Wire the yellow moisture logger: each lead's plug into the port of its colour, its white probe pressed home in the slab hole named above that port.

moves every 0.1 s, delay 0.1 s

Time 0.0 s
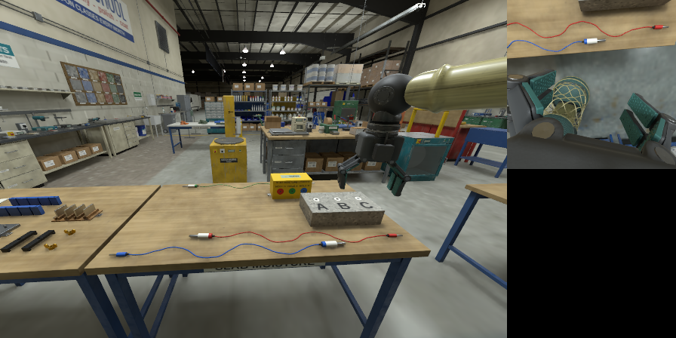C522 R578555352500600501595500470112e639492249

hold
B501500502
B504500509
B507500518
B510500528
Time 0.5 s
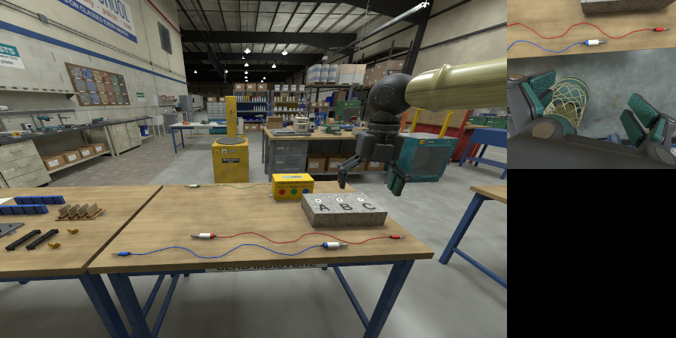C522 R578555352500600501595500470112e639492249

R498500501 B514500536
R498500501 B518501544
B521501552
R499501502 B523501559
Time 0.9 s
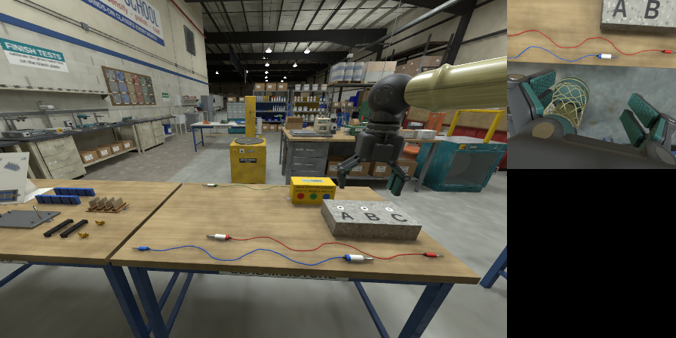C522 R577555352500600501595500470112e639492249

B525502564
B528502570
B530502573
R499500501 B531502577
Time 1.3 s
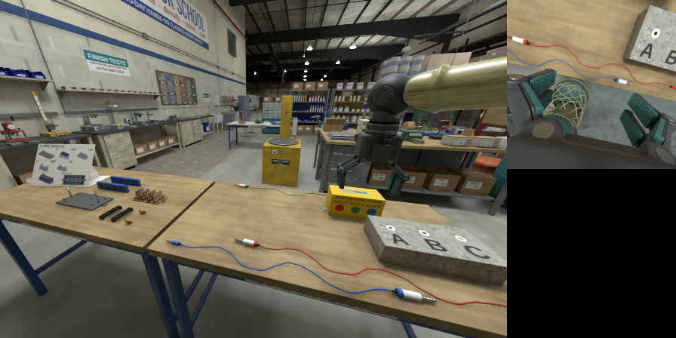C522 R577555352500600500595500470112e639492249

B532502580
B532503581
B532503582
B532503579
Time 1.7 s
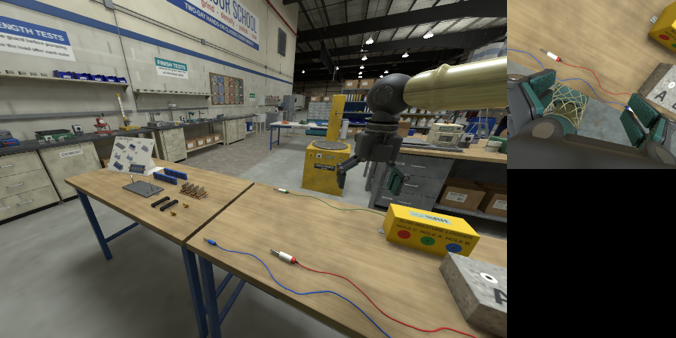C522 R577555352500600500595500470112e638492249

B531502576
B530502574
B529502572
B527502567
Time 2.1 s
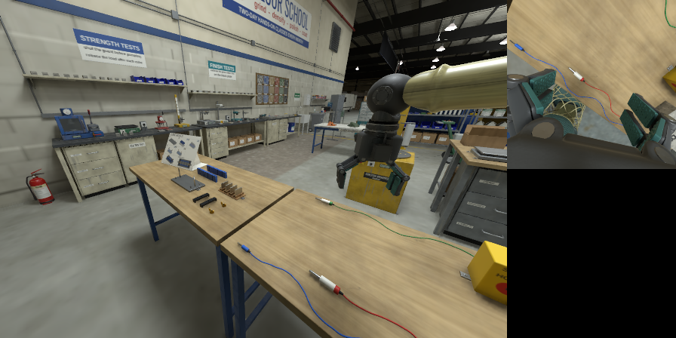C522 R577555352500600500595500470112e638492249

B524502561
B522502554
B519501546
R500500499 B516501539
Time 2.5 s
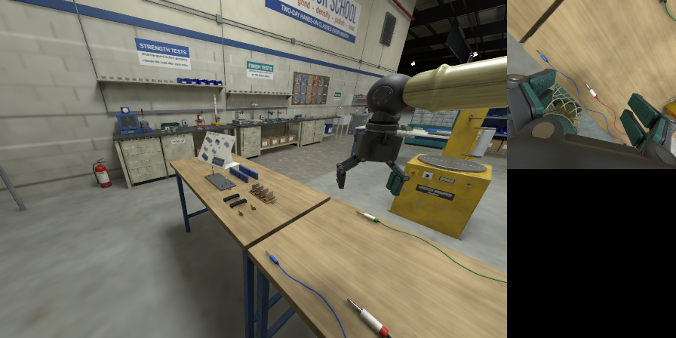C522 R577555352500600500595500470112e639492249

B512501532
R500499499 B509501523
B505501513
R501499498
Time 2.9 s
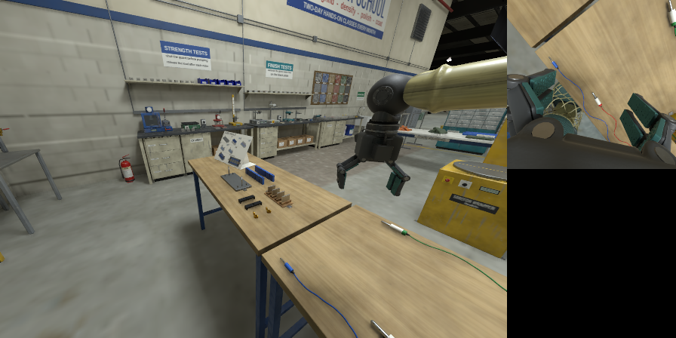C522 R577555352500600500595500470112e639492249

B500501495
B500501484
B500501472
R501500500 B500501462
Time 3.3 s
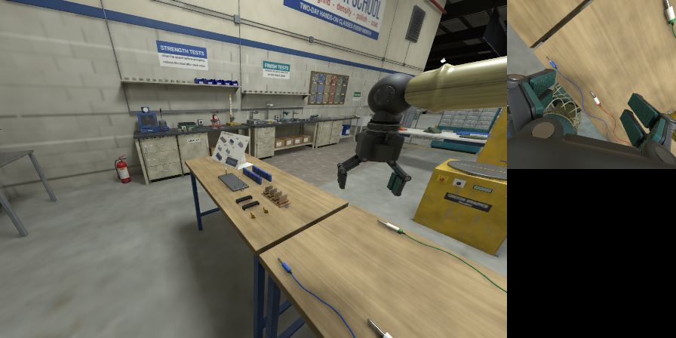C522 R578555352500600500595500470112e639492248

B500501452
R501500499 B500501443
B500501436
B500501431
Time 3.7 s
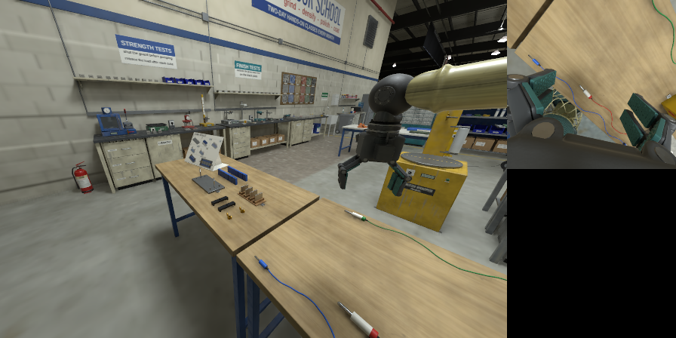C522 R578555352500600500595500470112e639492248

R500499499 B500501426
B500501423
B500501421
B501501421
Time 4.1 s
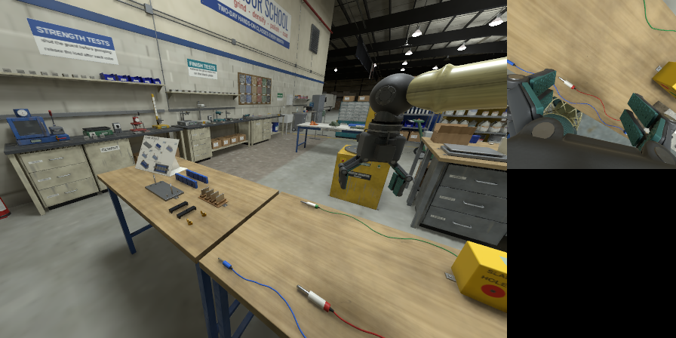C522 R578555352500600501595500470112e639492248

B501501422
B501501426
B501501431
B501501436
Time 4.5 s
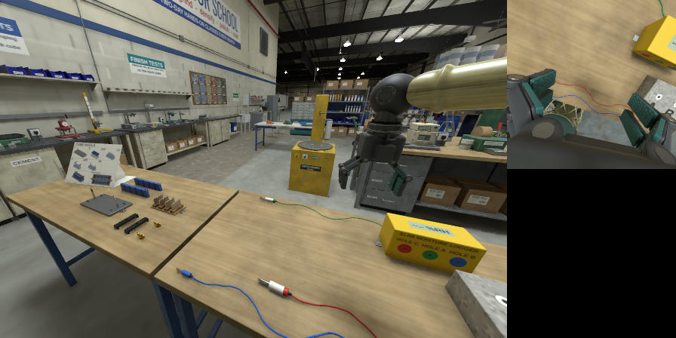C522 R578555352500600501595500470112e639492248

B501501443
R498500500 B501501452
B500501461
R498500501 B500501471
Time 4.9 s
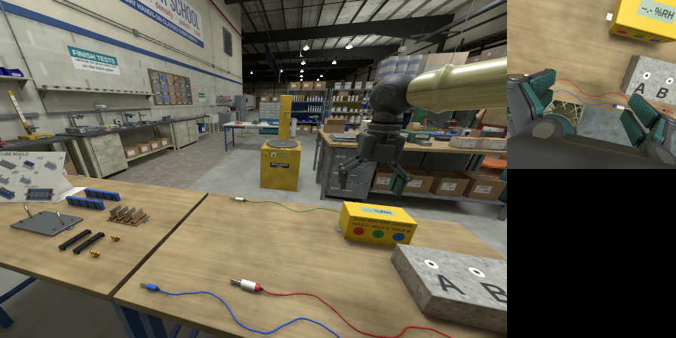C522 R578555352500600501595500470112e639492248

B501501483
R498500502 B501501493
hold
hold
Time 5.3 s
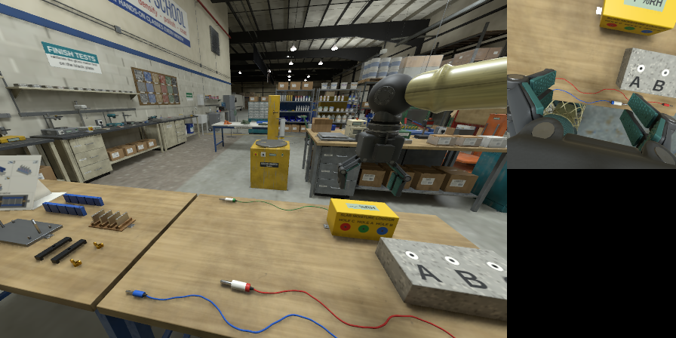C522 R578555352500600500595500470112e639492249

hold
hold
hold
hold
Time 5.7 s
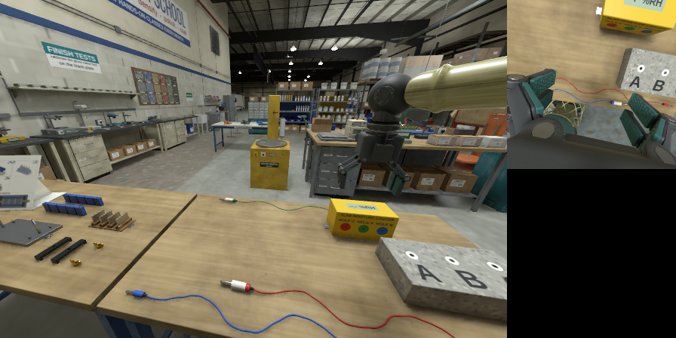C522 R578555352500600501595500470112e639492249

hold
R500499500 B500500500
R499495500e500495500
R499489500e500489500
R499483500e500483500
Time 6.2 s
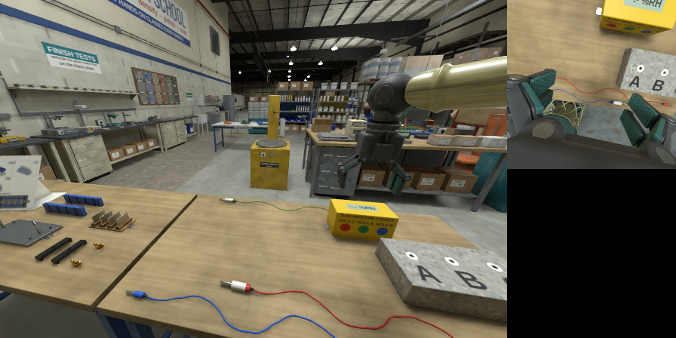C522 R578555352500600501595500470112e639492249

R500480500e500480500
R500476500e499478499
R499474500e499478499
R499477500e499479500
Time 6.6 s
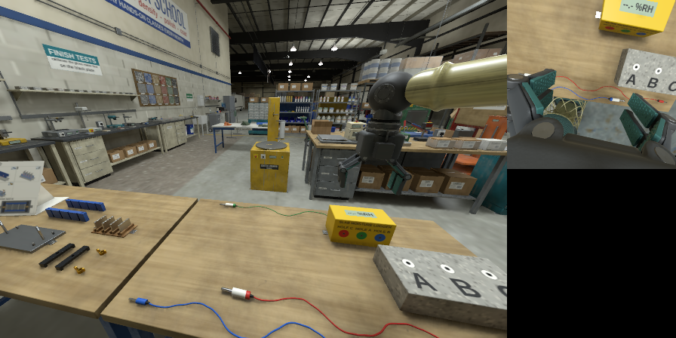C522 R578554352500600501595500470112e638492249

R500479500e500480500
R500480500e500480500
R499481500e500480500
R499480500e500480500
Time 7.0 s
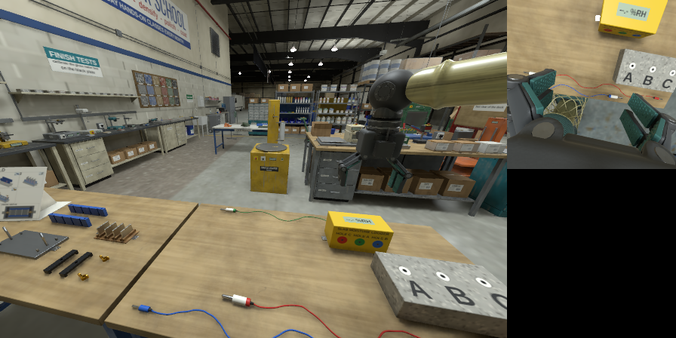C522 R578554352500600501595500470112e638491248

R499480500e500480500
R500480500e500480500
R500479500e500480500
R500480500e500480500
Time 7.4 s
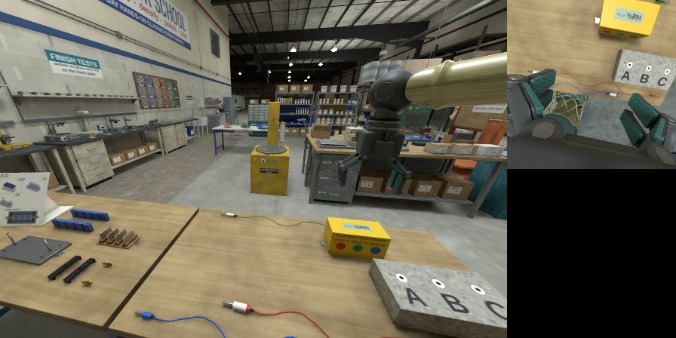C522 R578553352500600500595500470112e638491248

R499481500e500480500
R499481500e500480500
R499480500e500480500
R500480500e500480500
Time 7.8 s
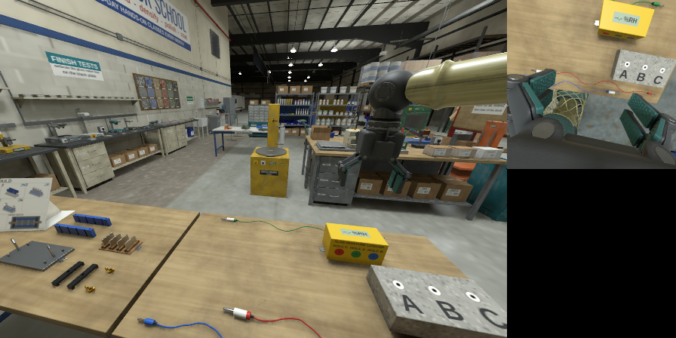C522 R578554352500600501595500470112e638491248

R500479500e500480500
R499480500e500480500
R499482500e501481500
R499486500e502482501
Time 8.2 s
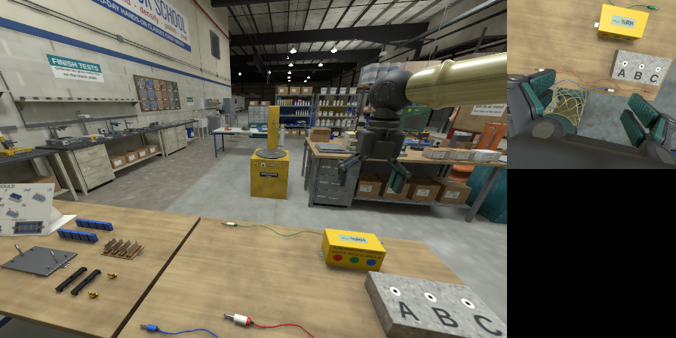C522 R578554352500600501595500470112e638492249

R500490500e502487501
hold
hold
hold
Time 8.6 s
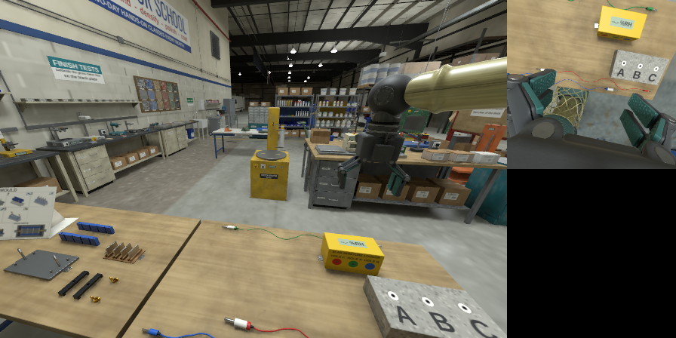C522 R578555352500600500595500470112e639492249

hold
hold
B500500501
B500500511
B500500526
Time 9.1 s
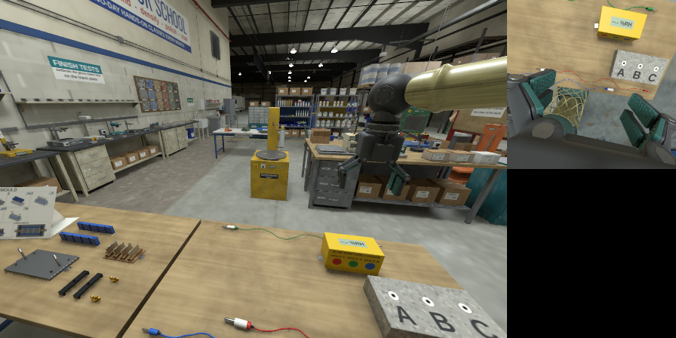C522 R578555352500600501595500470112e639492249

R497500502 B500500537
B500500535
B500500522
B495500512
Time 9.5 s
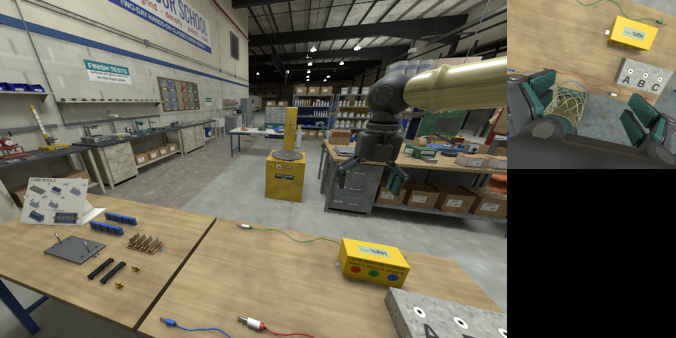C522 R577555352500600500595500470112e639492248

R503499496 B486500514
B479500522
R496498498 B481500523
R496499501
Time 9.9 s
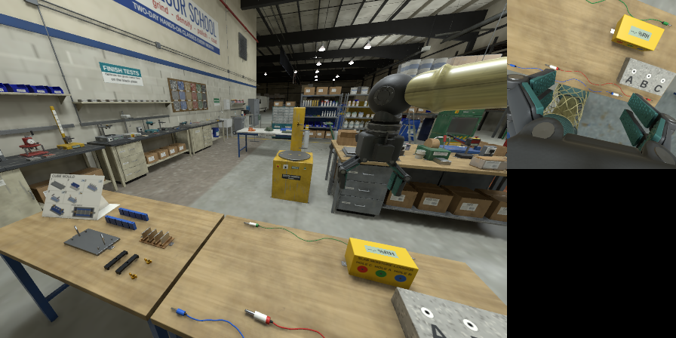C522 R578555352500600501595500470112e639492250

hold
hold
hold
hold
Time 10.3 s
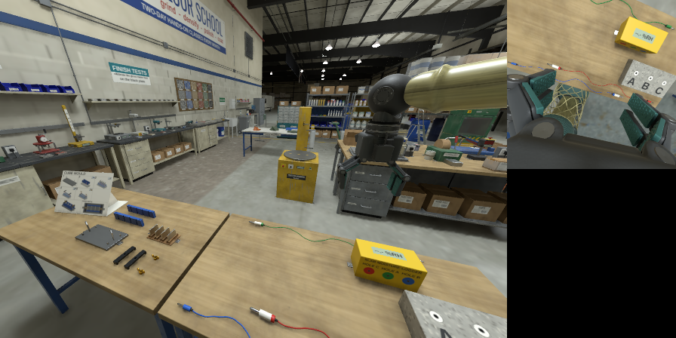C522 R578556352500600500595500470112e638492249

hold
hold
hold
hold
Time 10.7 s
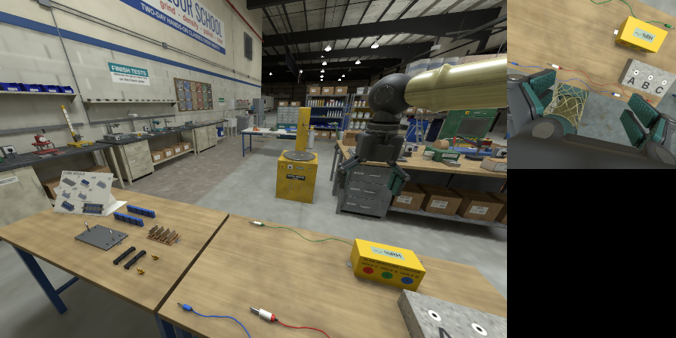C522 R578555352500600500595500470112e638492248

hold
R505505500500500500460
R516513501500499500460
R530523501500497500460
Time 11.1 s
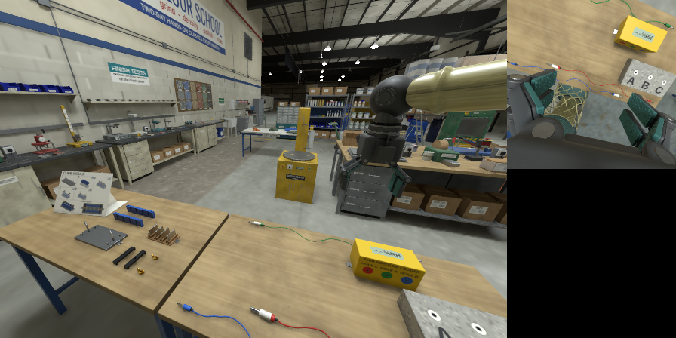C522 R581558352500600500595500470094e641494248

R538530500500494500460e525523494
R543534500500489500460e531530494
R545536500500484500460e531532493
R545537500500481500463e529532492
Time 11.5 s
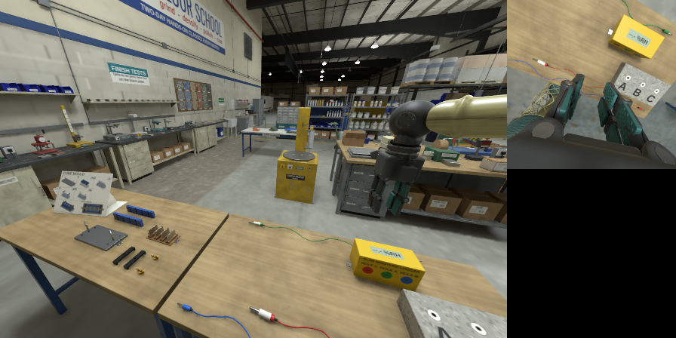C522 R599572352500600500599500486016e653505245

R545537500500480500500e527532492
R545536500500480499500e525532492
R545537500500481499500
R544537500500481500500
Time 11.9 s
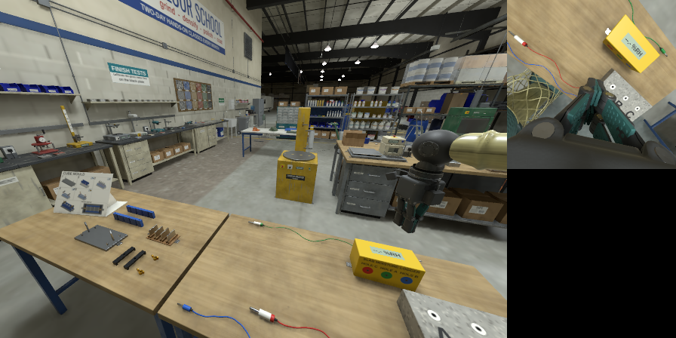C522 R619589353500600500599500516000e664520242

R544537500500480500500
R544537500501480499500e518531492
R543537501501481499500e517531491
R543538501500481499500e514528493
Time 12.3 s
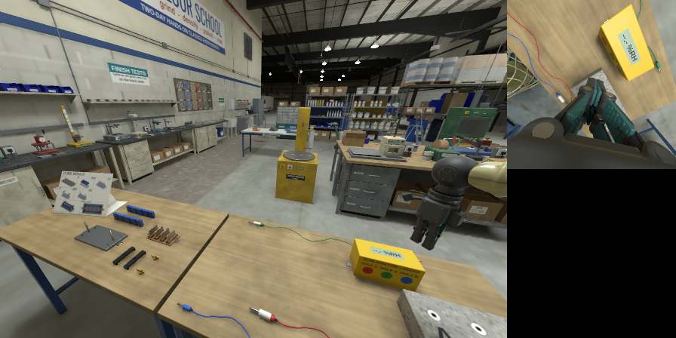C522 R639605353499600500590500544000e672533238

R543538500500480499500
R542539500500480500500
R541539500501481500500
R541540500501481499500
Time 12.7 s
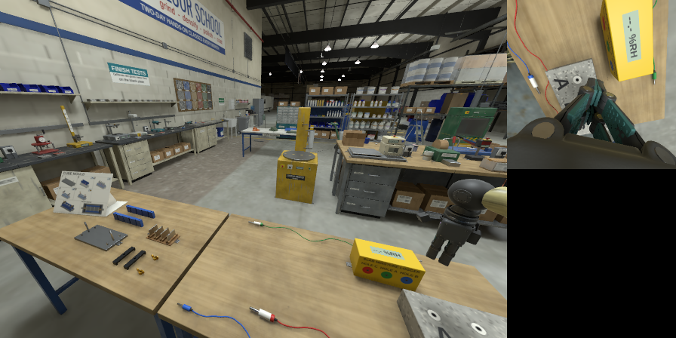C522 R658623353499600500573501569000e676543236

R540541500500480499500e508524499
R538543500500480499500
R536545500501481499500
R532547499501482500500
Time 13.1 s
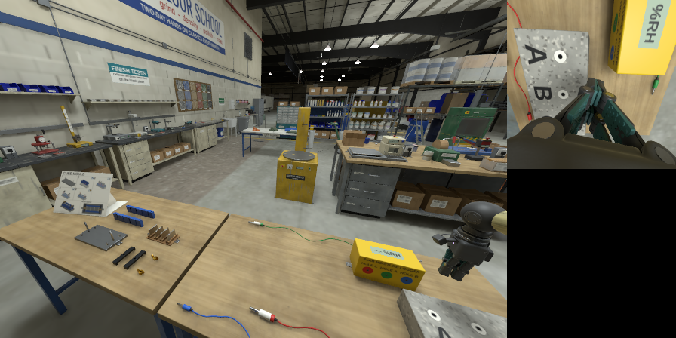C522 R675642352500600500549501587000e679553237

R527547499501484500500e504521506
R519544499501489499500e503518506
R511538498501494499500e502514506
R504526499e501509505
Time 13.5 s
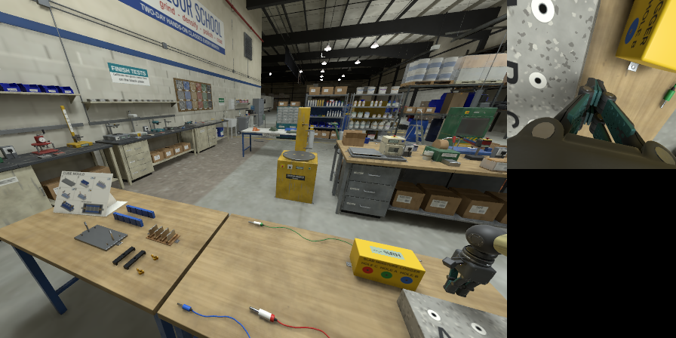C522 R684662351500600500533500594000e680560239

R500517499e501507503
R499507500
R499502500
hold
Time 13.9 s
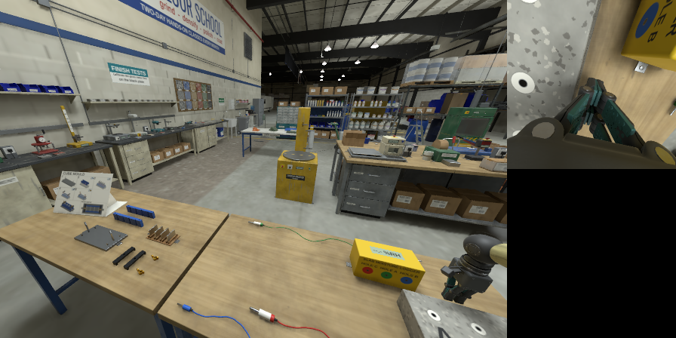C522 R685667351500600500533500594000e681563240

hold
hold
hold
R499499500
R498498500
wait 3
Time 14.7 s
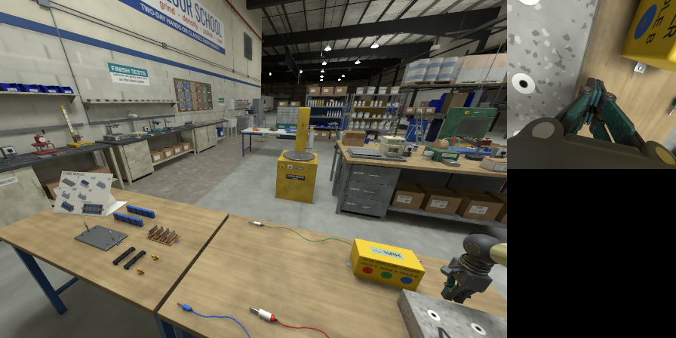C522 R684666351500600500533500594000e681562240

R499505498499500500500
R498510496
R497508494
R497502493
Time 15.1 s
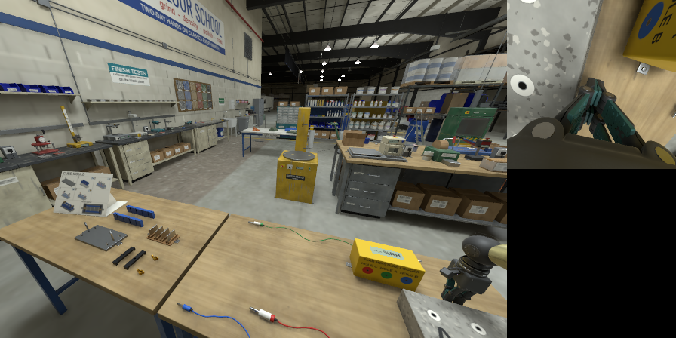C522 R684669350500600499533501594000e681563240

R497498493
R497497494
R496498492
R495497490
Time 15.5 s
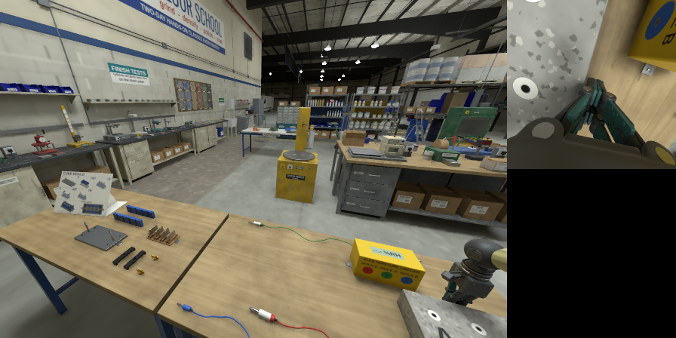C522 R683669348500600500534500594000e681563237

R494496488
R493496485
R491495483
R491495480
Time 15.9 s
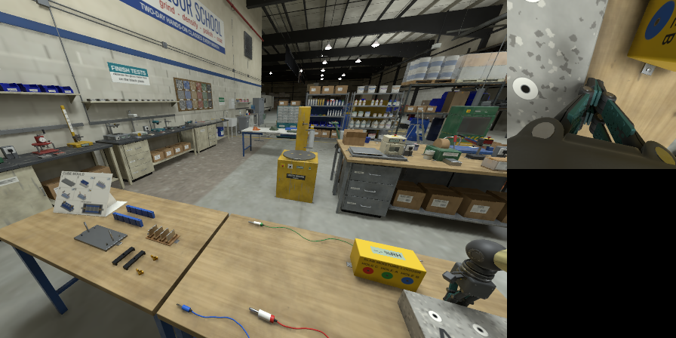C523 R682669347500600500534499594000e680562235

R491495479
R491494477
R491494476
R491493475
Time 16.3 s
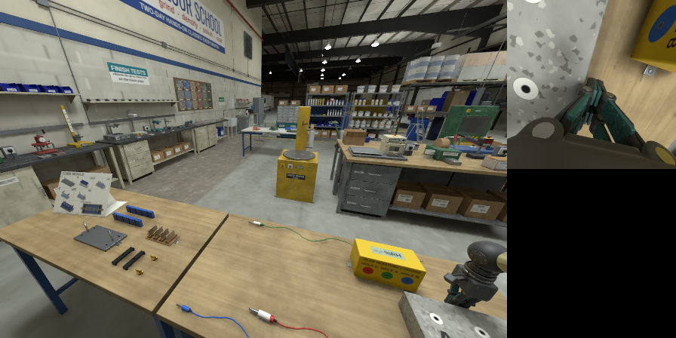C523 R681669344501600501533499594000e680562232

R491493475e503505482
R490493474e503506482
R490492474e503505482
R490492474
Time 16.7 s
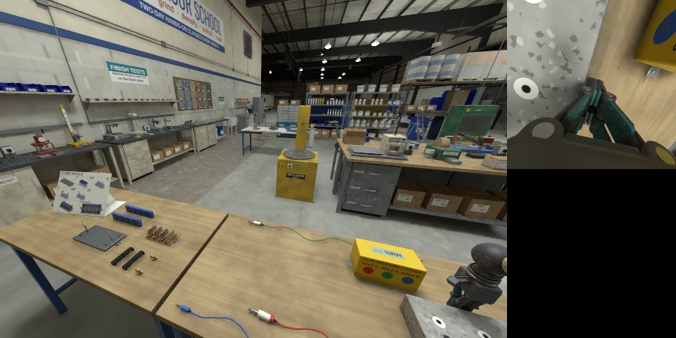C523 R680668341501600501533498594000e681563226

hold
hold
R494493485
R496492492
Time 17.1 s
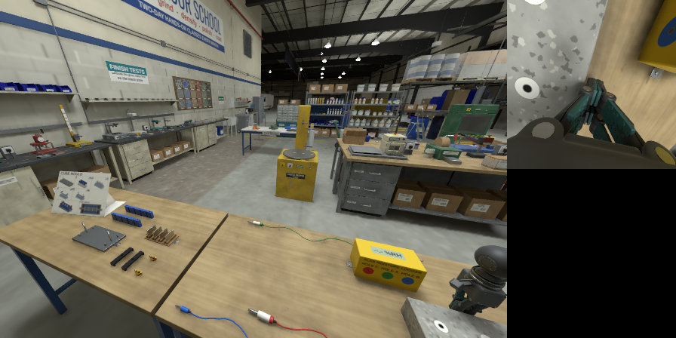C523 R679668339500600501533499594000e681564225

R498488497
R500484502
R499475504
R499468503
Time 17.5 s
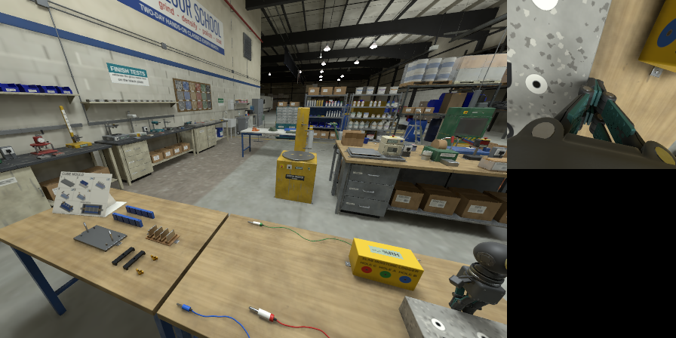C522 R681662342500600500533500594000e682561229

R499470501e499493495
R499476500e500497495
R499485500
R500493500
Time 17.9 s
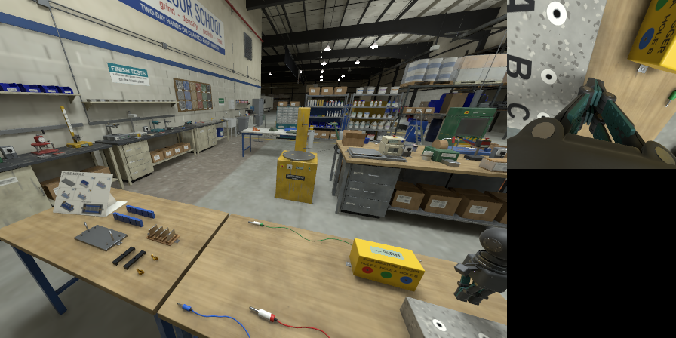C522 R681651342500600500533500594000e682559227

R500497499
R500499499
hold
hold
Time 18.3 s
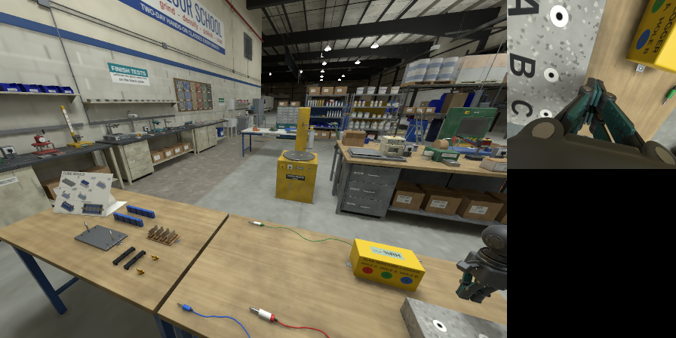C522 R681650342500600500533500594000e682559227

R495491500500500500540
R488482500500500500540
R474474501500500500540
R459472502500500500526
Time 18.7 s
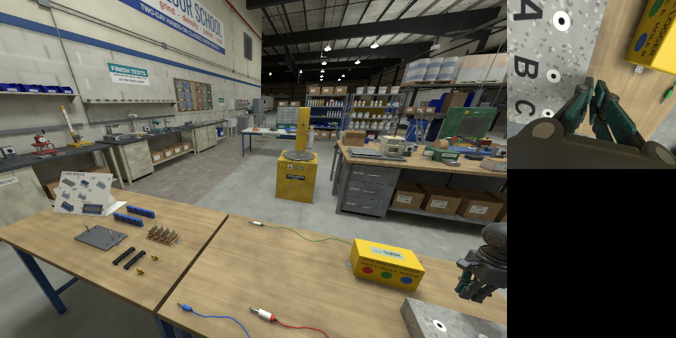C522 R677645342500600500533500594029e681557226

R448473503e496487506
R442477503e496488509
R440481503e494485514
R439484503e493483517
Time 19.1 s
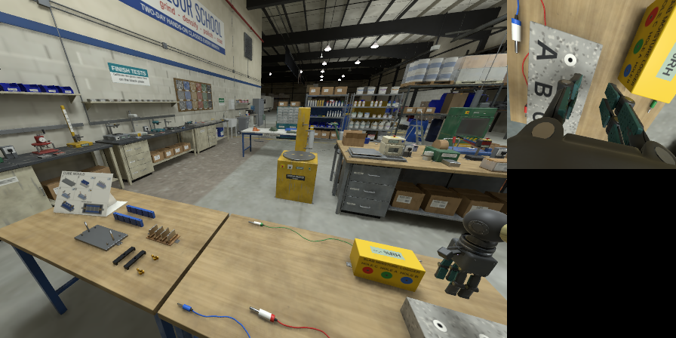C522 R655634343501600500533500594043e680551229

R437486503e491482522
R437487503e490481524
R437490503e488481527
R437492503e486480530
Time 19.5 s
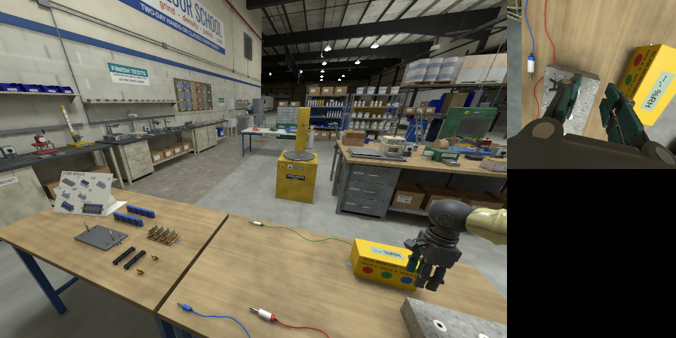C522 R628628344501600500533500594043e675542240

R436493503e484480533
R436494503e482480535
R436496504e479481538
R436497504e476481540
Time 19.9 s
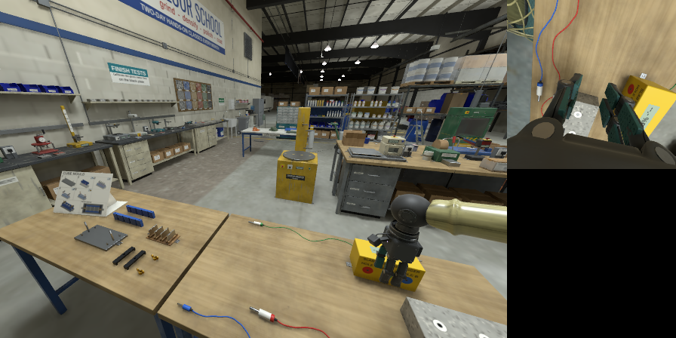C522 R601626346501600500533500594042e667533255

R436498504e473482541
R436500503e471483542
R435501503e468484543
R436501504e465485543
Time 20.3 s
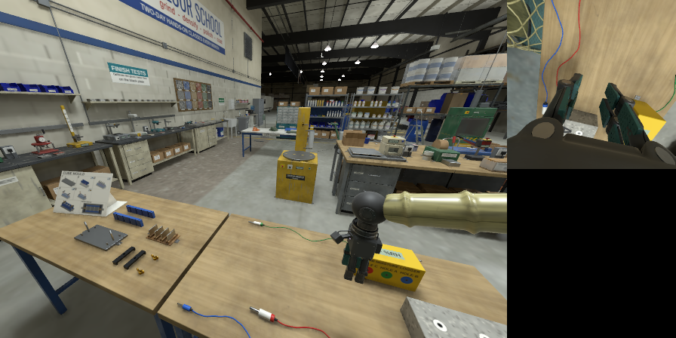C522 R574625347501600500533500594043e654524273

R436503504e461487544
R436504503e459490543
R436505503e457493543
R436505504e454494541
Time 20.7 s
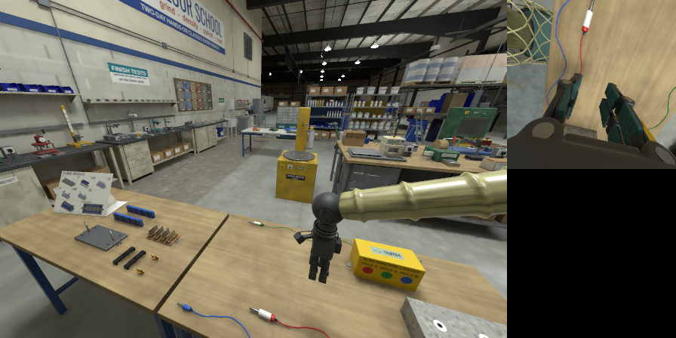C522 R546626348501600500533500594043e636519292

R436507504e451495540
R436509504e450498539
R436509504e448500537
R436510503e447502534
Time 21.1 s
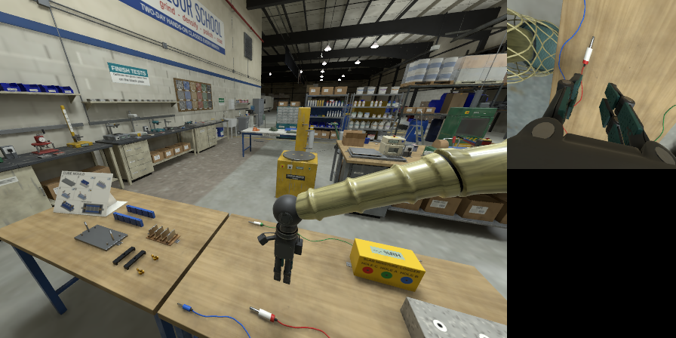C522 R519630350501600500533500594043e614517309

R436511503e445505532
R437513503e444508529
R437514504e444510527
R437516504e443512525
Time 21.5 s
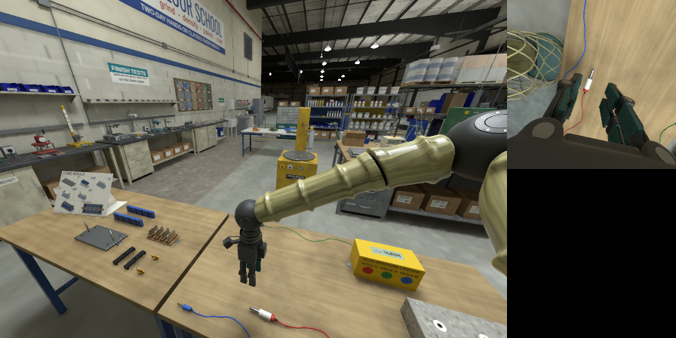C522 R492635351501600499533500594042e589520322

R438517504e443515523
R438519503e443517520
R439521503e443519517
R440524503e443522515
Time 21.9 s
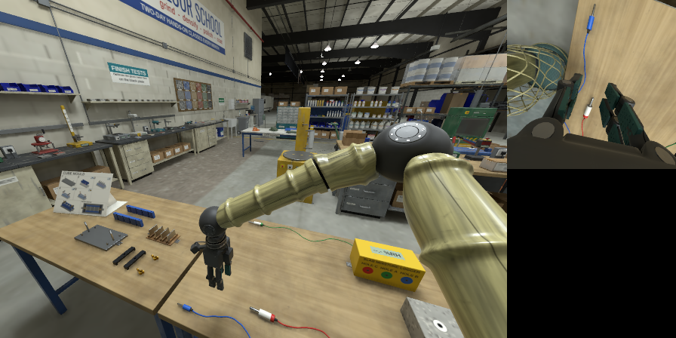C522 R466643352501600499533501594043e564527330

R442526503e445524513
R446528503e448526510
R456528503e456525507
R466527502e467524506
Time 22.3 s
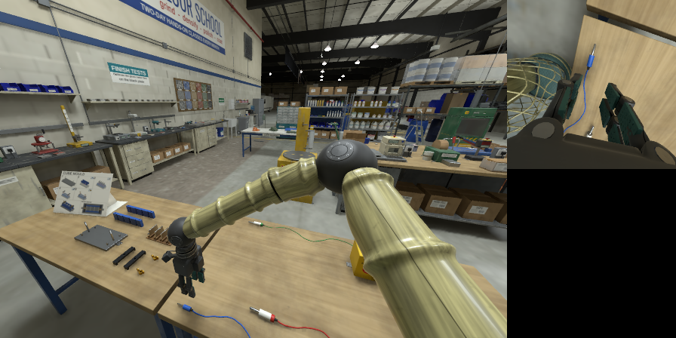C522 R443654353501600499533501594042e543537335

R479521502e484526508
R489516501e499528510
R496509501e503519507
hold
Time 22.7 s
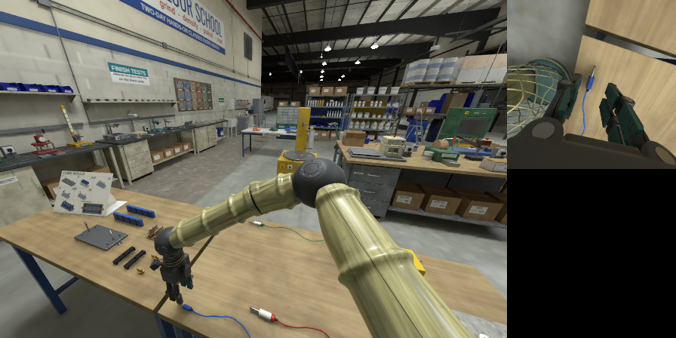C522 R435662353500600499533501594043e539548338

hold
hold
hold
hold
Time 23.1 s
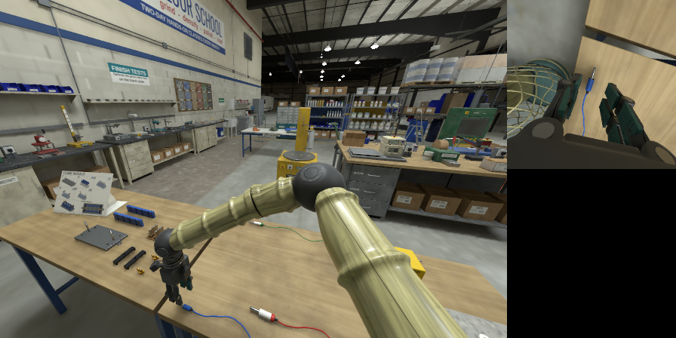C522 R435663354500600500533500594043e539548338

hold
R500500499
R501500499
hold
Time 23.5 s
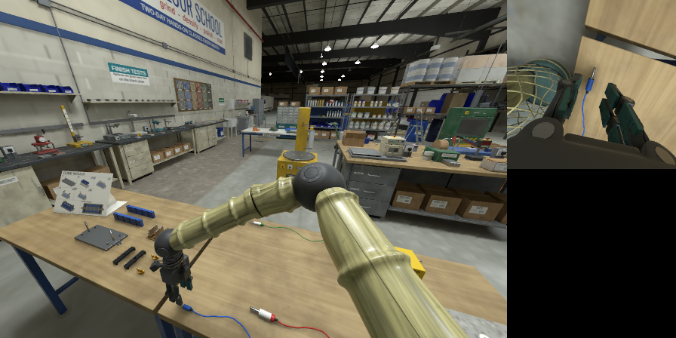C522 R435663354500600500533500594043e539547338

hold
hold
R503506498500500500486
R506511497
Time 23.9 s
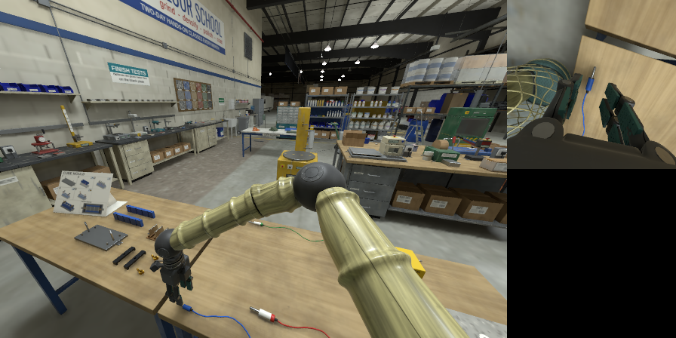C522 R435664353500600500533500594042e539548338

R509515496
R511517495e505507503
R510519495e509517506
R508521496501500499500e511526508
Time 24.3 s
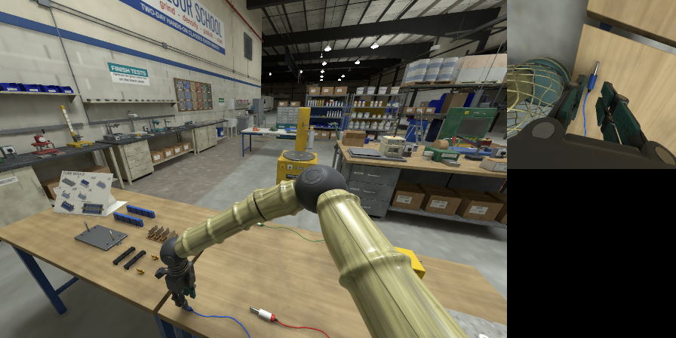C522 R440671352500600500533500594028e542552340

R505521497e506522506
R502519499500500500500e500517504
R500515500e499514503
R499511500e503515503
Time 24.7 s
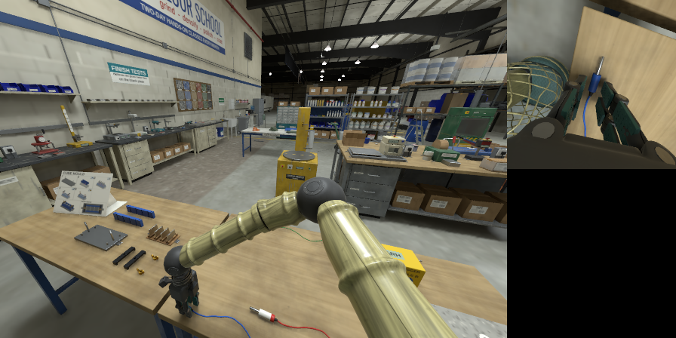C522 R441679351500600500533500594029e543560342

R500507499e506517504
R501504500e506513503
Re504508502
hold
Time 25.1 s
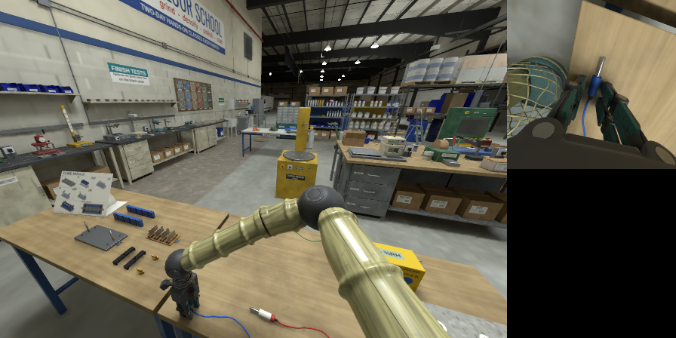C522 R441682351500600500533500594029e545566343

hold
R500500499500500500472
hold
hold
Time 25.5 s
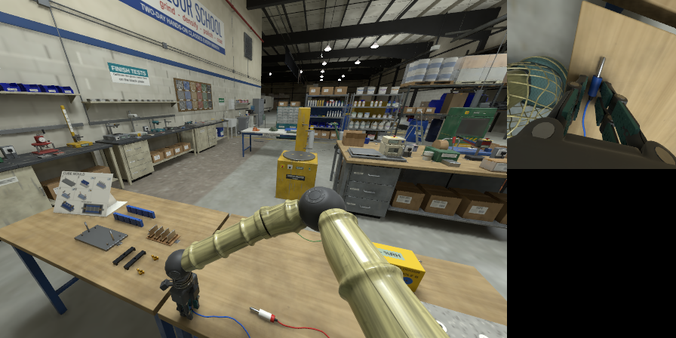C522 R441682351500600500533500594014e546566343

hold
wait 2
R503492500
R509482500
R522472499500501500500e525479497
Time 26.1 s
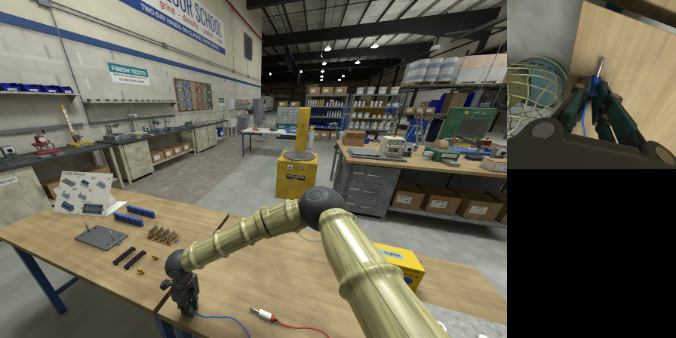C522 R442680351500600500533500594013e548563343

R535466499500503500500e538474495
R546465498499506500500e547472493
R553467498499509500500e552472490
R555471498499512499500e553472487
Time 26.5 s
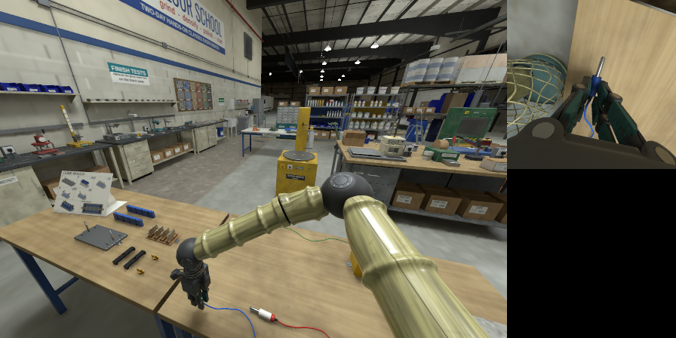C522 R458665350500600501539500592013e567551340

R556474497499514499500e553472483
R557476497499514499500e554475481
R559478497499514499500e555478478
R560480498500514499500e555480475
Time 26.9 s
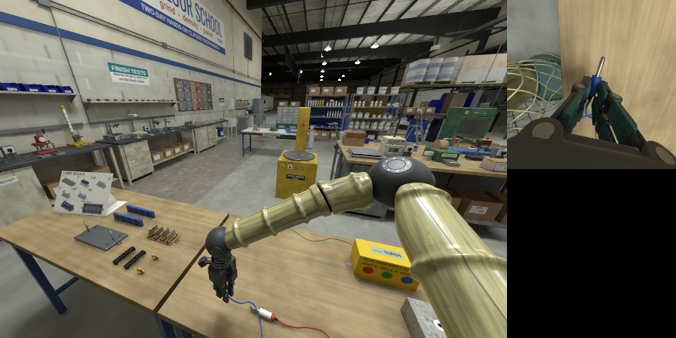C522 R482654349500600500556500583013e591539331

R560482497500514500500e554483472
R560483497499514500500e555484469
R561485497499515499500e552487467
R561487497499515499500e551489465
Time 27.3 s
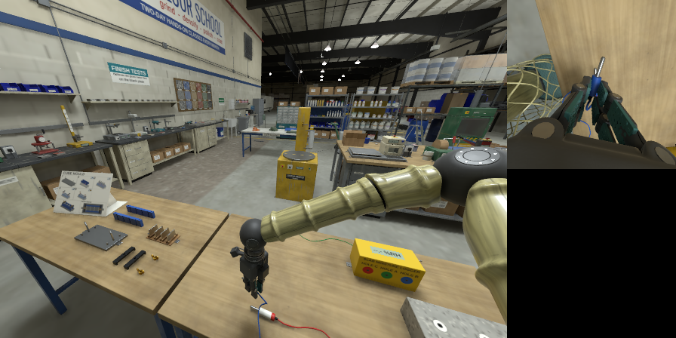C522 R508646348499600500573500569013e614533318

R561488498499514499500e549491463
R561489498500514499500e548494461
R562491498500514499500e547496458
R562492498499514499500e545499457
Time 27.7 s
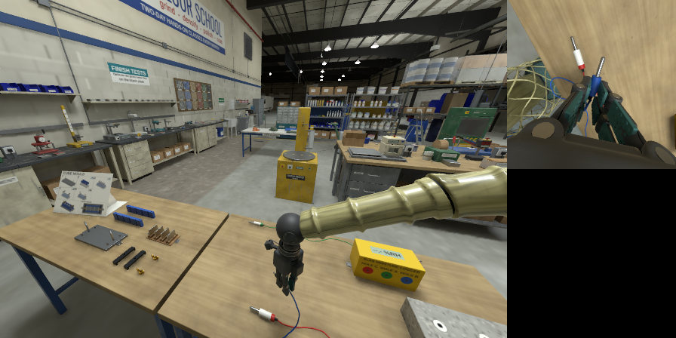C522 R535641347500600501585500552013e636530301

R562493498499514499500e542501456
R562495499500515499500e540503455
R563496500500515499500e537505455
R563498500500514499500e534507455
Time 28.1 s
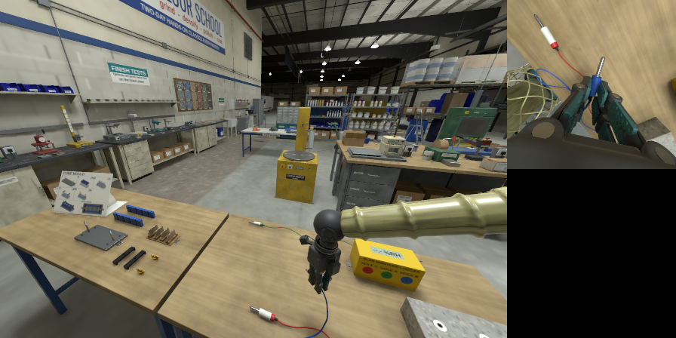C522 R561638346500600500595500533013e654532281

R563499500500514499500e531510456
R562501500500514499500e528511457
R562502500499515499500e525512460
R562504501499515499500e523514462
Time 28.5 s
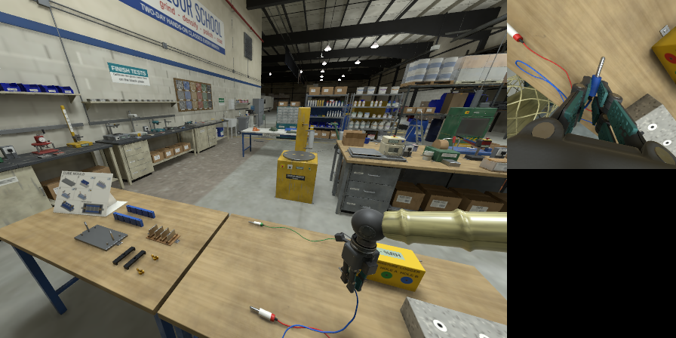C522 R588638346500600500599500512013e666537262

R563506502500514500500e520515464
R563508502500514499500e517515468
R562510503500514499500e514515472
R560513505500514499500e512516477
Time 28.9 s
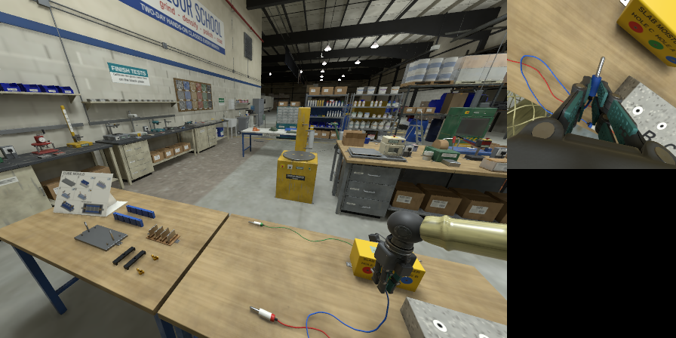C522 R615641346499600500600501491013e674544248

R560515506500514499500e510516482
R559519507500512499500e508515487
R555523507500509499500e506515493
R545525508500506499500e504513499
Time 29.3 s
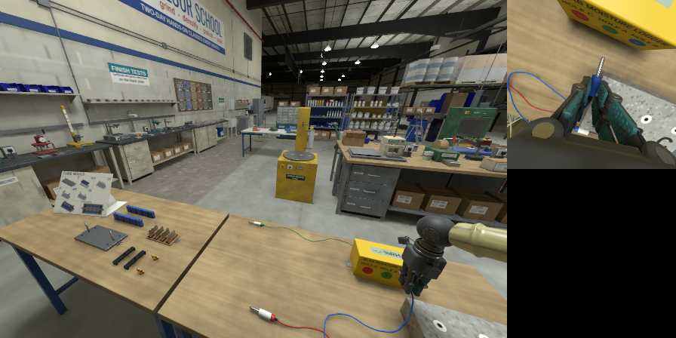C522 R641648349499600500596501473013e678551242

R533523510e501510507
R520520509500501499500e500508509
R510514506
R504507503
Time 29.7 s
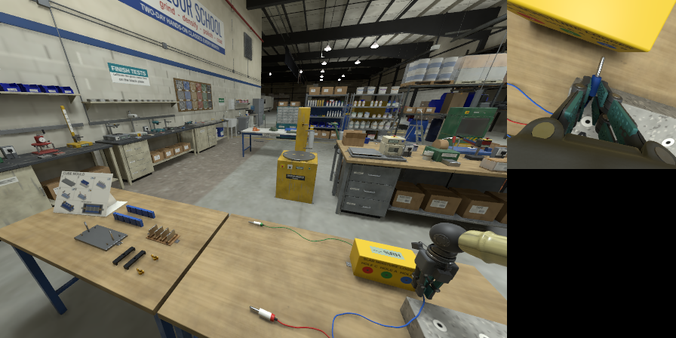C522 R654658352499600499595500469013e678554244

hold
R499500500
hold
hold
hold
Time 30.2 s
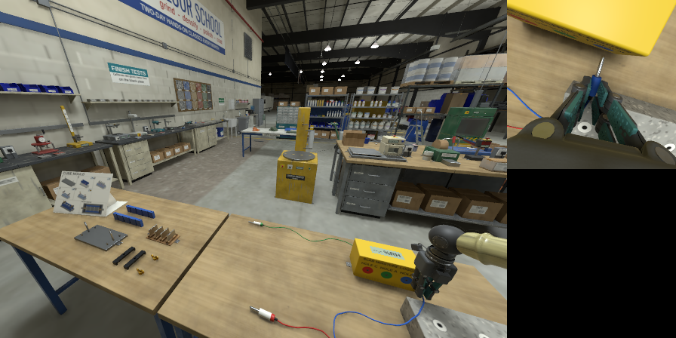C522 R654659353500600500595500469013e678554245

hold
hold
hold
R499499500
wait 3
R499502503500501500500
R499505505500502499500
R500510504
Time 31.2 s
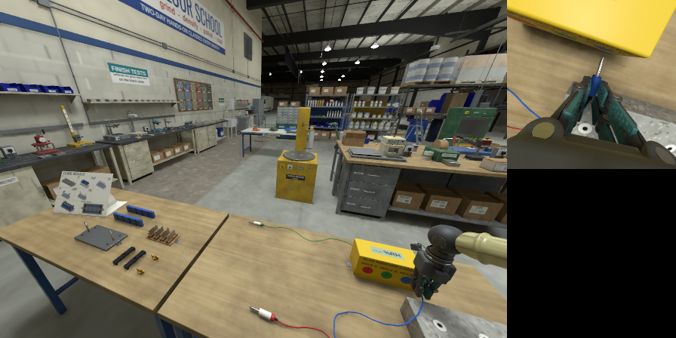C522 R654660354500600500595500467013e677554247

R500513502
R500515501
R500515500501500500500
R499513500
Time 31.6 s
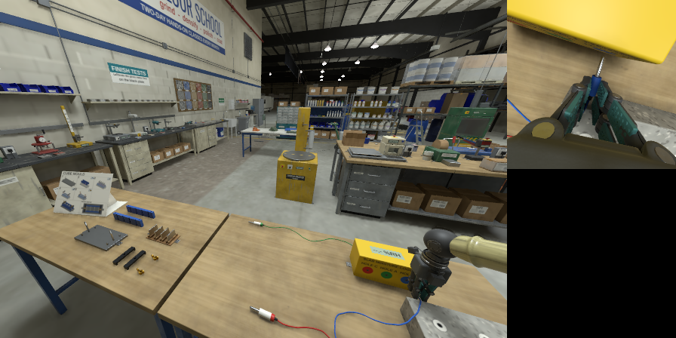C522 R654666355500600500594500467013e677556249

R499510500e501507502
R500505501
R501502503
R502500508
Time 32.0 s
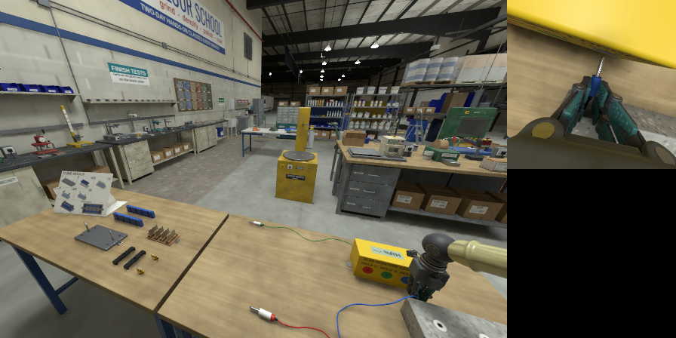C522 R655669355500600500594500467013e677557250

R503499513
R504499514
R503500513502500499500
R503499511
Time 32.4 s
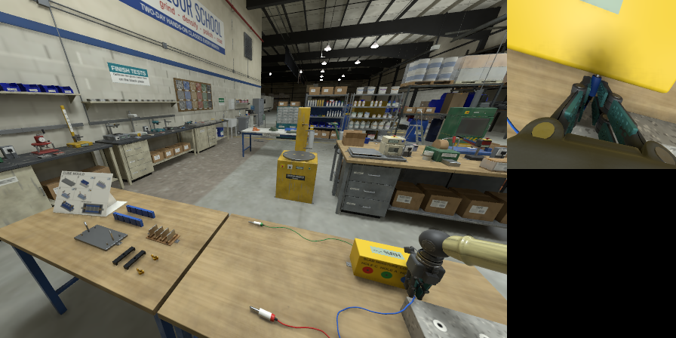C522 R656669360500600500594500467013e676557255

R503499512
R504499514
R505499515e498503508
R504499514e498503508
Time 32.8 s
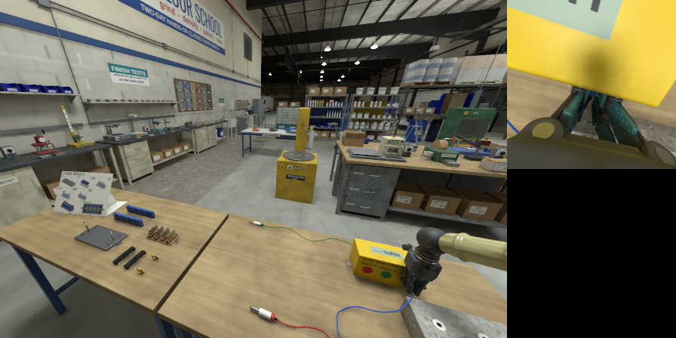C522 R658669364500600500594500467014e675558259

R503499512e498502507
R503499512
hold
R501499506
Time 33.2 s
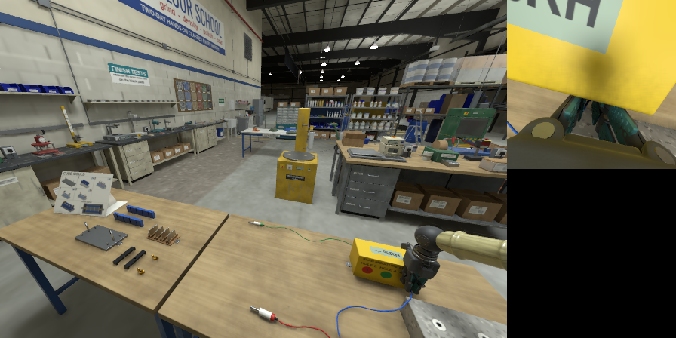C522 R658669365500600498594499467014e675558260

R499499502
R499498498502500500500
R498498497
R497498497
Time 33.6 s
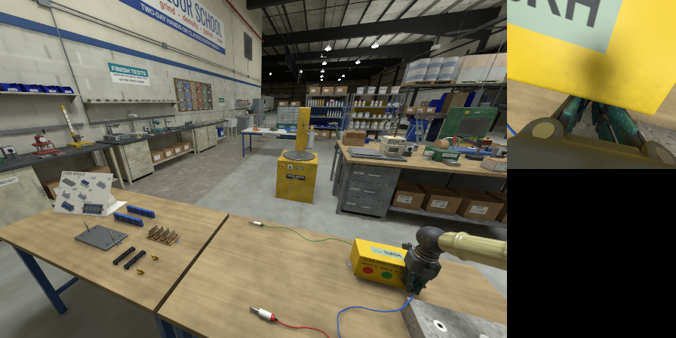C522 R658670364500600500594500467013e675558257

hold
hold
R498498501
R500498504
R500498505
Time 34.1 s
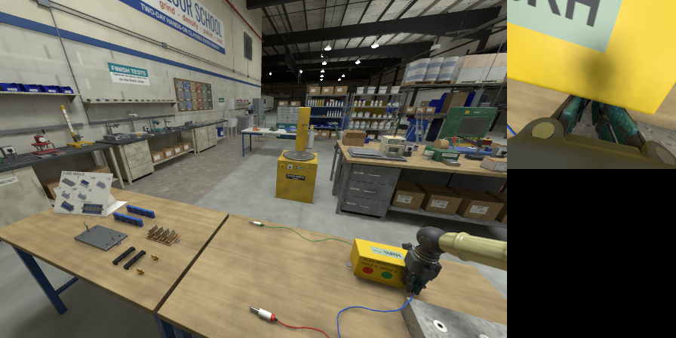C522 R658670364500600500594500467013e674558259

R500498504500500500522
R500498501
R499498499
hold
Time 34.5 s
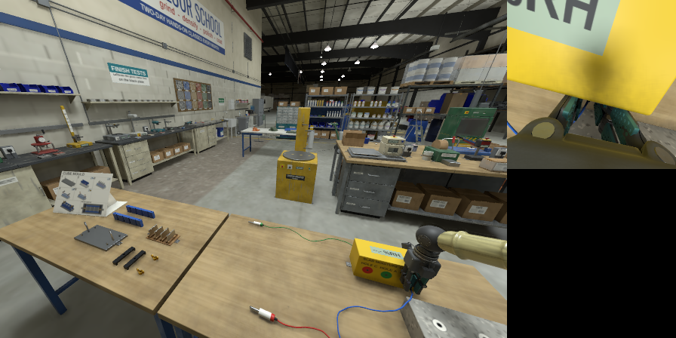C522 R658669365500600500594500467036e674558259

R499498498
R500491496
R500482493e503496488
R502470486500497500500e506493477
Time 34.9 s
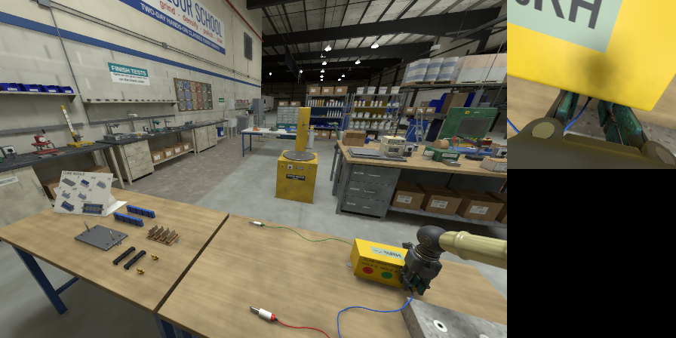C522 R658666363500600500594500467036e675556255

R506461479500494500500e508491466
R509457471500488500500e509492458
R511460465500482500500e510498453
R513465462499479500500e510503450
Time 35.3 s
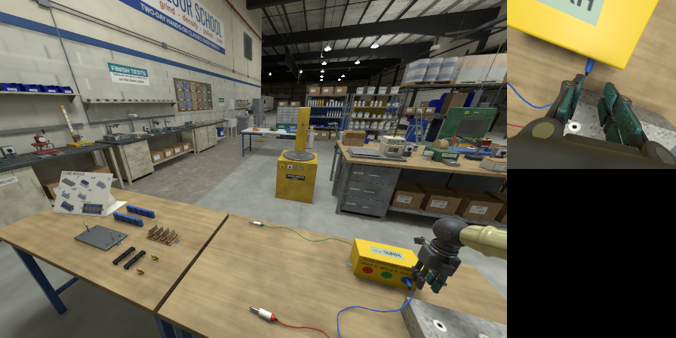C522 R661650353500600501598500480036e679553238

R514470459499478500500e509509449
R514475456499478500500e508515447
R514479453499478500500
R515484451499477500500
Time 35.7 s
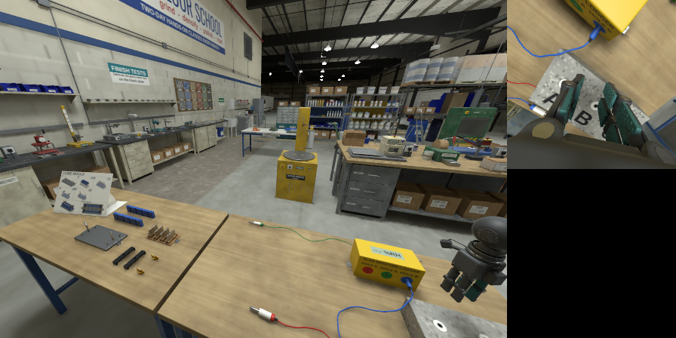C522 R667638335500600501599500512036e683560214

R516489450499477500500
R516495450499478500500
R516500450499478500500
R517505450499478500500
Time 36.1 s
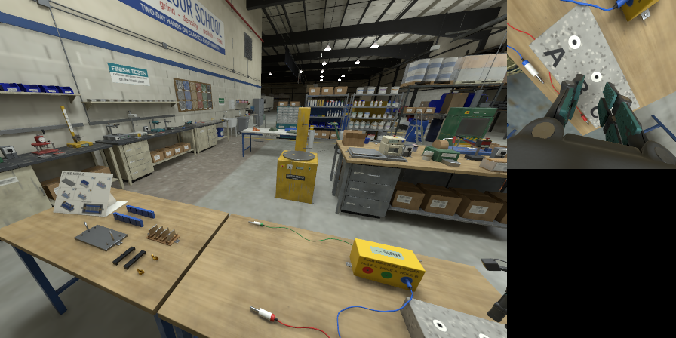C522 R674634313500600501590500545036e683578190

R517509451499478500500
R517515452498478500500
R518520454498477500500e483551461
R519526457499477500500e481544464
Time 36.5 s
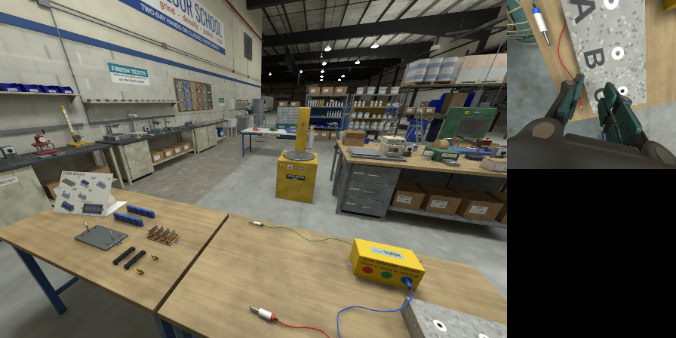C522 R682639293500600500570500571036e677603172

R519530460499478500500e480539467
R518535465499480499500e480533471
R517538471499483499500e482526476
R514538480499489500500e487517482
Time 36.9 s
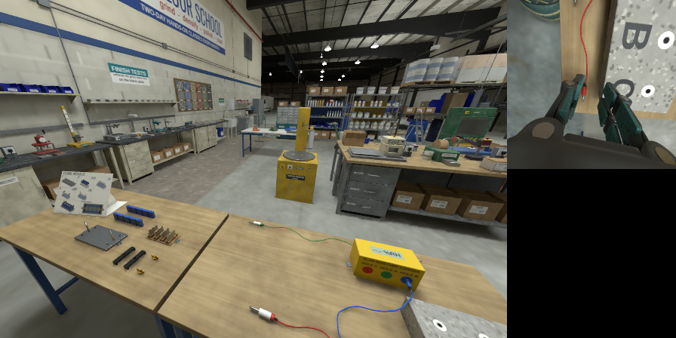C522 R690653276500600500545500589036e668618159

R511534489500494500500e492510490
R506525495e496503495
R501516499e498502498
R499507501
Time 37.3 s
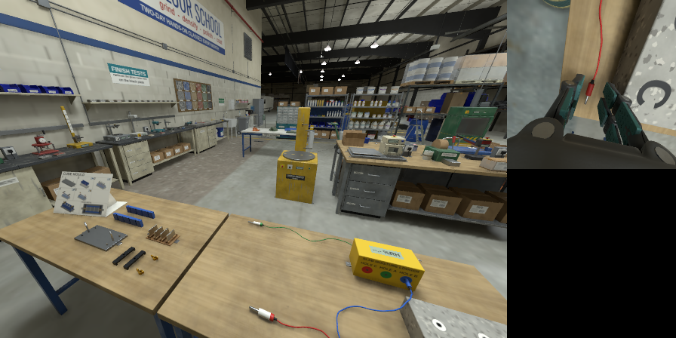C522 R693666272499600500537501593036e665620156

hold
hold
hold
hold
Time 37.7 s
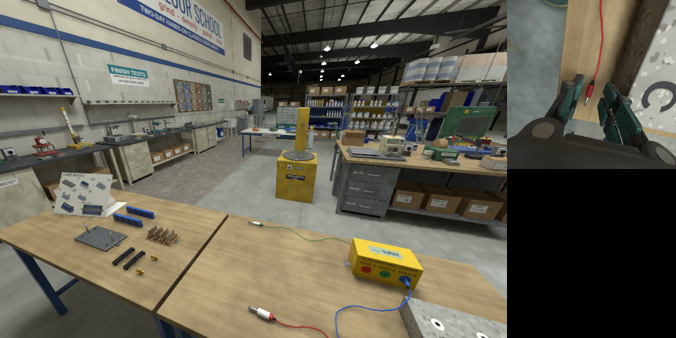C522 R692667273499600500537500593036e663621157

hold
R498499501
R498499501
hold
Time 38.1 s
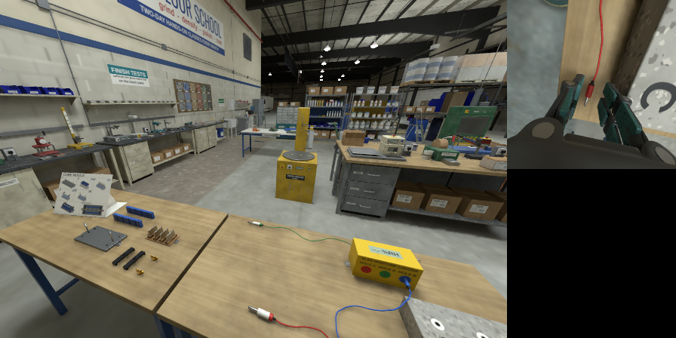C522 R692667273500600500537500593036e664620157

hold
hold
R500501500
hold
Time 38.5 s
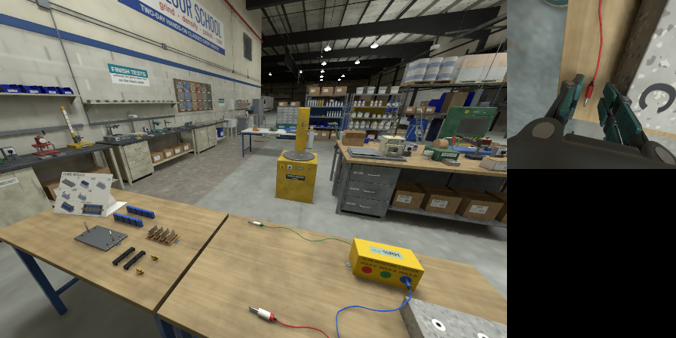C522 R693667273500600500537500593036e665620156

hold
hold
hold
hold
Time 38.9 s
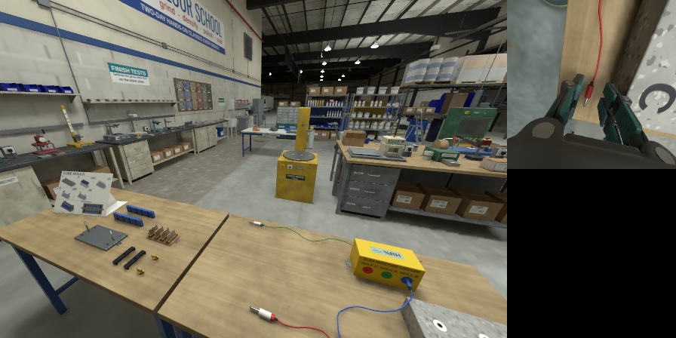C522 R694667272500600500537500593036e666620156

hold
hold
hold
hold
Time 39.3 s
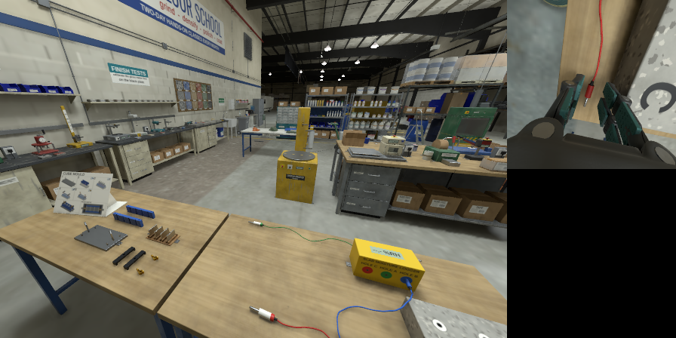C522 R694667272499600500537500593036e665620156

hold
hold
hold
hold
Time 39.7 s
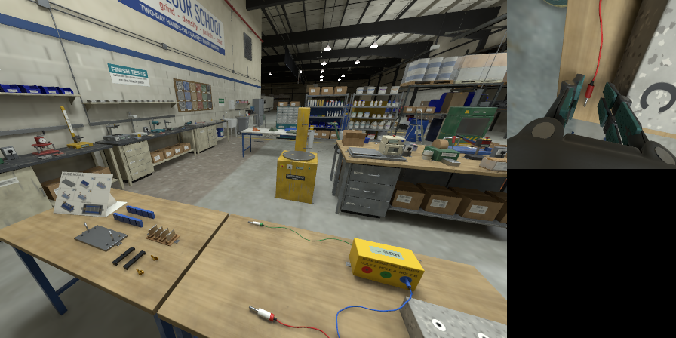C522 R693667273500600500537500593036e665620156

hold
hold
hold
hold
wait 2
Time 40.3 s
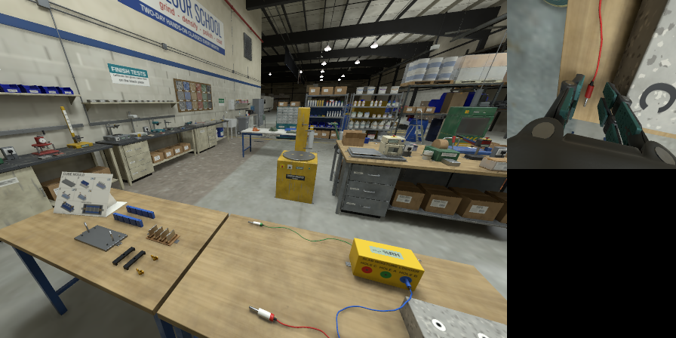C522 R693667273500600500537500593036e665620156

R500501500500500500492
R501506499
R503512498
R505517498500500499500
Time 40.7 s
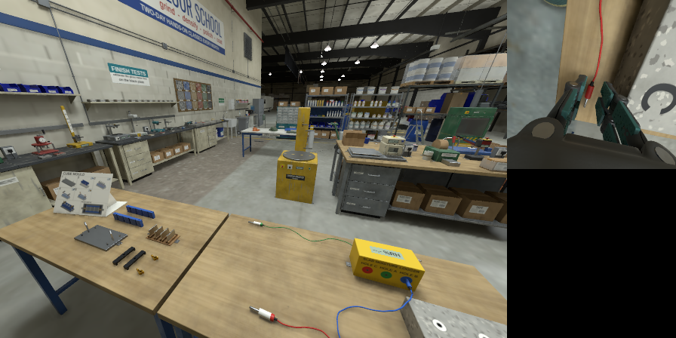C522 R695670272500600500537500593028e666620156

R506519498e498504498
R504520498e498505499
R501519499
R499514500
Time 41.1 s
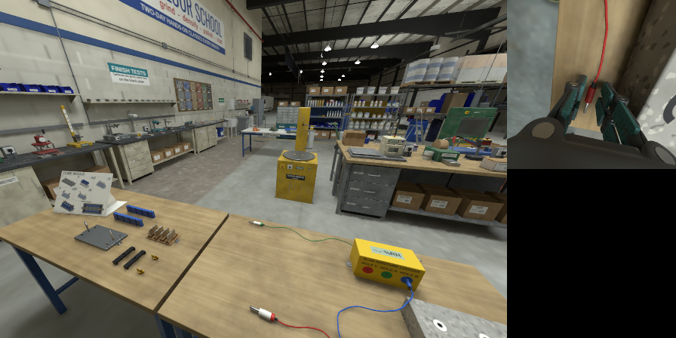C522 R697678271500600500537500593028e665621155

R498511501
R498506501
R498502500
hold
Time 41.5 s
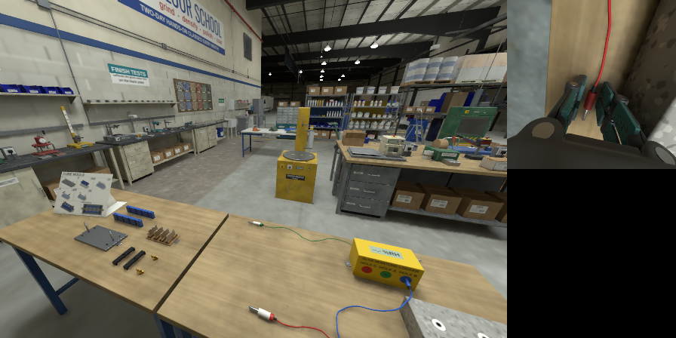C522 R695682272500600500537500593028e664621156

hold
R498500501
R498500501500500500472
hold
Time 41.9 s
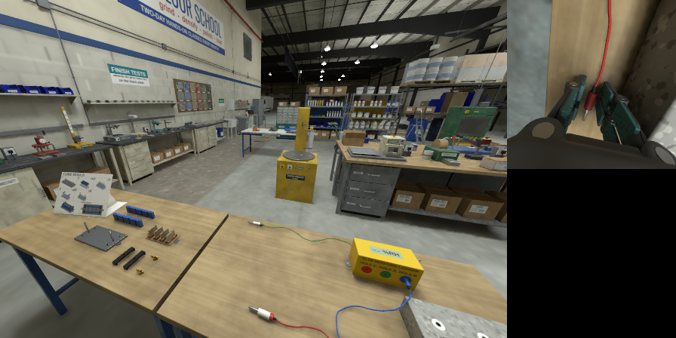C522 R695682272500600500537500593023e664621156

hold
hold
hold
hold
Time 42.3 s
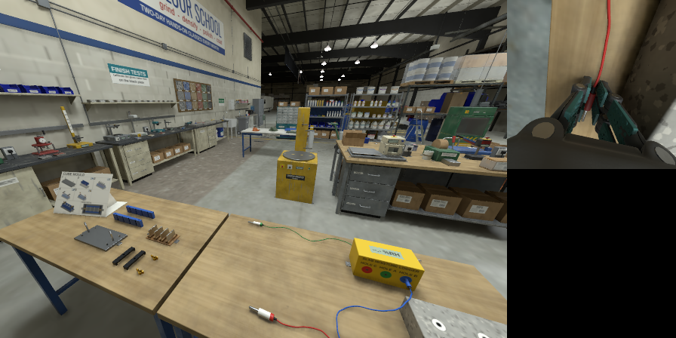C522 R695682272500600500537500593013e664621155

hold
hold
R501500499
hold
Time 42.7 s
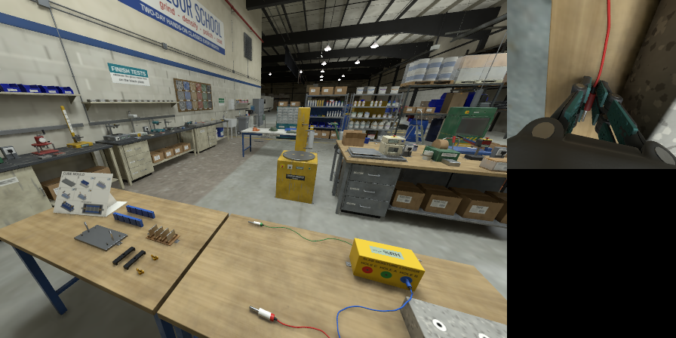C522 R696682271500600500537500593013e665621155

R501500499
hold
hold
R499492499
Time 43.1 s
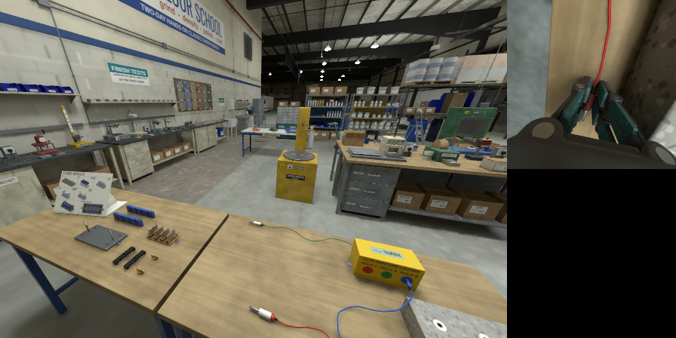C522 R697682271500600500537500593013e665621155

R497481497e497503497
R492466498500497500500e498503499
R485455502500493500500e501498501
R477453511499487500500e508490508
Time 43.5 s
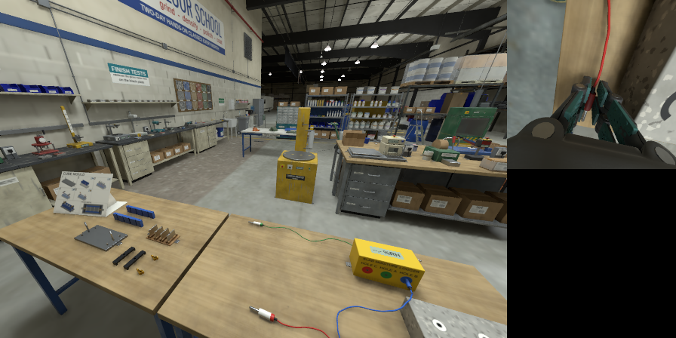C522 R693669271500600501533499594013e663622154

R470457520499482500500
R464464529499480500500
R460471534500480501500
R459478538500479501500
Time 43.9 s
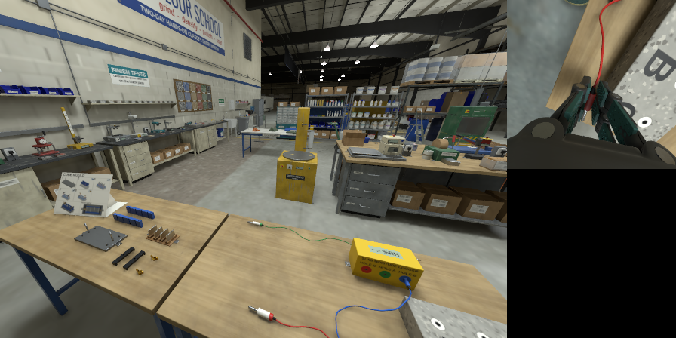C522 R678654282501600500505500600013e669611164

R459483540500479500500
R459487541500479500500
R460490541500479501500
R461493542501479501500
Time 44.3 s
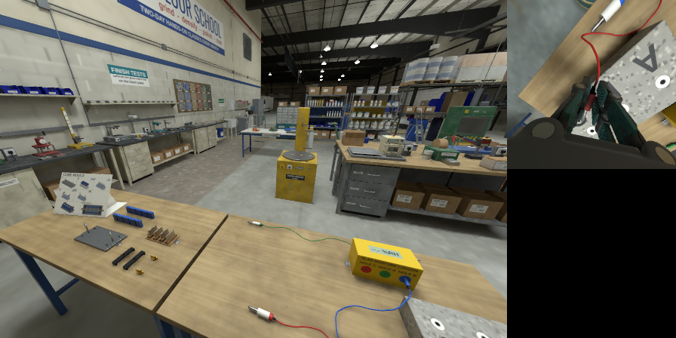C522 R662648299501600499474501597013e678590181

R462495543501479501500
R464498543501479501500
R465501543501479501500
R466504543501479501500
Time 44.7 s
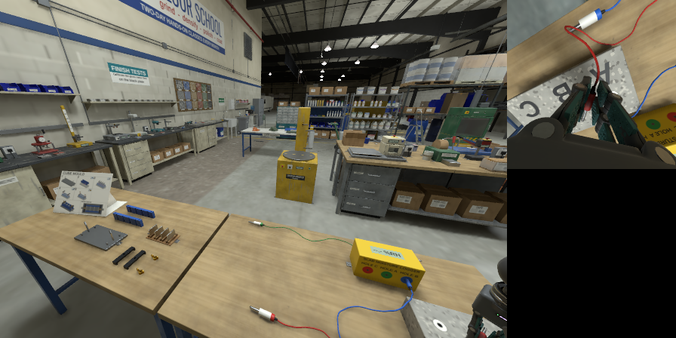C522 R648646317501600500446501584013e684568204

R467506544501479501500
R467508545500479501500
R466510546500479501500
R467514546501479500500
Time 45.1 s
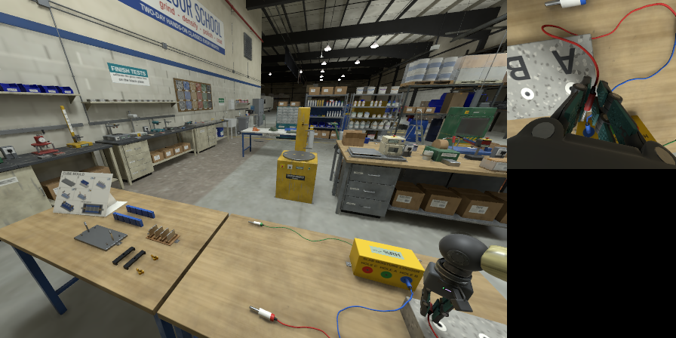C522 R634649336500600499422501563013e680553233

R471518545501479500500e485492561
R475524544501481501500
R478528542501483501500
R484529536501488500500
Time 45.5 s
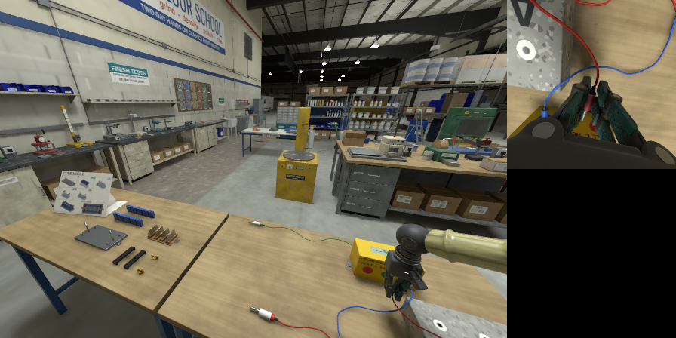C522 R623659355500600499408500538013e673551259

R490527527501493500500e490512533
R496522517
R499515510
R500508505
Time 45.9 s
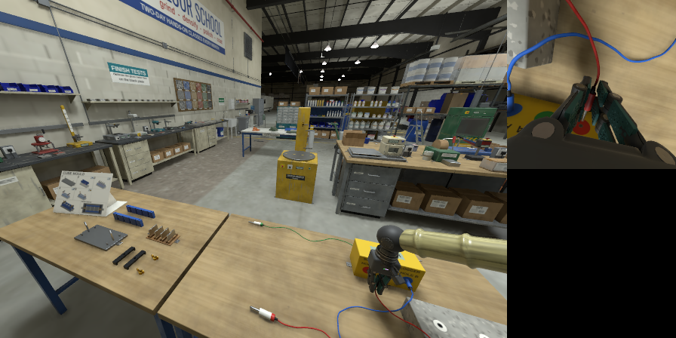C522 R621669364500600500406500533013e669555270

hold
hold
hold
hold
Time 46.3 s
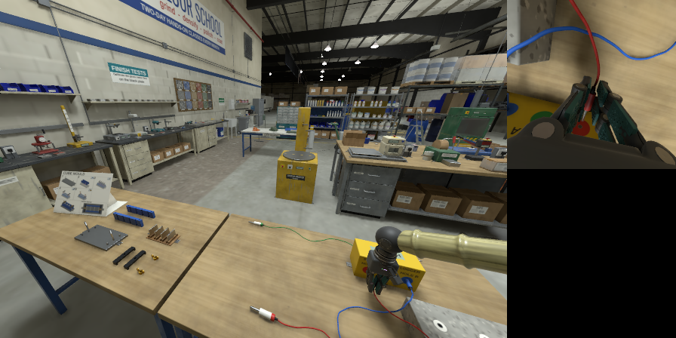C522 R621669364500600500405500533013e669555270

R500499503
R499498506501499500500
R500498509
R502499510
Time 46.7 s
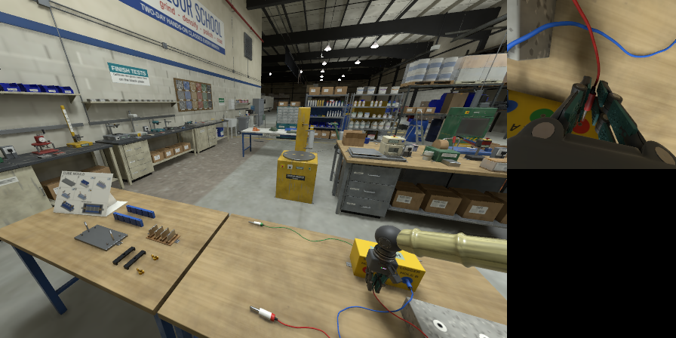C522 R621669366500600501405500532013e669555271

R504500511
R503500511
R504499513
R506500517502500499500
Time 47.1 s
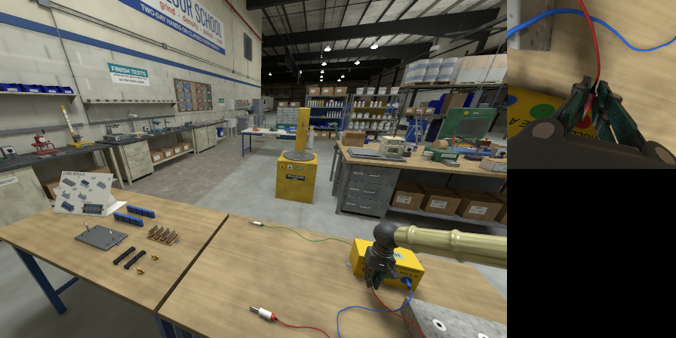C522 R622669370499600499405500532014e668556275

R507500521e499504504
R507500524504500499500e498504506
R507501524
R506499520
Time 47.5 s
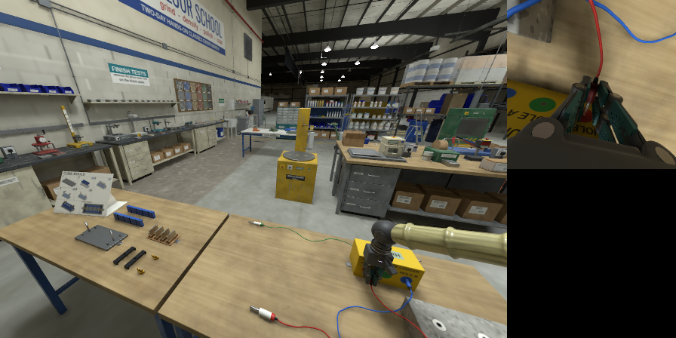C522 R623670374499600498405500532015e666557277

R506496517
R505496516
R505496514
R504497511
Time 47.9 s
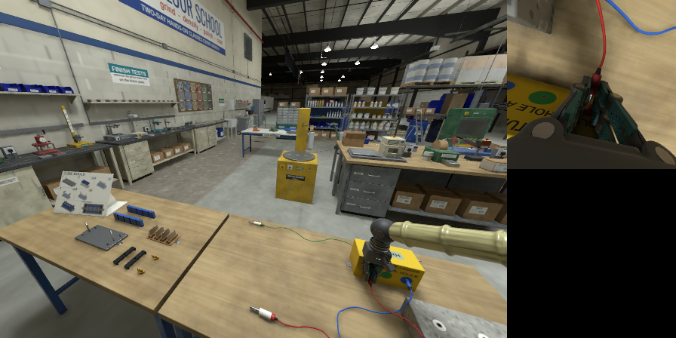C522 R624670377499600499405500531014e665558279

R502496505
R500496501
R499496499
R499497498500500500500
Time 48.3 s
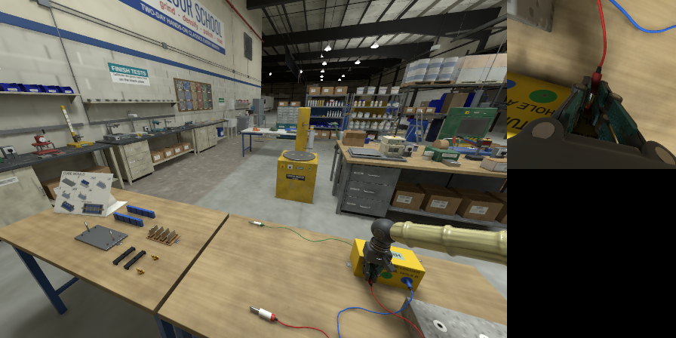C522 R624669376500600501405500532014e666556277

hold
R499500499
hold
R499499499
R498499498
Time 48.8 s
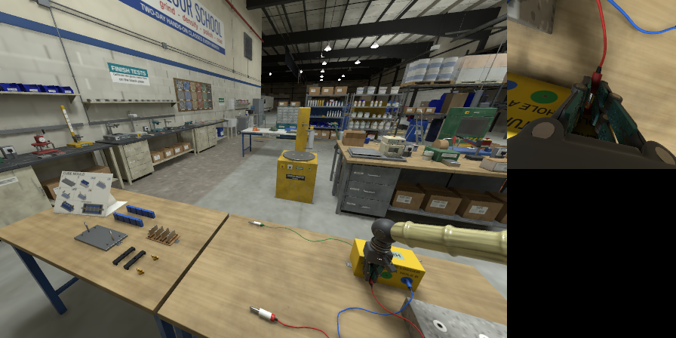C522 R624669375500600501405500531014e666556277

R496499493
R491498486e504499492
R478494481e503496492
R465492480e498492499
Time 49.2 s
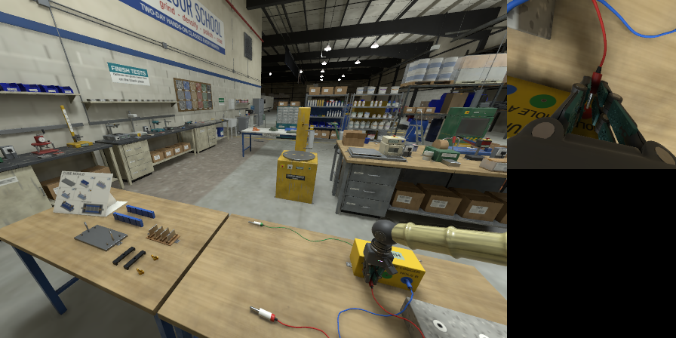C522 R621669371500600501405500532014e667555274

R456493490e490491513
R452499503499500500500e483493526
R455510516e477502538
R463519523e476509540
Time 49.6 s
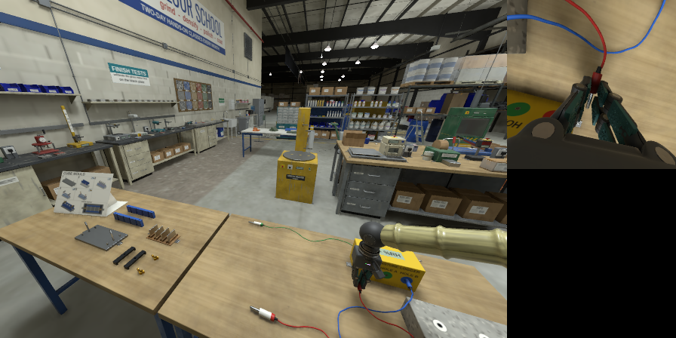C522 R602667369500600500405500532014e661553284

R475525522e480514534
R486527517e486515524
R494523510e492514515
R498516504e497510507
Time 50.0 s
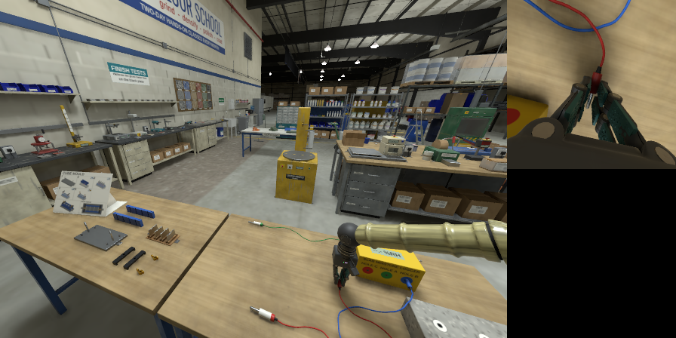C522 R592678377500600500405500531014e654558296

R499507501
hold
R500501500
hold
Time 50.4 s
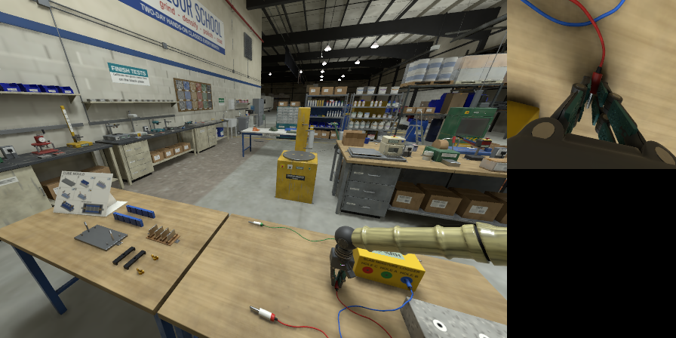C522 R592681378500600500405500531014e653560297

hold
R500500500
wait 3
R500500500500500500522
hold
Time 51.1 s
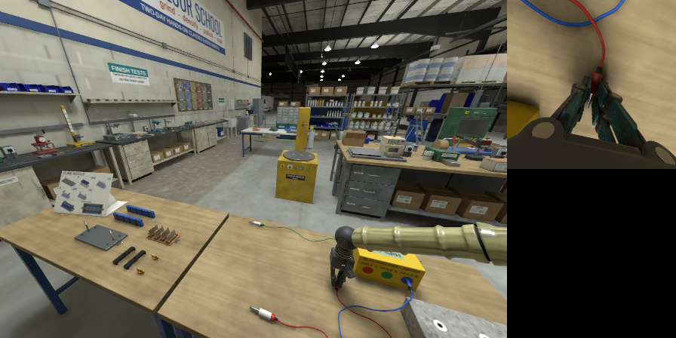C522 R592681378500600500405500532020e653560296

hold
hold
hold
hold
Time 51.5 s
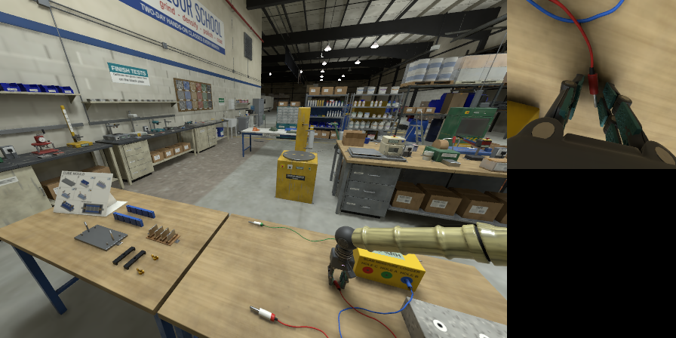C522 R592681378500600500405500531036e653560296

R498497500
R493490501
R487481503500503500500
R479473504500510500500
R475470504500518500500e489482506
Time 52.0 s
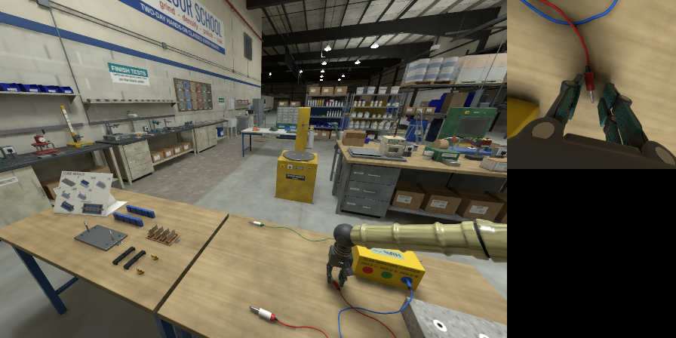C522 R588675379500600500406500535036e651555298

R477472505500523500500e489484506
R481476504499526500506e488483506
R482477504499527500500e487482506
R482477504500528499500e487482505
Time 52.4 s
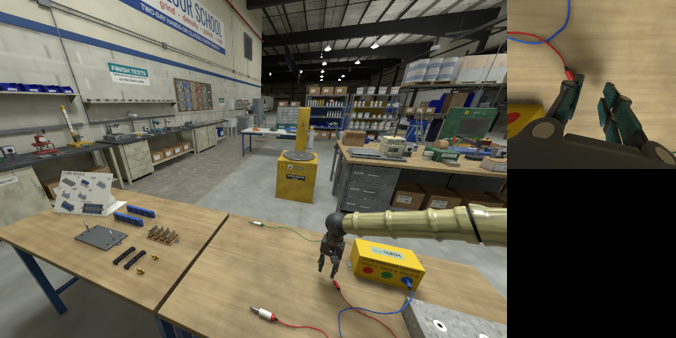C522 R579664381500600500425500566040e646547300

R482476503500528499500e488482504
R484476503500527500500
R486475503500527500500
R488474502500527500500
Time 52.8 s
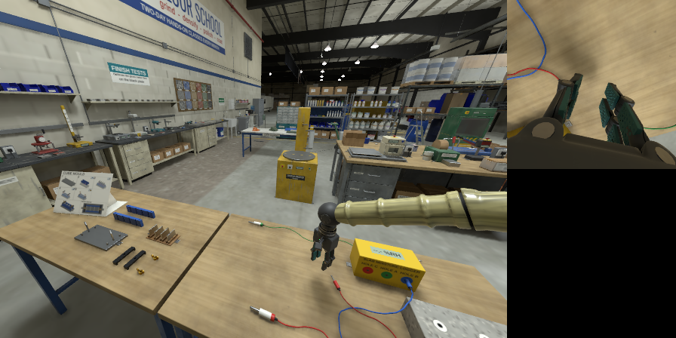C522 R572653382500600500458500591042e640538302

R489473501500527500500e491480497
R492473500500527500500e493481495
R497472499499527500500e494479492
R503472498499528500500e496478489
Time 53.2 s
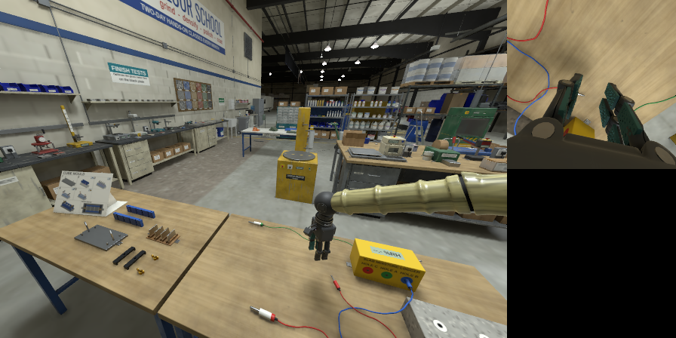C522 R568641382500600500498500600042e636529299

R509474496500528500500e500480486
R515477495500527500500e503482483
R520483493500527500500e505484482
R524489492500527500500e506487482
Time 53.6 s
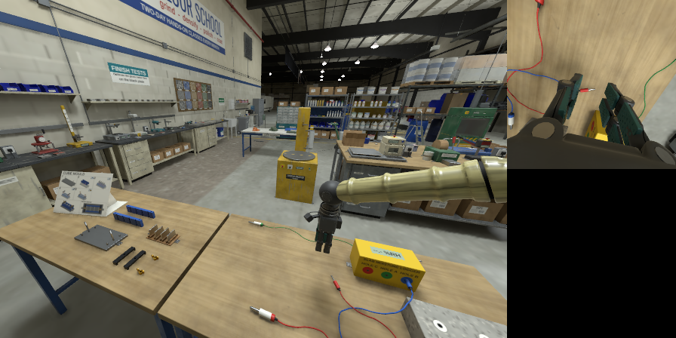C522 R573631381500600500539500592042e637521292

R525495492500527500500e507490483
R526502492499527500500e507493486
R525509492499527499500e505495489
R522515493500527499500e503497493
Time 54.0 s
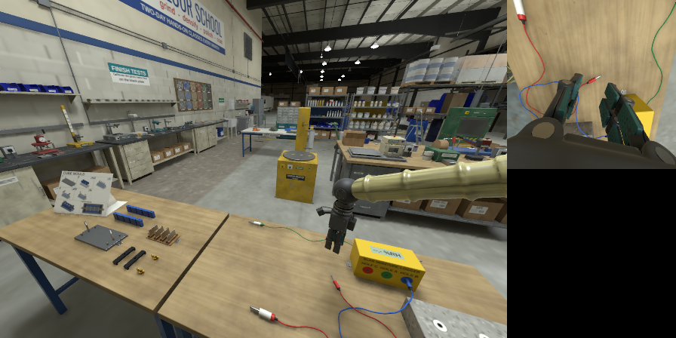C522 R584630377499600500573501568042e640517286

R517520494500528500500e501499498
R513523495500527500500e497499503
R509527496500527499500e494500507
R505528498500527499500
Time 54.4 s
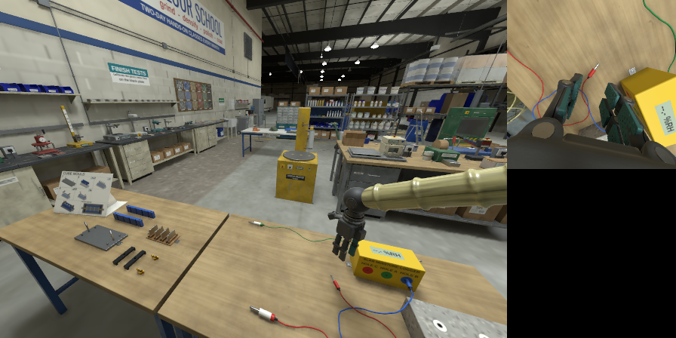C522 R591639374500600500594500533042e640517286

R502528499500527500500
R500528499500527500500
R499529500500527500500e486503517
R498530500500524499500e486506519
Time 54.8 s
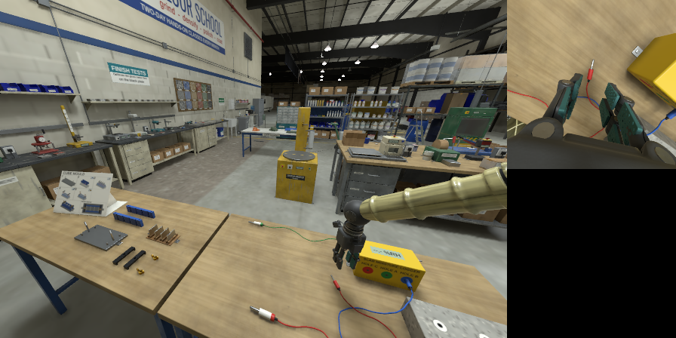C522 R592652374500600500600500492042e634518293

R497532500500518499500
R497530500500511500500
R498523500500505500500
R499515500
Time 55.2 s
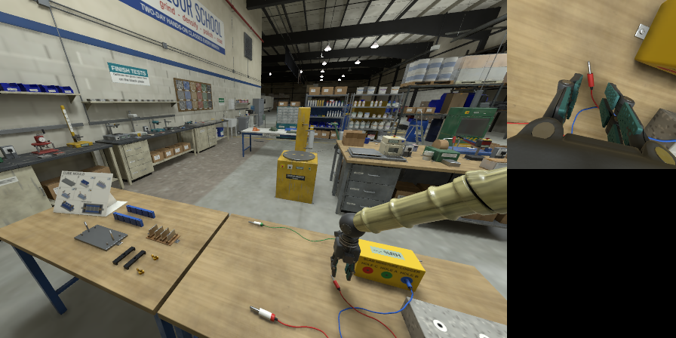C522 R591665374500600499595500469042e629522300

R500507500501500500500
hold
hold
hold
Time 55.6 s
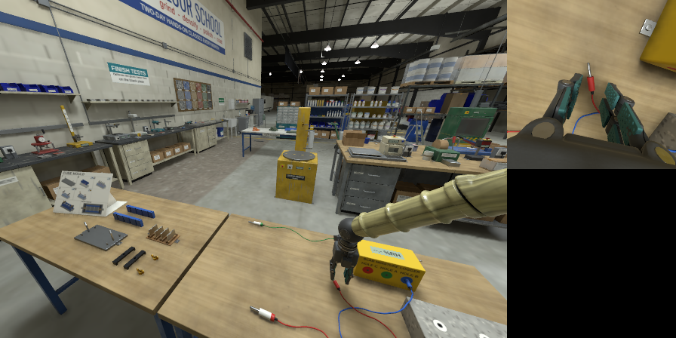C522 R591668374500600500595500468042e629522302

hold
R499501499500497500486
R499503497500493500500
R500505496500487500500e509508498
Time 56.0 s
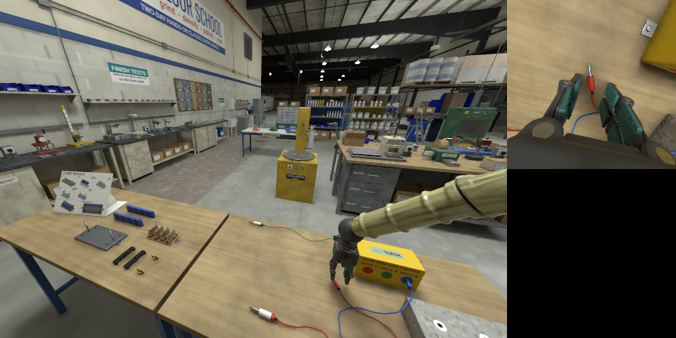C522 R591669374500600500596500473028e629523302

R500506495500483500500e511510497
R501507494500482500500e510510498
R500507495500482500500
R499507496500485500500
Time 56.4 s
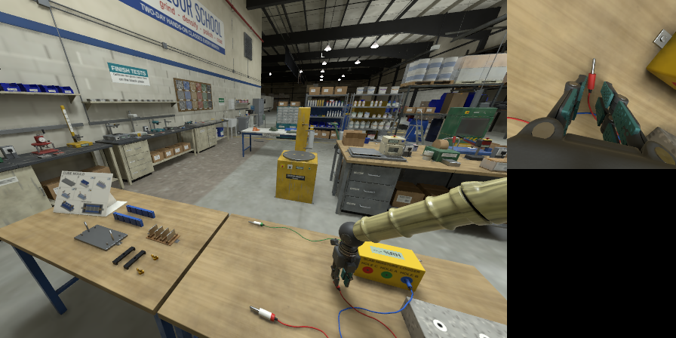C522 R591672371500600500600500499028e633527301

R499509497500489500500
R500513498
R500516499
R500515500500500500500e500510506
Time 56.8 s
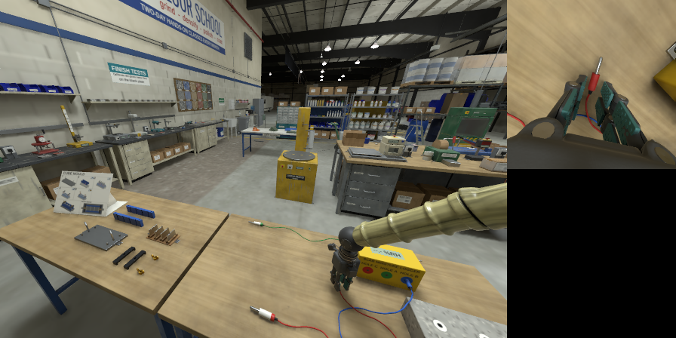C522 R591677370500600500600500509028e634530303

R500512500
R500507500
R499503500
R499501500
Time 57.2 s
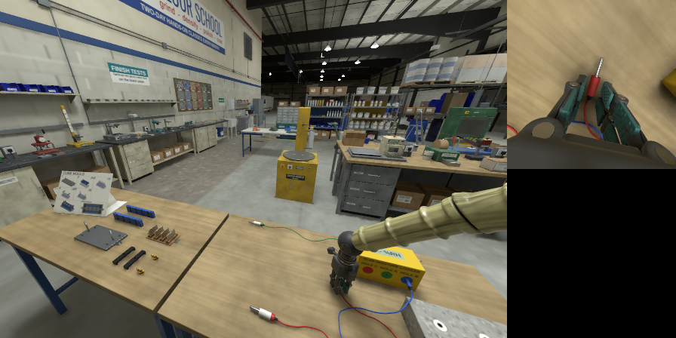C522 R591681371500600500600500509028e634533304

hold
R500500500500500500472
hold
hold
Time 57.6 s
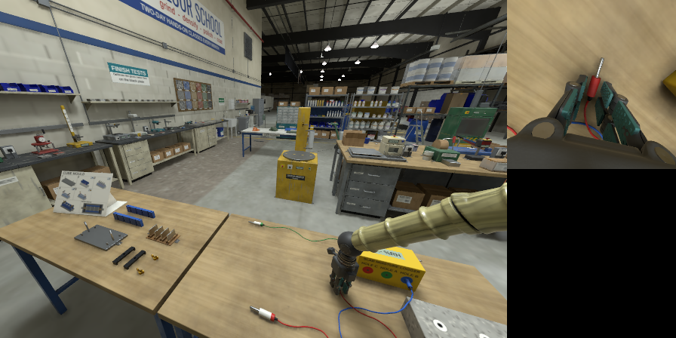C522 R591681371500600500600500509014e634533304

hold
hold
hold
R500492499
R501482499
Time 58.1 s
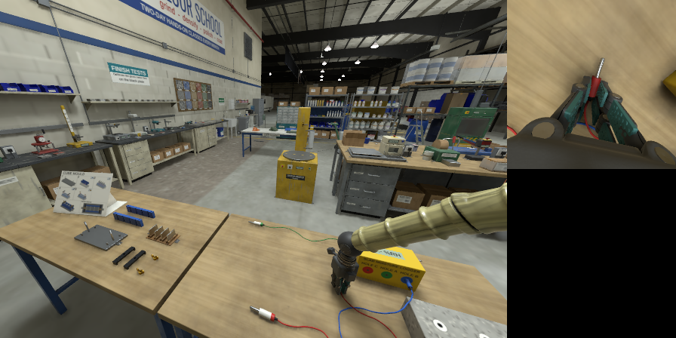C522 R591680370500600500600500509014e634532303

R504471497500503500500e506483484
R508464494500508500500e508479478
R516462492500511500500e511477472
R522465490499512500500e512479470
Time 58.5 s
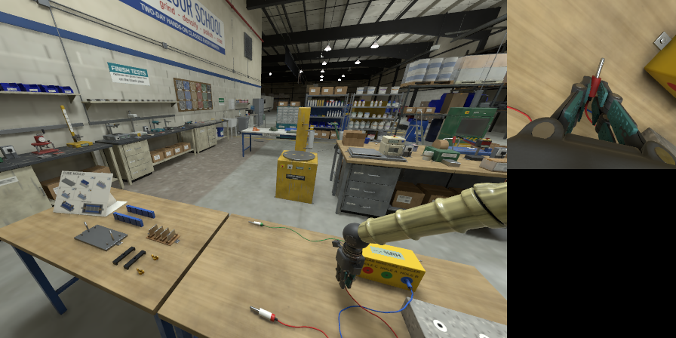C522 R595666368500600501600500499014e637523294

R530472490499513500500e515485470
R536483490499513500500e516491473
R540498491500513499500e516499480
R538510494500513499500
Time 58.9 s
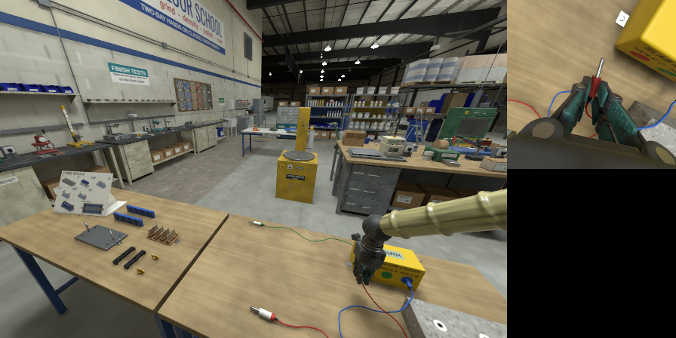C522 R610658364500600500598500480014e644519283

R530519497500511499500
R520523500500507499500
R509520501500503500500
R503514502500501500500
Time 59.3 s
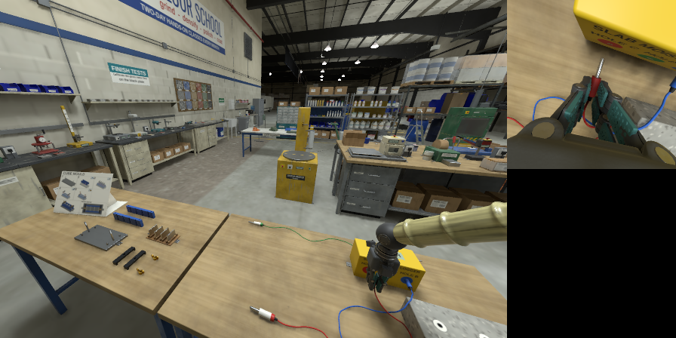C522 R620667363500600500595500468014e647524283

R501507501
hold
hold
hold
hold
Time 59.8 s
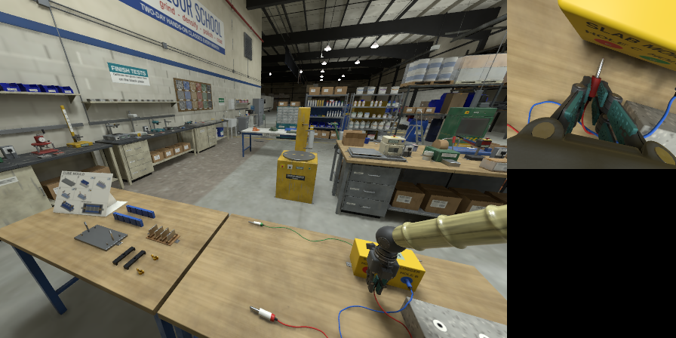C522 R620669364500600500595500468014e646525285

R501501504e502503500
R502501507500501500500e502506502
R503501510e501506504
R504500512e500505505
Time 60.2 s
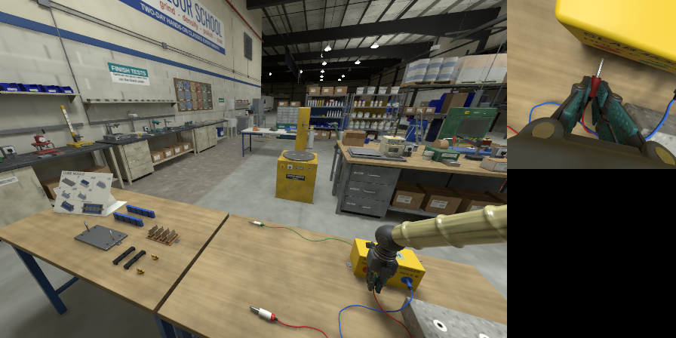C522 R621669366500600500595500467014e647527286

R503500512e500505505
R503500511
R504499513502500499500
R504501513
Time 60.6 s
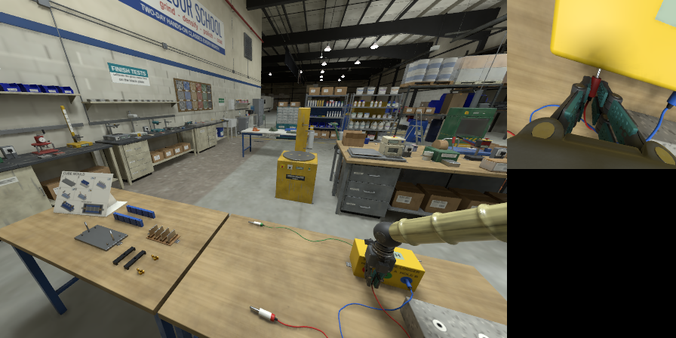C522 R623669371500600500595500467014e647529288

R504500511
R503500511
R504500513
R504500514
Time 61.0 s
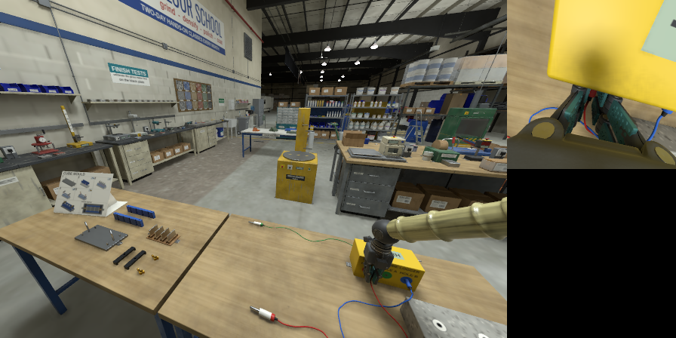C522 R624669375500600500595500467014e646530290

R504500512
R504500513
hold
R503500511
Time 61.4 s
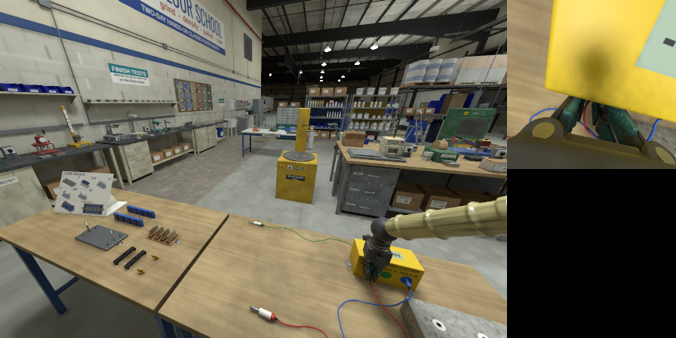C522 R625670377500600499595500468014e646532292

R502500507e502500497
R500500503
R499499500
R499499499501500500500
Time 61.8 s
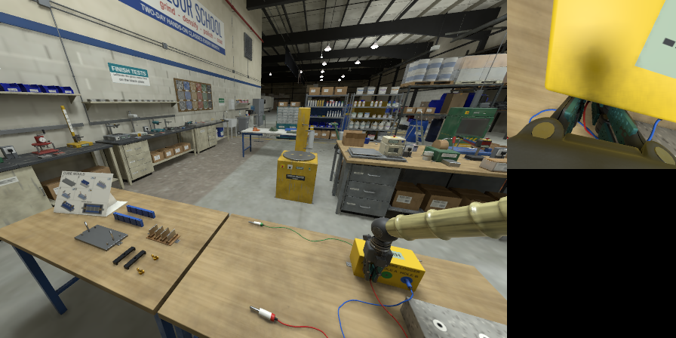C522 R624669376500600500594499467014e646531290

hold
hold
R499499500500500500522
hold
R499498501
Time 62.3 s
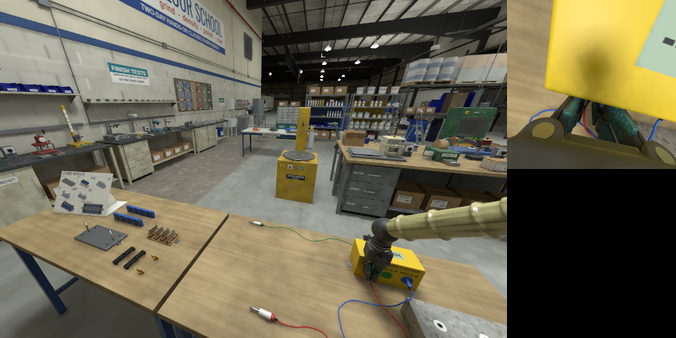C522 R624669376500600500594500467020e646531290

R500497500
R499491498
R499482496
R499468494500502500500
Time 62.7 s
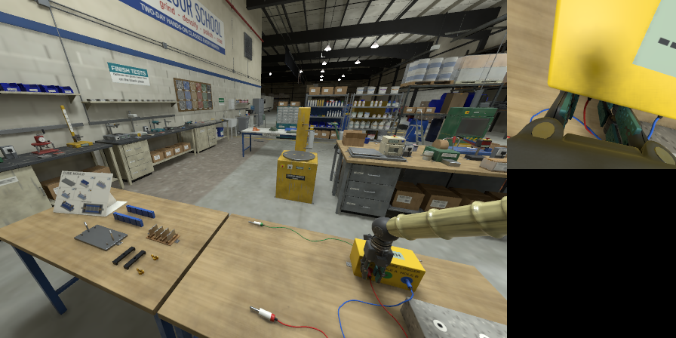C522 R624666375500600500594500467036e646528288

R501456492500506500500e502476476
R508449494500512500500e502474473
R515450498500518500506e500476476
R525457505500521500500e499482482
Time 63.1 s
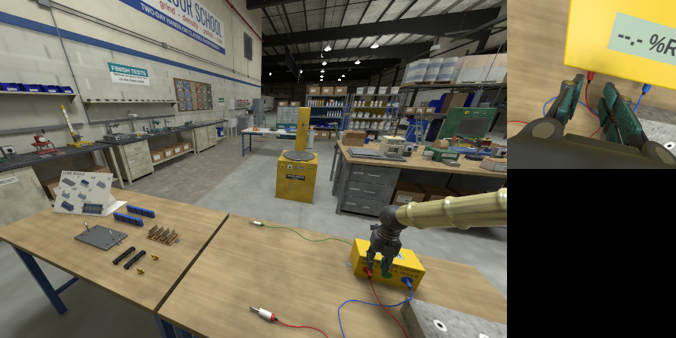C522 R627647373500600501589500455036e647517277

R533465511499522500500e499490489
R540473516499523500500e500497497
R543479519500522500500
R545487521500522500500
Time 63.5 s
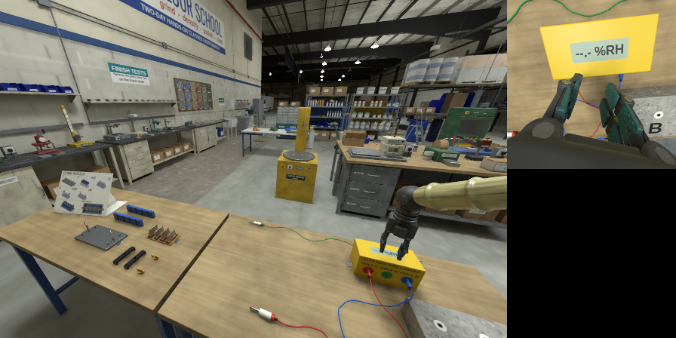C522 R642633378500600500569500428042e647515275

R546492522500522499500
R546498523500522499500e499516517
R545502523500522499500e501521519
R545508523500522499500
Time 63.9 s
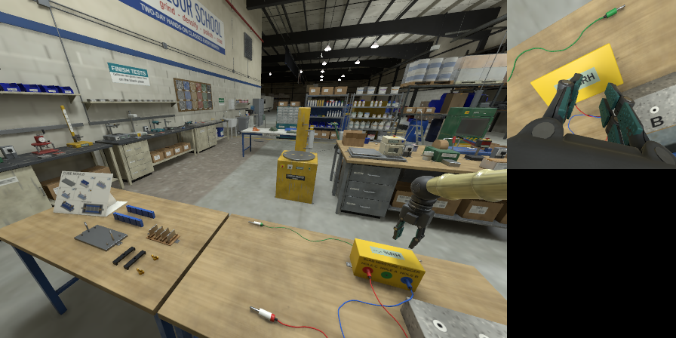C522 R662630387499600500542500409042e647522282

R544513524501522499500
R542519523501522499500
R540524521500522499500
R536531519500522499500
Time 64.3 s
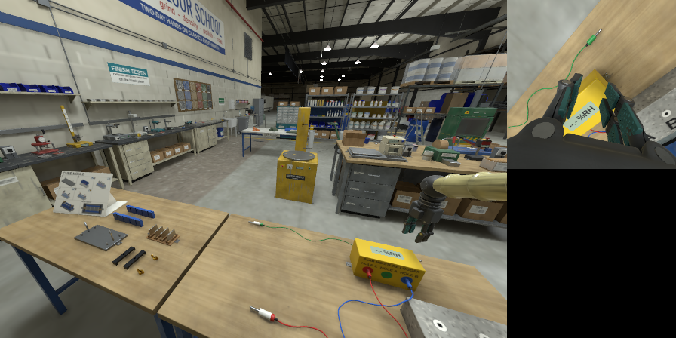C522 R682636397499600500509500400042e646536294

R533537518501522499500
R528541515501521499500e500547523
R523543512501519499500e499547520
R516541509501513499500e498542516
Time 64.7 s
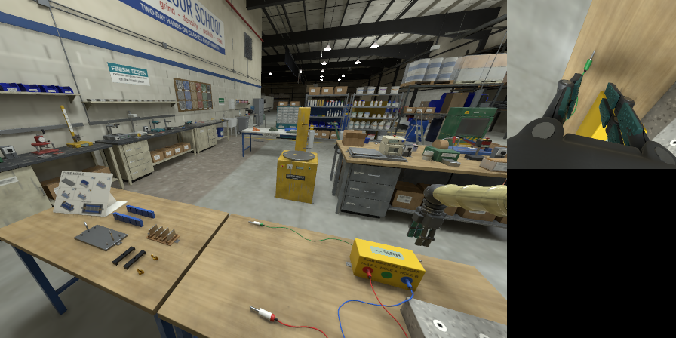C522 R695652404499600500477500403042e645556304

R510536506500507499500e497536512
R505526503500503499500
R502517501
R500508500
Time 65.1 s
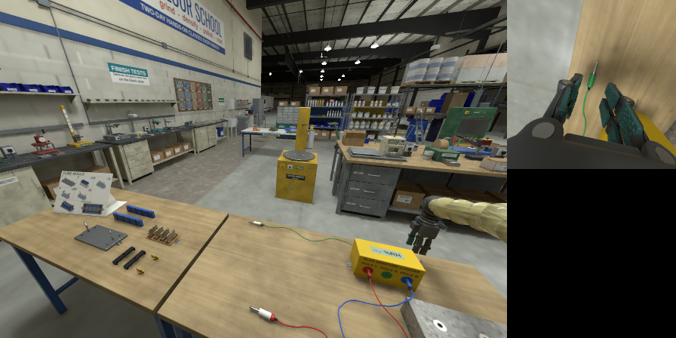C522 R700666406499600500467499406042e644568308

hold
hold
hold
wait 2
R496504501500500500486
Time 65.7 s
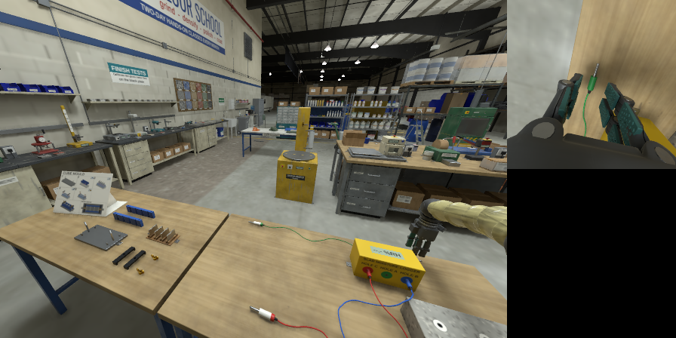C522 R700667407500600500467500406042e644568308

R493509501
R492514501
R493516502
R495517501
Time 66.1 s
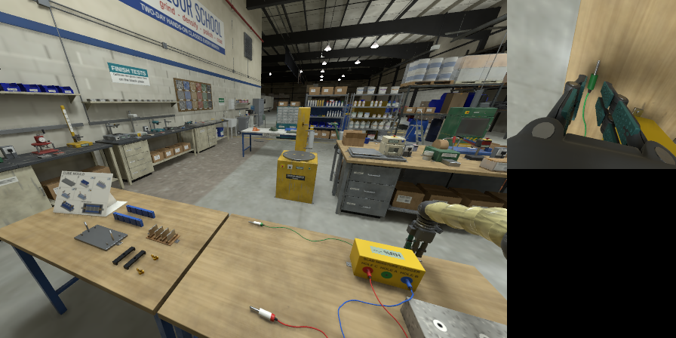C522 R697672407500600500467500406028e643571310

R498517500
R500515500
R499512500
R499506500
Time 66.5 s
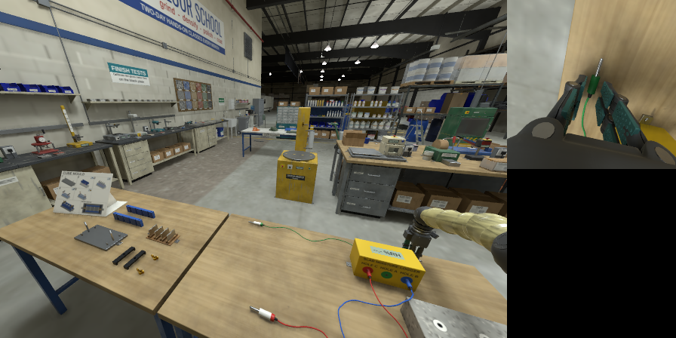C522 R697679407500600500467500406028e642575311

R499503499
hold
R500500500
R500499500500500499472
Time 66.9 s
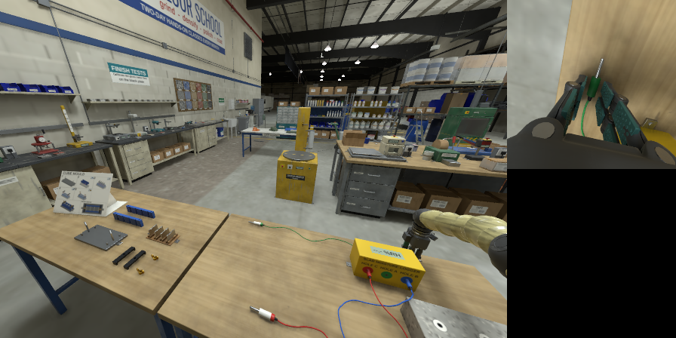C522 R697681407500600500467500406028e643576311

hold
hold
hold
hold
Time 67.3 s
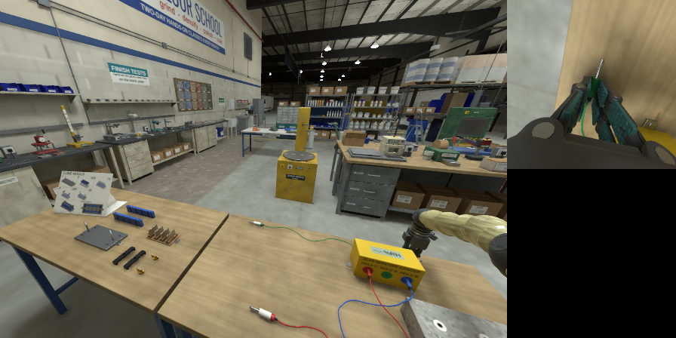C522 R697681407500600500467500406014e642575311

hold
R500491501
R499480503500499500500
R497465502500496500500
R494454500500492500500e504467490
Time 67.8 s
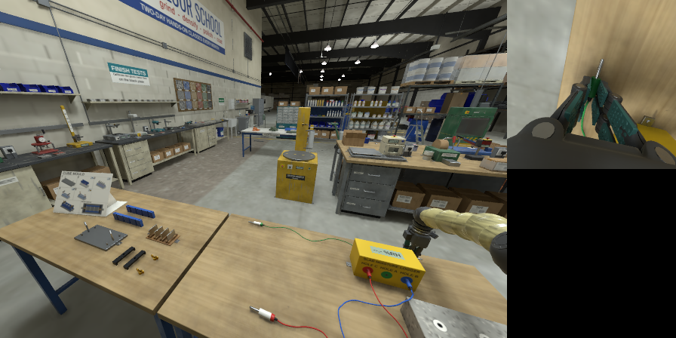C522 R696675408500600500468500405014e642570310

R490447496500486500500
R487448491500481500500
R482450486499479501500
R479453482499478501500
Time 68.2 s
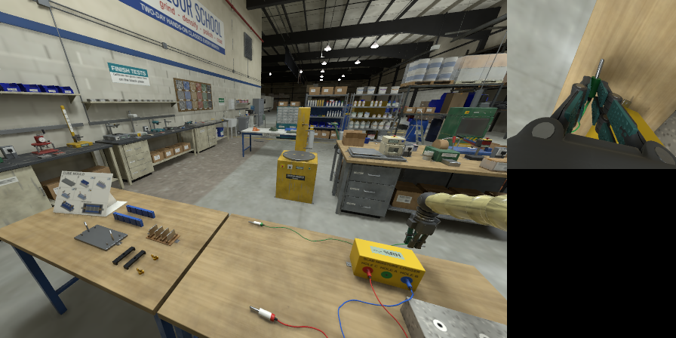C522 R692654406501600501491501400014e645549302

R475457479499478500500e508455469
R472461476499478500500e507458468
R469466472499478501500e506460465
R466471470499478501500e506464464
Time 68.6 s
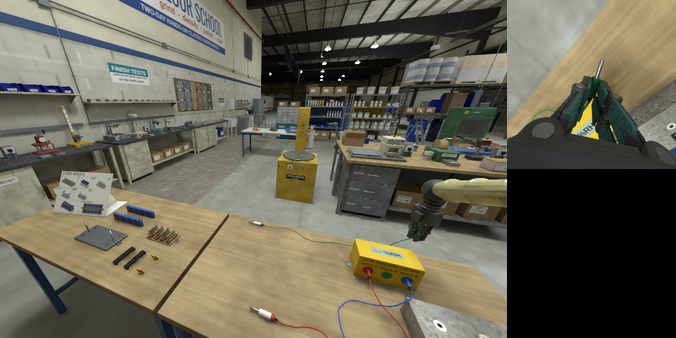C522 R681636396501600501524501403014e648530288

R464477467499478501500
R462484465499478501500
R461492464499478501500
R460498464499478501500e507484468
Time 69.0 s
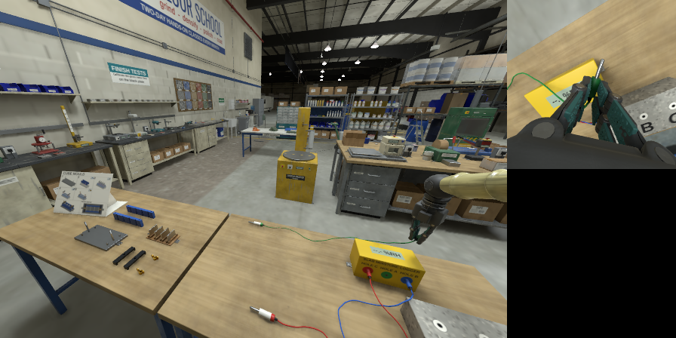C522 R666627382501600501554501416014e650517272

R460506464499478501500e509490471
R461513466499478501500e508494476
R464522468499478500500e508500484
R467530472500478500500
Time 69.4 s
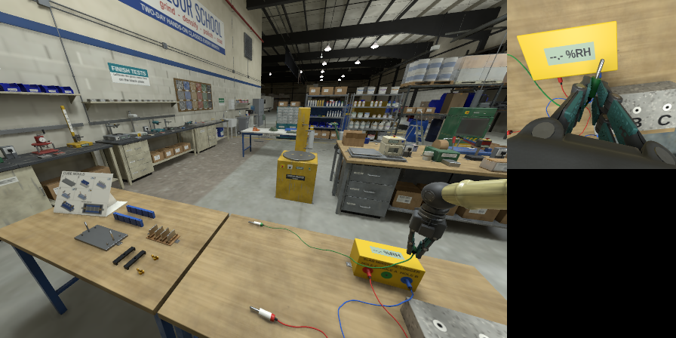C522 R649631367500600501579500438014e653514262

R472538478500479501500
R478543484499481501500
R487542492499487501500e505518514
R493536499500493500500e505518515
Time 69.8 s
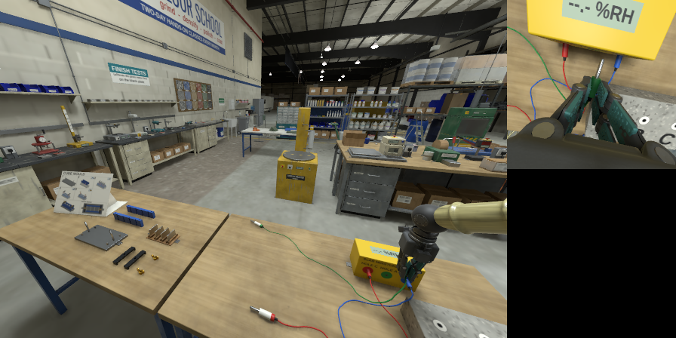C522 R638648358500600500593500464014e655519265

R497526502
R499517502
R500508501
hold
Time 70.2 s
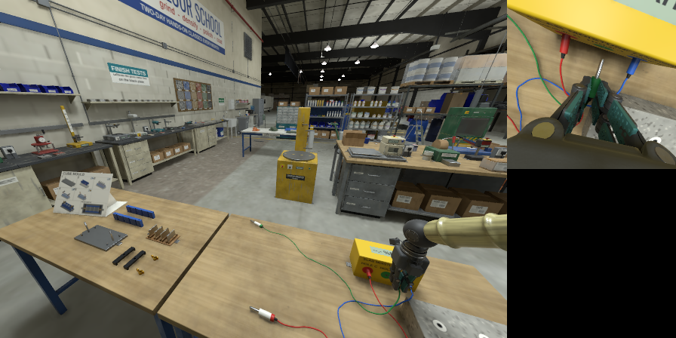C522 R637659358500600500595500468014e656523269

hold
hold
hold
R500502504
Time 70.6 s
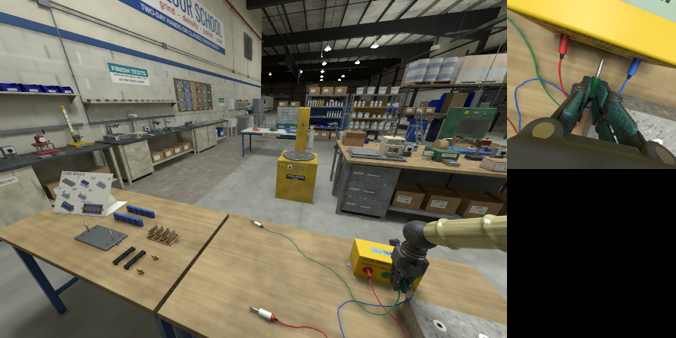C522 R637659358500600500595500468014e656523269

R502505507
R502510506
R500514503
R500515501
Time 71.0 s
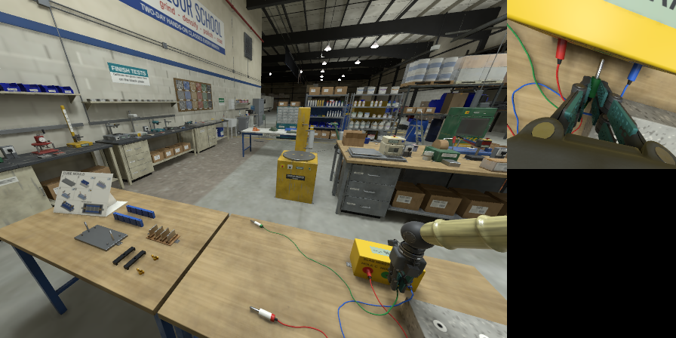C522 R638663361500600500595500468014e655526272

R500515500
R499513500e502509504
R499509500e502507502
R500505501
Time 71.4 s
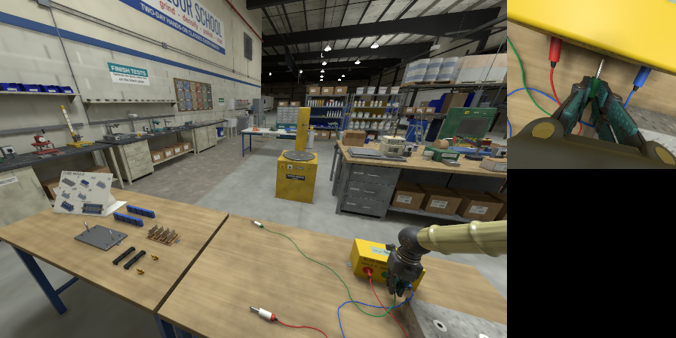C522 R638668361500600500595500468014e656529275

R501501504
R502500509
R504500514
R504500514501500500500
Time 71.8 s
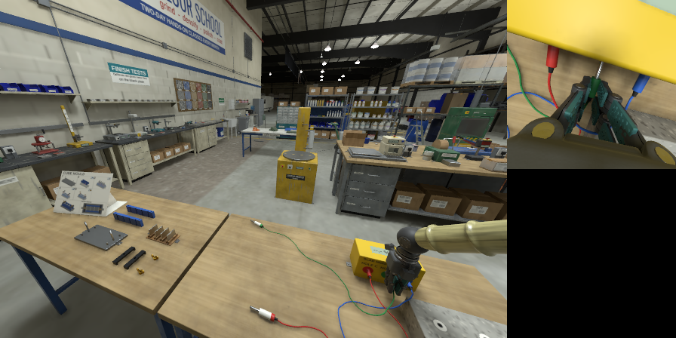C522 R639669365500600500595500468014e655530277

R503500512
R503500511
R504499512
R504499513
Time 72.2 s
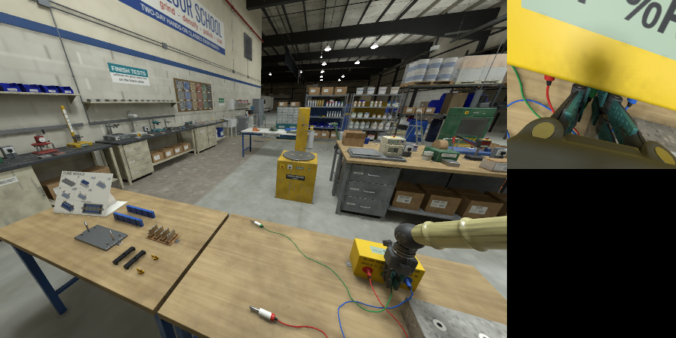C522 R641669369500600500595500468014e655532280

R504500513
R503500511502500499500e501504503
R504499513
hold
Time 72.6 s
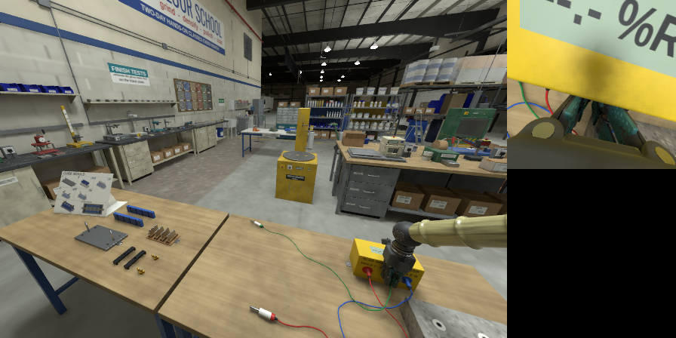C522 R641670371500600499595500468014e655534282

R504499512
R503499508
R501499504
R500499502503500499500
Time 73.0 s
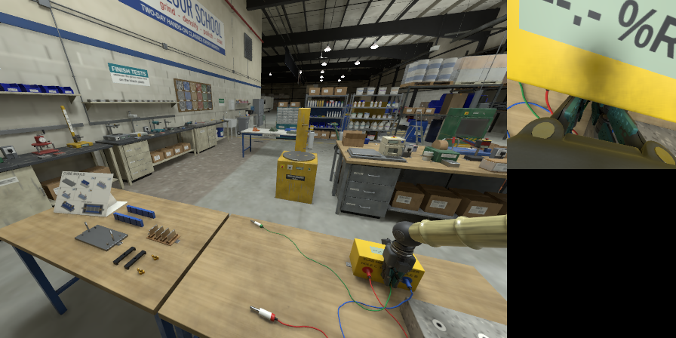C522 R641669370500600499595500468014e655534281

R499498501502500500500
R499498501501500500500
hold
hold
R499499500500500500500
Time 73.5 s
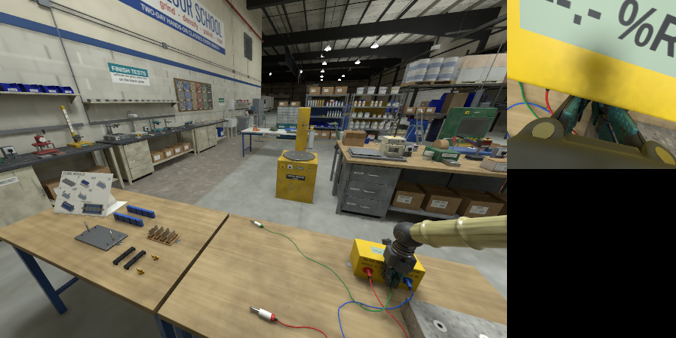C522 R641669370500600499595500468014e655533280

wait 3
R500499499500500500522
R500499500501500500500
R500498500
hold
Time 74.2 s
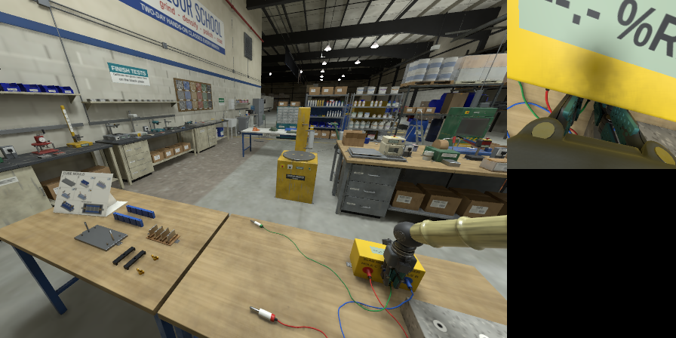C522 R641669370500600500595500468036e655533280

hold
hold
R499496499
R498488497
R495477496
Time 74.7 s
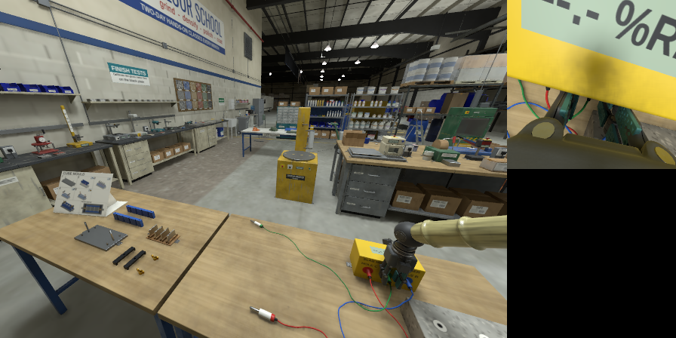C522 R641668370500600500595500468036e655531279

R490463496499502500500e497480486
R483454500497505501500e493477489
R473453508496509502500e485477501
R464459517494513502512e478480514
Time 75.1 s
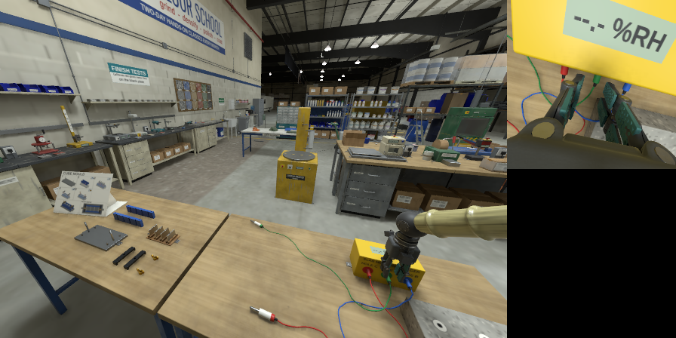C522 R636652369498600498593501463036e651522275

R458468525493515503500e474488525
R455476530492516504500e473495532
R455482532493516505500e473501535
R455486534494516505500e473504534
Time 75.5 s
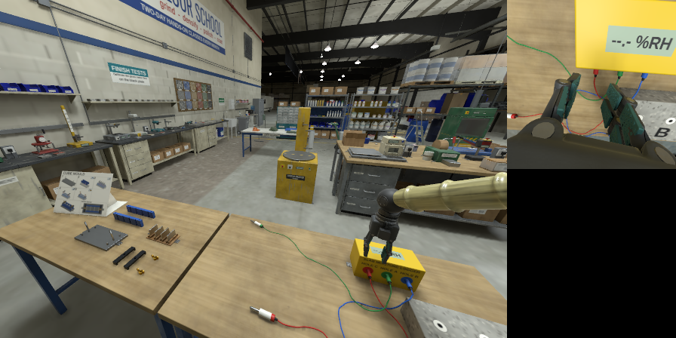C522 R618639380492599489582500442048e640519288

R454489535494516506500e474509534
R454490536494516506500e475511533
R454493537495516506500e475513533
R454495537496516507500e476515531
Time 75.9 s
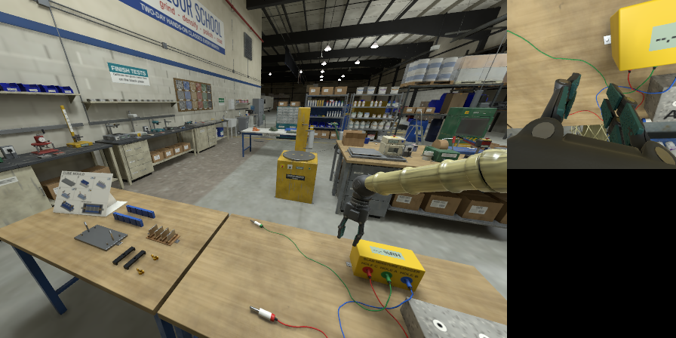C522 R598634395481597483565500424048e628523303

R455496537496516507500e476517529
R457497537496516507500e477519528
R456499538497516507500e478520526
R455501538498516508500e479521525
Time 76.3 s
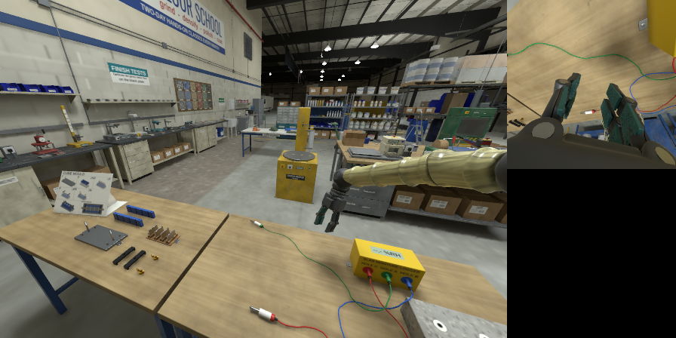C522 R578632412467593483545500411048e617531315

R455502538498516508500e478522523
R457504538498517508500e478523522
R456506538499517508500e478524521
R457508539500516508500e478525519
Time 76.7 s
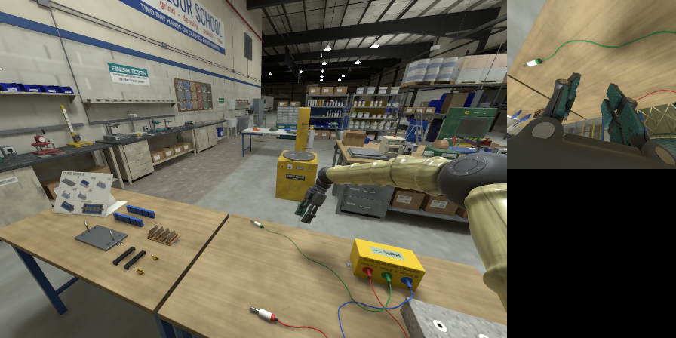C522 R559633429453587489522499403048e606541326

R457510538500516508500e479528519
R457512538501517508500
R458516538501517508500
R459519537502517508500
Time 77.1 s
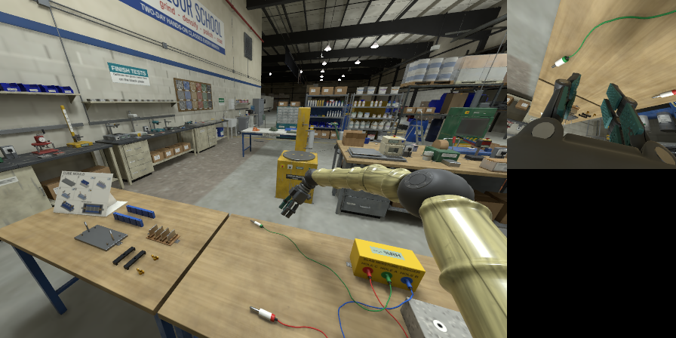C522 R540638445442581501498500400048e595554335

R460524536503517508500
R463527535503516508500
R466532533503514507500
R470535528503511505500
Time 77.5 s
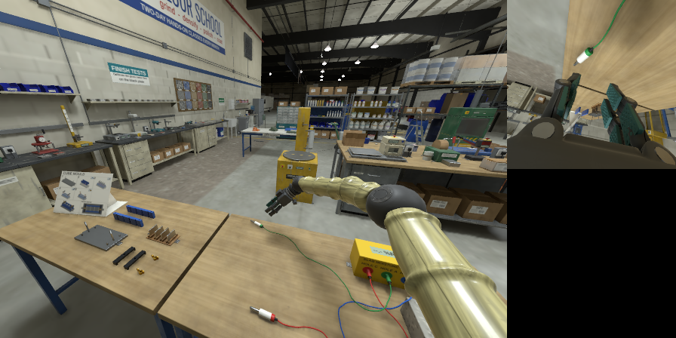C522 R522648461434574516475500403048e584569341

R477535521502507502500
R486530514
R494523508501502500500
R498515503501501500500
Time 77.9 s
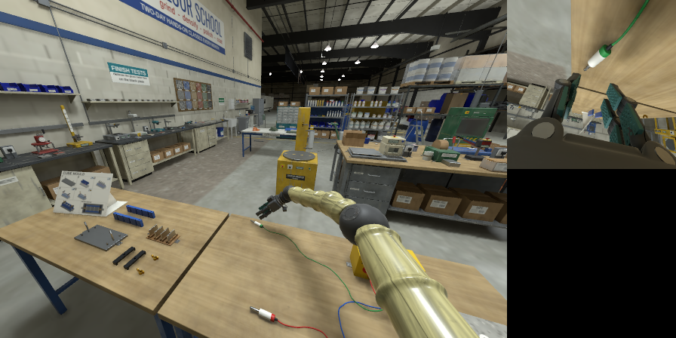C522 R513662469433571523468500405048e574584344

R500506501
hold
hold
hold
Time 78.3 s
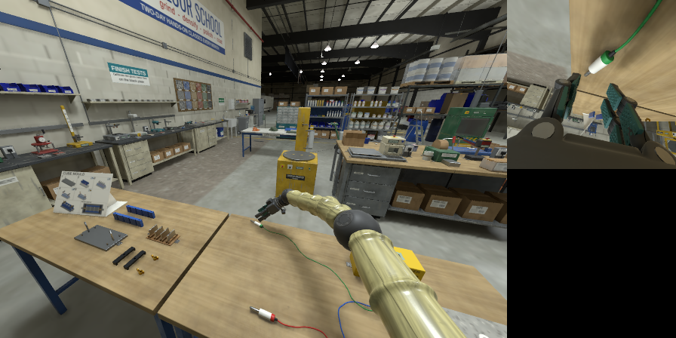C522 R513664469433571524467500406048e573585344

R501500500
hold
R500501500500501500487
R499503499500504500500
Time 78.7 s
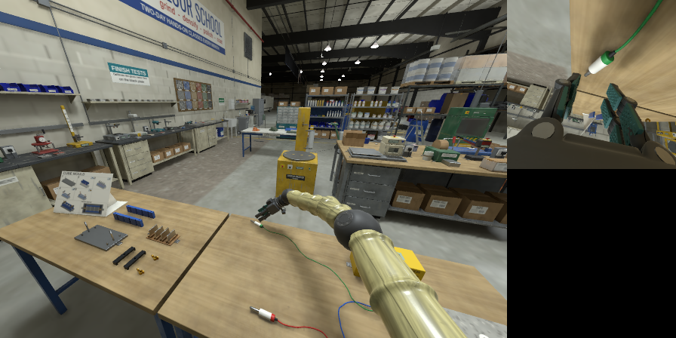C522 R513664469434571524466501406048e573585344

R499505499500507500500
R499506498500512500500e515486498
R499507498500515500500e515484498
R499507498500516500500e509480497
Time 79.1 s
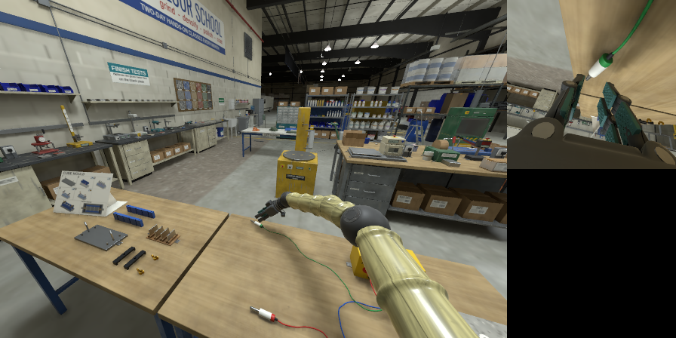C522 R513667469438571535451500413035e578579343

R499509498500514500500e502483498
R499509498500511500500
R499512498500508500500
R500514500
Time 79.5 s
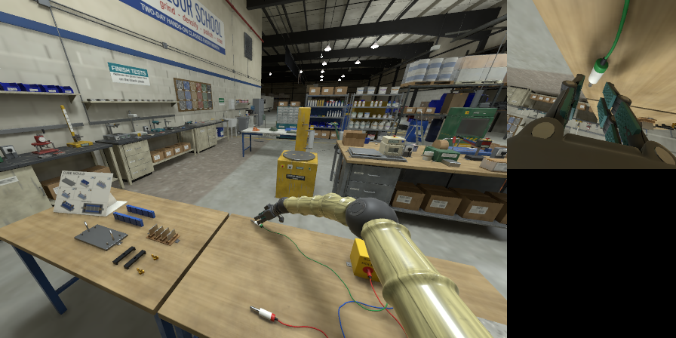C522 R512671468445571545437500422035e579574342

R500517500500501500500
R500515500
R500511499
R500506499
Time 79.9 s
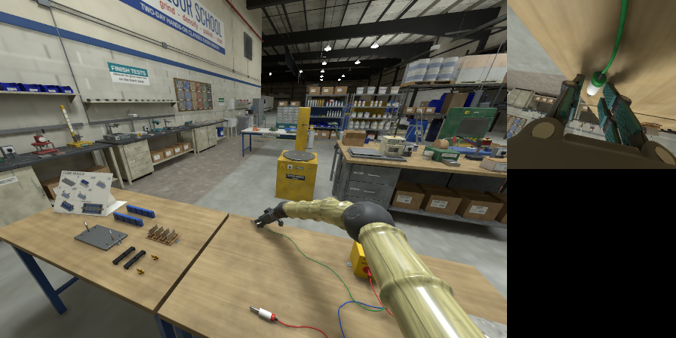C522 R512678468445571545436500423035e578578343

R500502500
hold
hold
R499500500500500500465
hold
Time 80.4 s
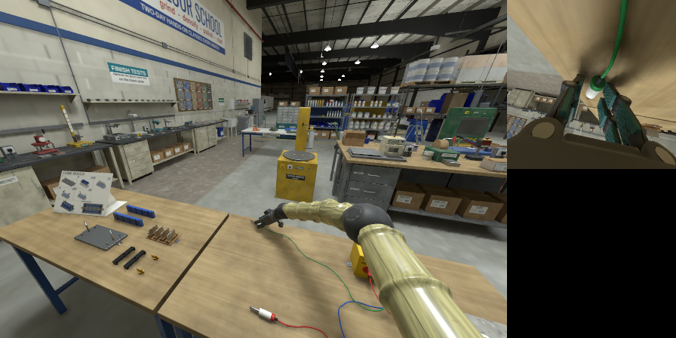C522 R512678468445570545436500423035e578579343

hold
hold
hold
hold
R504492496
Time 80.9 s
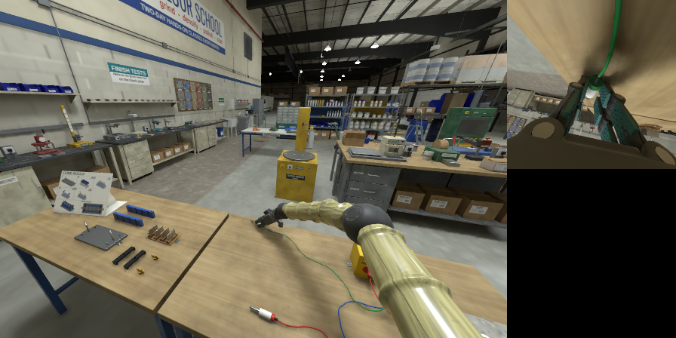C522 R512678468445570545436500423021e578579343

R509482492
R518471484499497499500
R525466475498493497500
R531465470496487495500
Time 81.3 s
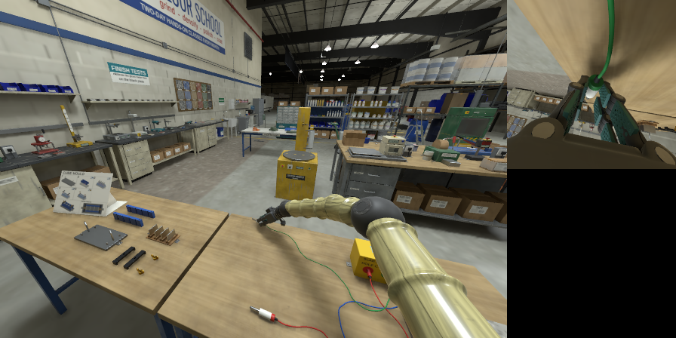C522 R518670463445571544438501421021e587566340

R531467467494482493500e524466487
R530471468494479491500
R530474469494477489500
R530477469495476489500
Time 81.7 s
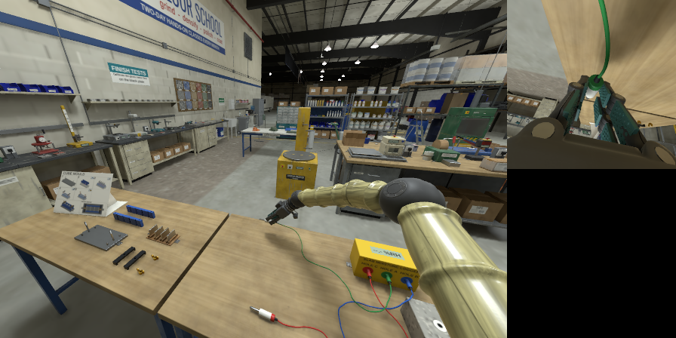C522 R531657449445580524461501408021e595552334

R531477469496476489500
R532478469497477488500
R532479469498477488500
R531480468499476488500e506474487
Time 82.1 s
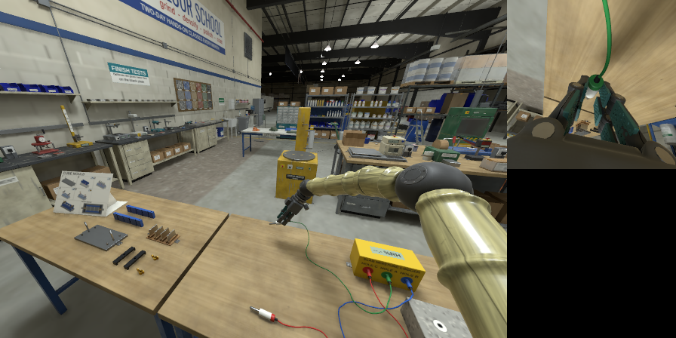C522 R544647436455589503494501400021e597540329

R532481468501476488500e508472485
R533482467502477488500e507470484
R533483467502477488500e507469481
R533483467503477488500e508469479
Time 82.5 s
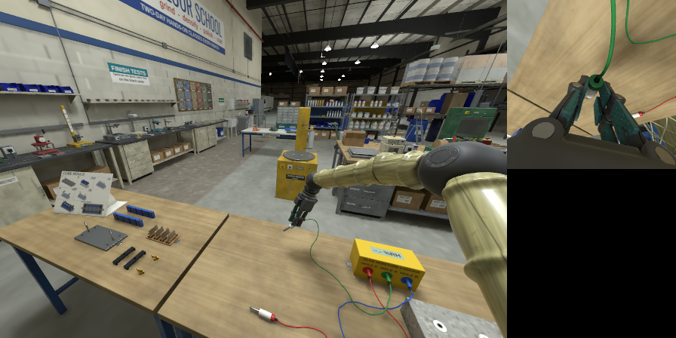C522 R558639422472596493528502404021e602527321

R533484468504477489500e509468477
R534485467505476489500e511468474
R534486467506477490500e513469471
R534488467507477491500e515470468
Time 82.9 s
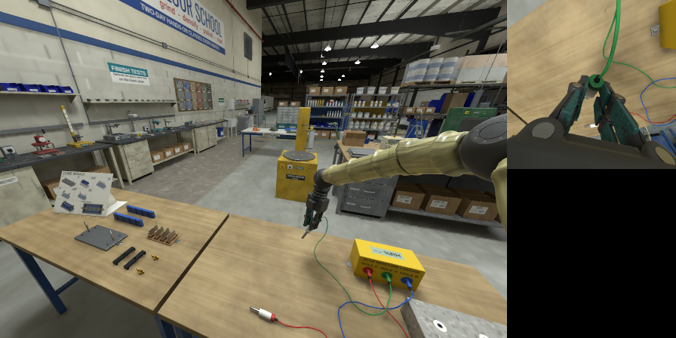C522 R573633408490599494559501420021e607513310

R533488467507477491500e517472466
R534489467508477492500e520474463
R533490467509477493500e523476460
R533490467509477494500e526479457
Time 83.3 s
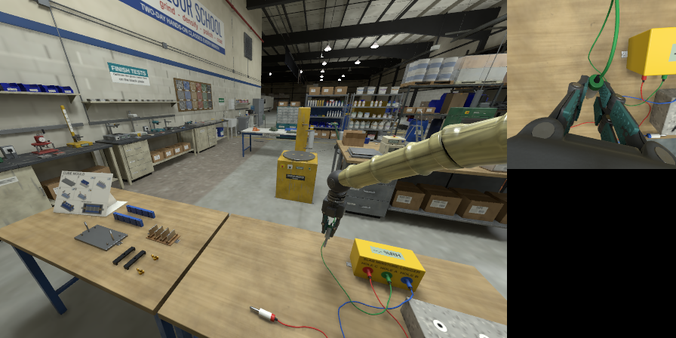C522 R587628393502600505583501445021e616501293

R533491467510478495500e529484455
R534493467510478496500e533488451
R533495467511478496500e537494449
R533496467511478497500e542502445
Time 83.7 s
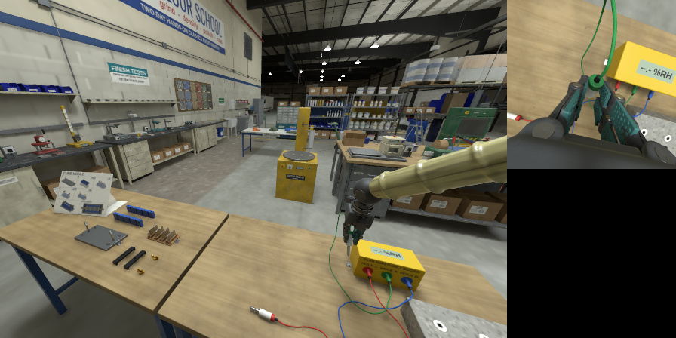C522 R602625379505597522597501476021e631496272

R533497467510478499500e546510442
R530498470509479500500e544514444
R527499472509481501500e541519446
R524501475509483501500e543529446
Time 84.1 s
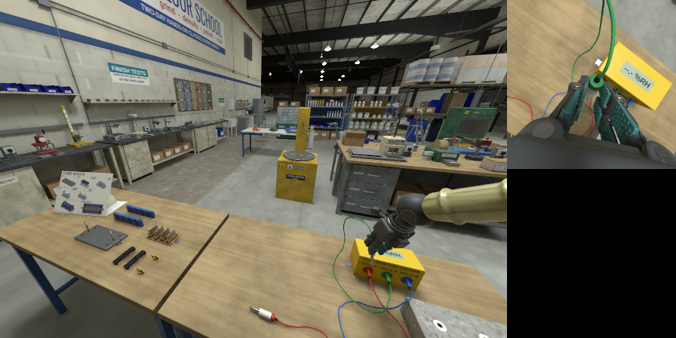C522 R616624366496592538600500509021e649502247

R522501477508485501500
R521502478507486502500
R520503479506486502500
R520503480506486503500
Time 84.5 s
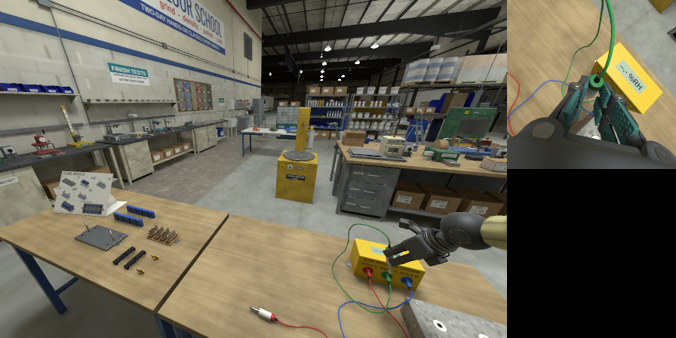C522 R626625355484587547595500531021e667521224

R519504480506486503500
R519505479507486503500e528569450
R519506479507486503500
R519507479506485504500
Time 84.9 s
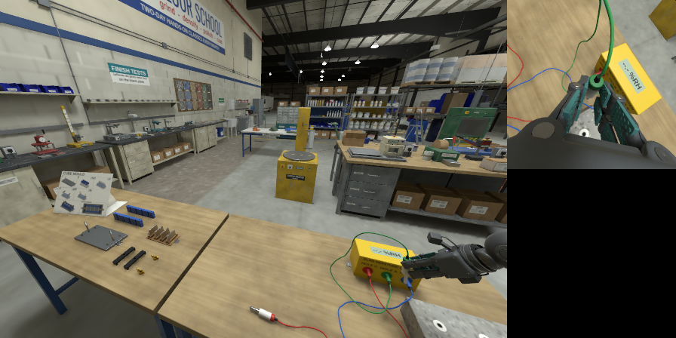C522 R634626346470581550586500551021e680549203

R520508478506485504500
R524513475505486505500
R526518472505487505500
R525522474504489504500
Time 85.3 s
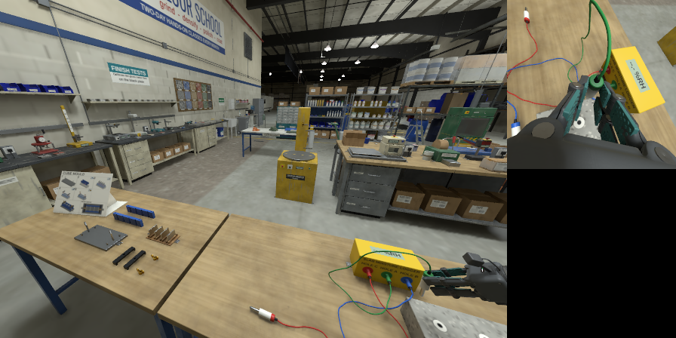C522 R645631335454574549573500568021e682582186

R522525477502493502500e495546479
R515522485e496518488
R508521489
R502513495500499500500
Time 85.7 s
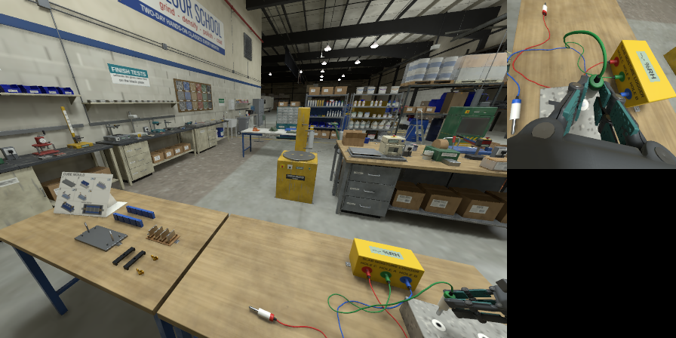C522 R651641328448571547567500574021e678595180

R498503500
hold
hold
hold
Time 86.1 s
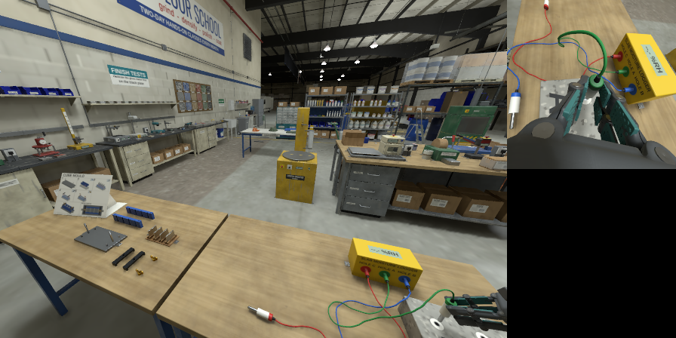C522 R650644327447571547566500575021e677594181

hold
R499500500
hold
hold
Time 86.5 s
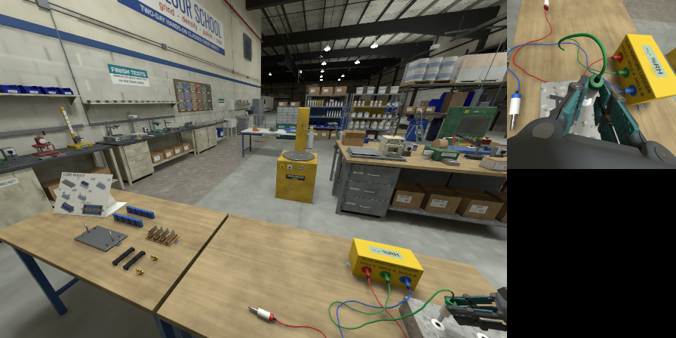C522 R651643327447571547566500575021e679594180

R503502499
hold
hold
hold
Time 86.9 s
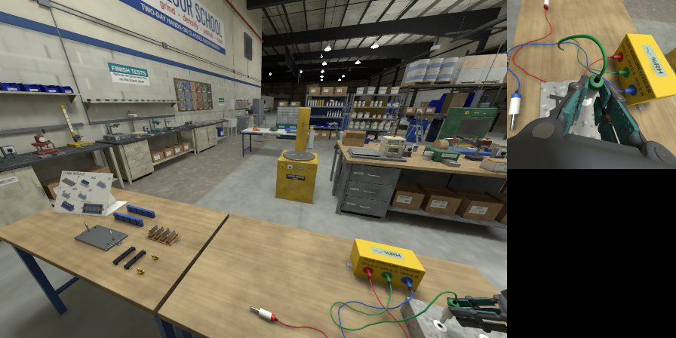C522 R653644326447571547567500575021e680595179

hold
hold
hold
hold
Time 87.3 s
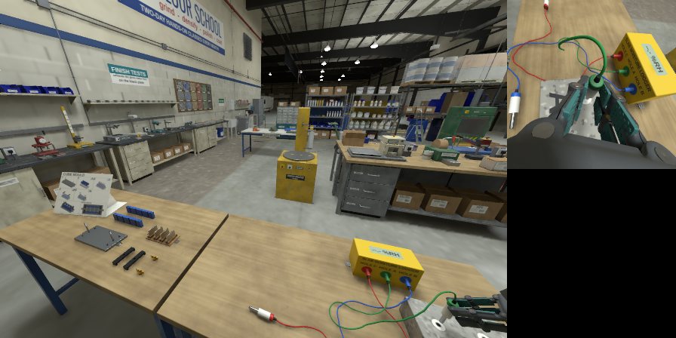C522 R652644327447571547566500575021e679595180

R498499501
hold
hold
hold
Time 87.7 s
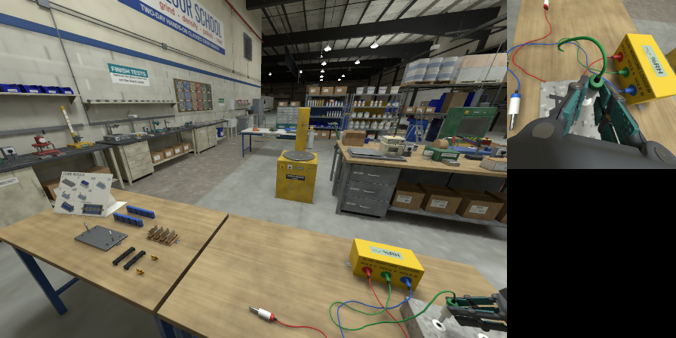C522 R653643327447571547566500575021e680594180

hold
hold
hold
hold
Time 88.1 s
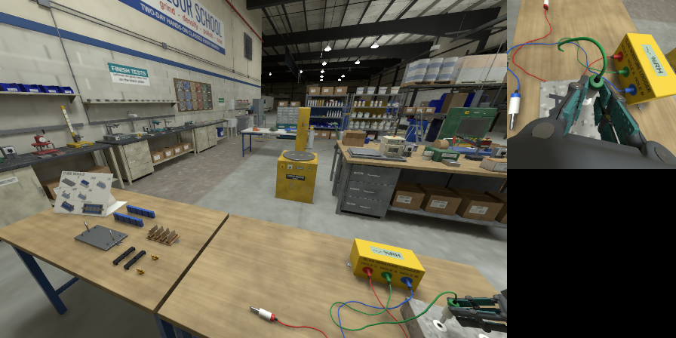C522 R653644326447571547566500575021e680595180

hold
hold
hold
hold
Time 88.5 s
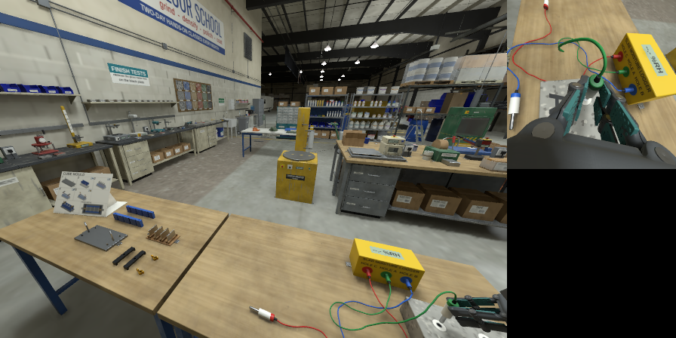C522 R653644327447571547566500575021e680594180

hold
hold
hold
hold
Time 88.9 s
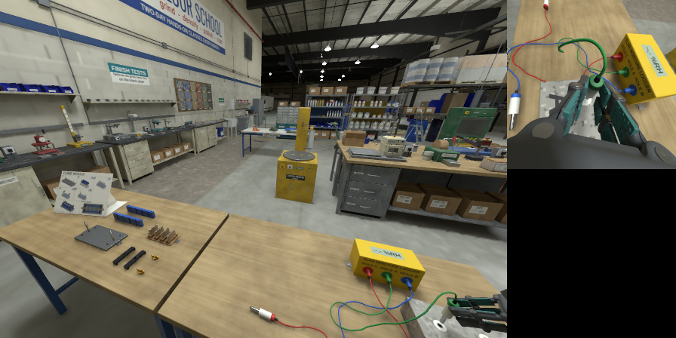C522 R653643326447571547566500575021e680595180

hold
hold
hold
R499501499
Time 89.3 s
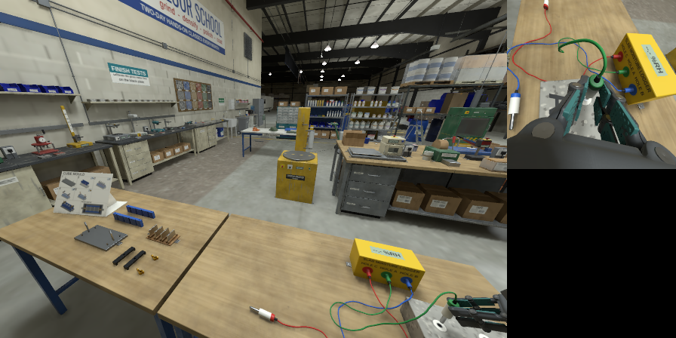C522 R653643326447571547566500575021e680595180

R500503498
R501506499
R500507500
R499510500
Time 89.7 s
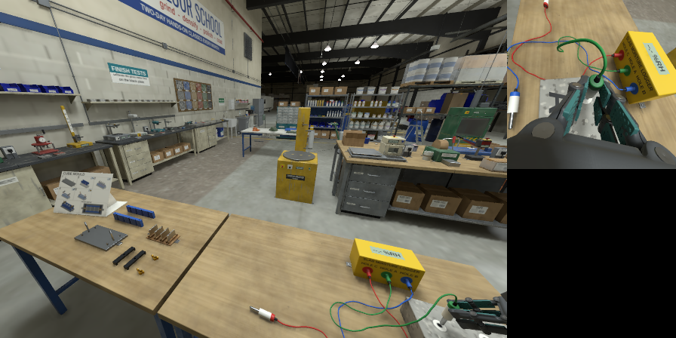C522 R654646326447571547566500575021e680595179

R499513500
R499514500500500499500
R499514501
R499515500
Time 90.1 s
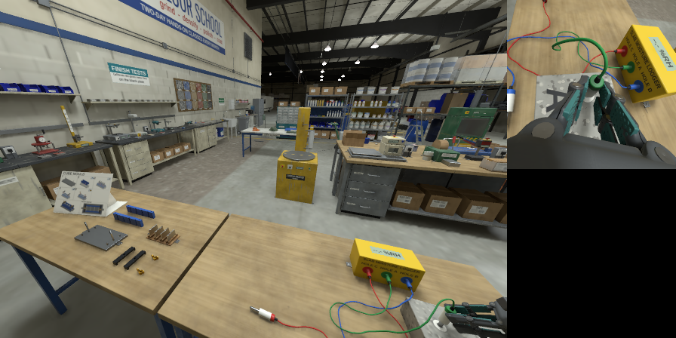C522 R654651326447571547566500575021e681594180

R499517500499500499500
R499517500
R499519500
R500516500
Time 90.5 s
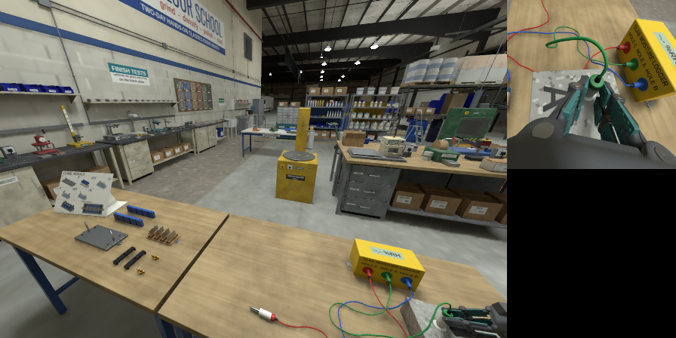C522 R654656326447571547566500575021e681592181

R499513500
R499512500
R500511500
R500507500
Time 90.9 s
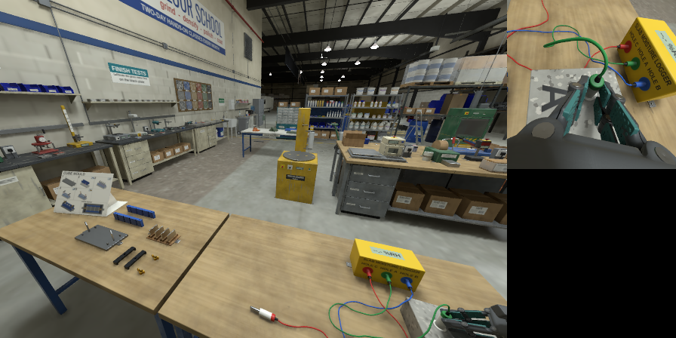C522 R654657327447570548566499575021e682592182

R500502500
R500499500498500499500
R500497500499500500500
hold
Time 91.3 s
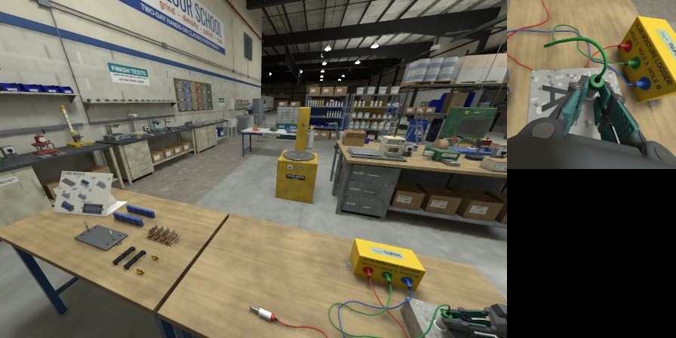C522 R653657326447571547566500575021e681592181

hold
R500500499
R500503499
R500504499
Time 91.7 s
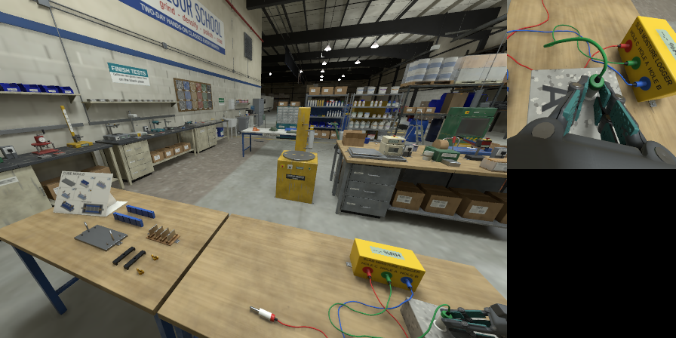C522 R654657326447571547566500575021e681592181

R500503500499500500521
R500502500
R500499500
hold
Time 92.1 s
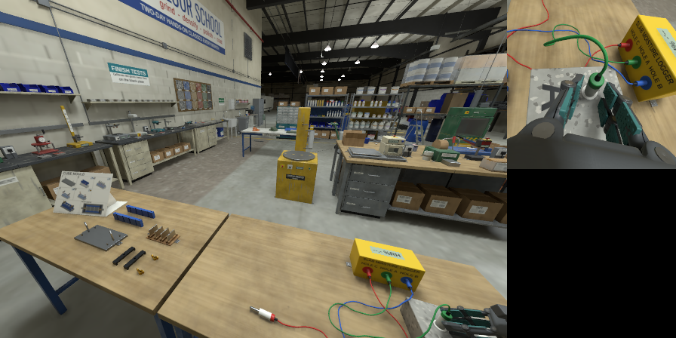C522 R654657326447571546566501575042e681592181

R500496499
R503493495
R505487490499500499500
R505480483495498494500
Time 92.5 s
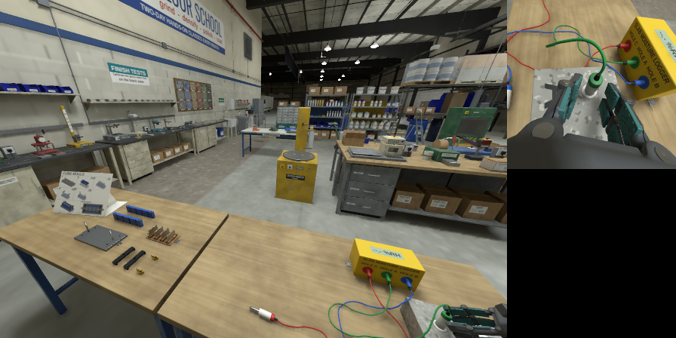C522 R655654324447572546566501575042e680597178

R503475478490495489500
R497476475486493485500
R490479475483492482506
R483482476482491480500
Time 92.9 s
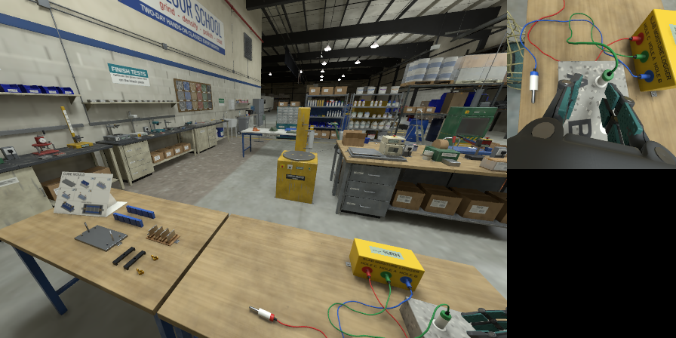C522 R654644314461588527560502580042e678597178

R479486476482491480500
R477490477483491479500
R475495478484491479500
R473500479484491479500
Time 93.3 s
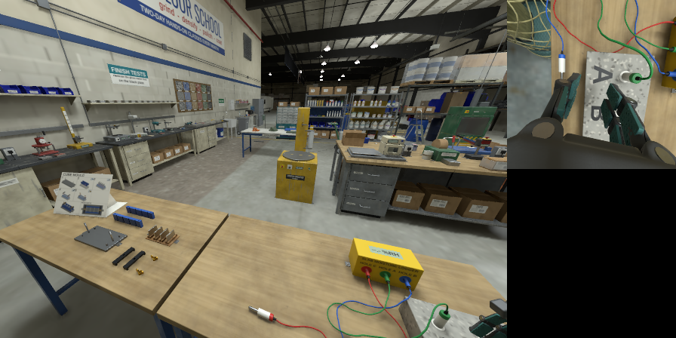C522 R645640304488599501551505586048e680583187

R473505480484492479500
R475510483485492479500
R477513486487492480500
R480516488488492482500
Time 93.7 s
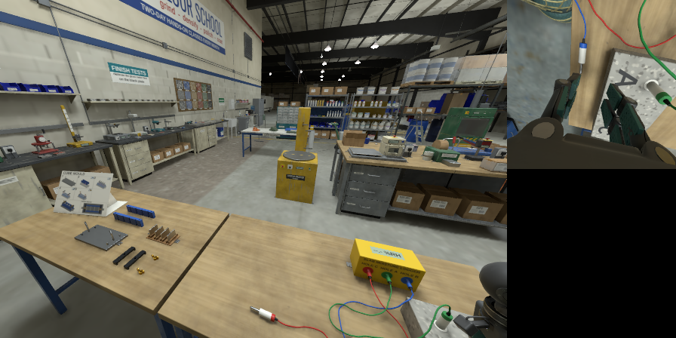C522 R636644296521596481542509590048e683562206

R482516491489493482500
R483517493490494482500
R484519495491493482500
R486521495491493483500
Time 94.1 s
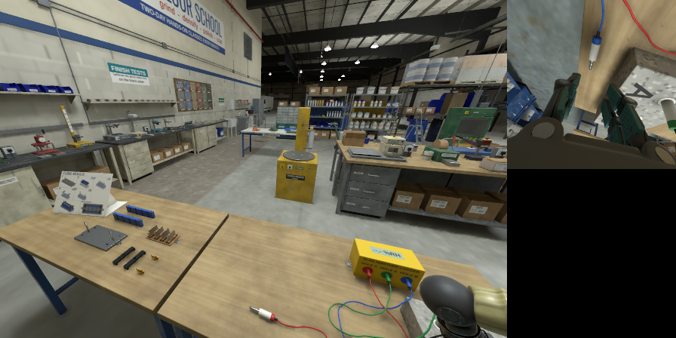C522 R629652292549582470536512593048e677544238

R488524496493495485500e478496575
R490526497495496489500e482508561
R494522497497498494500e489510538
R497515498
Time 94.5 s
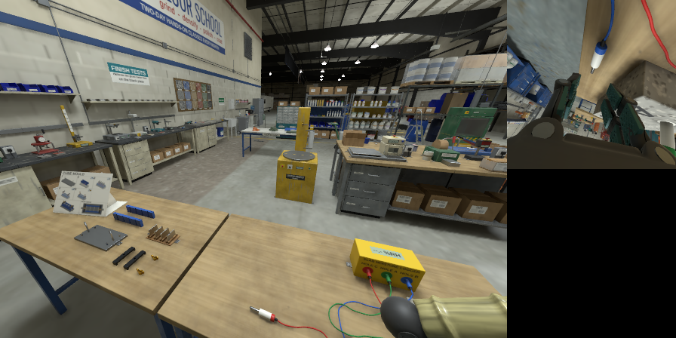C522 R625662291564569467533514593048e668545265

R498507499
hold
hold
hold
R500500499
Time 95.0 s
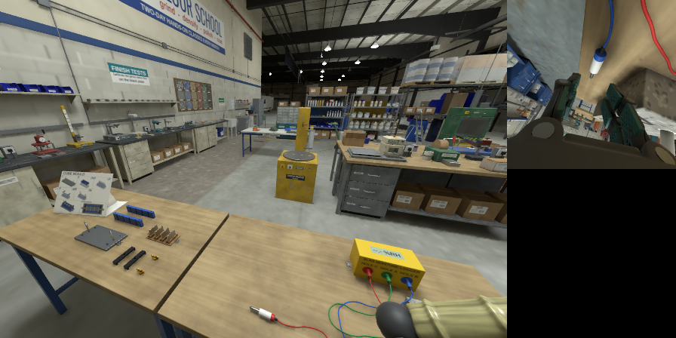C522 R624664291564570467533514593048e668546267

hold
hold
hold
R499499501
R499498501
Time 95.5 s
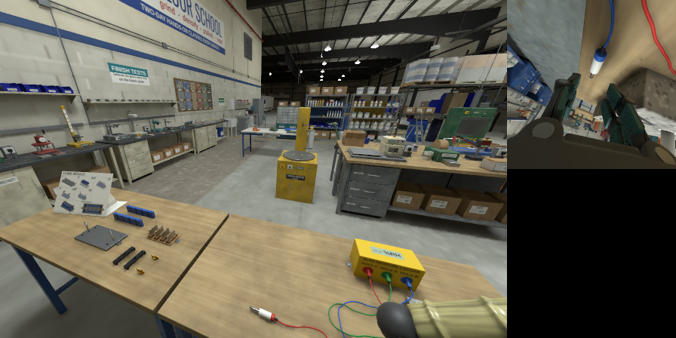C522 R624664291564570467533514593048e668546267

hold
hold
hold
R501505498500500500487
R502511496500499500500
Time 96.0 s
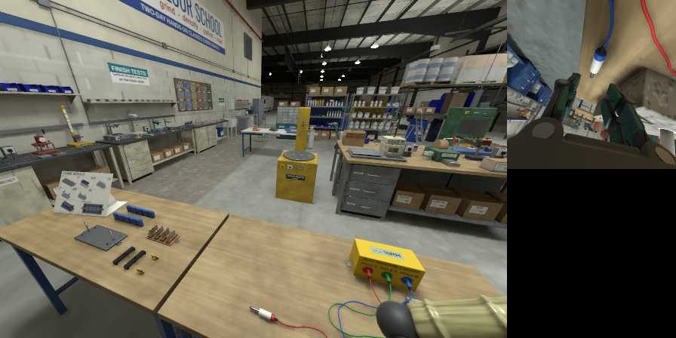C522 R624664291564570467533514593048e668546267

R502516494e505512501
R502518494501499500500
R502519495
R500518497
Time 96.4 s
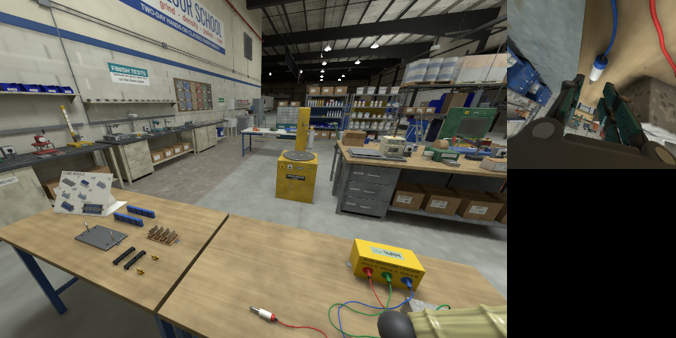C522 R625672288564570468531514594035e669551269

R498515498
R498511499e501509504
R499507499
R500503499
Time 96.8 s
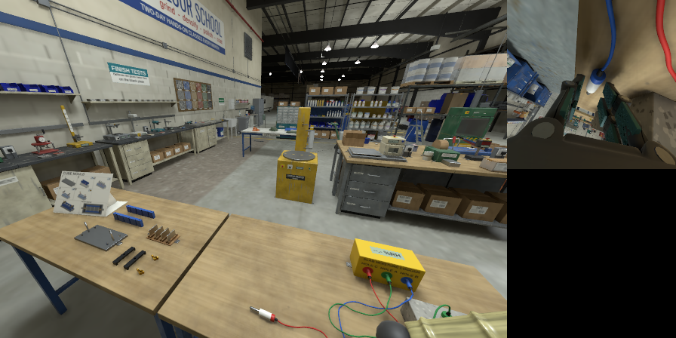C522 R625677287564570468532514594035e669555271

hold
R499500500500500500465
hold
hold
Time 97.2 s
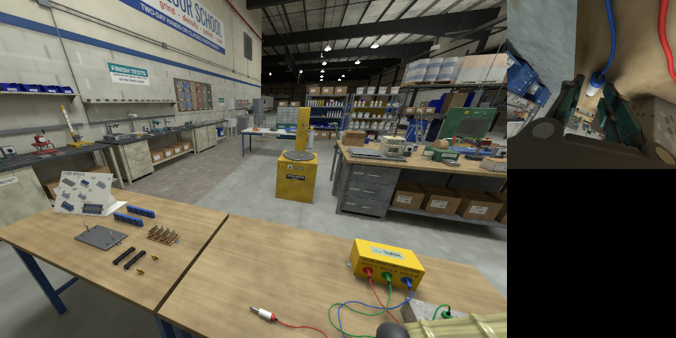C522 R625678287564570468531514594025e669555271

hold
hold
hold
R500491501
R502480501500499501500
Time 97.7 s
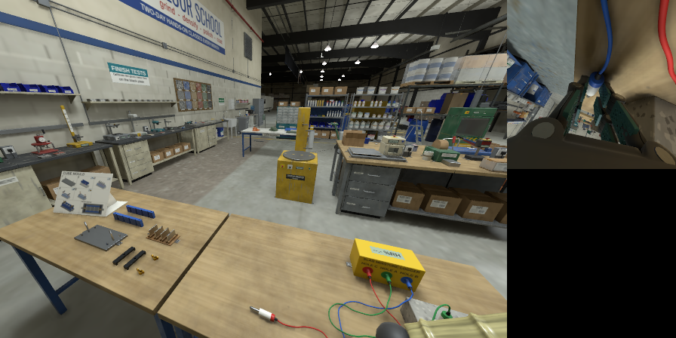C522 R625677287564570468531514594021e668554271

R505468503502498505500e511479461
R508460505503496510500e518478436
R510460506504494514500e521485420
R511465508505493516500e520497415
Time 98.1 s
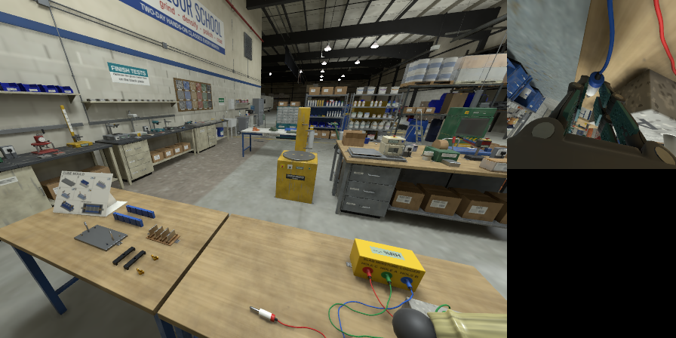C522 R629661290555580475524513596021e675546246

R512468510505492517500e518511413
R513469510505492518500e514524416
R515469510504492518500e511536423
R519469512503492519500
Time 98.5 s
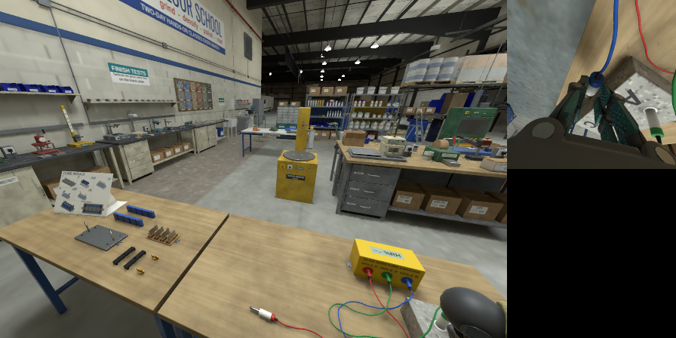C522 R634647294533593487509511599021e682556209

R522469515503491521500
R525469517502491522500
R527471518501491522500
R530474520500490523500
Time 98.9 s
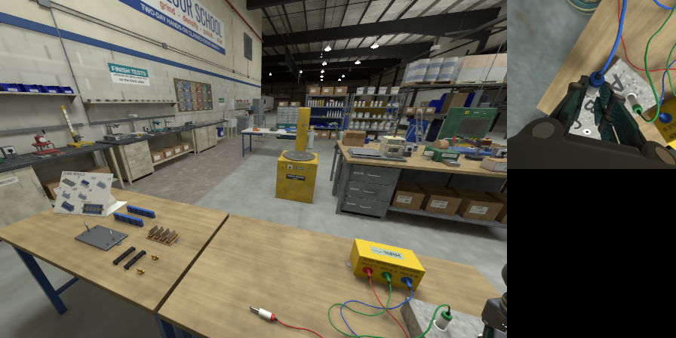C522 R645634301502600493492507599021e682572191

R532478521499490523500
R535484522498490523500
R536489522497490523500
R535496522496491522500
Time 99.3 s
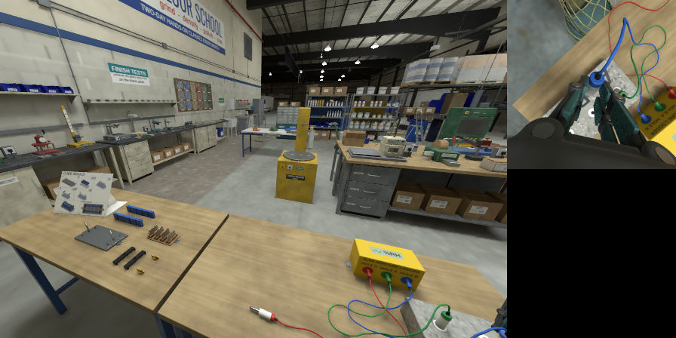C522 R660627310468594488474504597021e682565197

R535503522496491521500
R533511521495491520500e497474555
R530518519494491520500e493473565
R524524517495493516500e492482564
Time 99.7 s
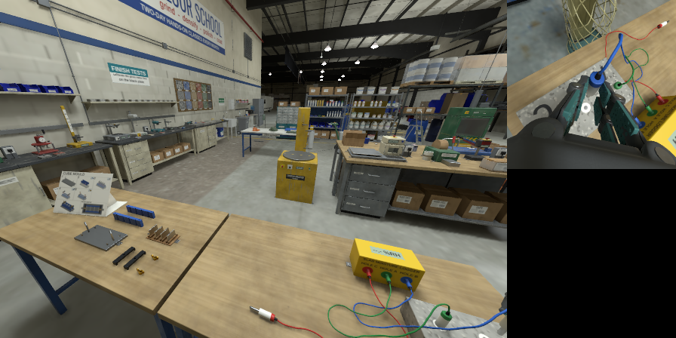C522 R675631319442578474461501592021e681553221

R519528512497495510500
R511526506498497505500
R504519502
R500511500
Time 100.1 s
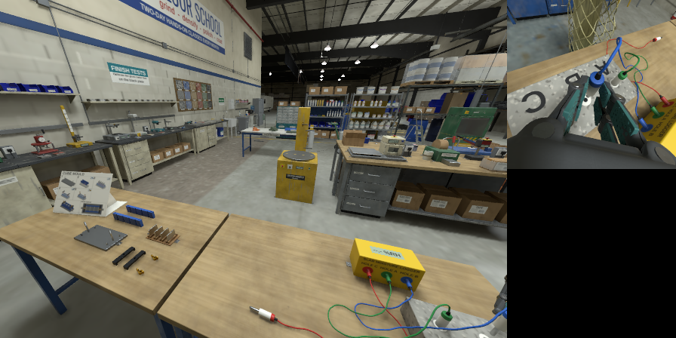C522 R681642322436570469456500590021e679554237

hold
hold
R499498499
R500499499
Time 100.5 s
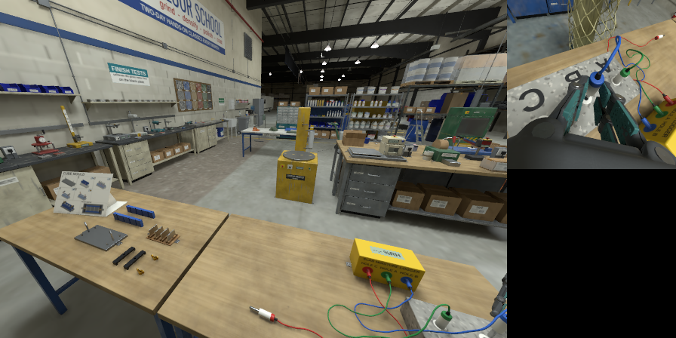C522 R681643322436571469456500590021e680554236

hold
hold
hold
hold
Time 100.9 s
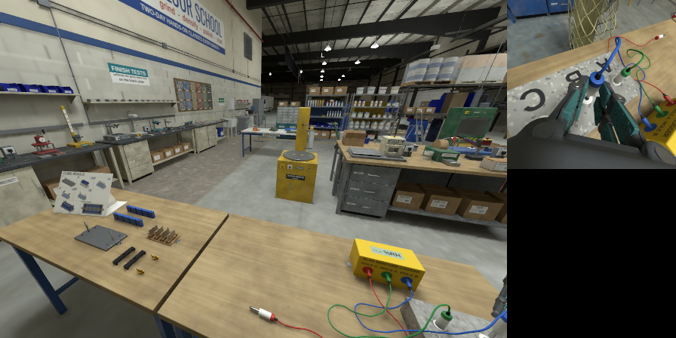C522 R681643322436571469456500590021e679554236

R498502501
R497506502
R498509502
R499511501
R499513500
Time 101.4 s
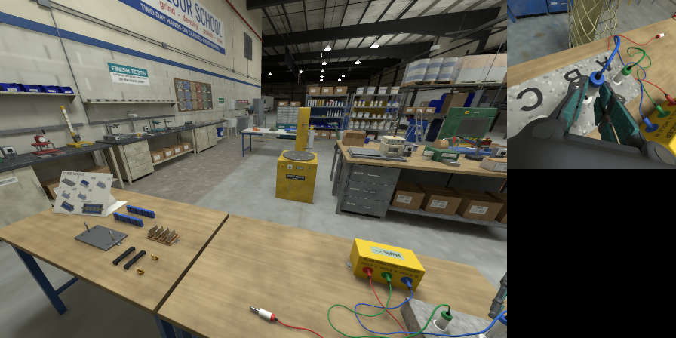C522 R681646323436571469456500590021e679556238

R499514499500500499500
R499514500
R498514500501500499500
R499515499
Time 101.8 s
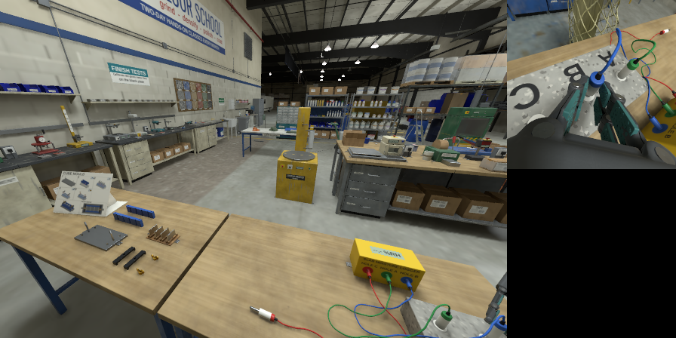C522 R681652323437571469456500590021e680557241

R499517499
R499519499
R499520499
R499516499
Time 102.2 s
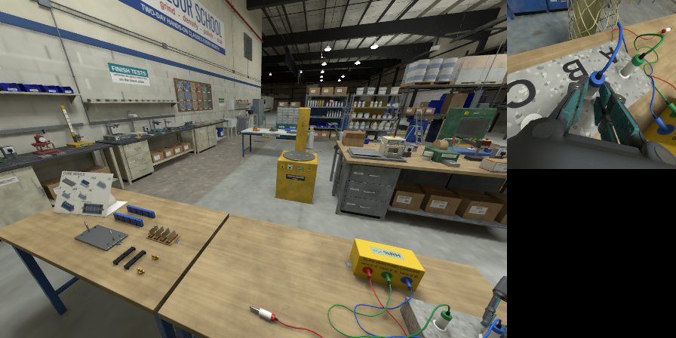C522 R681657323436570469456500590021e680560243

R498513499
R498513499
R498512499
R499506499
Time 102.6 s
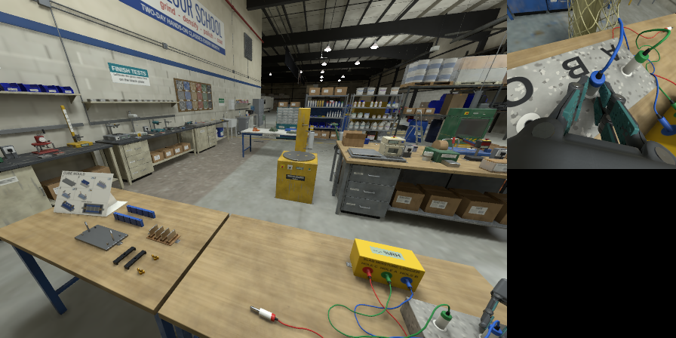C522 R681658323435570469456500590021e680560244

R498501500
R499498500
R499496500500500499500
hold
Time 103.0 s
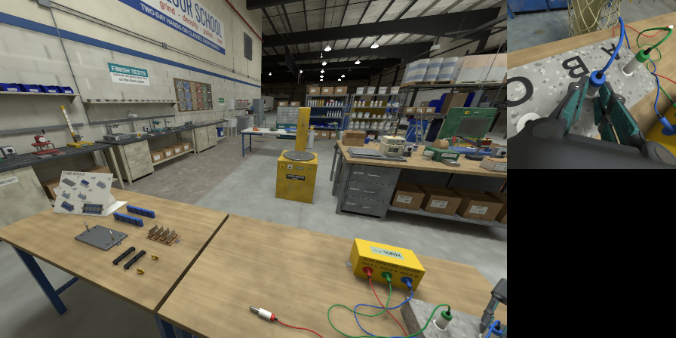C522 R680658323437571469456500590021e679559242

hold
R499500500
R499504500
hold
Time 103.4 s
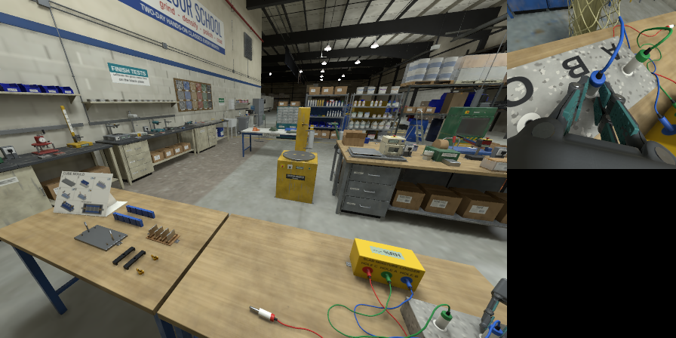C522 R680658323437571469456500590021e679559243

R499504500499500500521
R499502500
R500498500
hold
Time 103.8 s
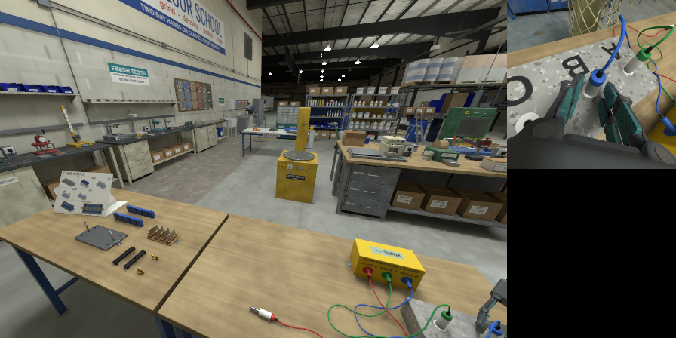C522 R681659323436570468456501590042e679559243

R499496500
R499491504
R499482508
R491470513501497498500
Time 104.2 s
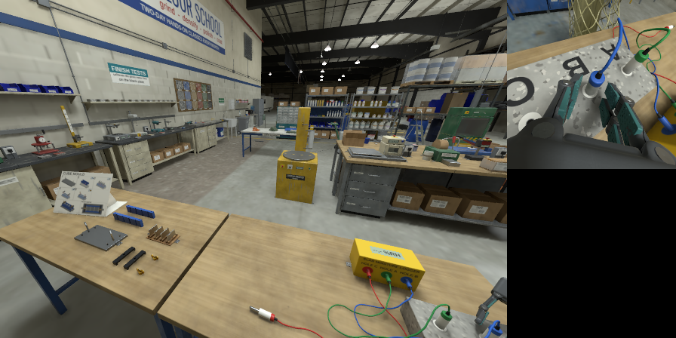C522 R681656324437570468456501590042e679558243

R481461517503494496500
R471458518504489493500e493474502
R464462517505484491506
R459466516507481490500
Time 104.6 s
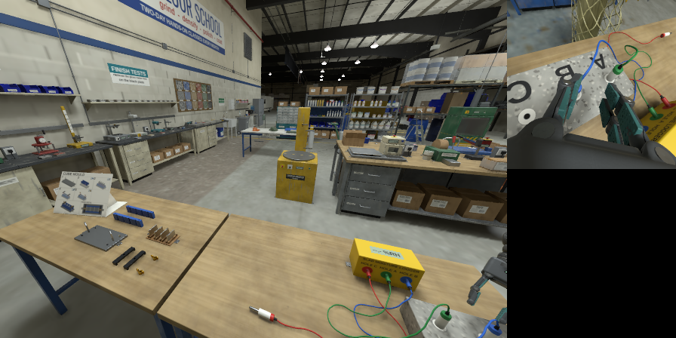C522 R671640331446577465445500584042e675547245

R457472514509481490500
R456476512510480491500
R456479510510480492500
R456484509511480492500e491481501
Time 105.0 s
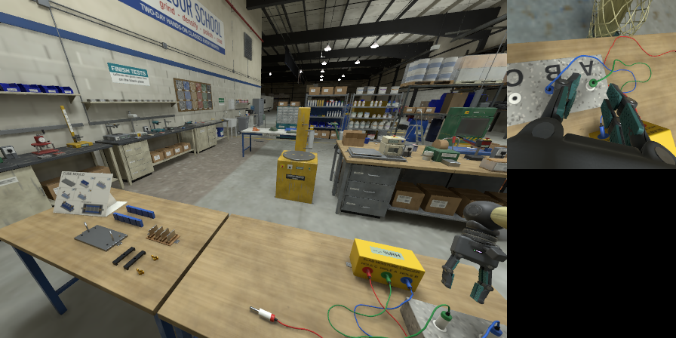C522 R654628337470588463423500564048e672535245

R455488508511480493500
R452489508512481494500
R449490507513481495500
R449494506513480497500e494489501
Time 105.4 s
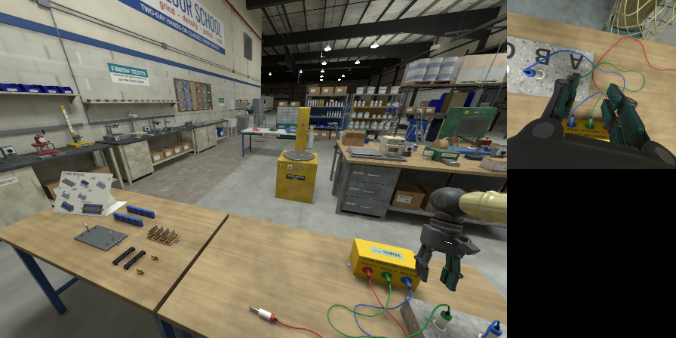C522 R634623340490596473408501538048e667527246

R450497505513480498500e495492503
R451500504513481499500e495493504
R450502504513481499500e495494505
R448504503514480500500e496497506
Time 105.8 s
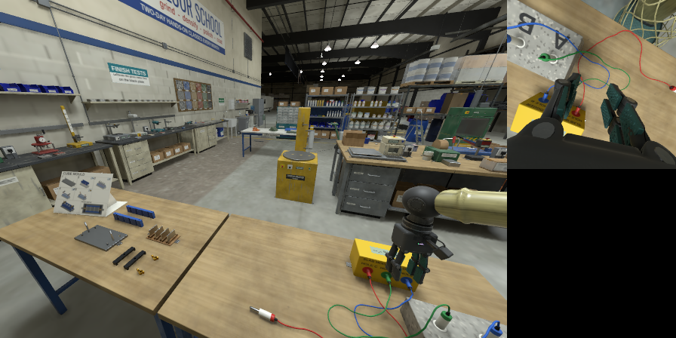C522 R612622343500600491400500509048e664523248

R448506503514480502500e497499507
R450508502514481503500e498501508
R451510502513481504500e499504510
R450511502513480505500e499507513
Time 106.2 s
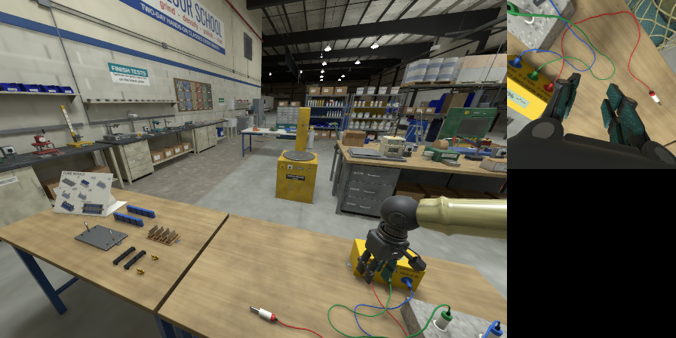C522 R590625344498599512402501479048e662522253

R450513501513480506500e500509514
R451515501513480507500e501511516
R451517501512480508500e501515519
R452518501512480509500e501519521
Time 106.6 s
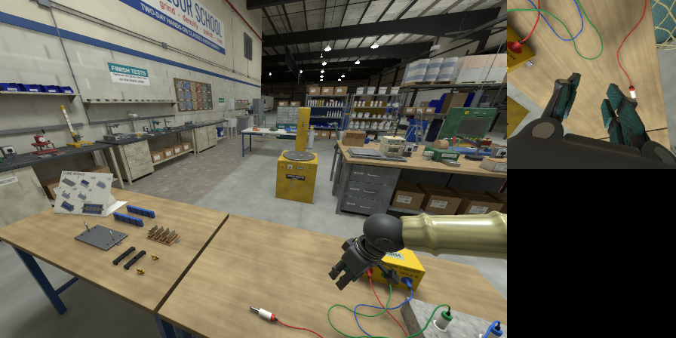C522 R568631344485595528413500450048e661526261

R452520500511480510500e501523523
R453521500510481511500e501527526
R454523500510481511500e501531528
R455526500509480512500e500535529
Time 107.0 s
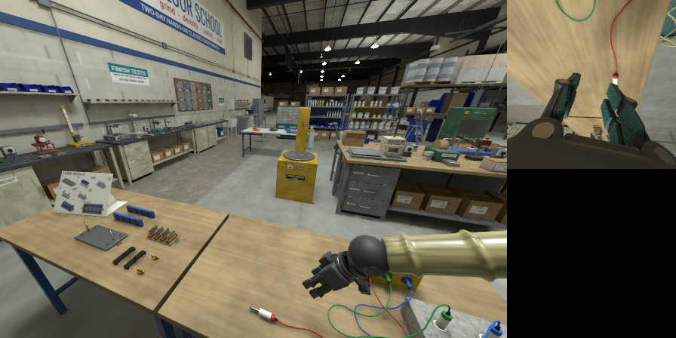C522 R547639344463586534432500427048e661536273

R456528500508480512500e498537531
R456531501507483512500e493538535
R457533501505486510500e485529540
R464534501503490507500e482526538
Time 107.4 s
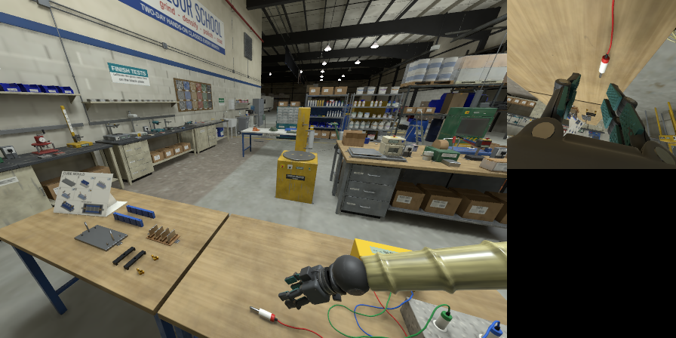C522 R527651344441575530455500411048e656549289

R473532501502494504500e489532529
R485526501e496534517
R495519502e502528507
R499510501e502517502
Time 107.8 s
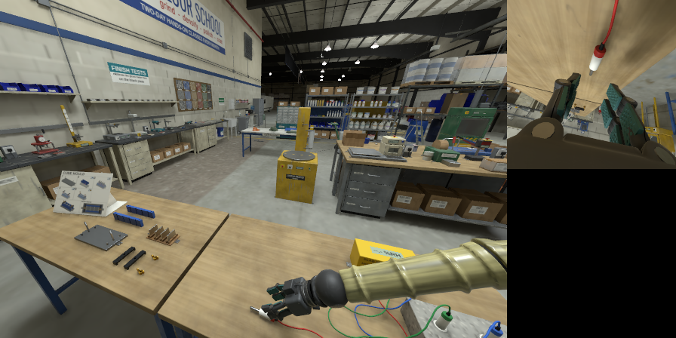C522 R517663344435571526463500407048e653561298

Re501507500
hold
R500501500
hold
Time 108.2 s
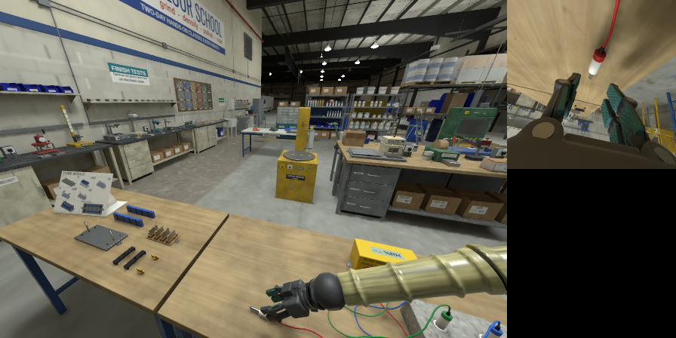C522 R517665344435571527462500407048e653563298

hold
R499505501500500500487
R499511502
R499516503
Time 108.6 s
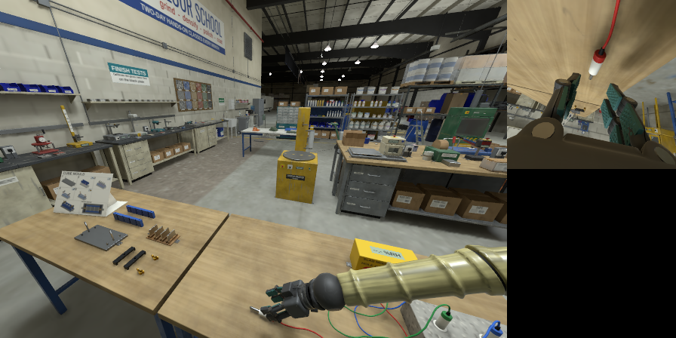C522 R517666344435571527462500407043e653565299

R499517504
R499518502
R499518500
R500516499
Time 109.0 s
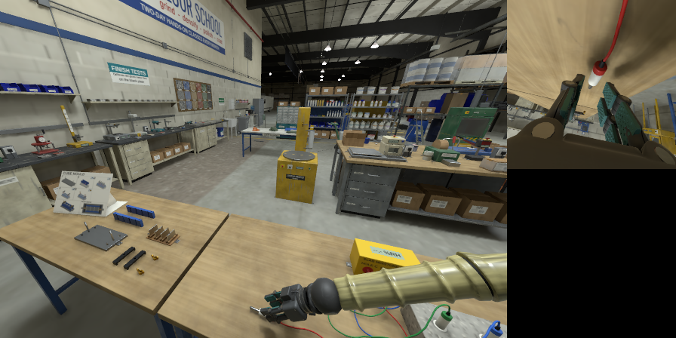C522 R516674345435571526462500407035e653573300

R500512500e504519498
R500507500e503513498
R500503500e501506499
R499501500e500502500
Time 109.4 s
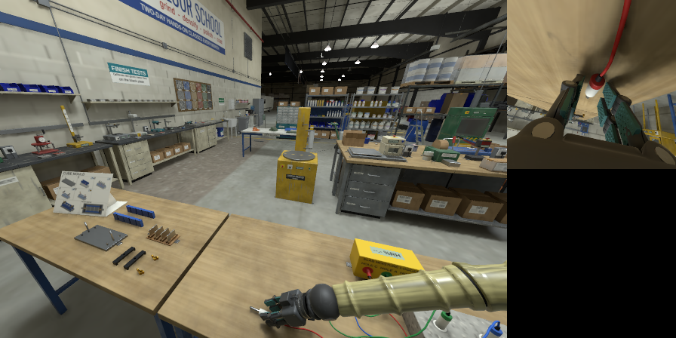C522 R516679345435571527462500407035e654579300

Re500502500
R500500500500500501500
R500500500500500501465
hold
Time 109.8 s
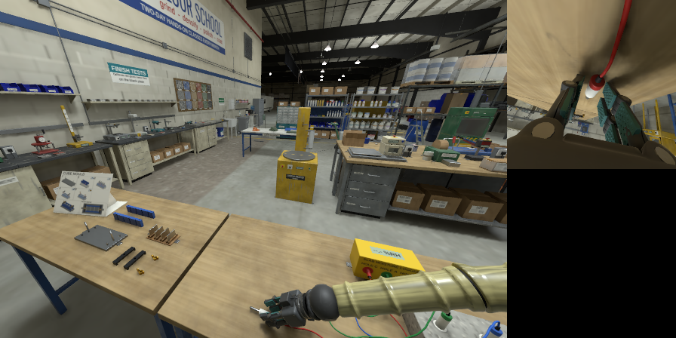C522 R516679345434570527462500407035e654579299

hold
hold
hold
hold
R504491501
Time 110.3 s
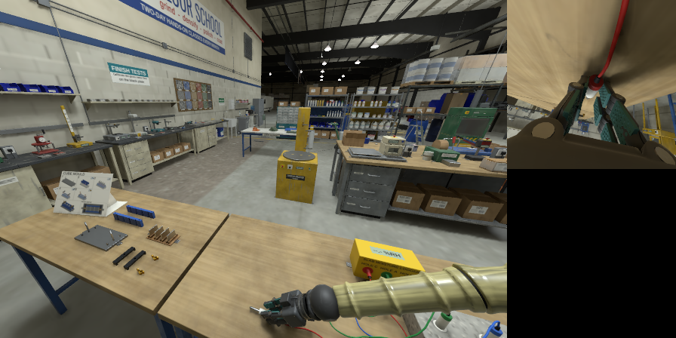C522 R516679345434570527462500407021e654579299

R509481503500501499500
R520472505499503498500
R530467506499505497500
R539465507497509495500
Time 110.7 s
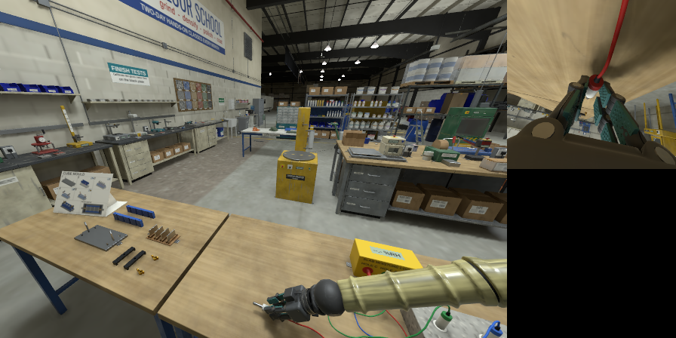C522 R523670347436572528459500409021e656563294

R545465506496514492500
R547467505494518490500
R546470502493520490500
R546472501492520490500e503461468
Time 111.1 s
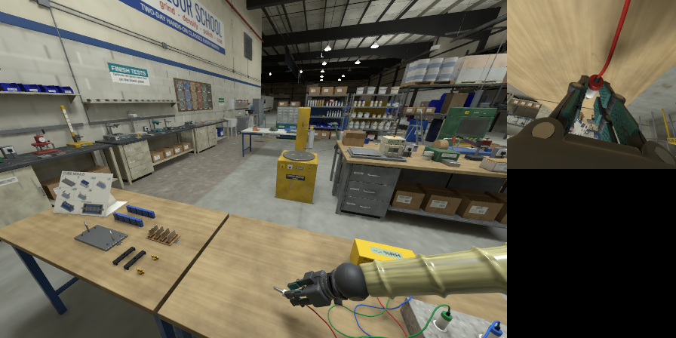C522 R542655349451580536440500420021e659541280

R547473500491521490500e501464469
R548474499490521491500e499466469
R548475498490521492500e499469469
R548475497489521492500e499474471
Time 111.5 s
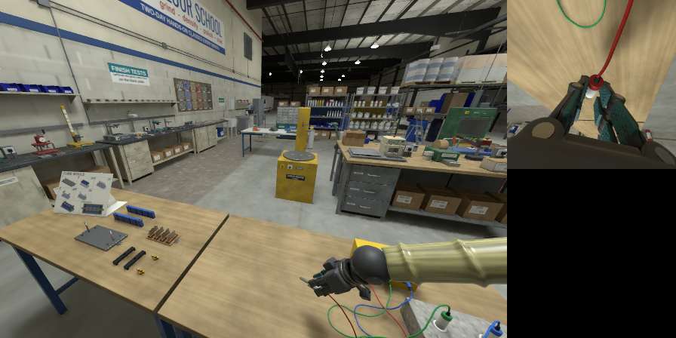C522 R563644349473589536419499442021e660527265

R549476495488522493500e499479473
R549478494488522494500e501484473
R549478494488521495500e502487475
R549479493487521496500e502490477
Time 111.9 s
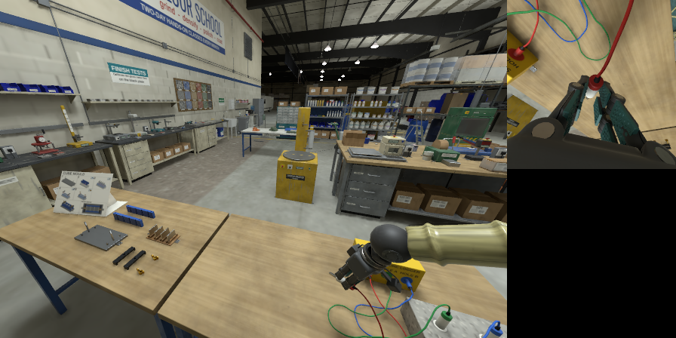C522 R584633346491596527404499471021e661520252

R550480492487521497500e503493478
R550481491487521498500e504496479
R550481490487522498500e504497481
R550482489487522499500
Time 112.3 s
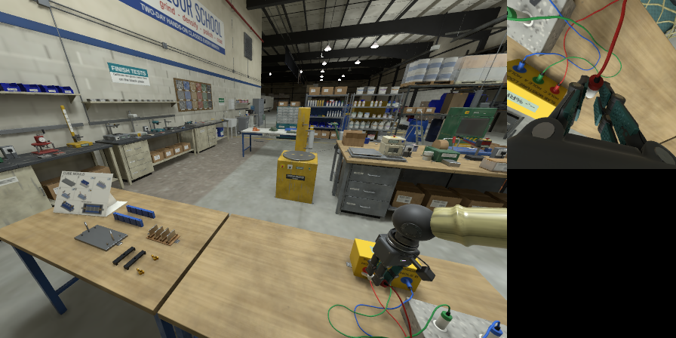C522 R605625342499600510400499502021e664519242

R550484489487521501500
R550485488487521502500
R550486488488521503500e506506485
R551488487488521503500e507509486
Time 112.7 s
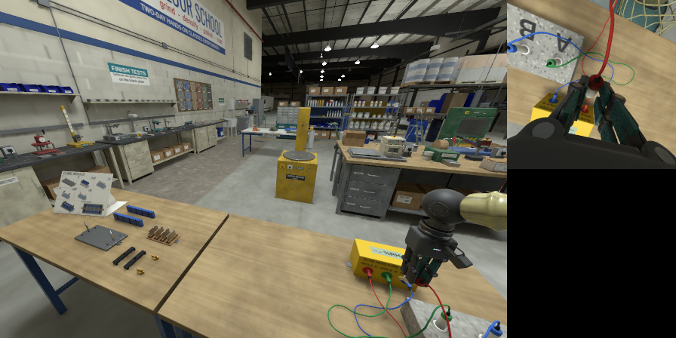C522 R627618337496600492406499533021e666521234

R551489486488521504500e507510487
R550490486488521506500e508511488
R550492485489521507500
R551495485490521507500
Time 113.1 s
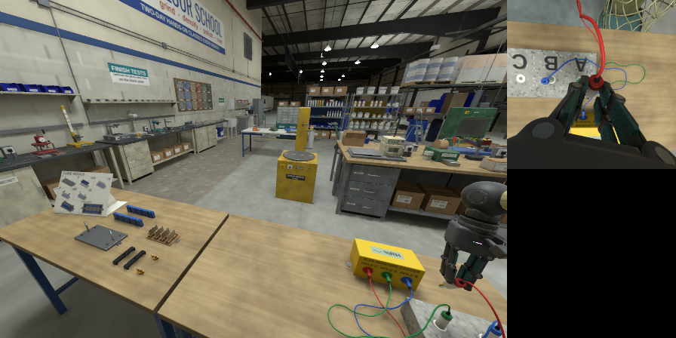C522 R649613331482596479421499561021e670526227

R551497484490521507500
R550500483491521508500
R549503483492521509500e511522490
R549507483493521510500
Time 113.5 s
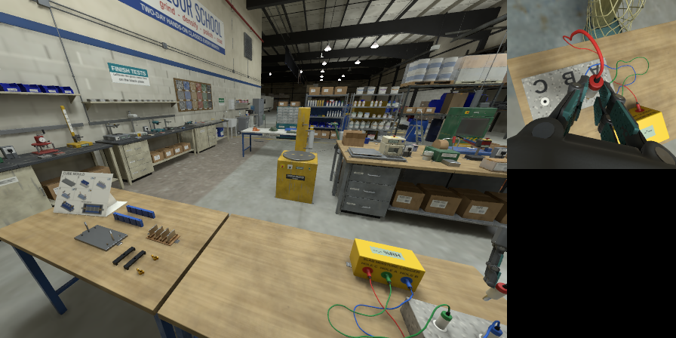C522 R671613324463590475444499583021e674534222

R549511483494521511500
R546516484495520511500
R543521484496520510500
R539530485497518509500
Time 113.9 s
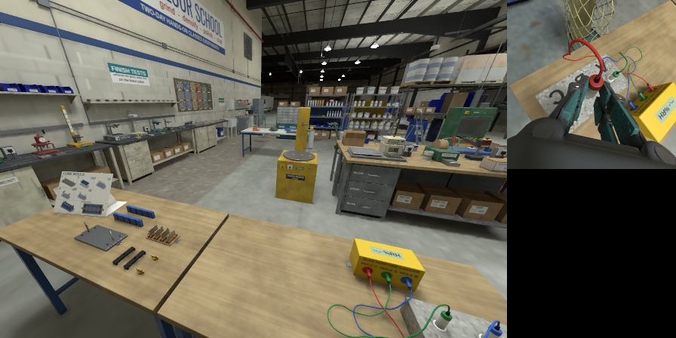C522 R692619317442579483472500596021e678544220

R535538487498516508500
R525541490499511506500
R515540494500506503500
R505531498500503501500
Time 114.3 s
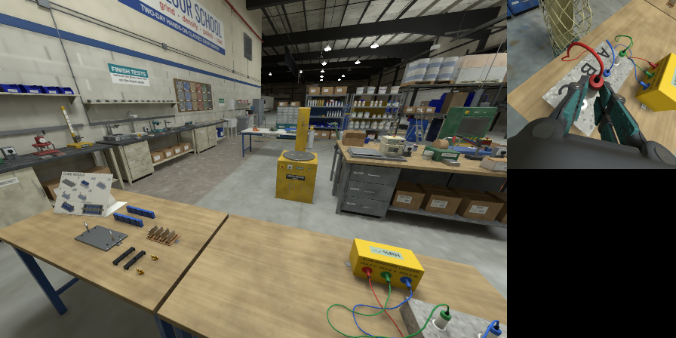C522 R704636312430571495493500600021e679555222

R498520500
R495508501
R493500501
hold
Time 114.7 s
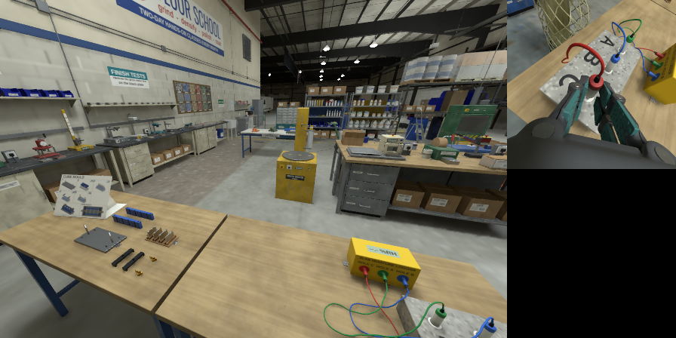C522 R702645313429571496494500600021e674556224

R492496502
hold
hold
hold
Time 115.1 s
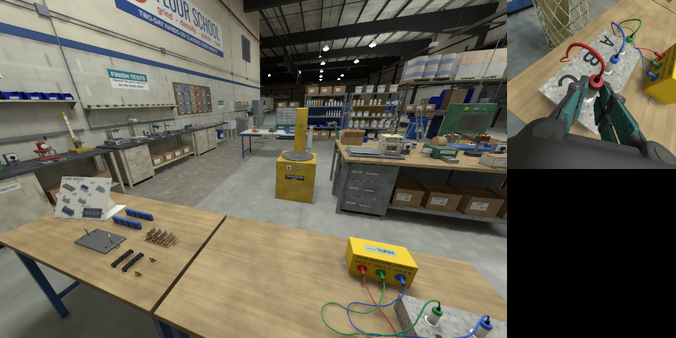C522 R698644314430571496494500600021e672555224

hold
hold
R497501499
hold
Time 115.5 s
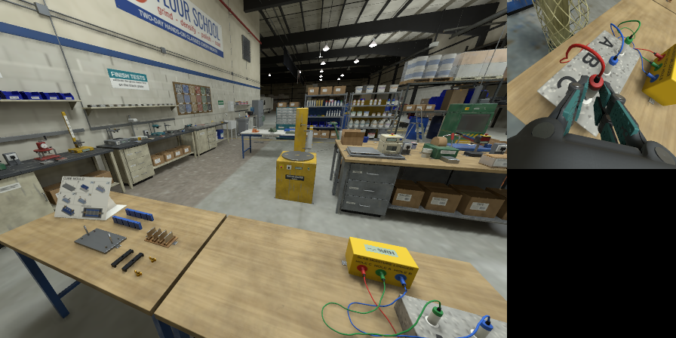C522 R698644314430571496494500600021e673555223

hold
hold
hold
R499501499
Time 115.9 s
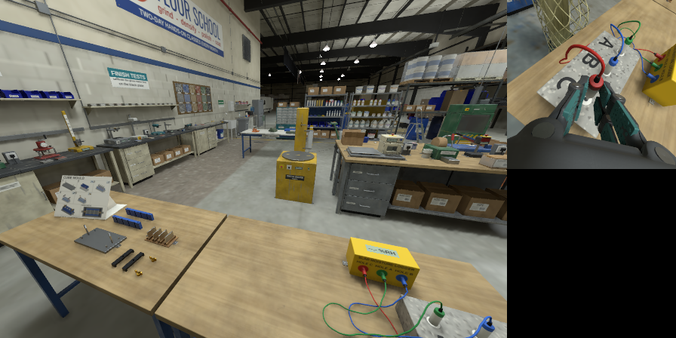C522 R699644314430571496494500600021e674556223

R499501499
hold
hold
hold
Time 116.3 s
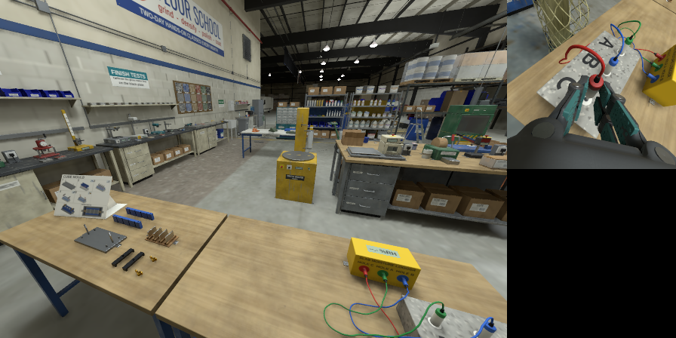C522 R701644313430571496494500600021e676556223

hold
hold
hold
hold
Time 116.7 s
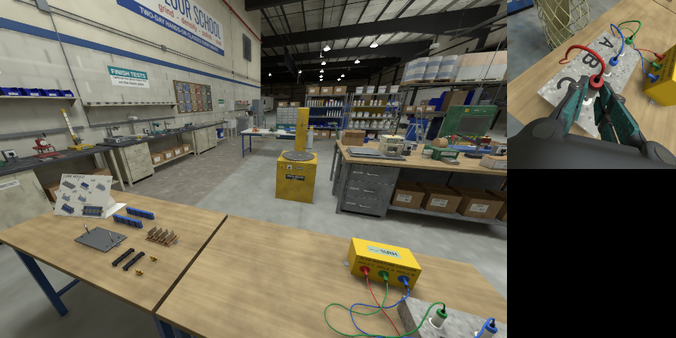C522 R702644313430571496494500600021e677556223

R500503500
R500506501
R499508501499500500500
R499509500
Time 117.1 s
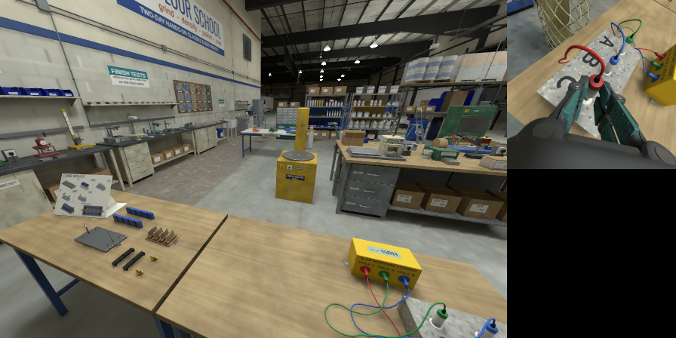C522 R703645313430571496494500600021e677557225

R499511500
R498514499
R498515500501500499500
R498516500501500498500
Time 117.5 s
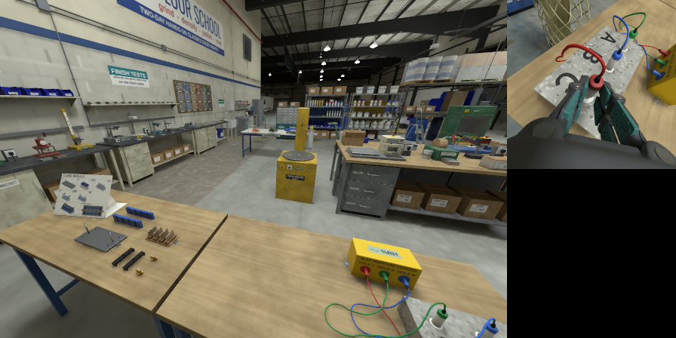C522 R703651313430571495494501600021e678559226

R498516499
R499517499
R499519499
R499518499
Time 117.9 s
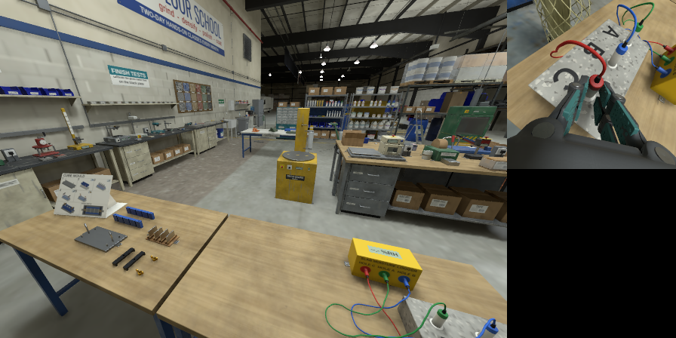C522 R704655313430572496494500600021e680561228

R500517499
R499516500
R499515500
hold
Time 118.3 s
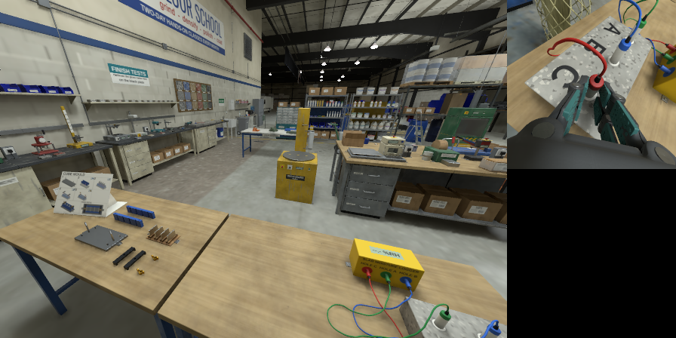C522 R707657312430571495494500600021e683562230

R499510500
R499505500
R499503500499501498500
R500501500
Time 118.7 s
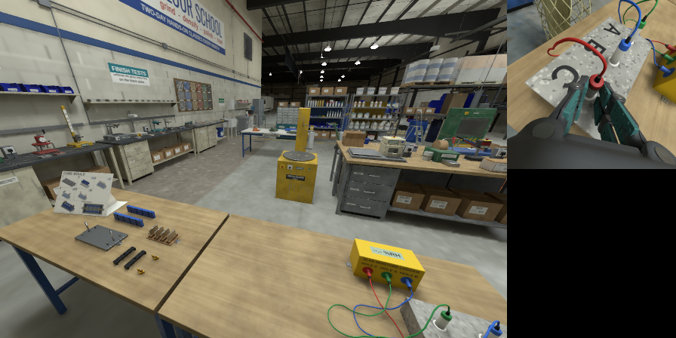C522 R707657312430571495494500600021e683562229

hold
hold
R500500500500500500500
hold
hold
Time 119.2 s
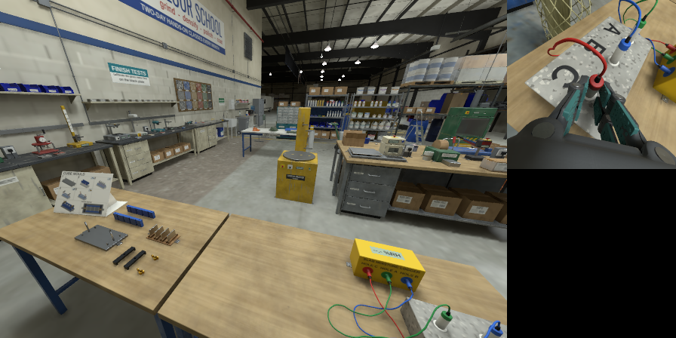C522 R707657312429570495494500600021e682562229

hold
R499499500500500500500
hold
hold
hold
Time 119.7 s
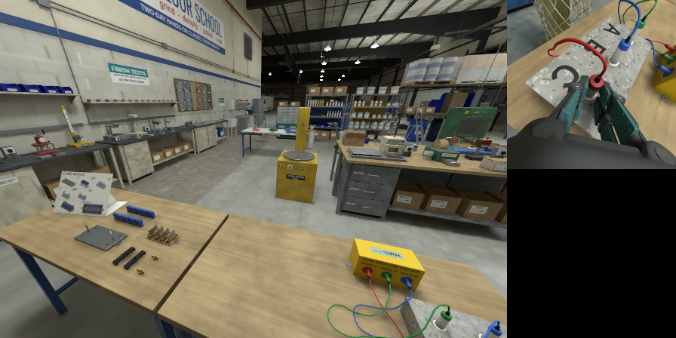C522 R706657312429570495494500600021e682562229

hold
hold
hold
hold
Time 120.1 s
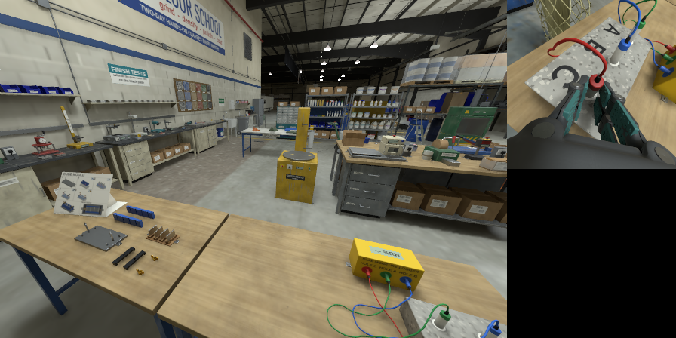C522 R705657312429570495494500600021e681562229

R498499500500500500521
R499499500500500499500
R499500500499500498500
hold
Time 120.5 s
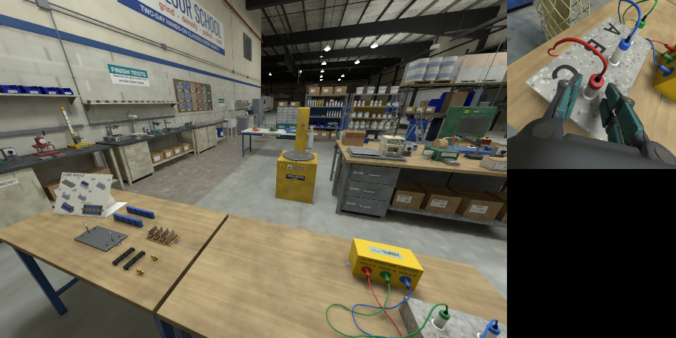C522 R705657312430571495494501600042e680561229

hold
R497499501
R498498501
R502493501
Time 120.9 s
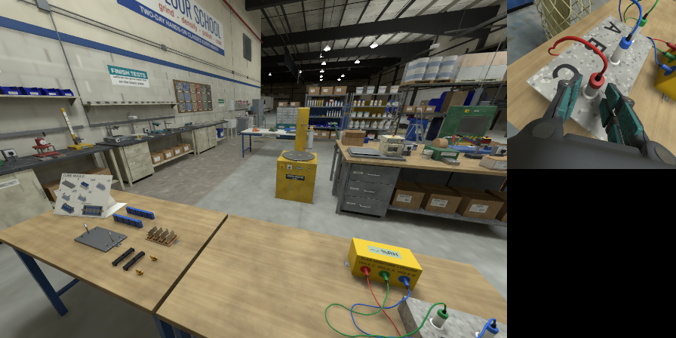C522 R703657313430571495494501600042e678561229

R508487501
R516476502
R521465502
R520456502
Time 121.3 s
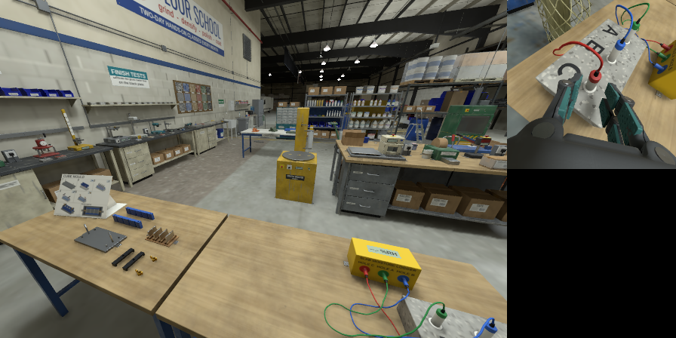C522 R709648314430571495494501600042e676558231

R516452502500500500528
R509454501
R503461501
R499471500
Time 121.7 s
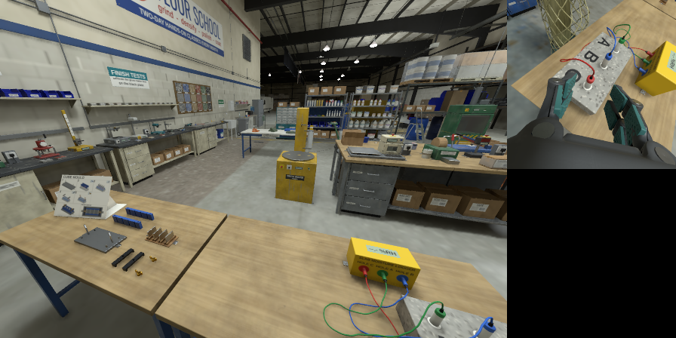C522 R714629315430571496494500600070e673552232

R497481500
R497491500
hold
hold
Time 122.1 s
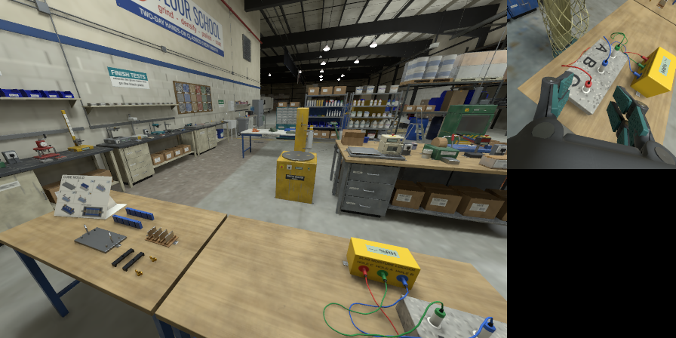C522 R714623315430571495494501600070e673550231

hold
hold
hold
R499501499
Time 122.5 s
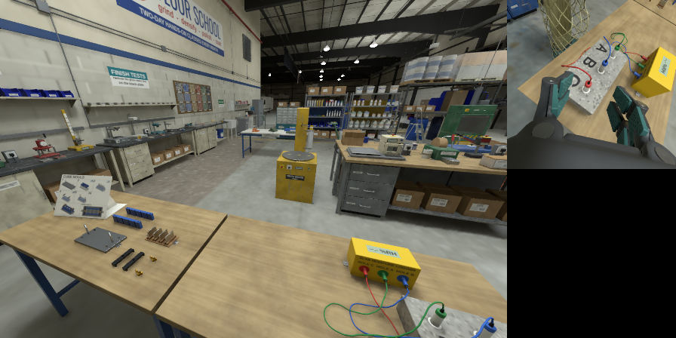C522 R715623315430571495494501600070e674550231

R500501498
R500501498
hold
hold
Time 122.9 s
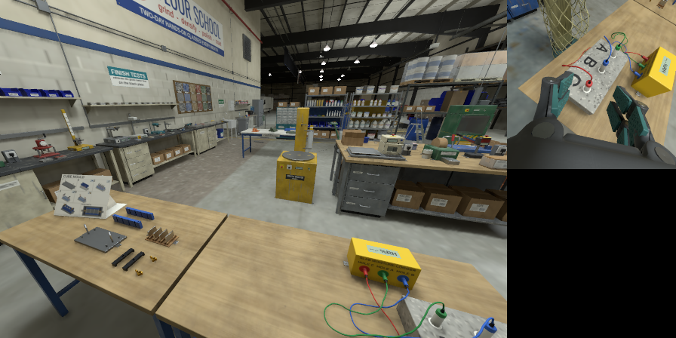C522 R716624314430571495494501600070e674551231

hold
R498500500
hold
hold
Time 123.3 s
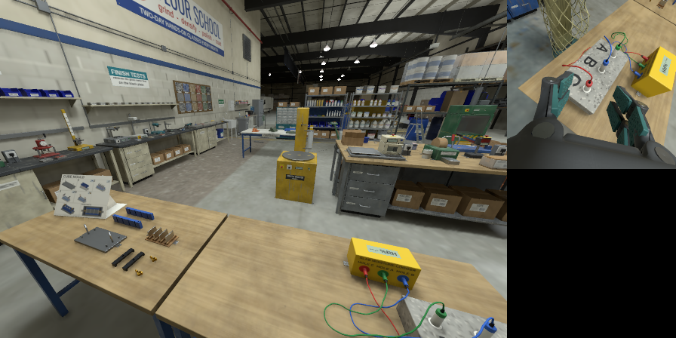C522 R716624314430571495494501600070e674551231

hold
hold
hold
hold
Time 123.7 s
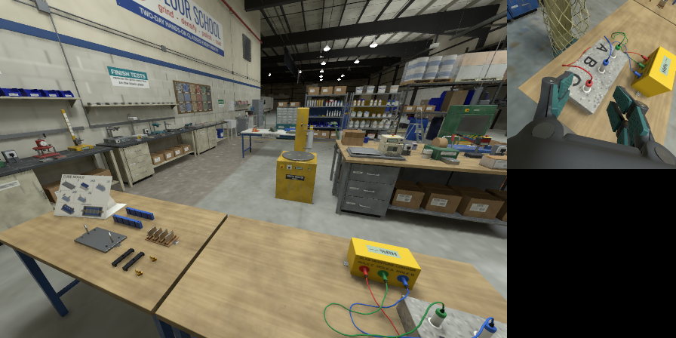C522 R716624314430571495494501600070e674551231

done
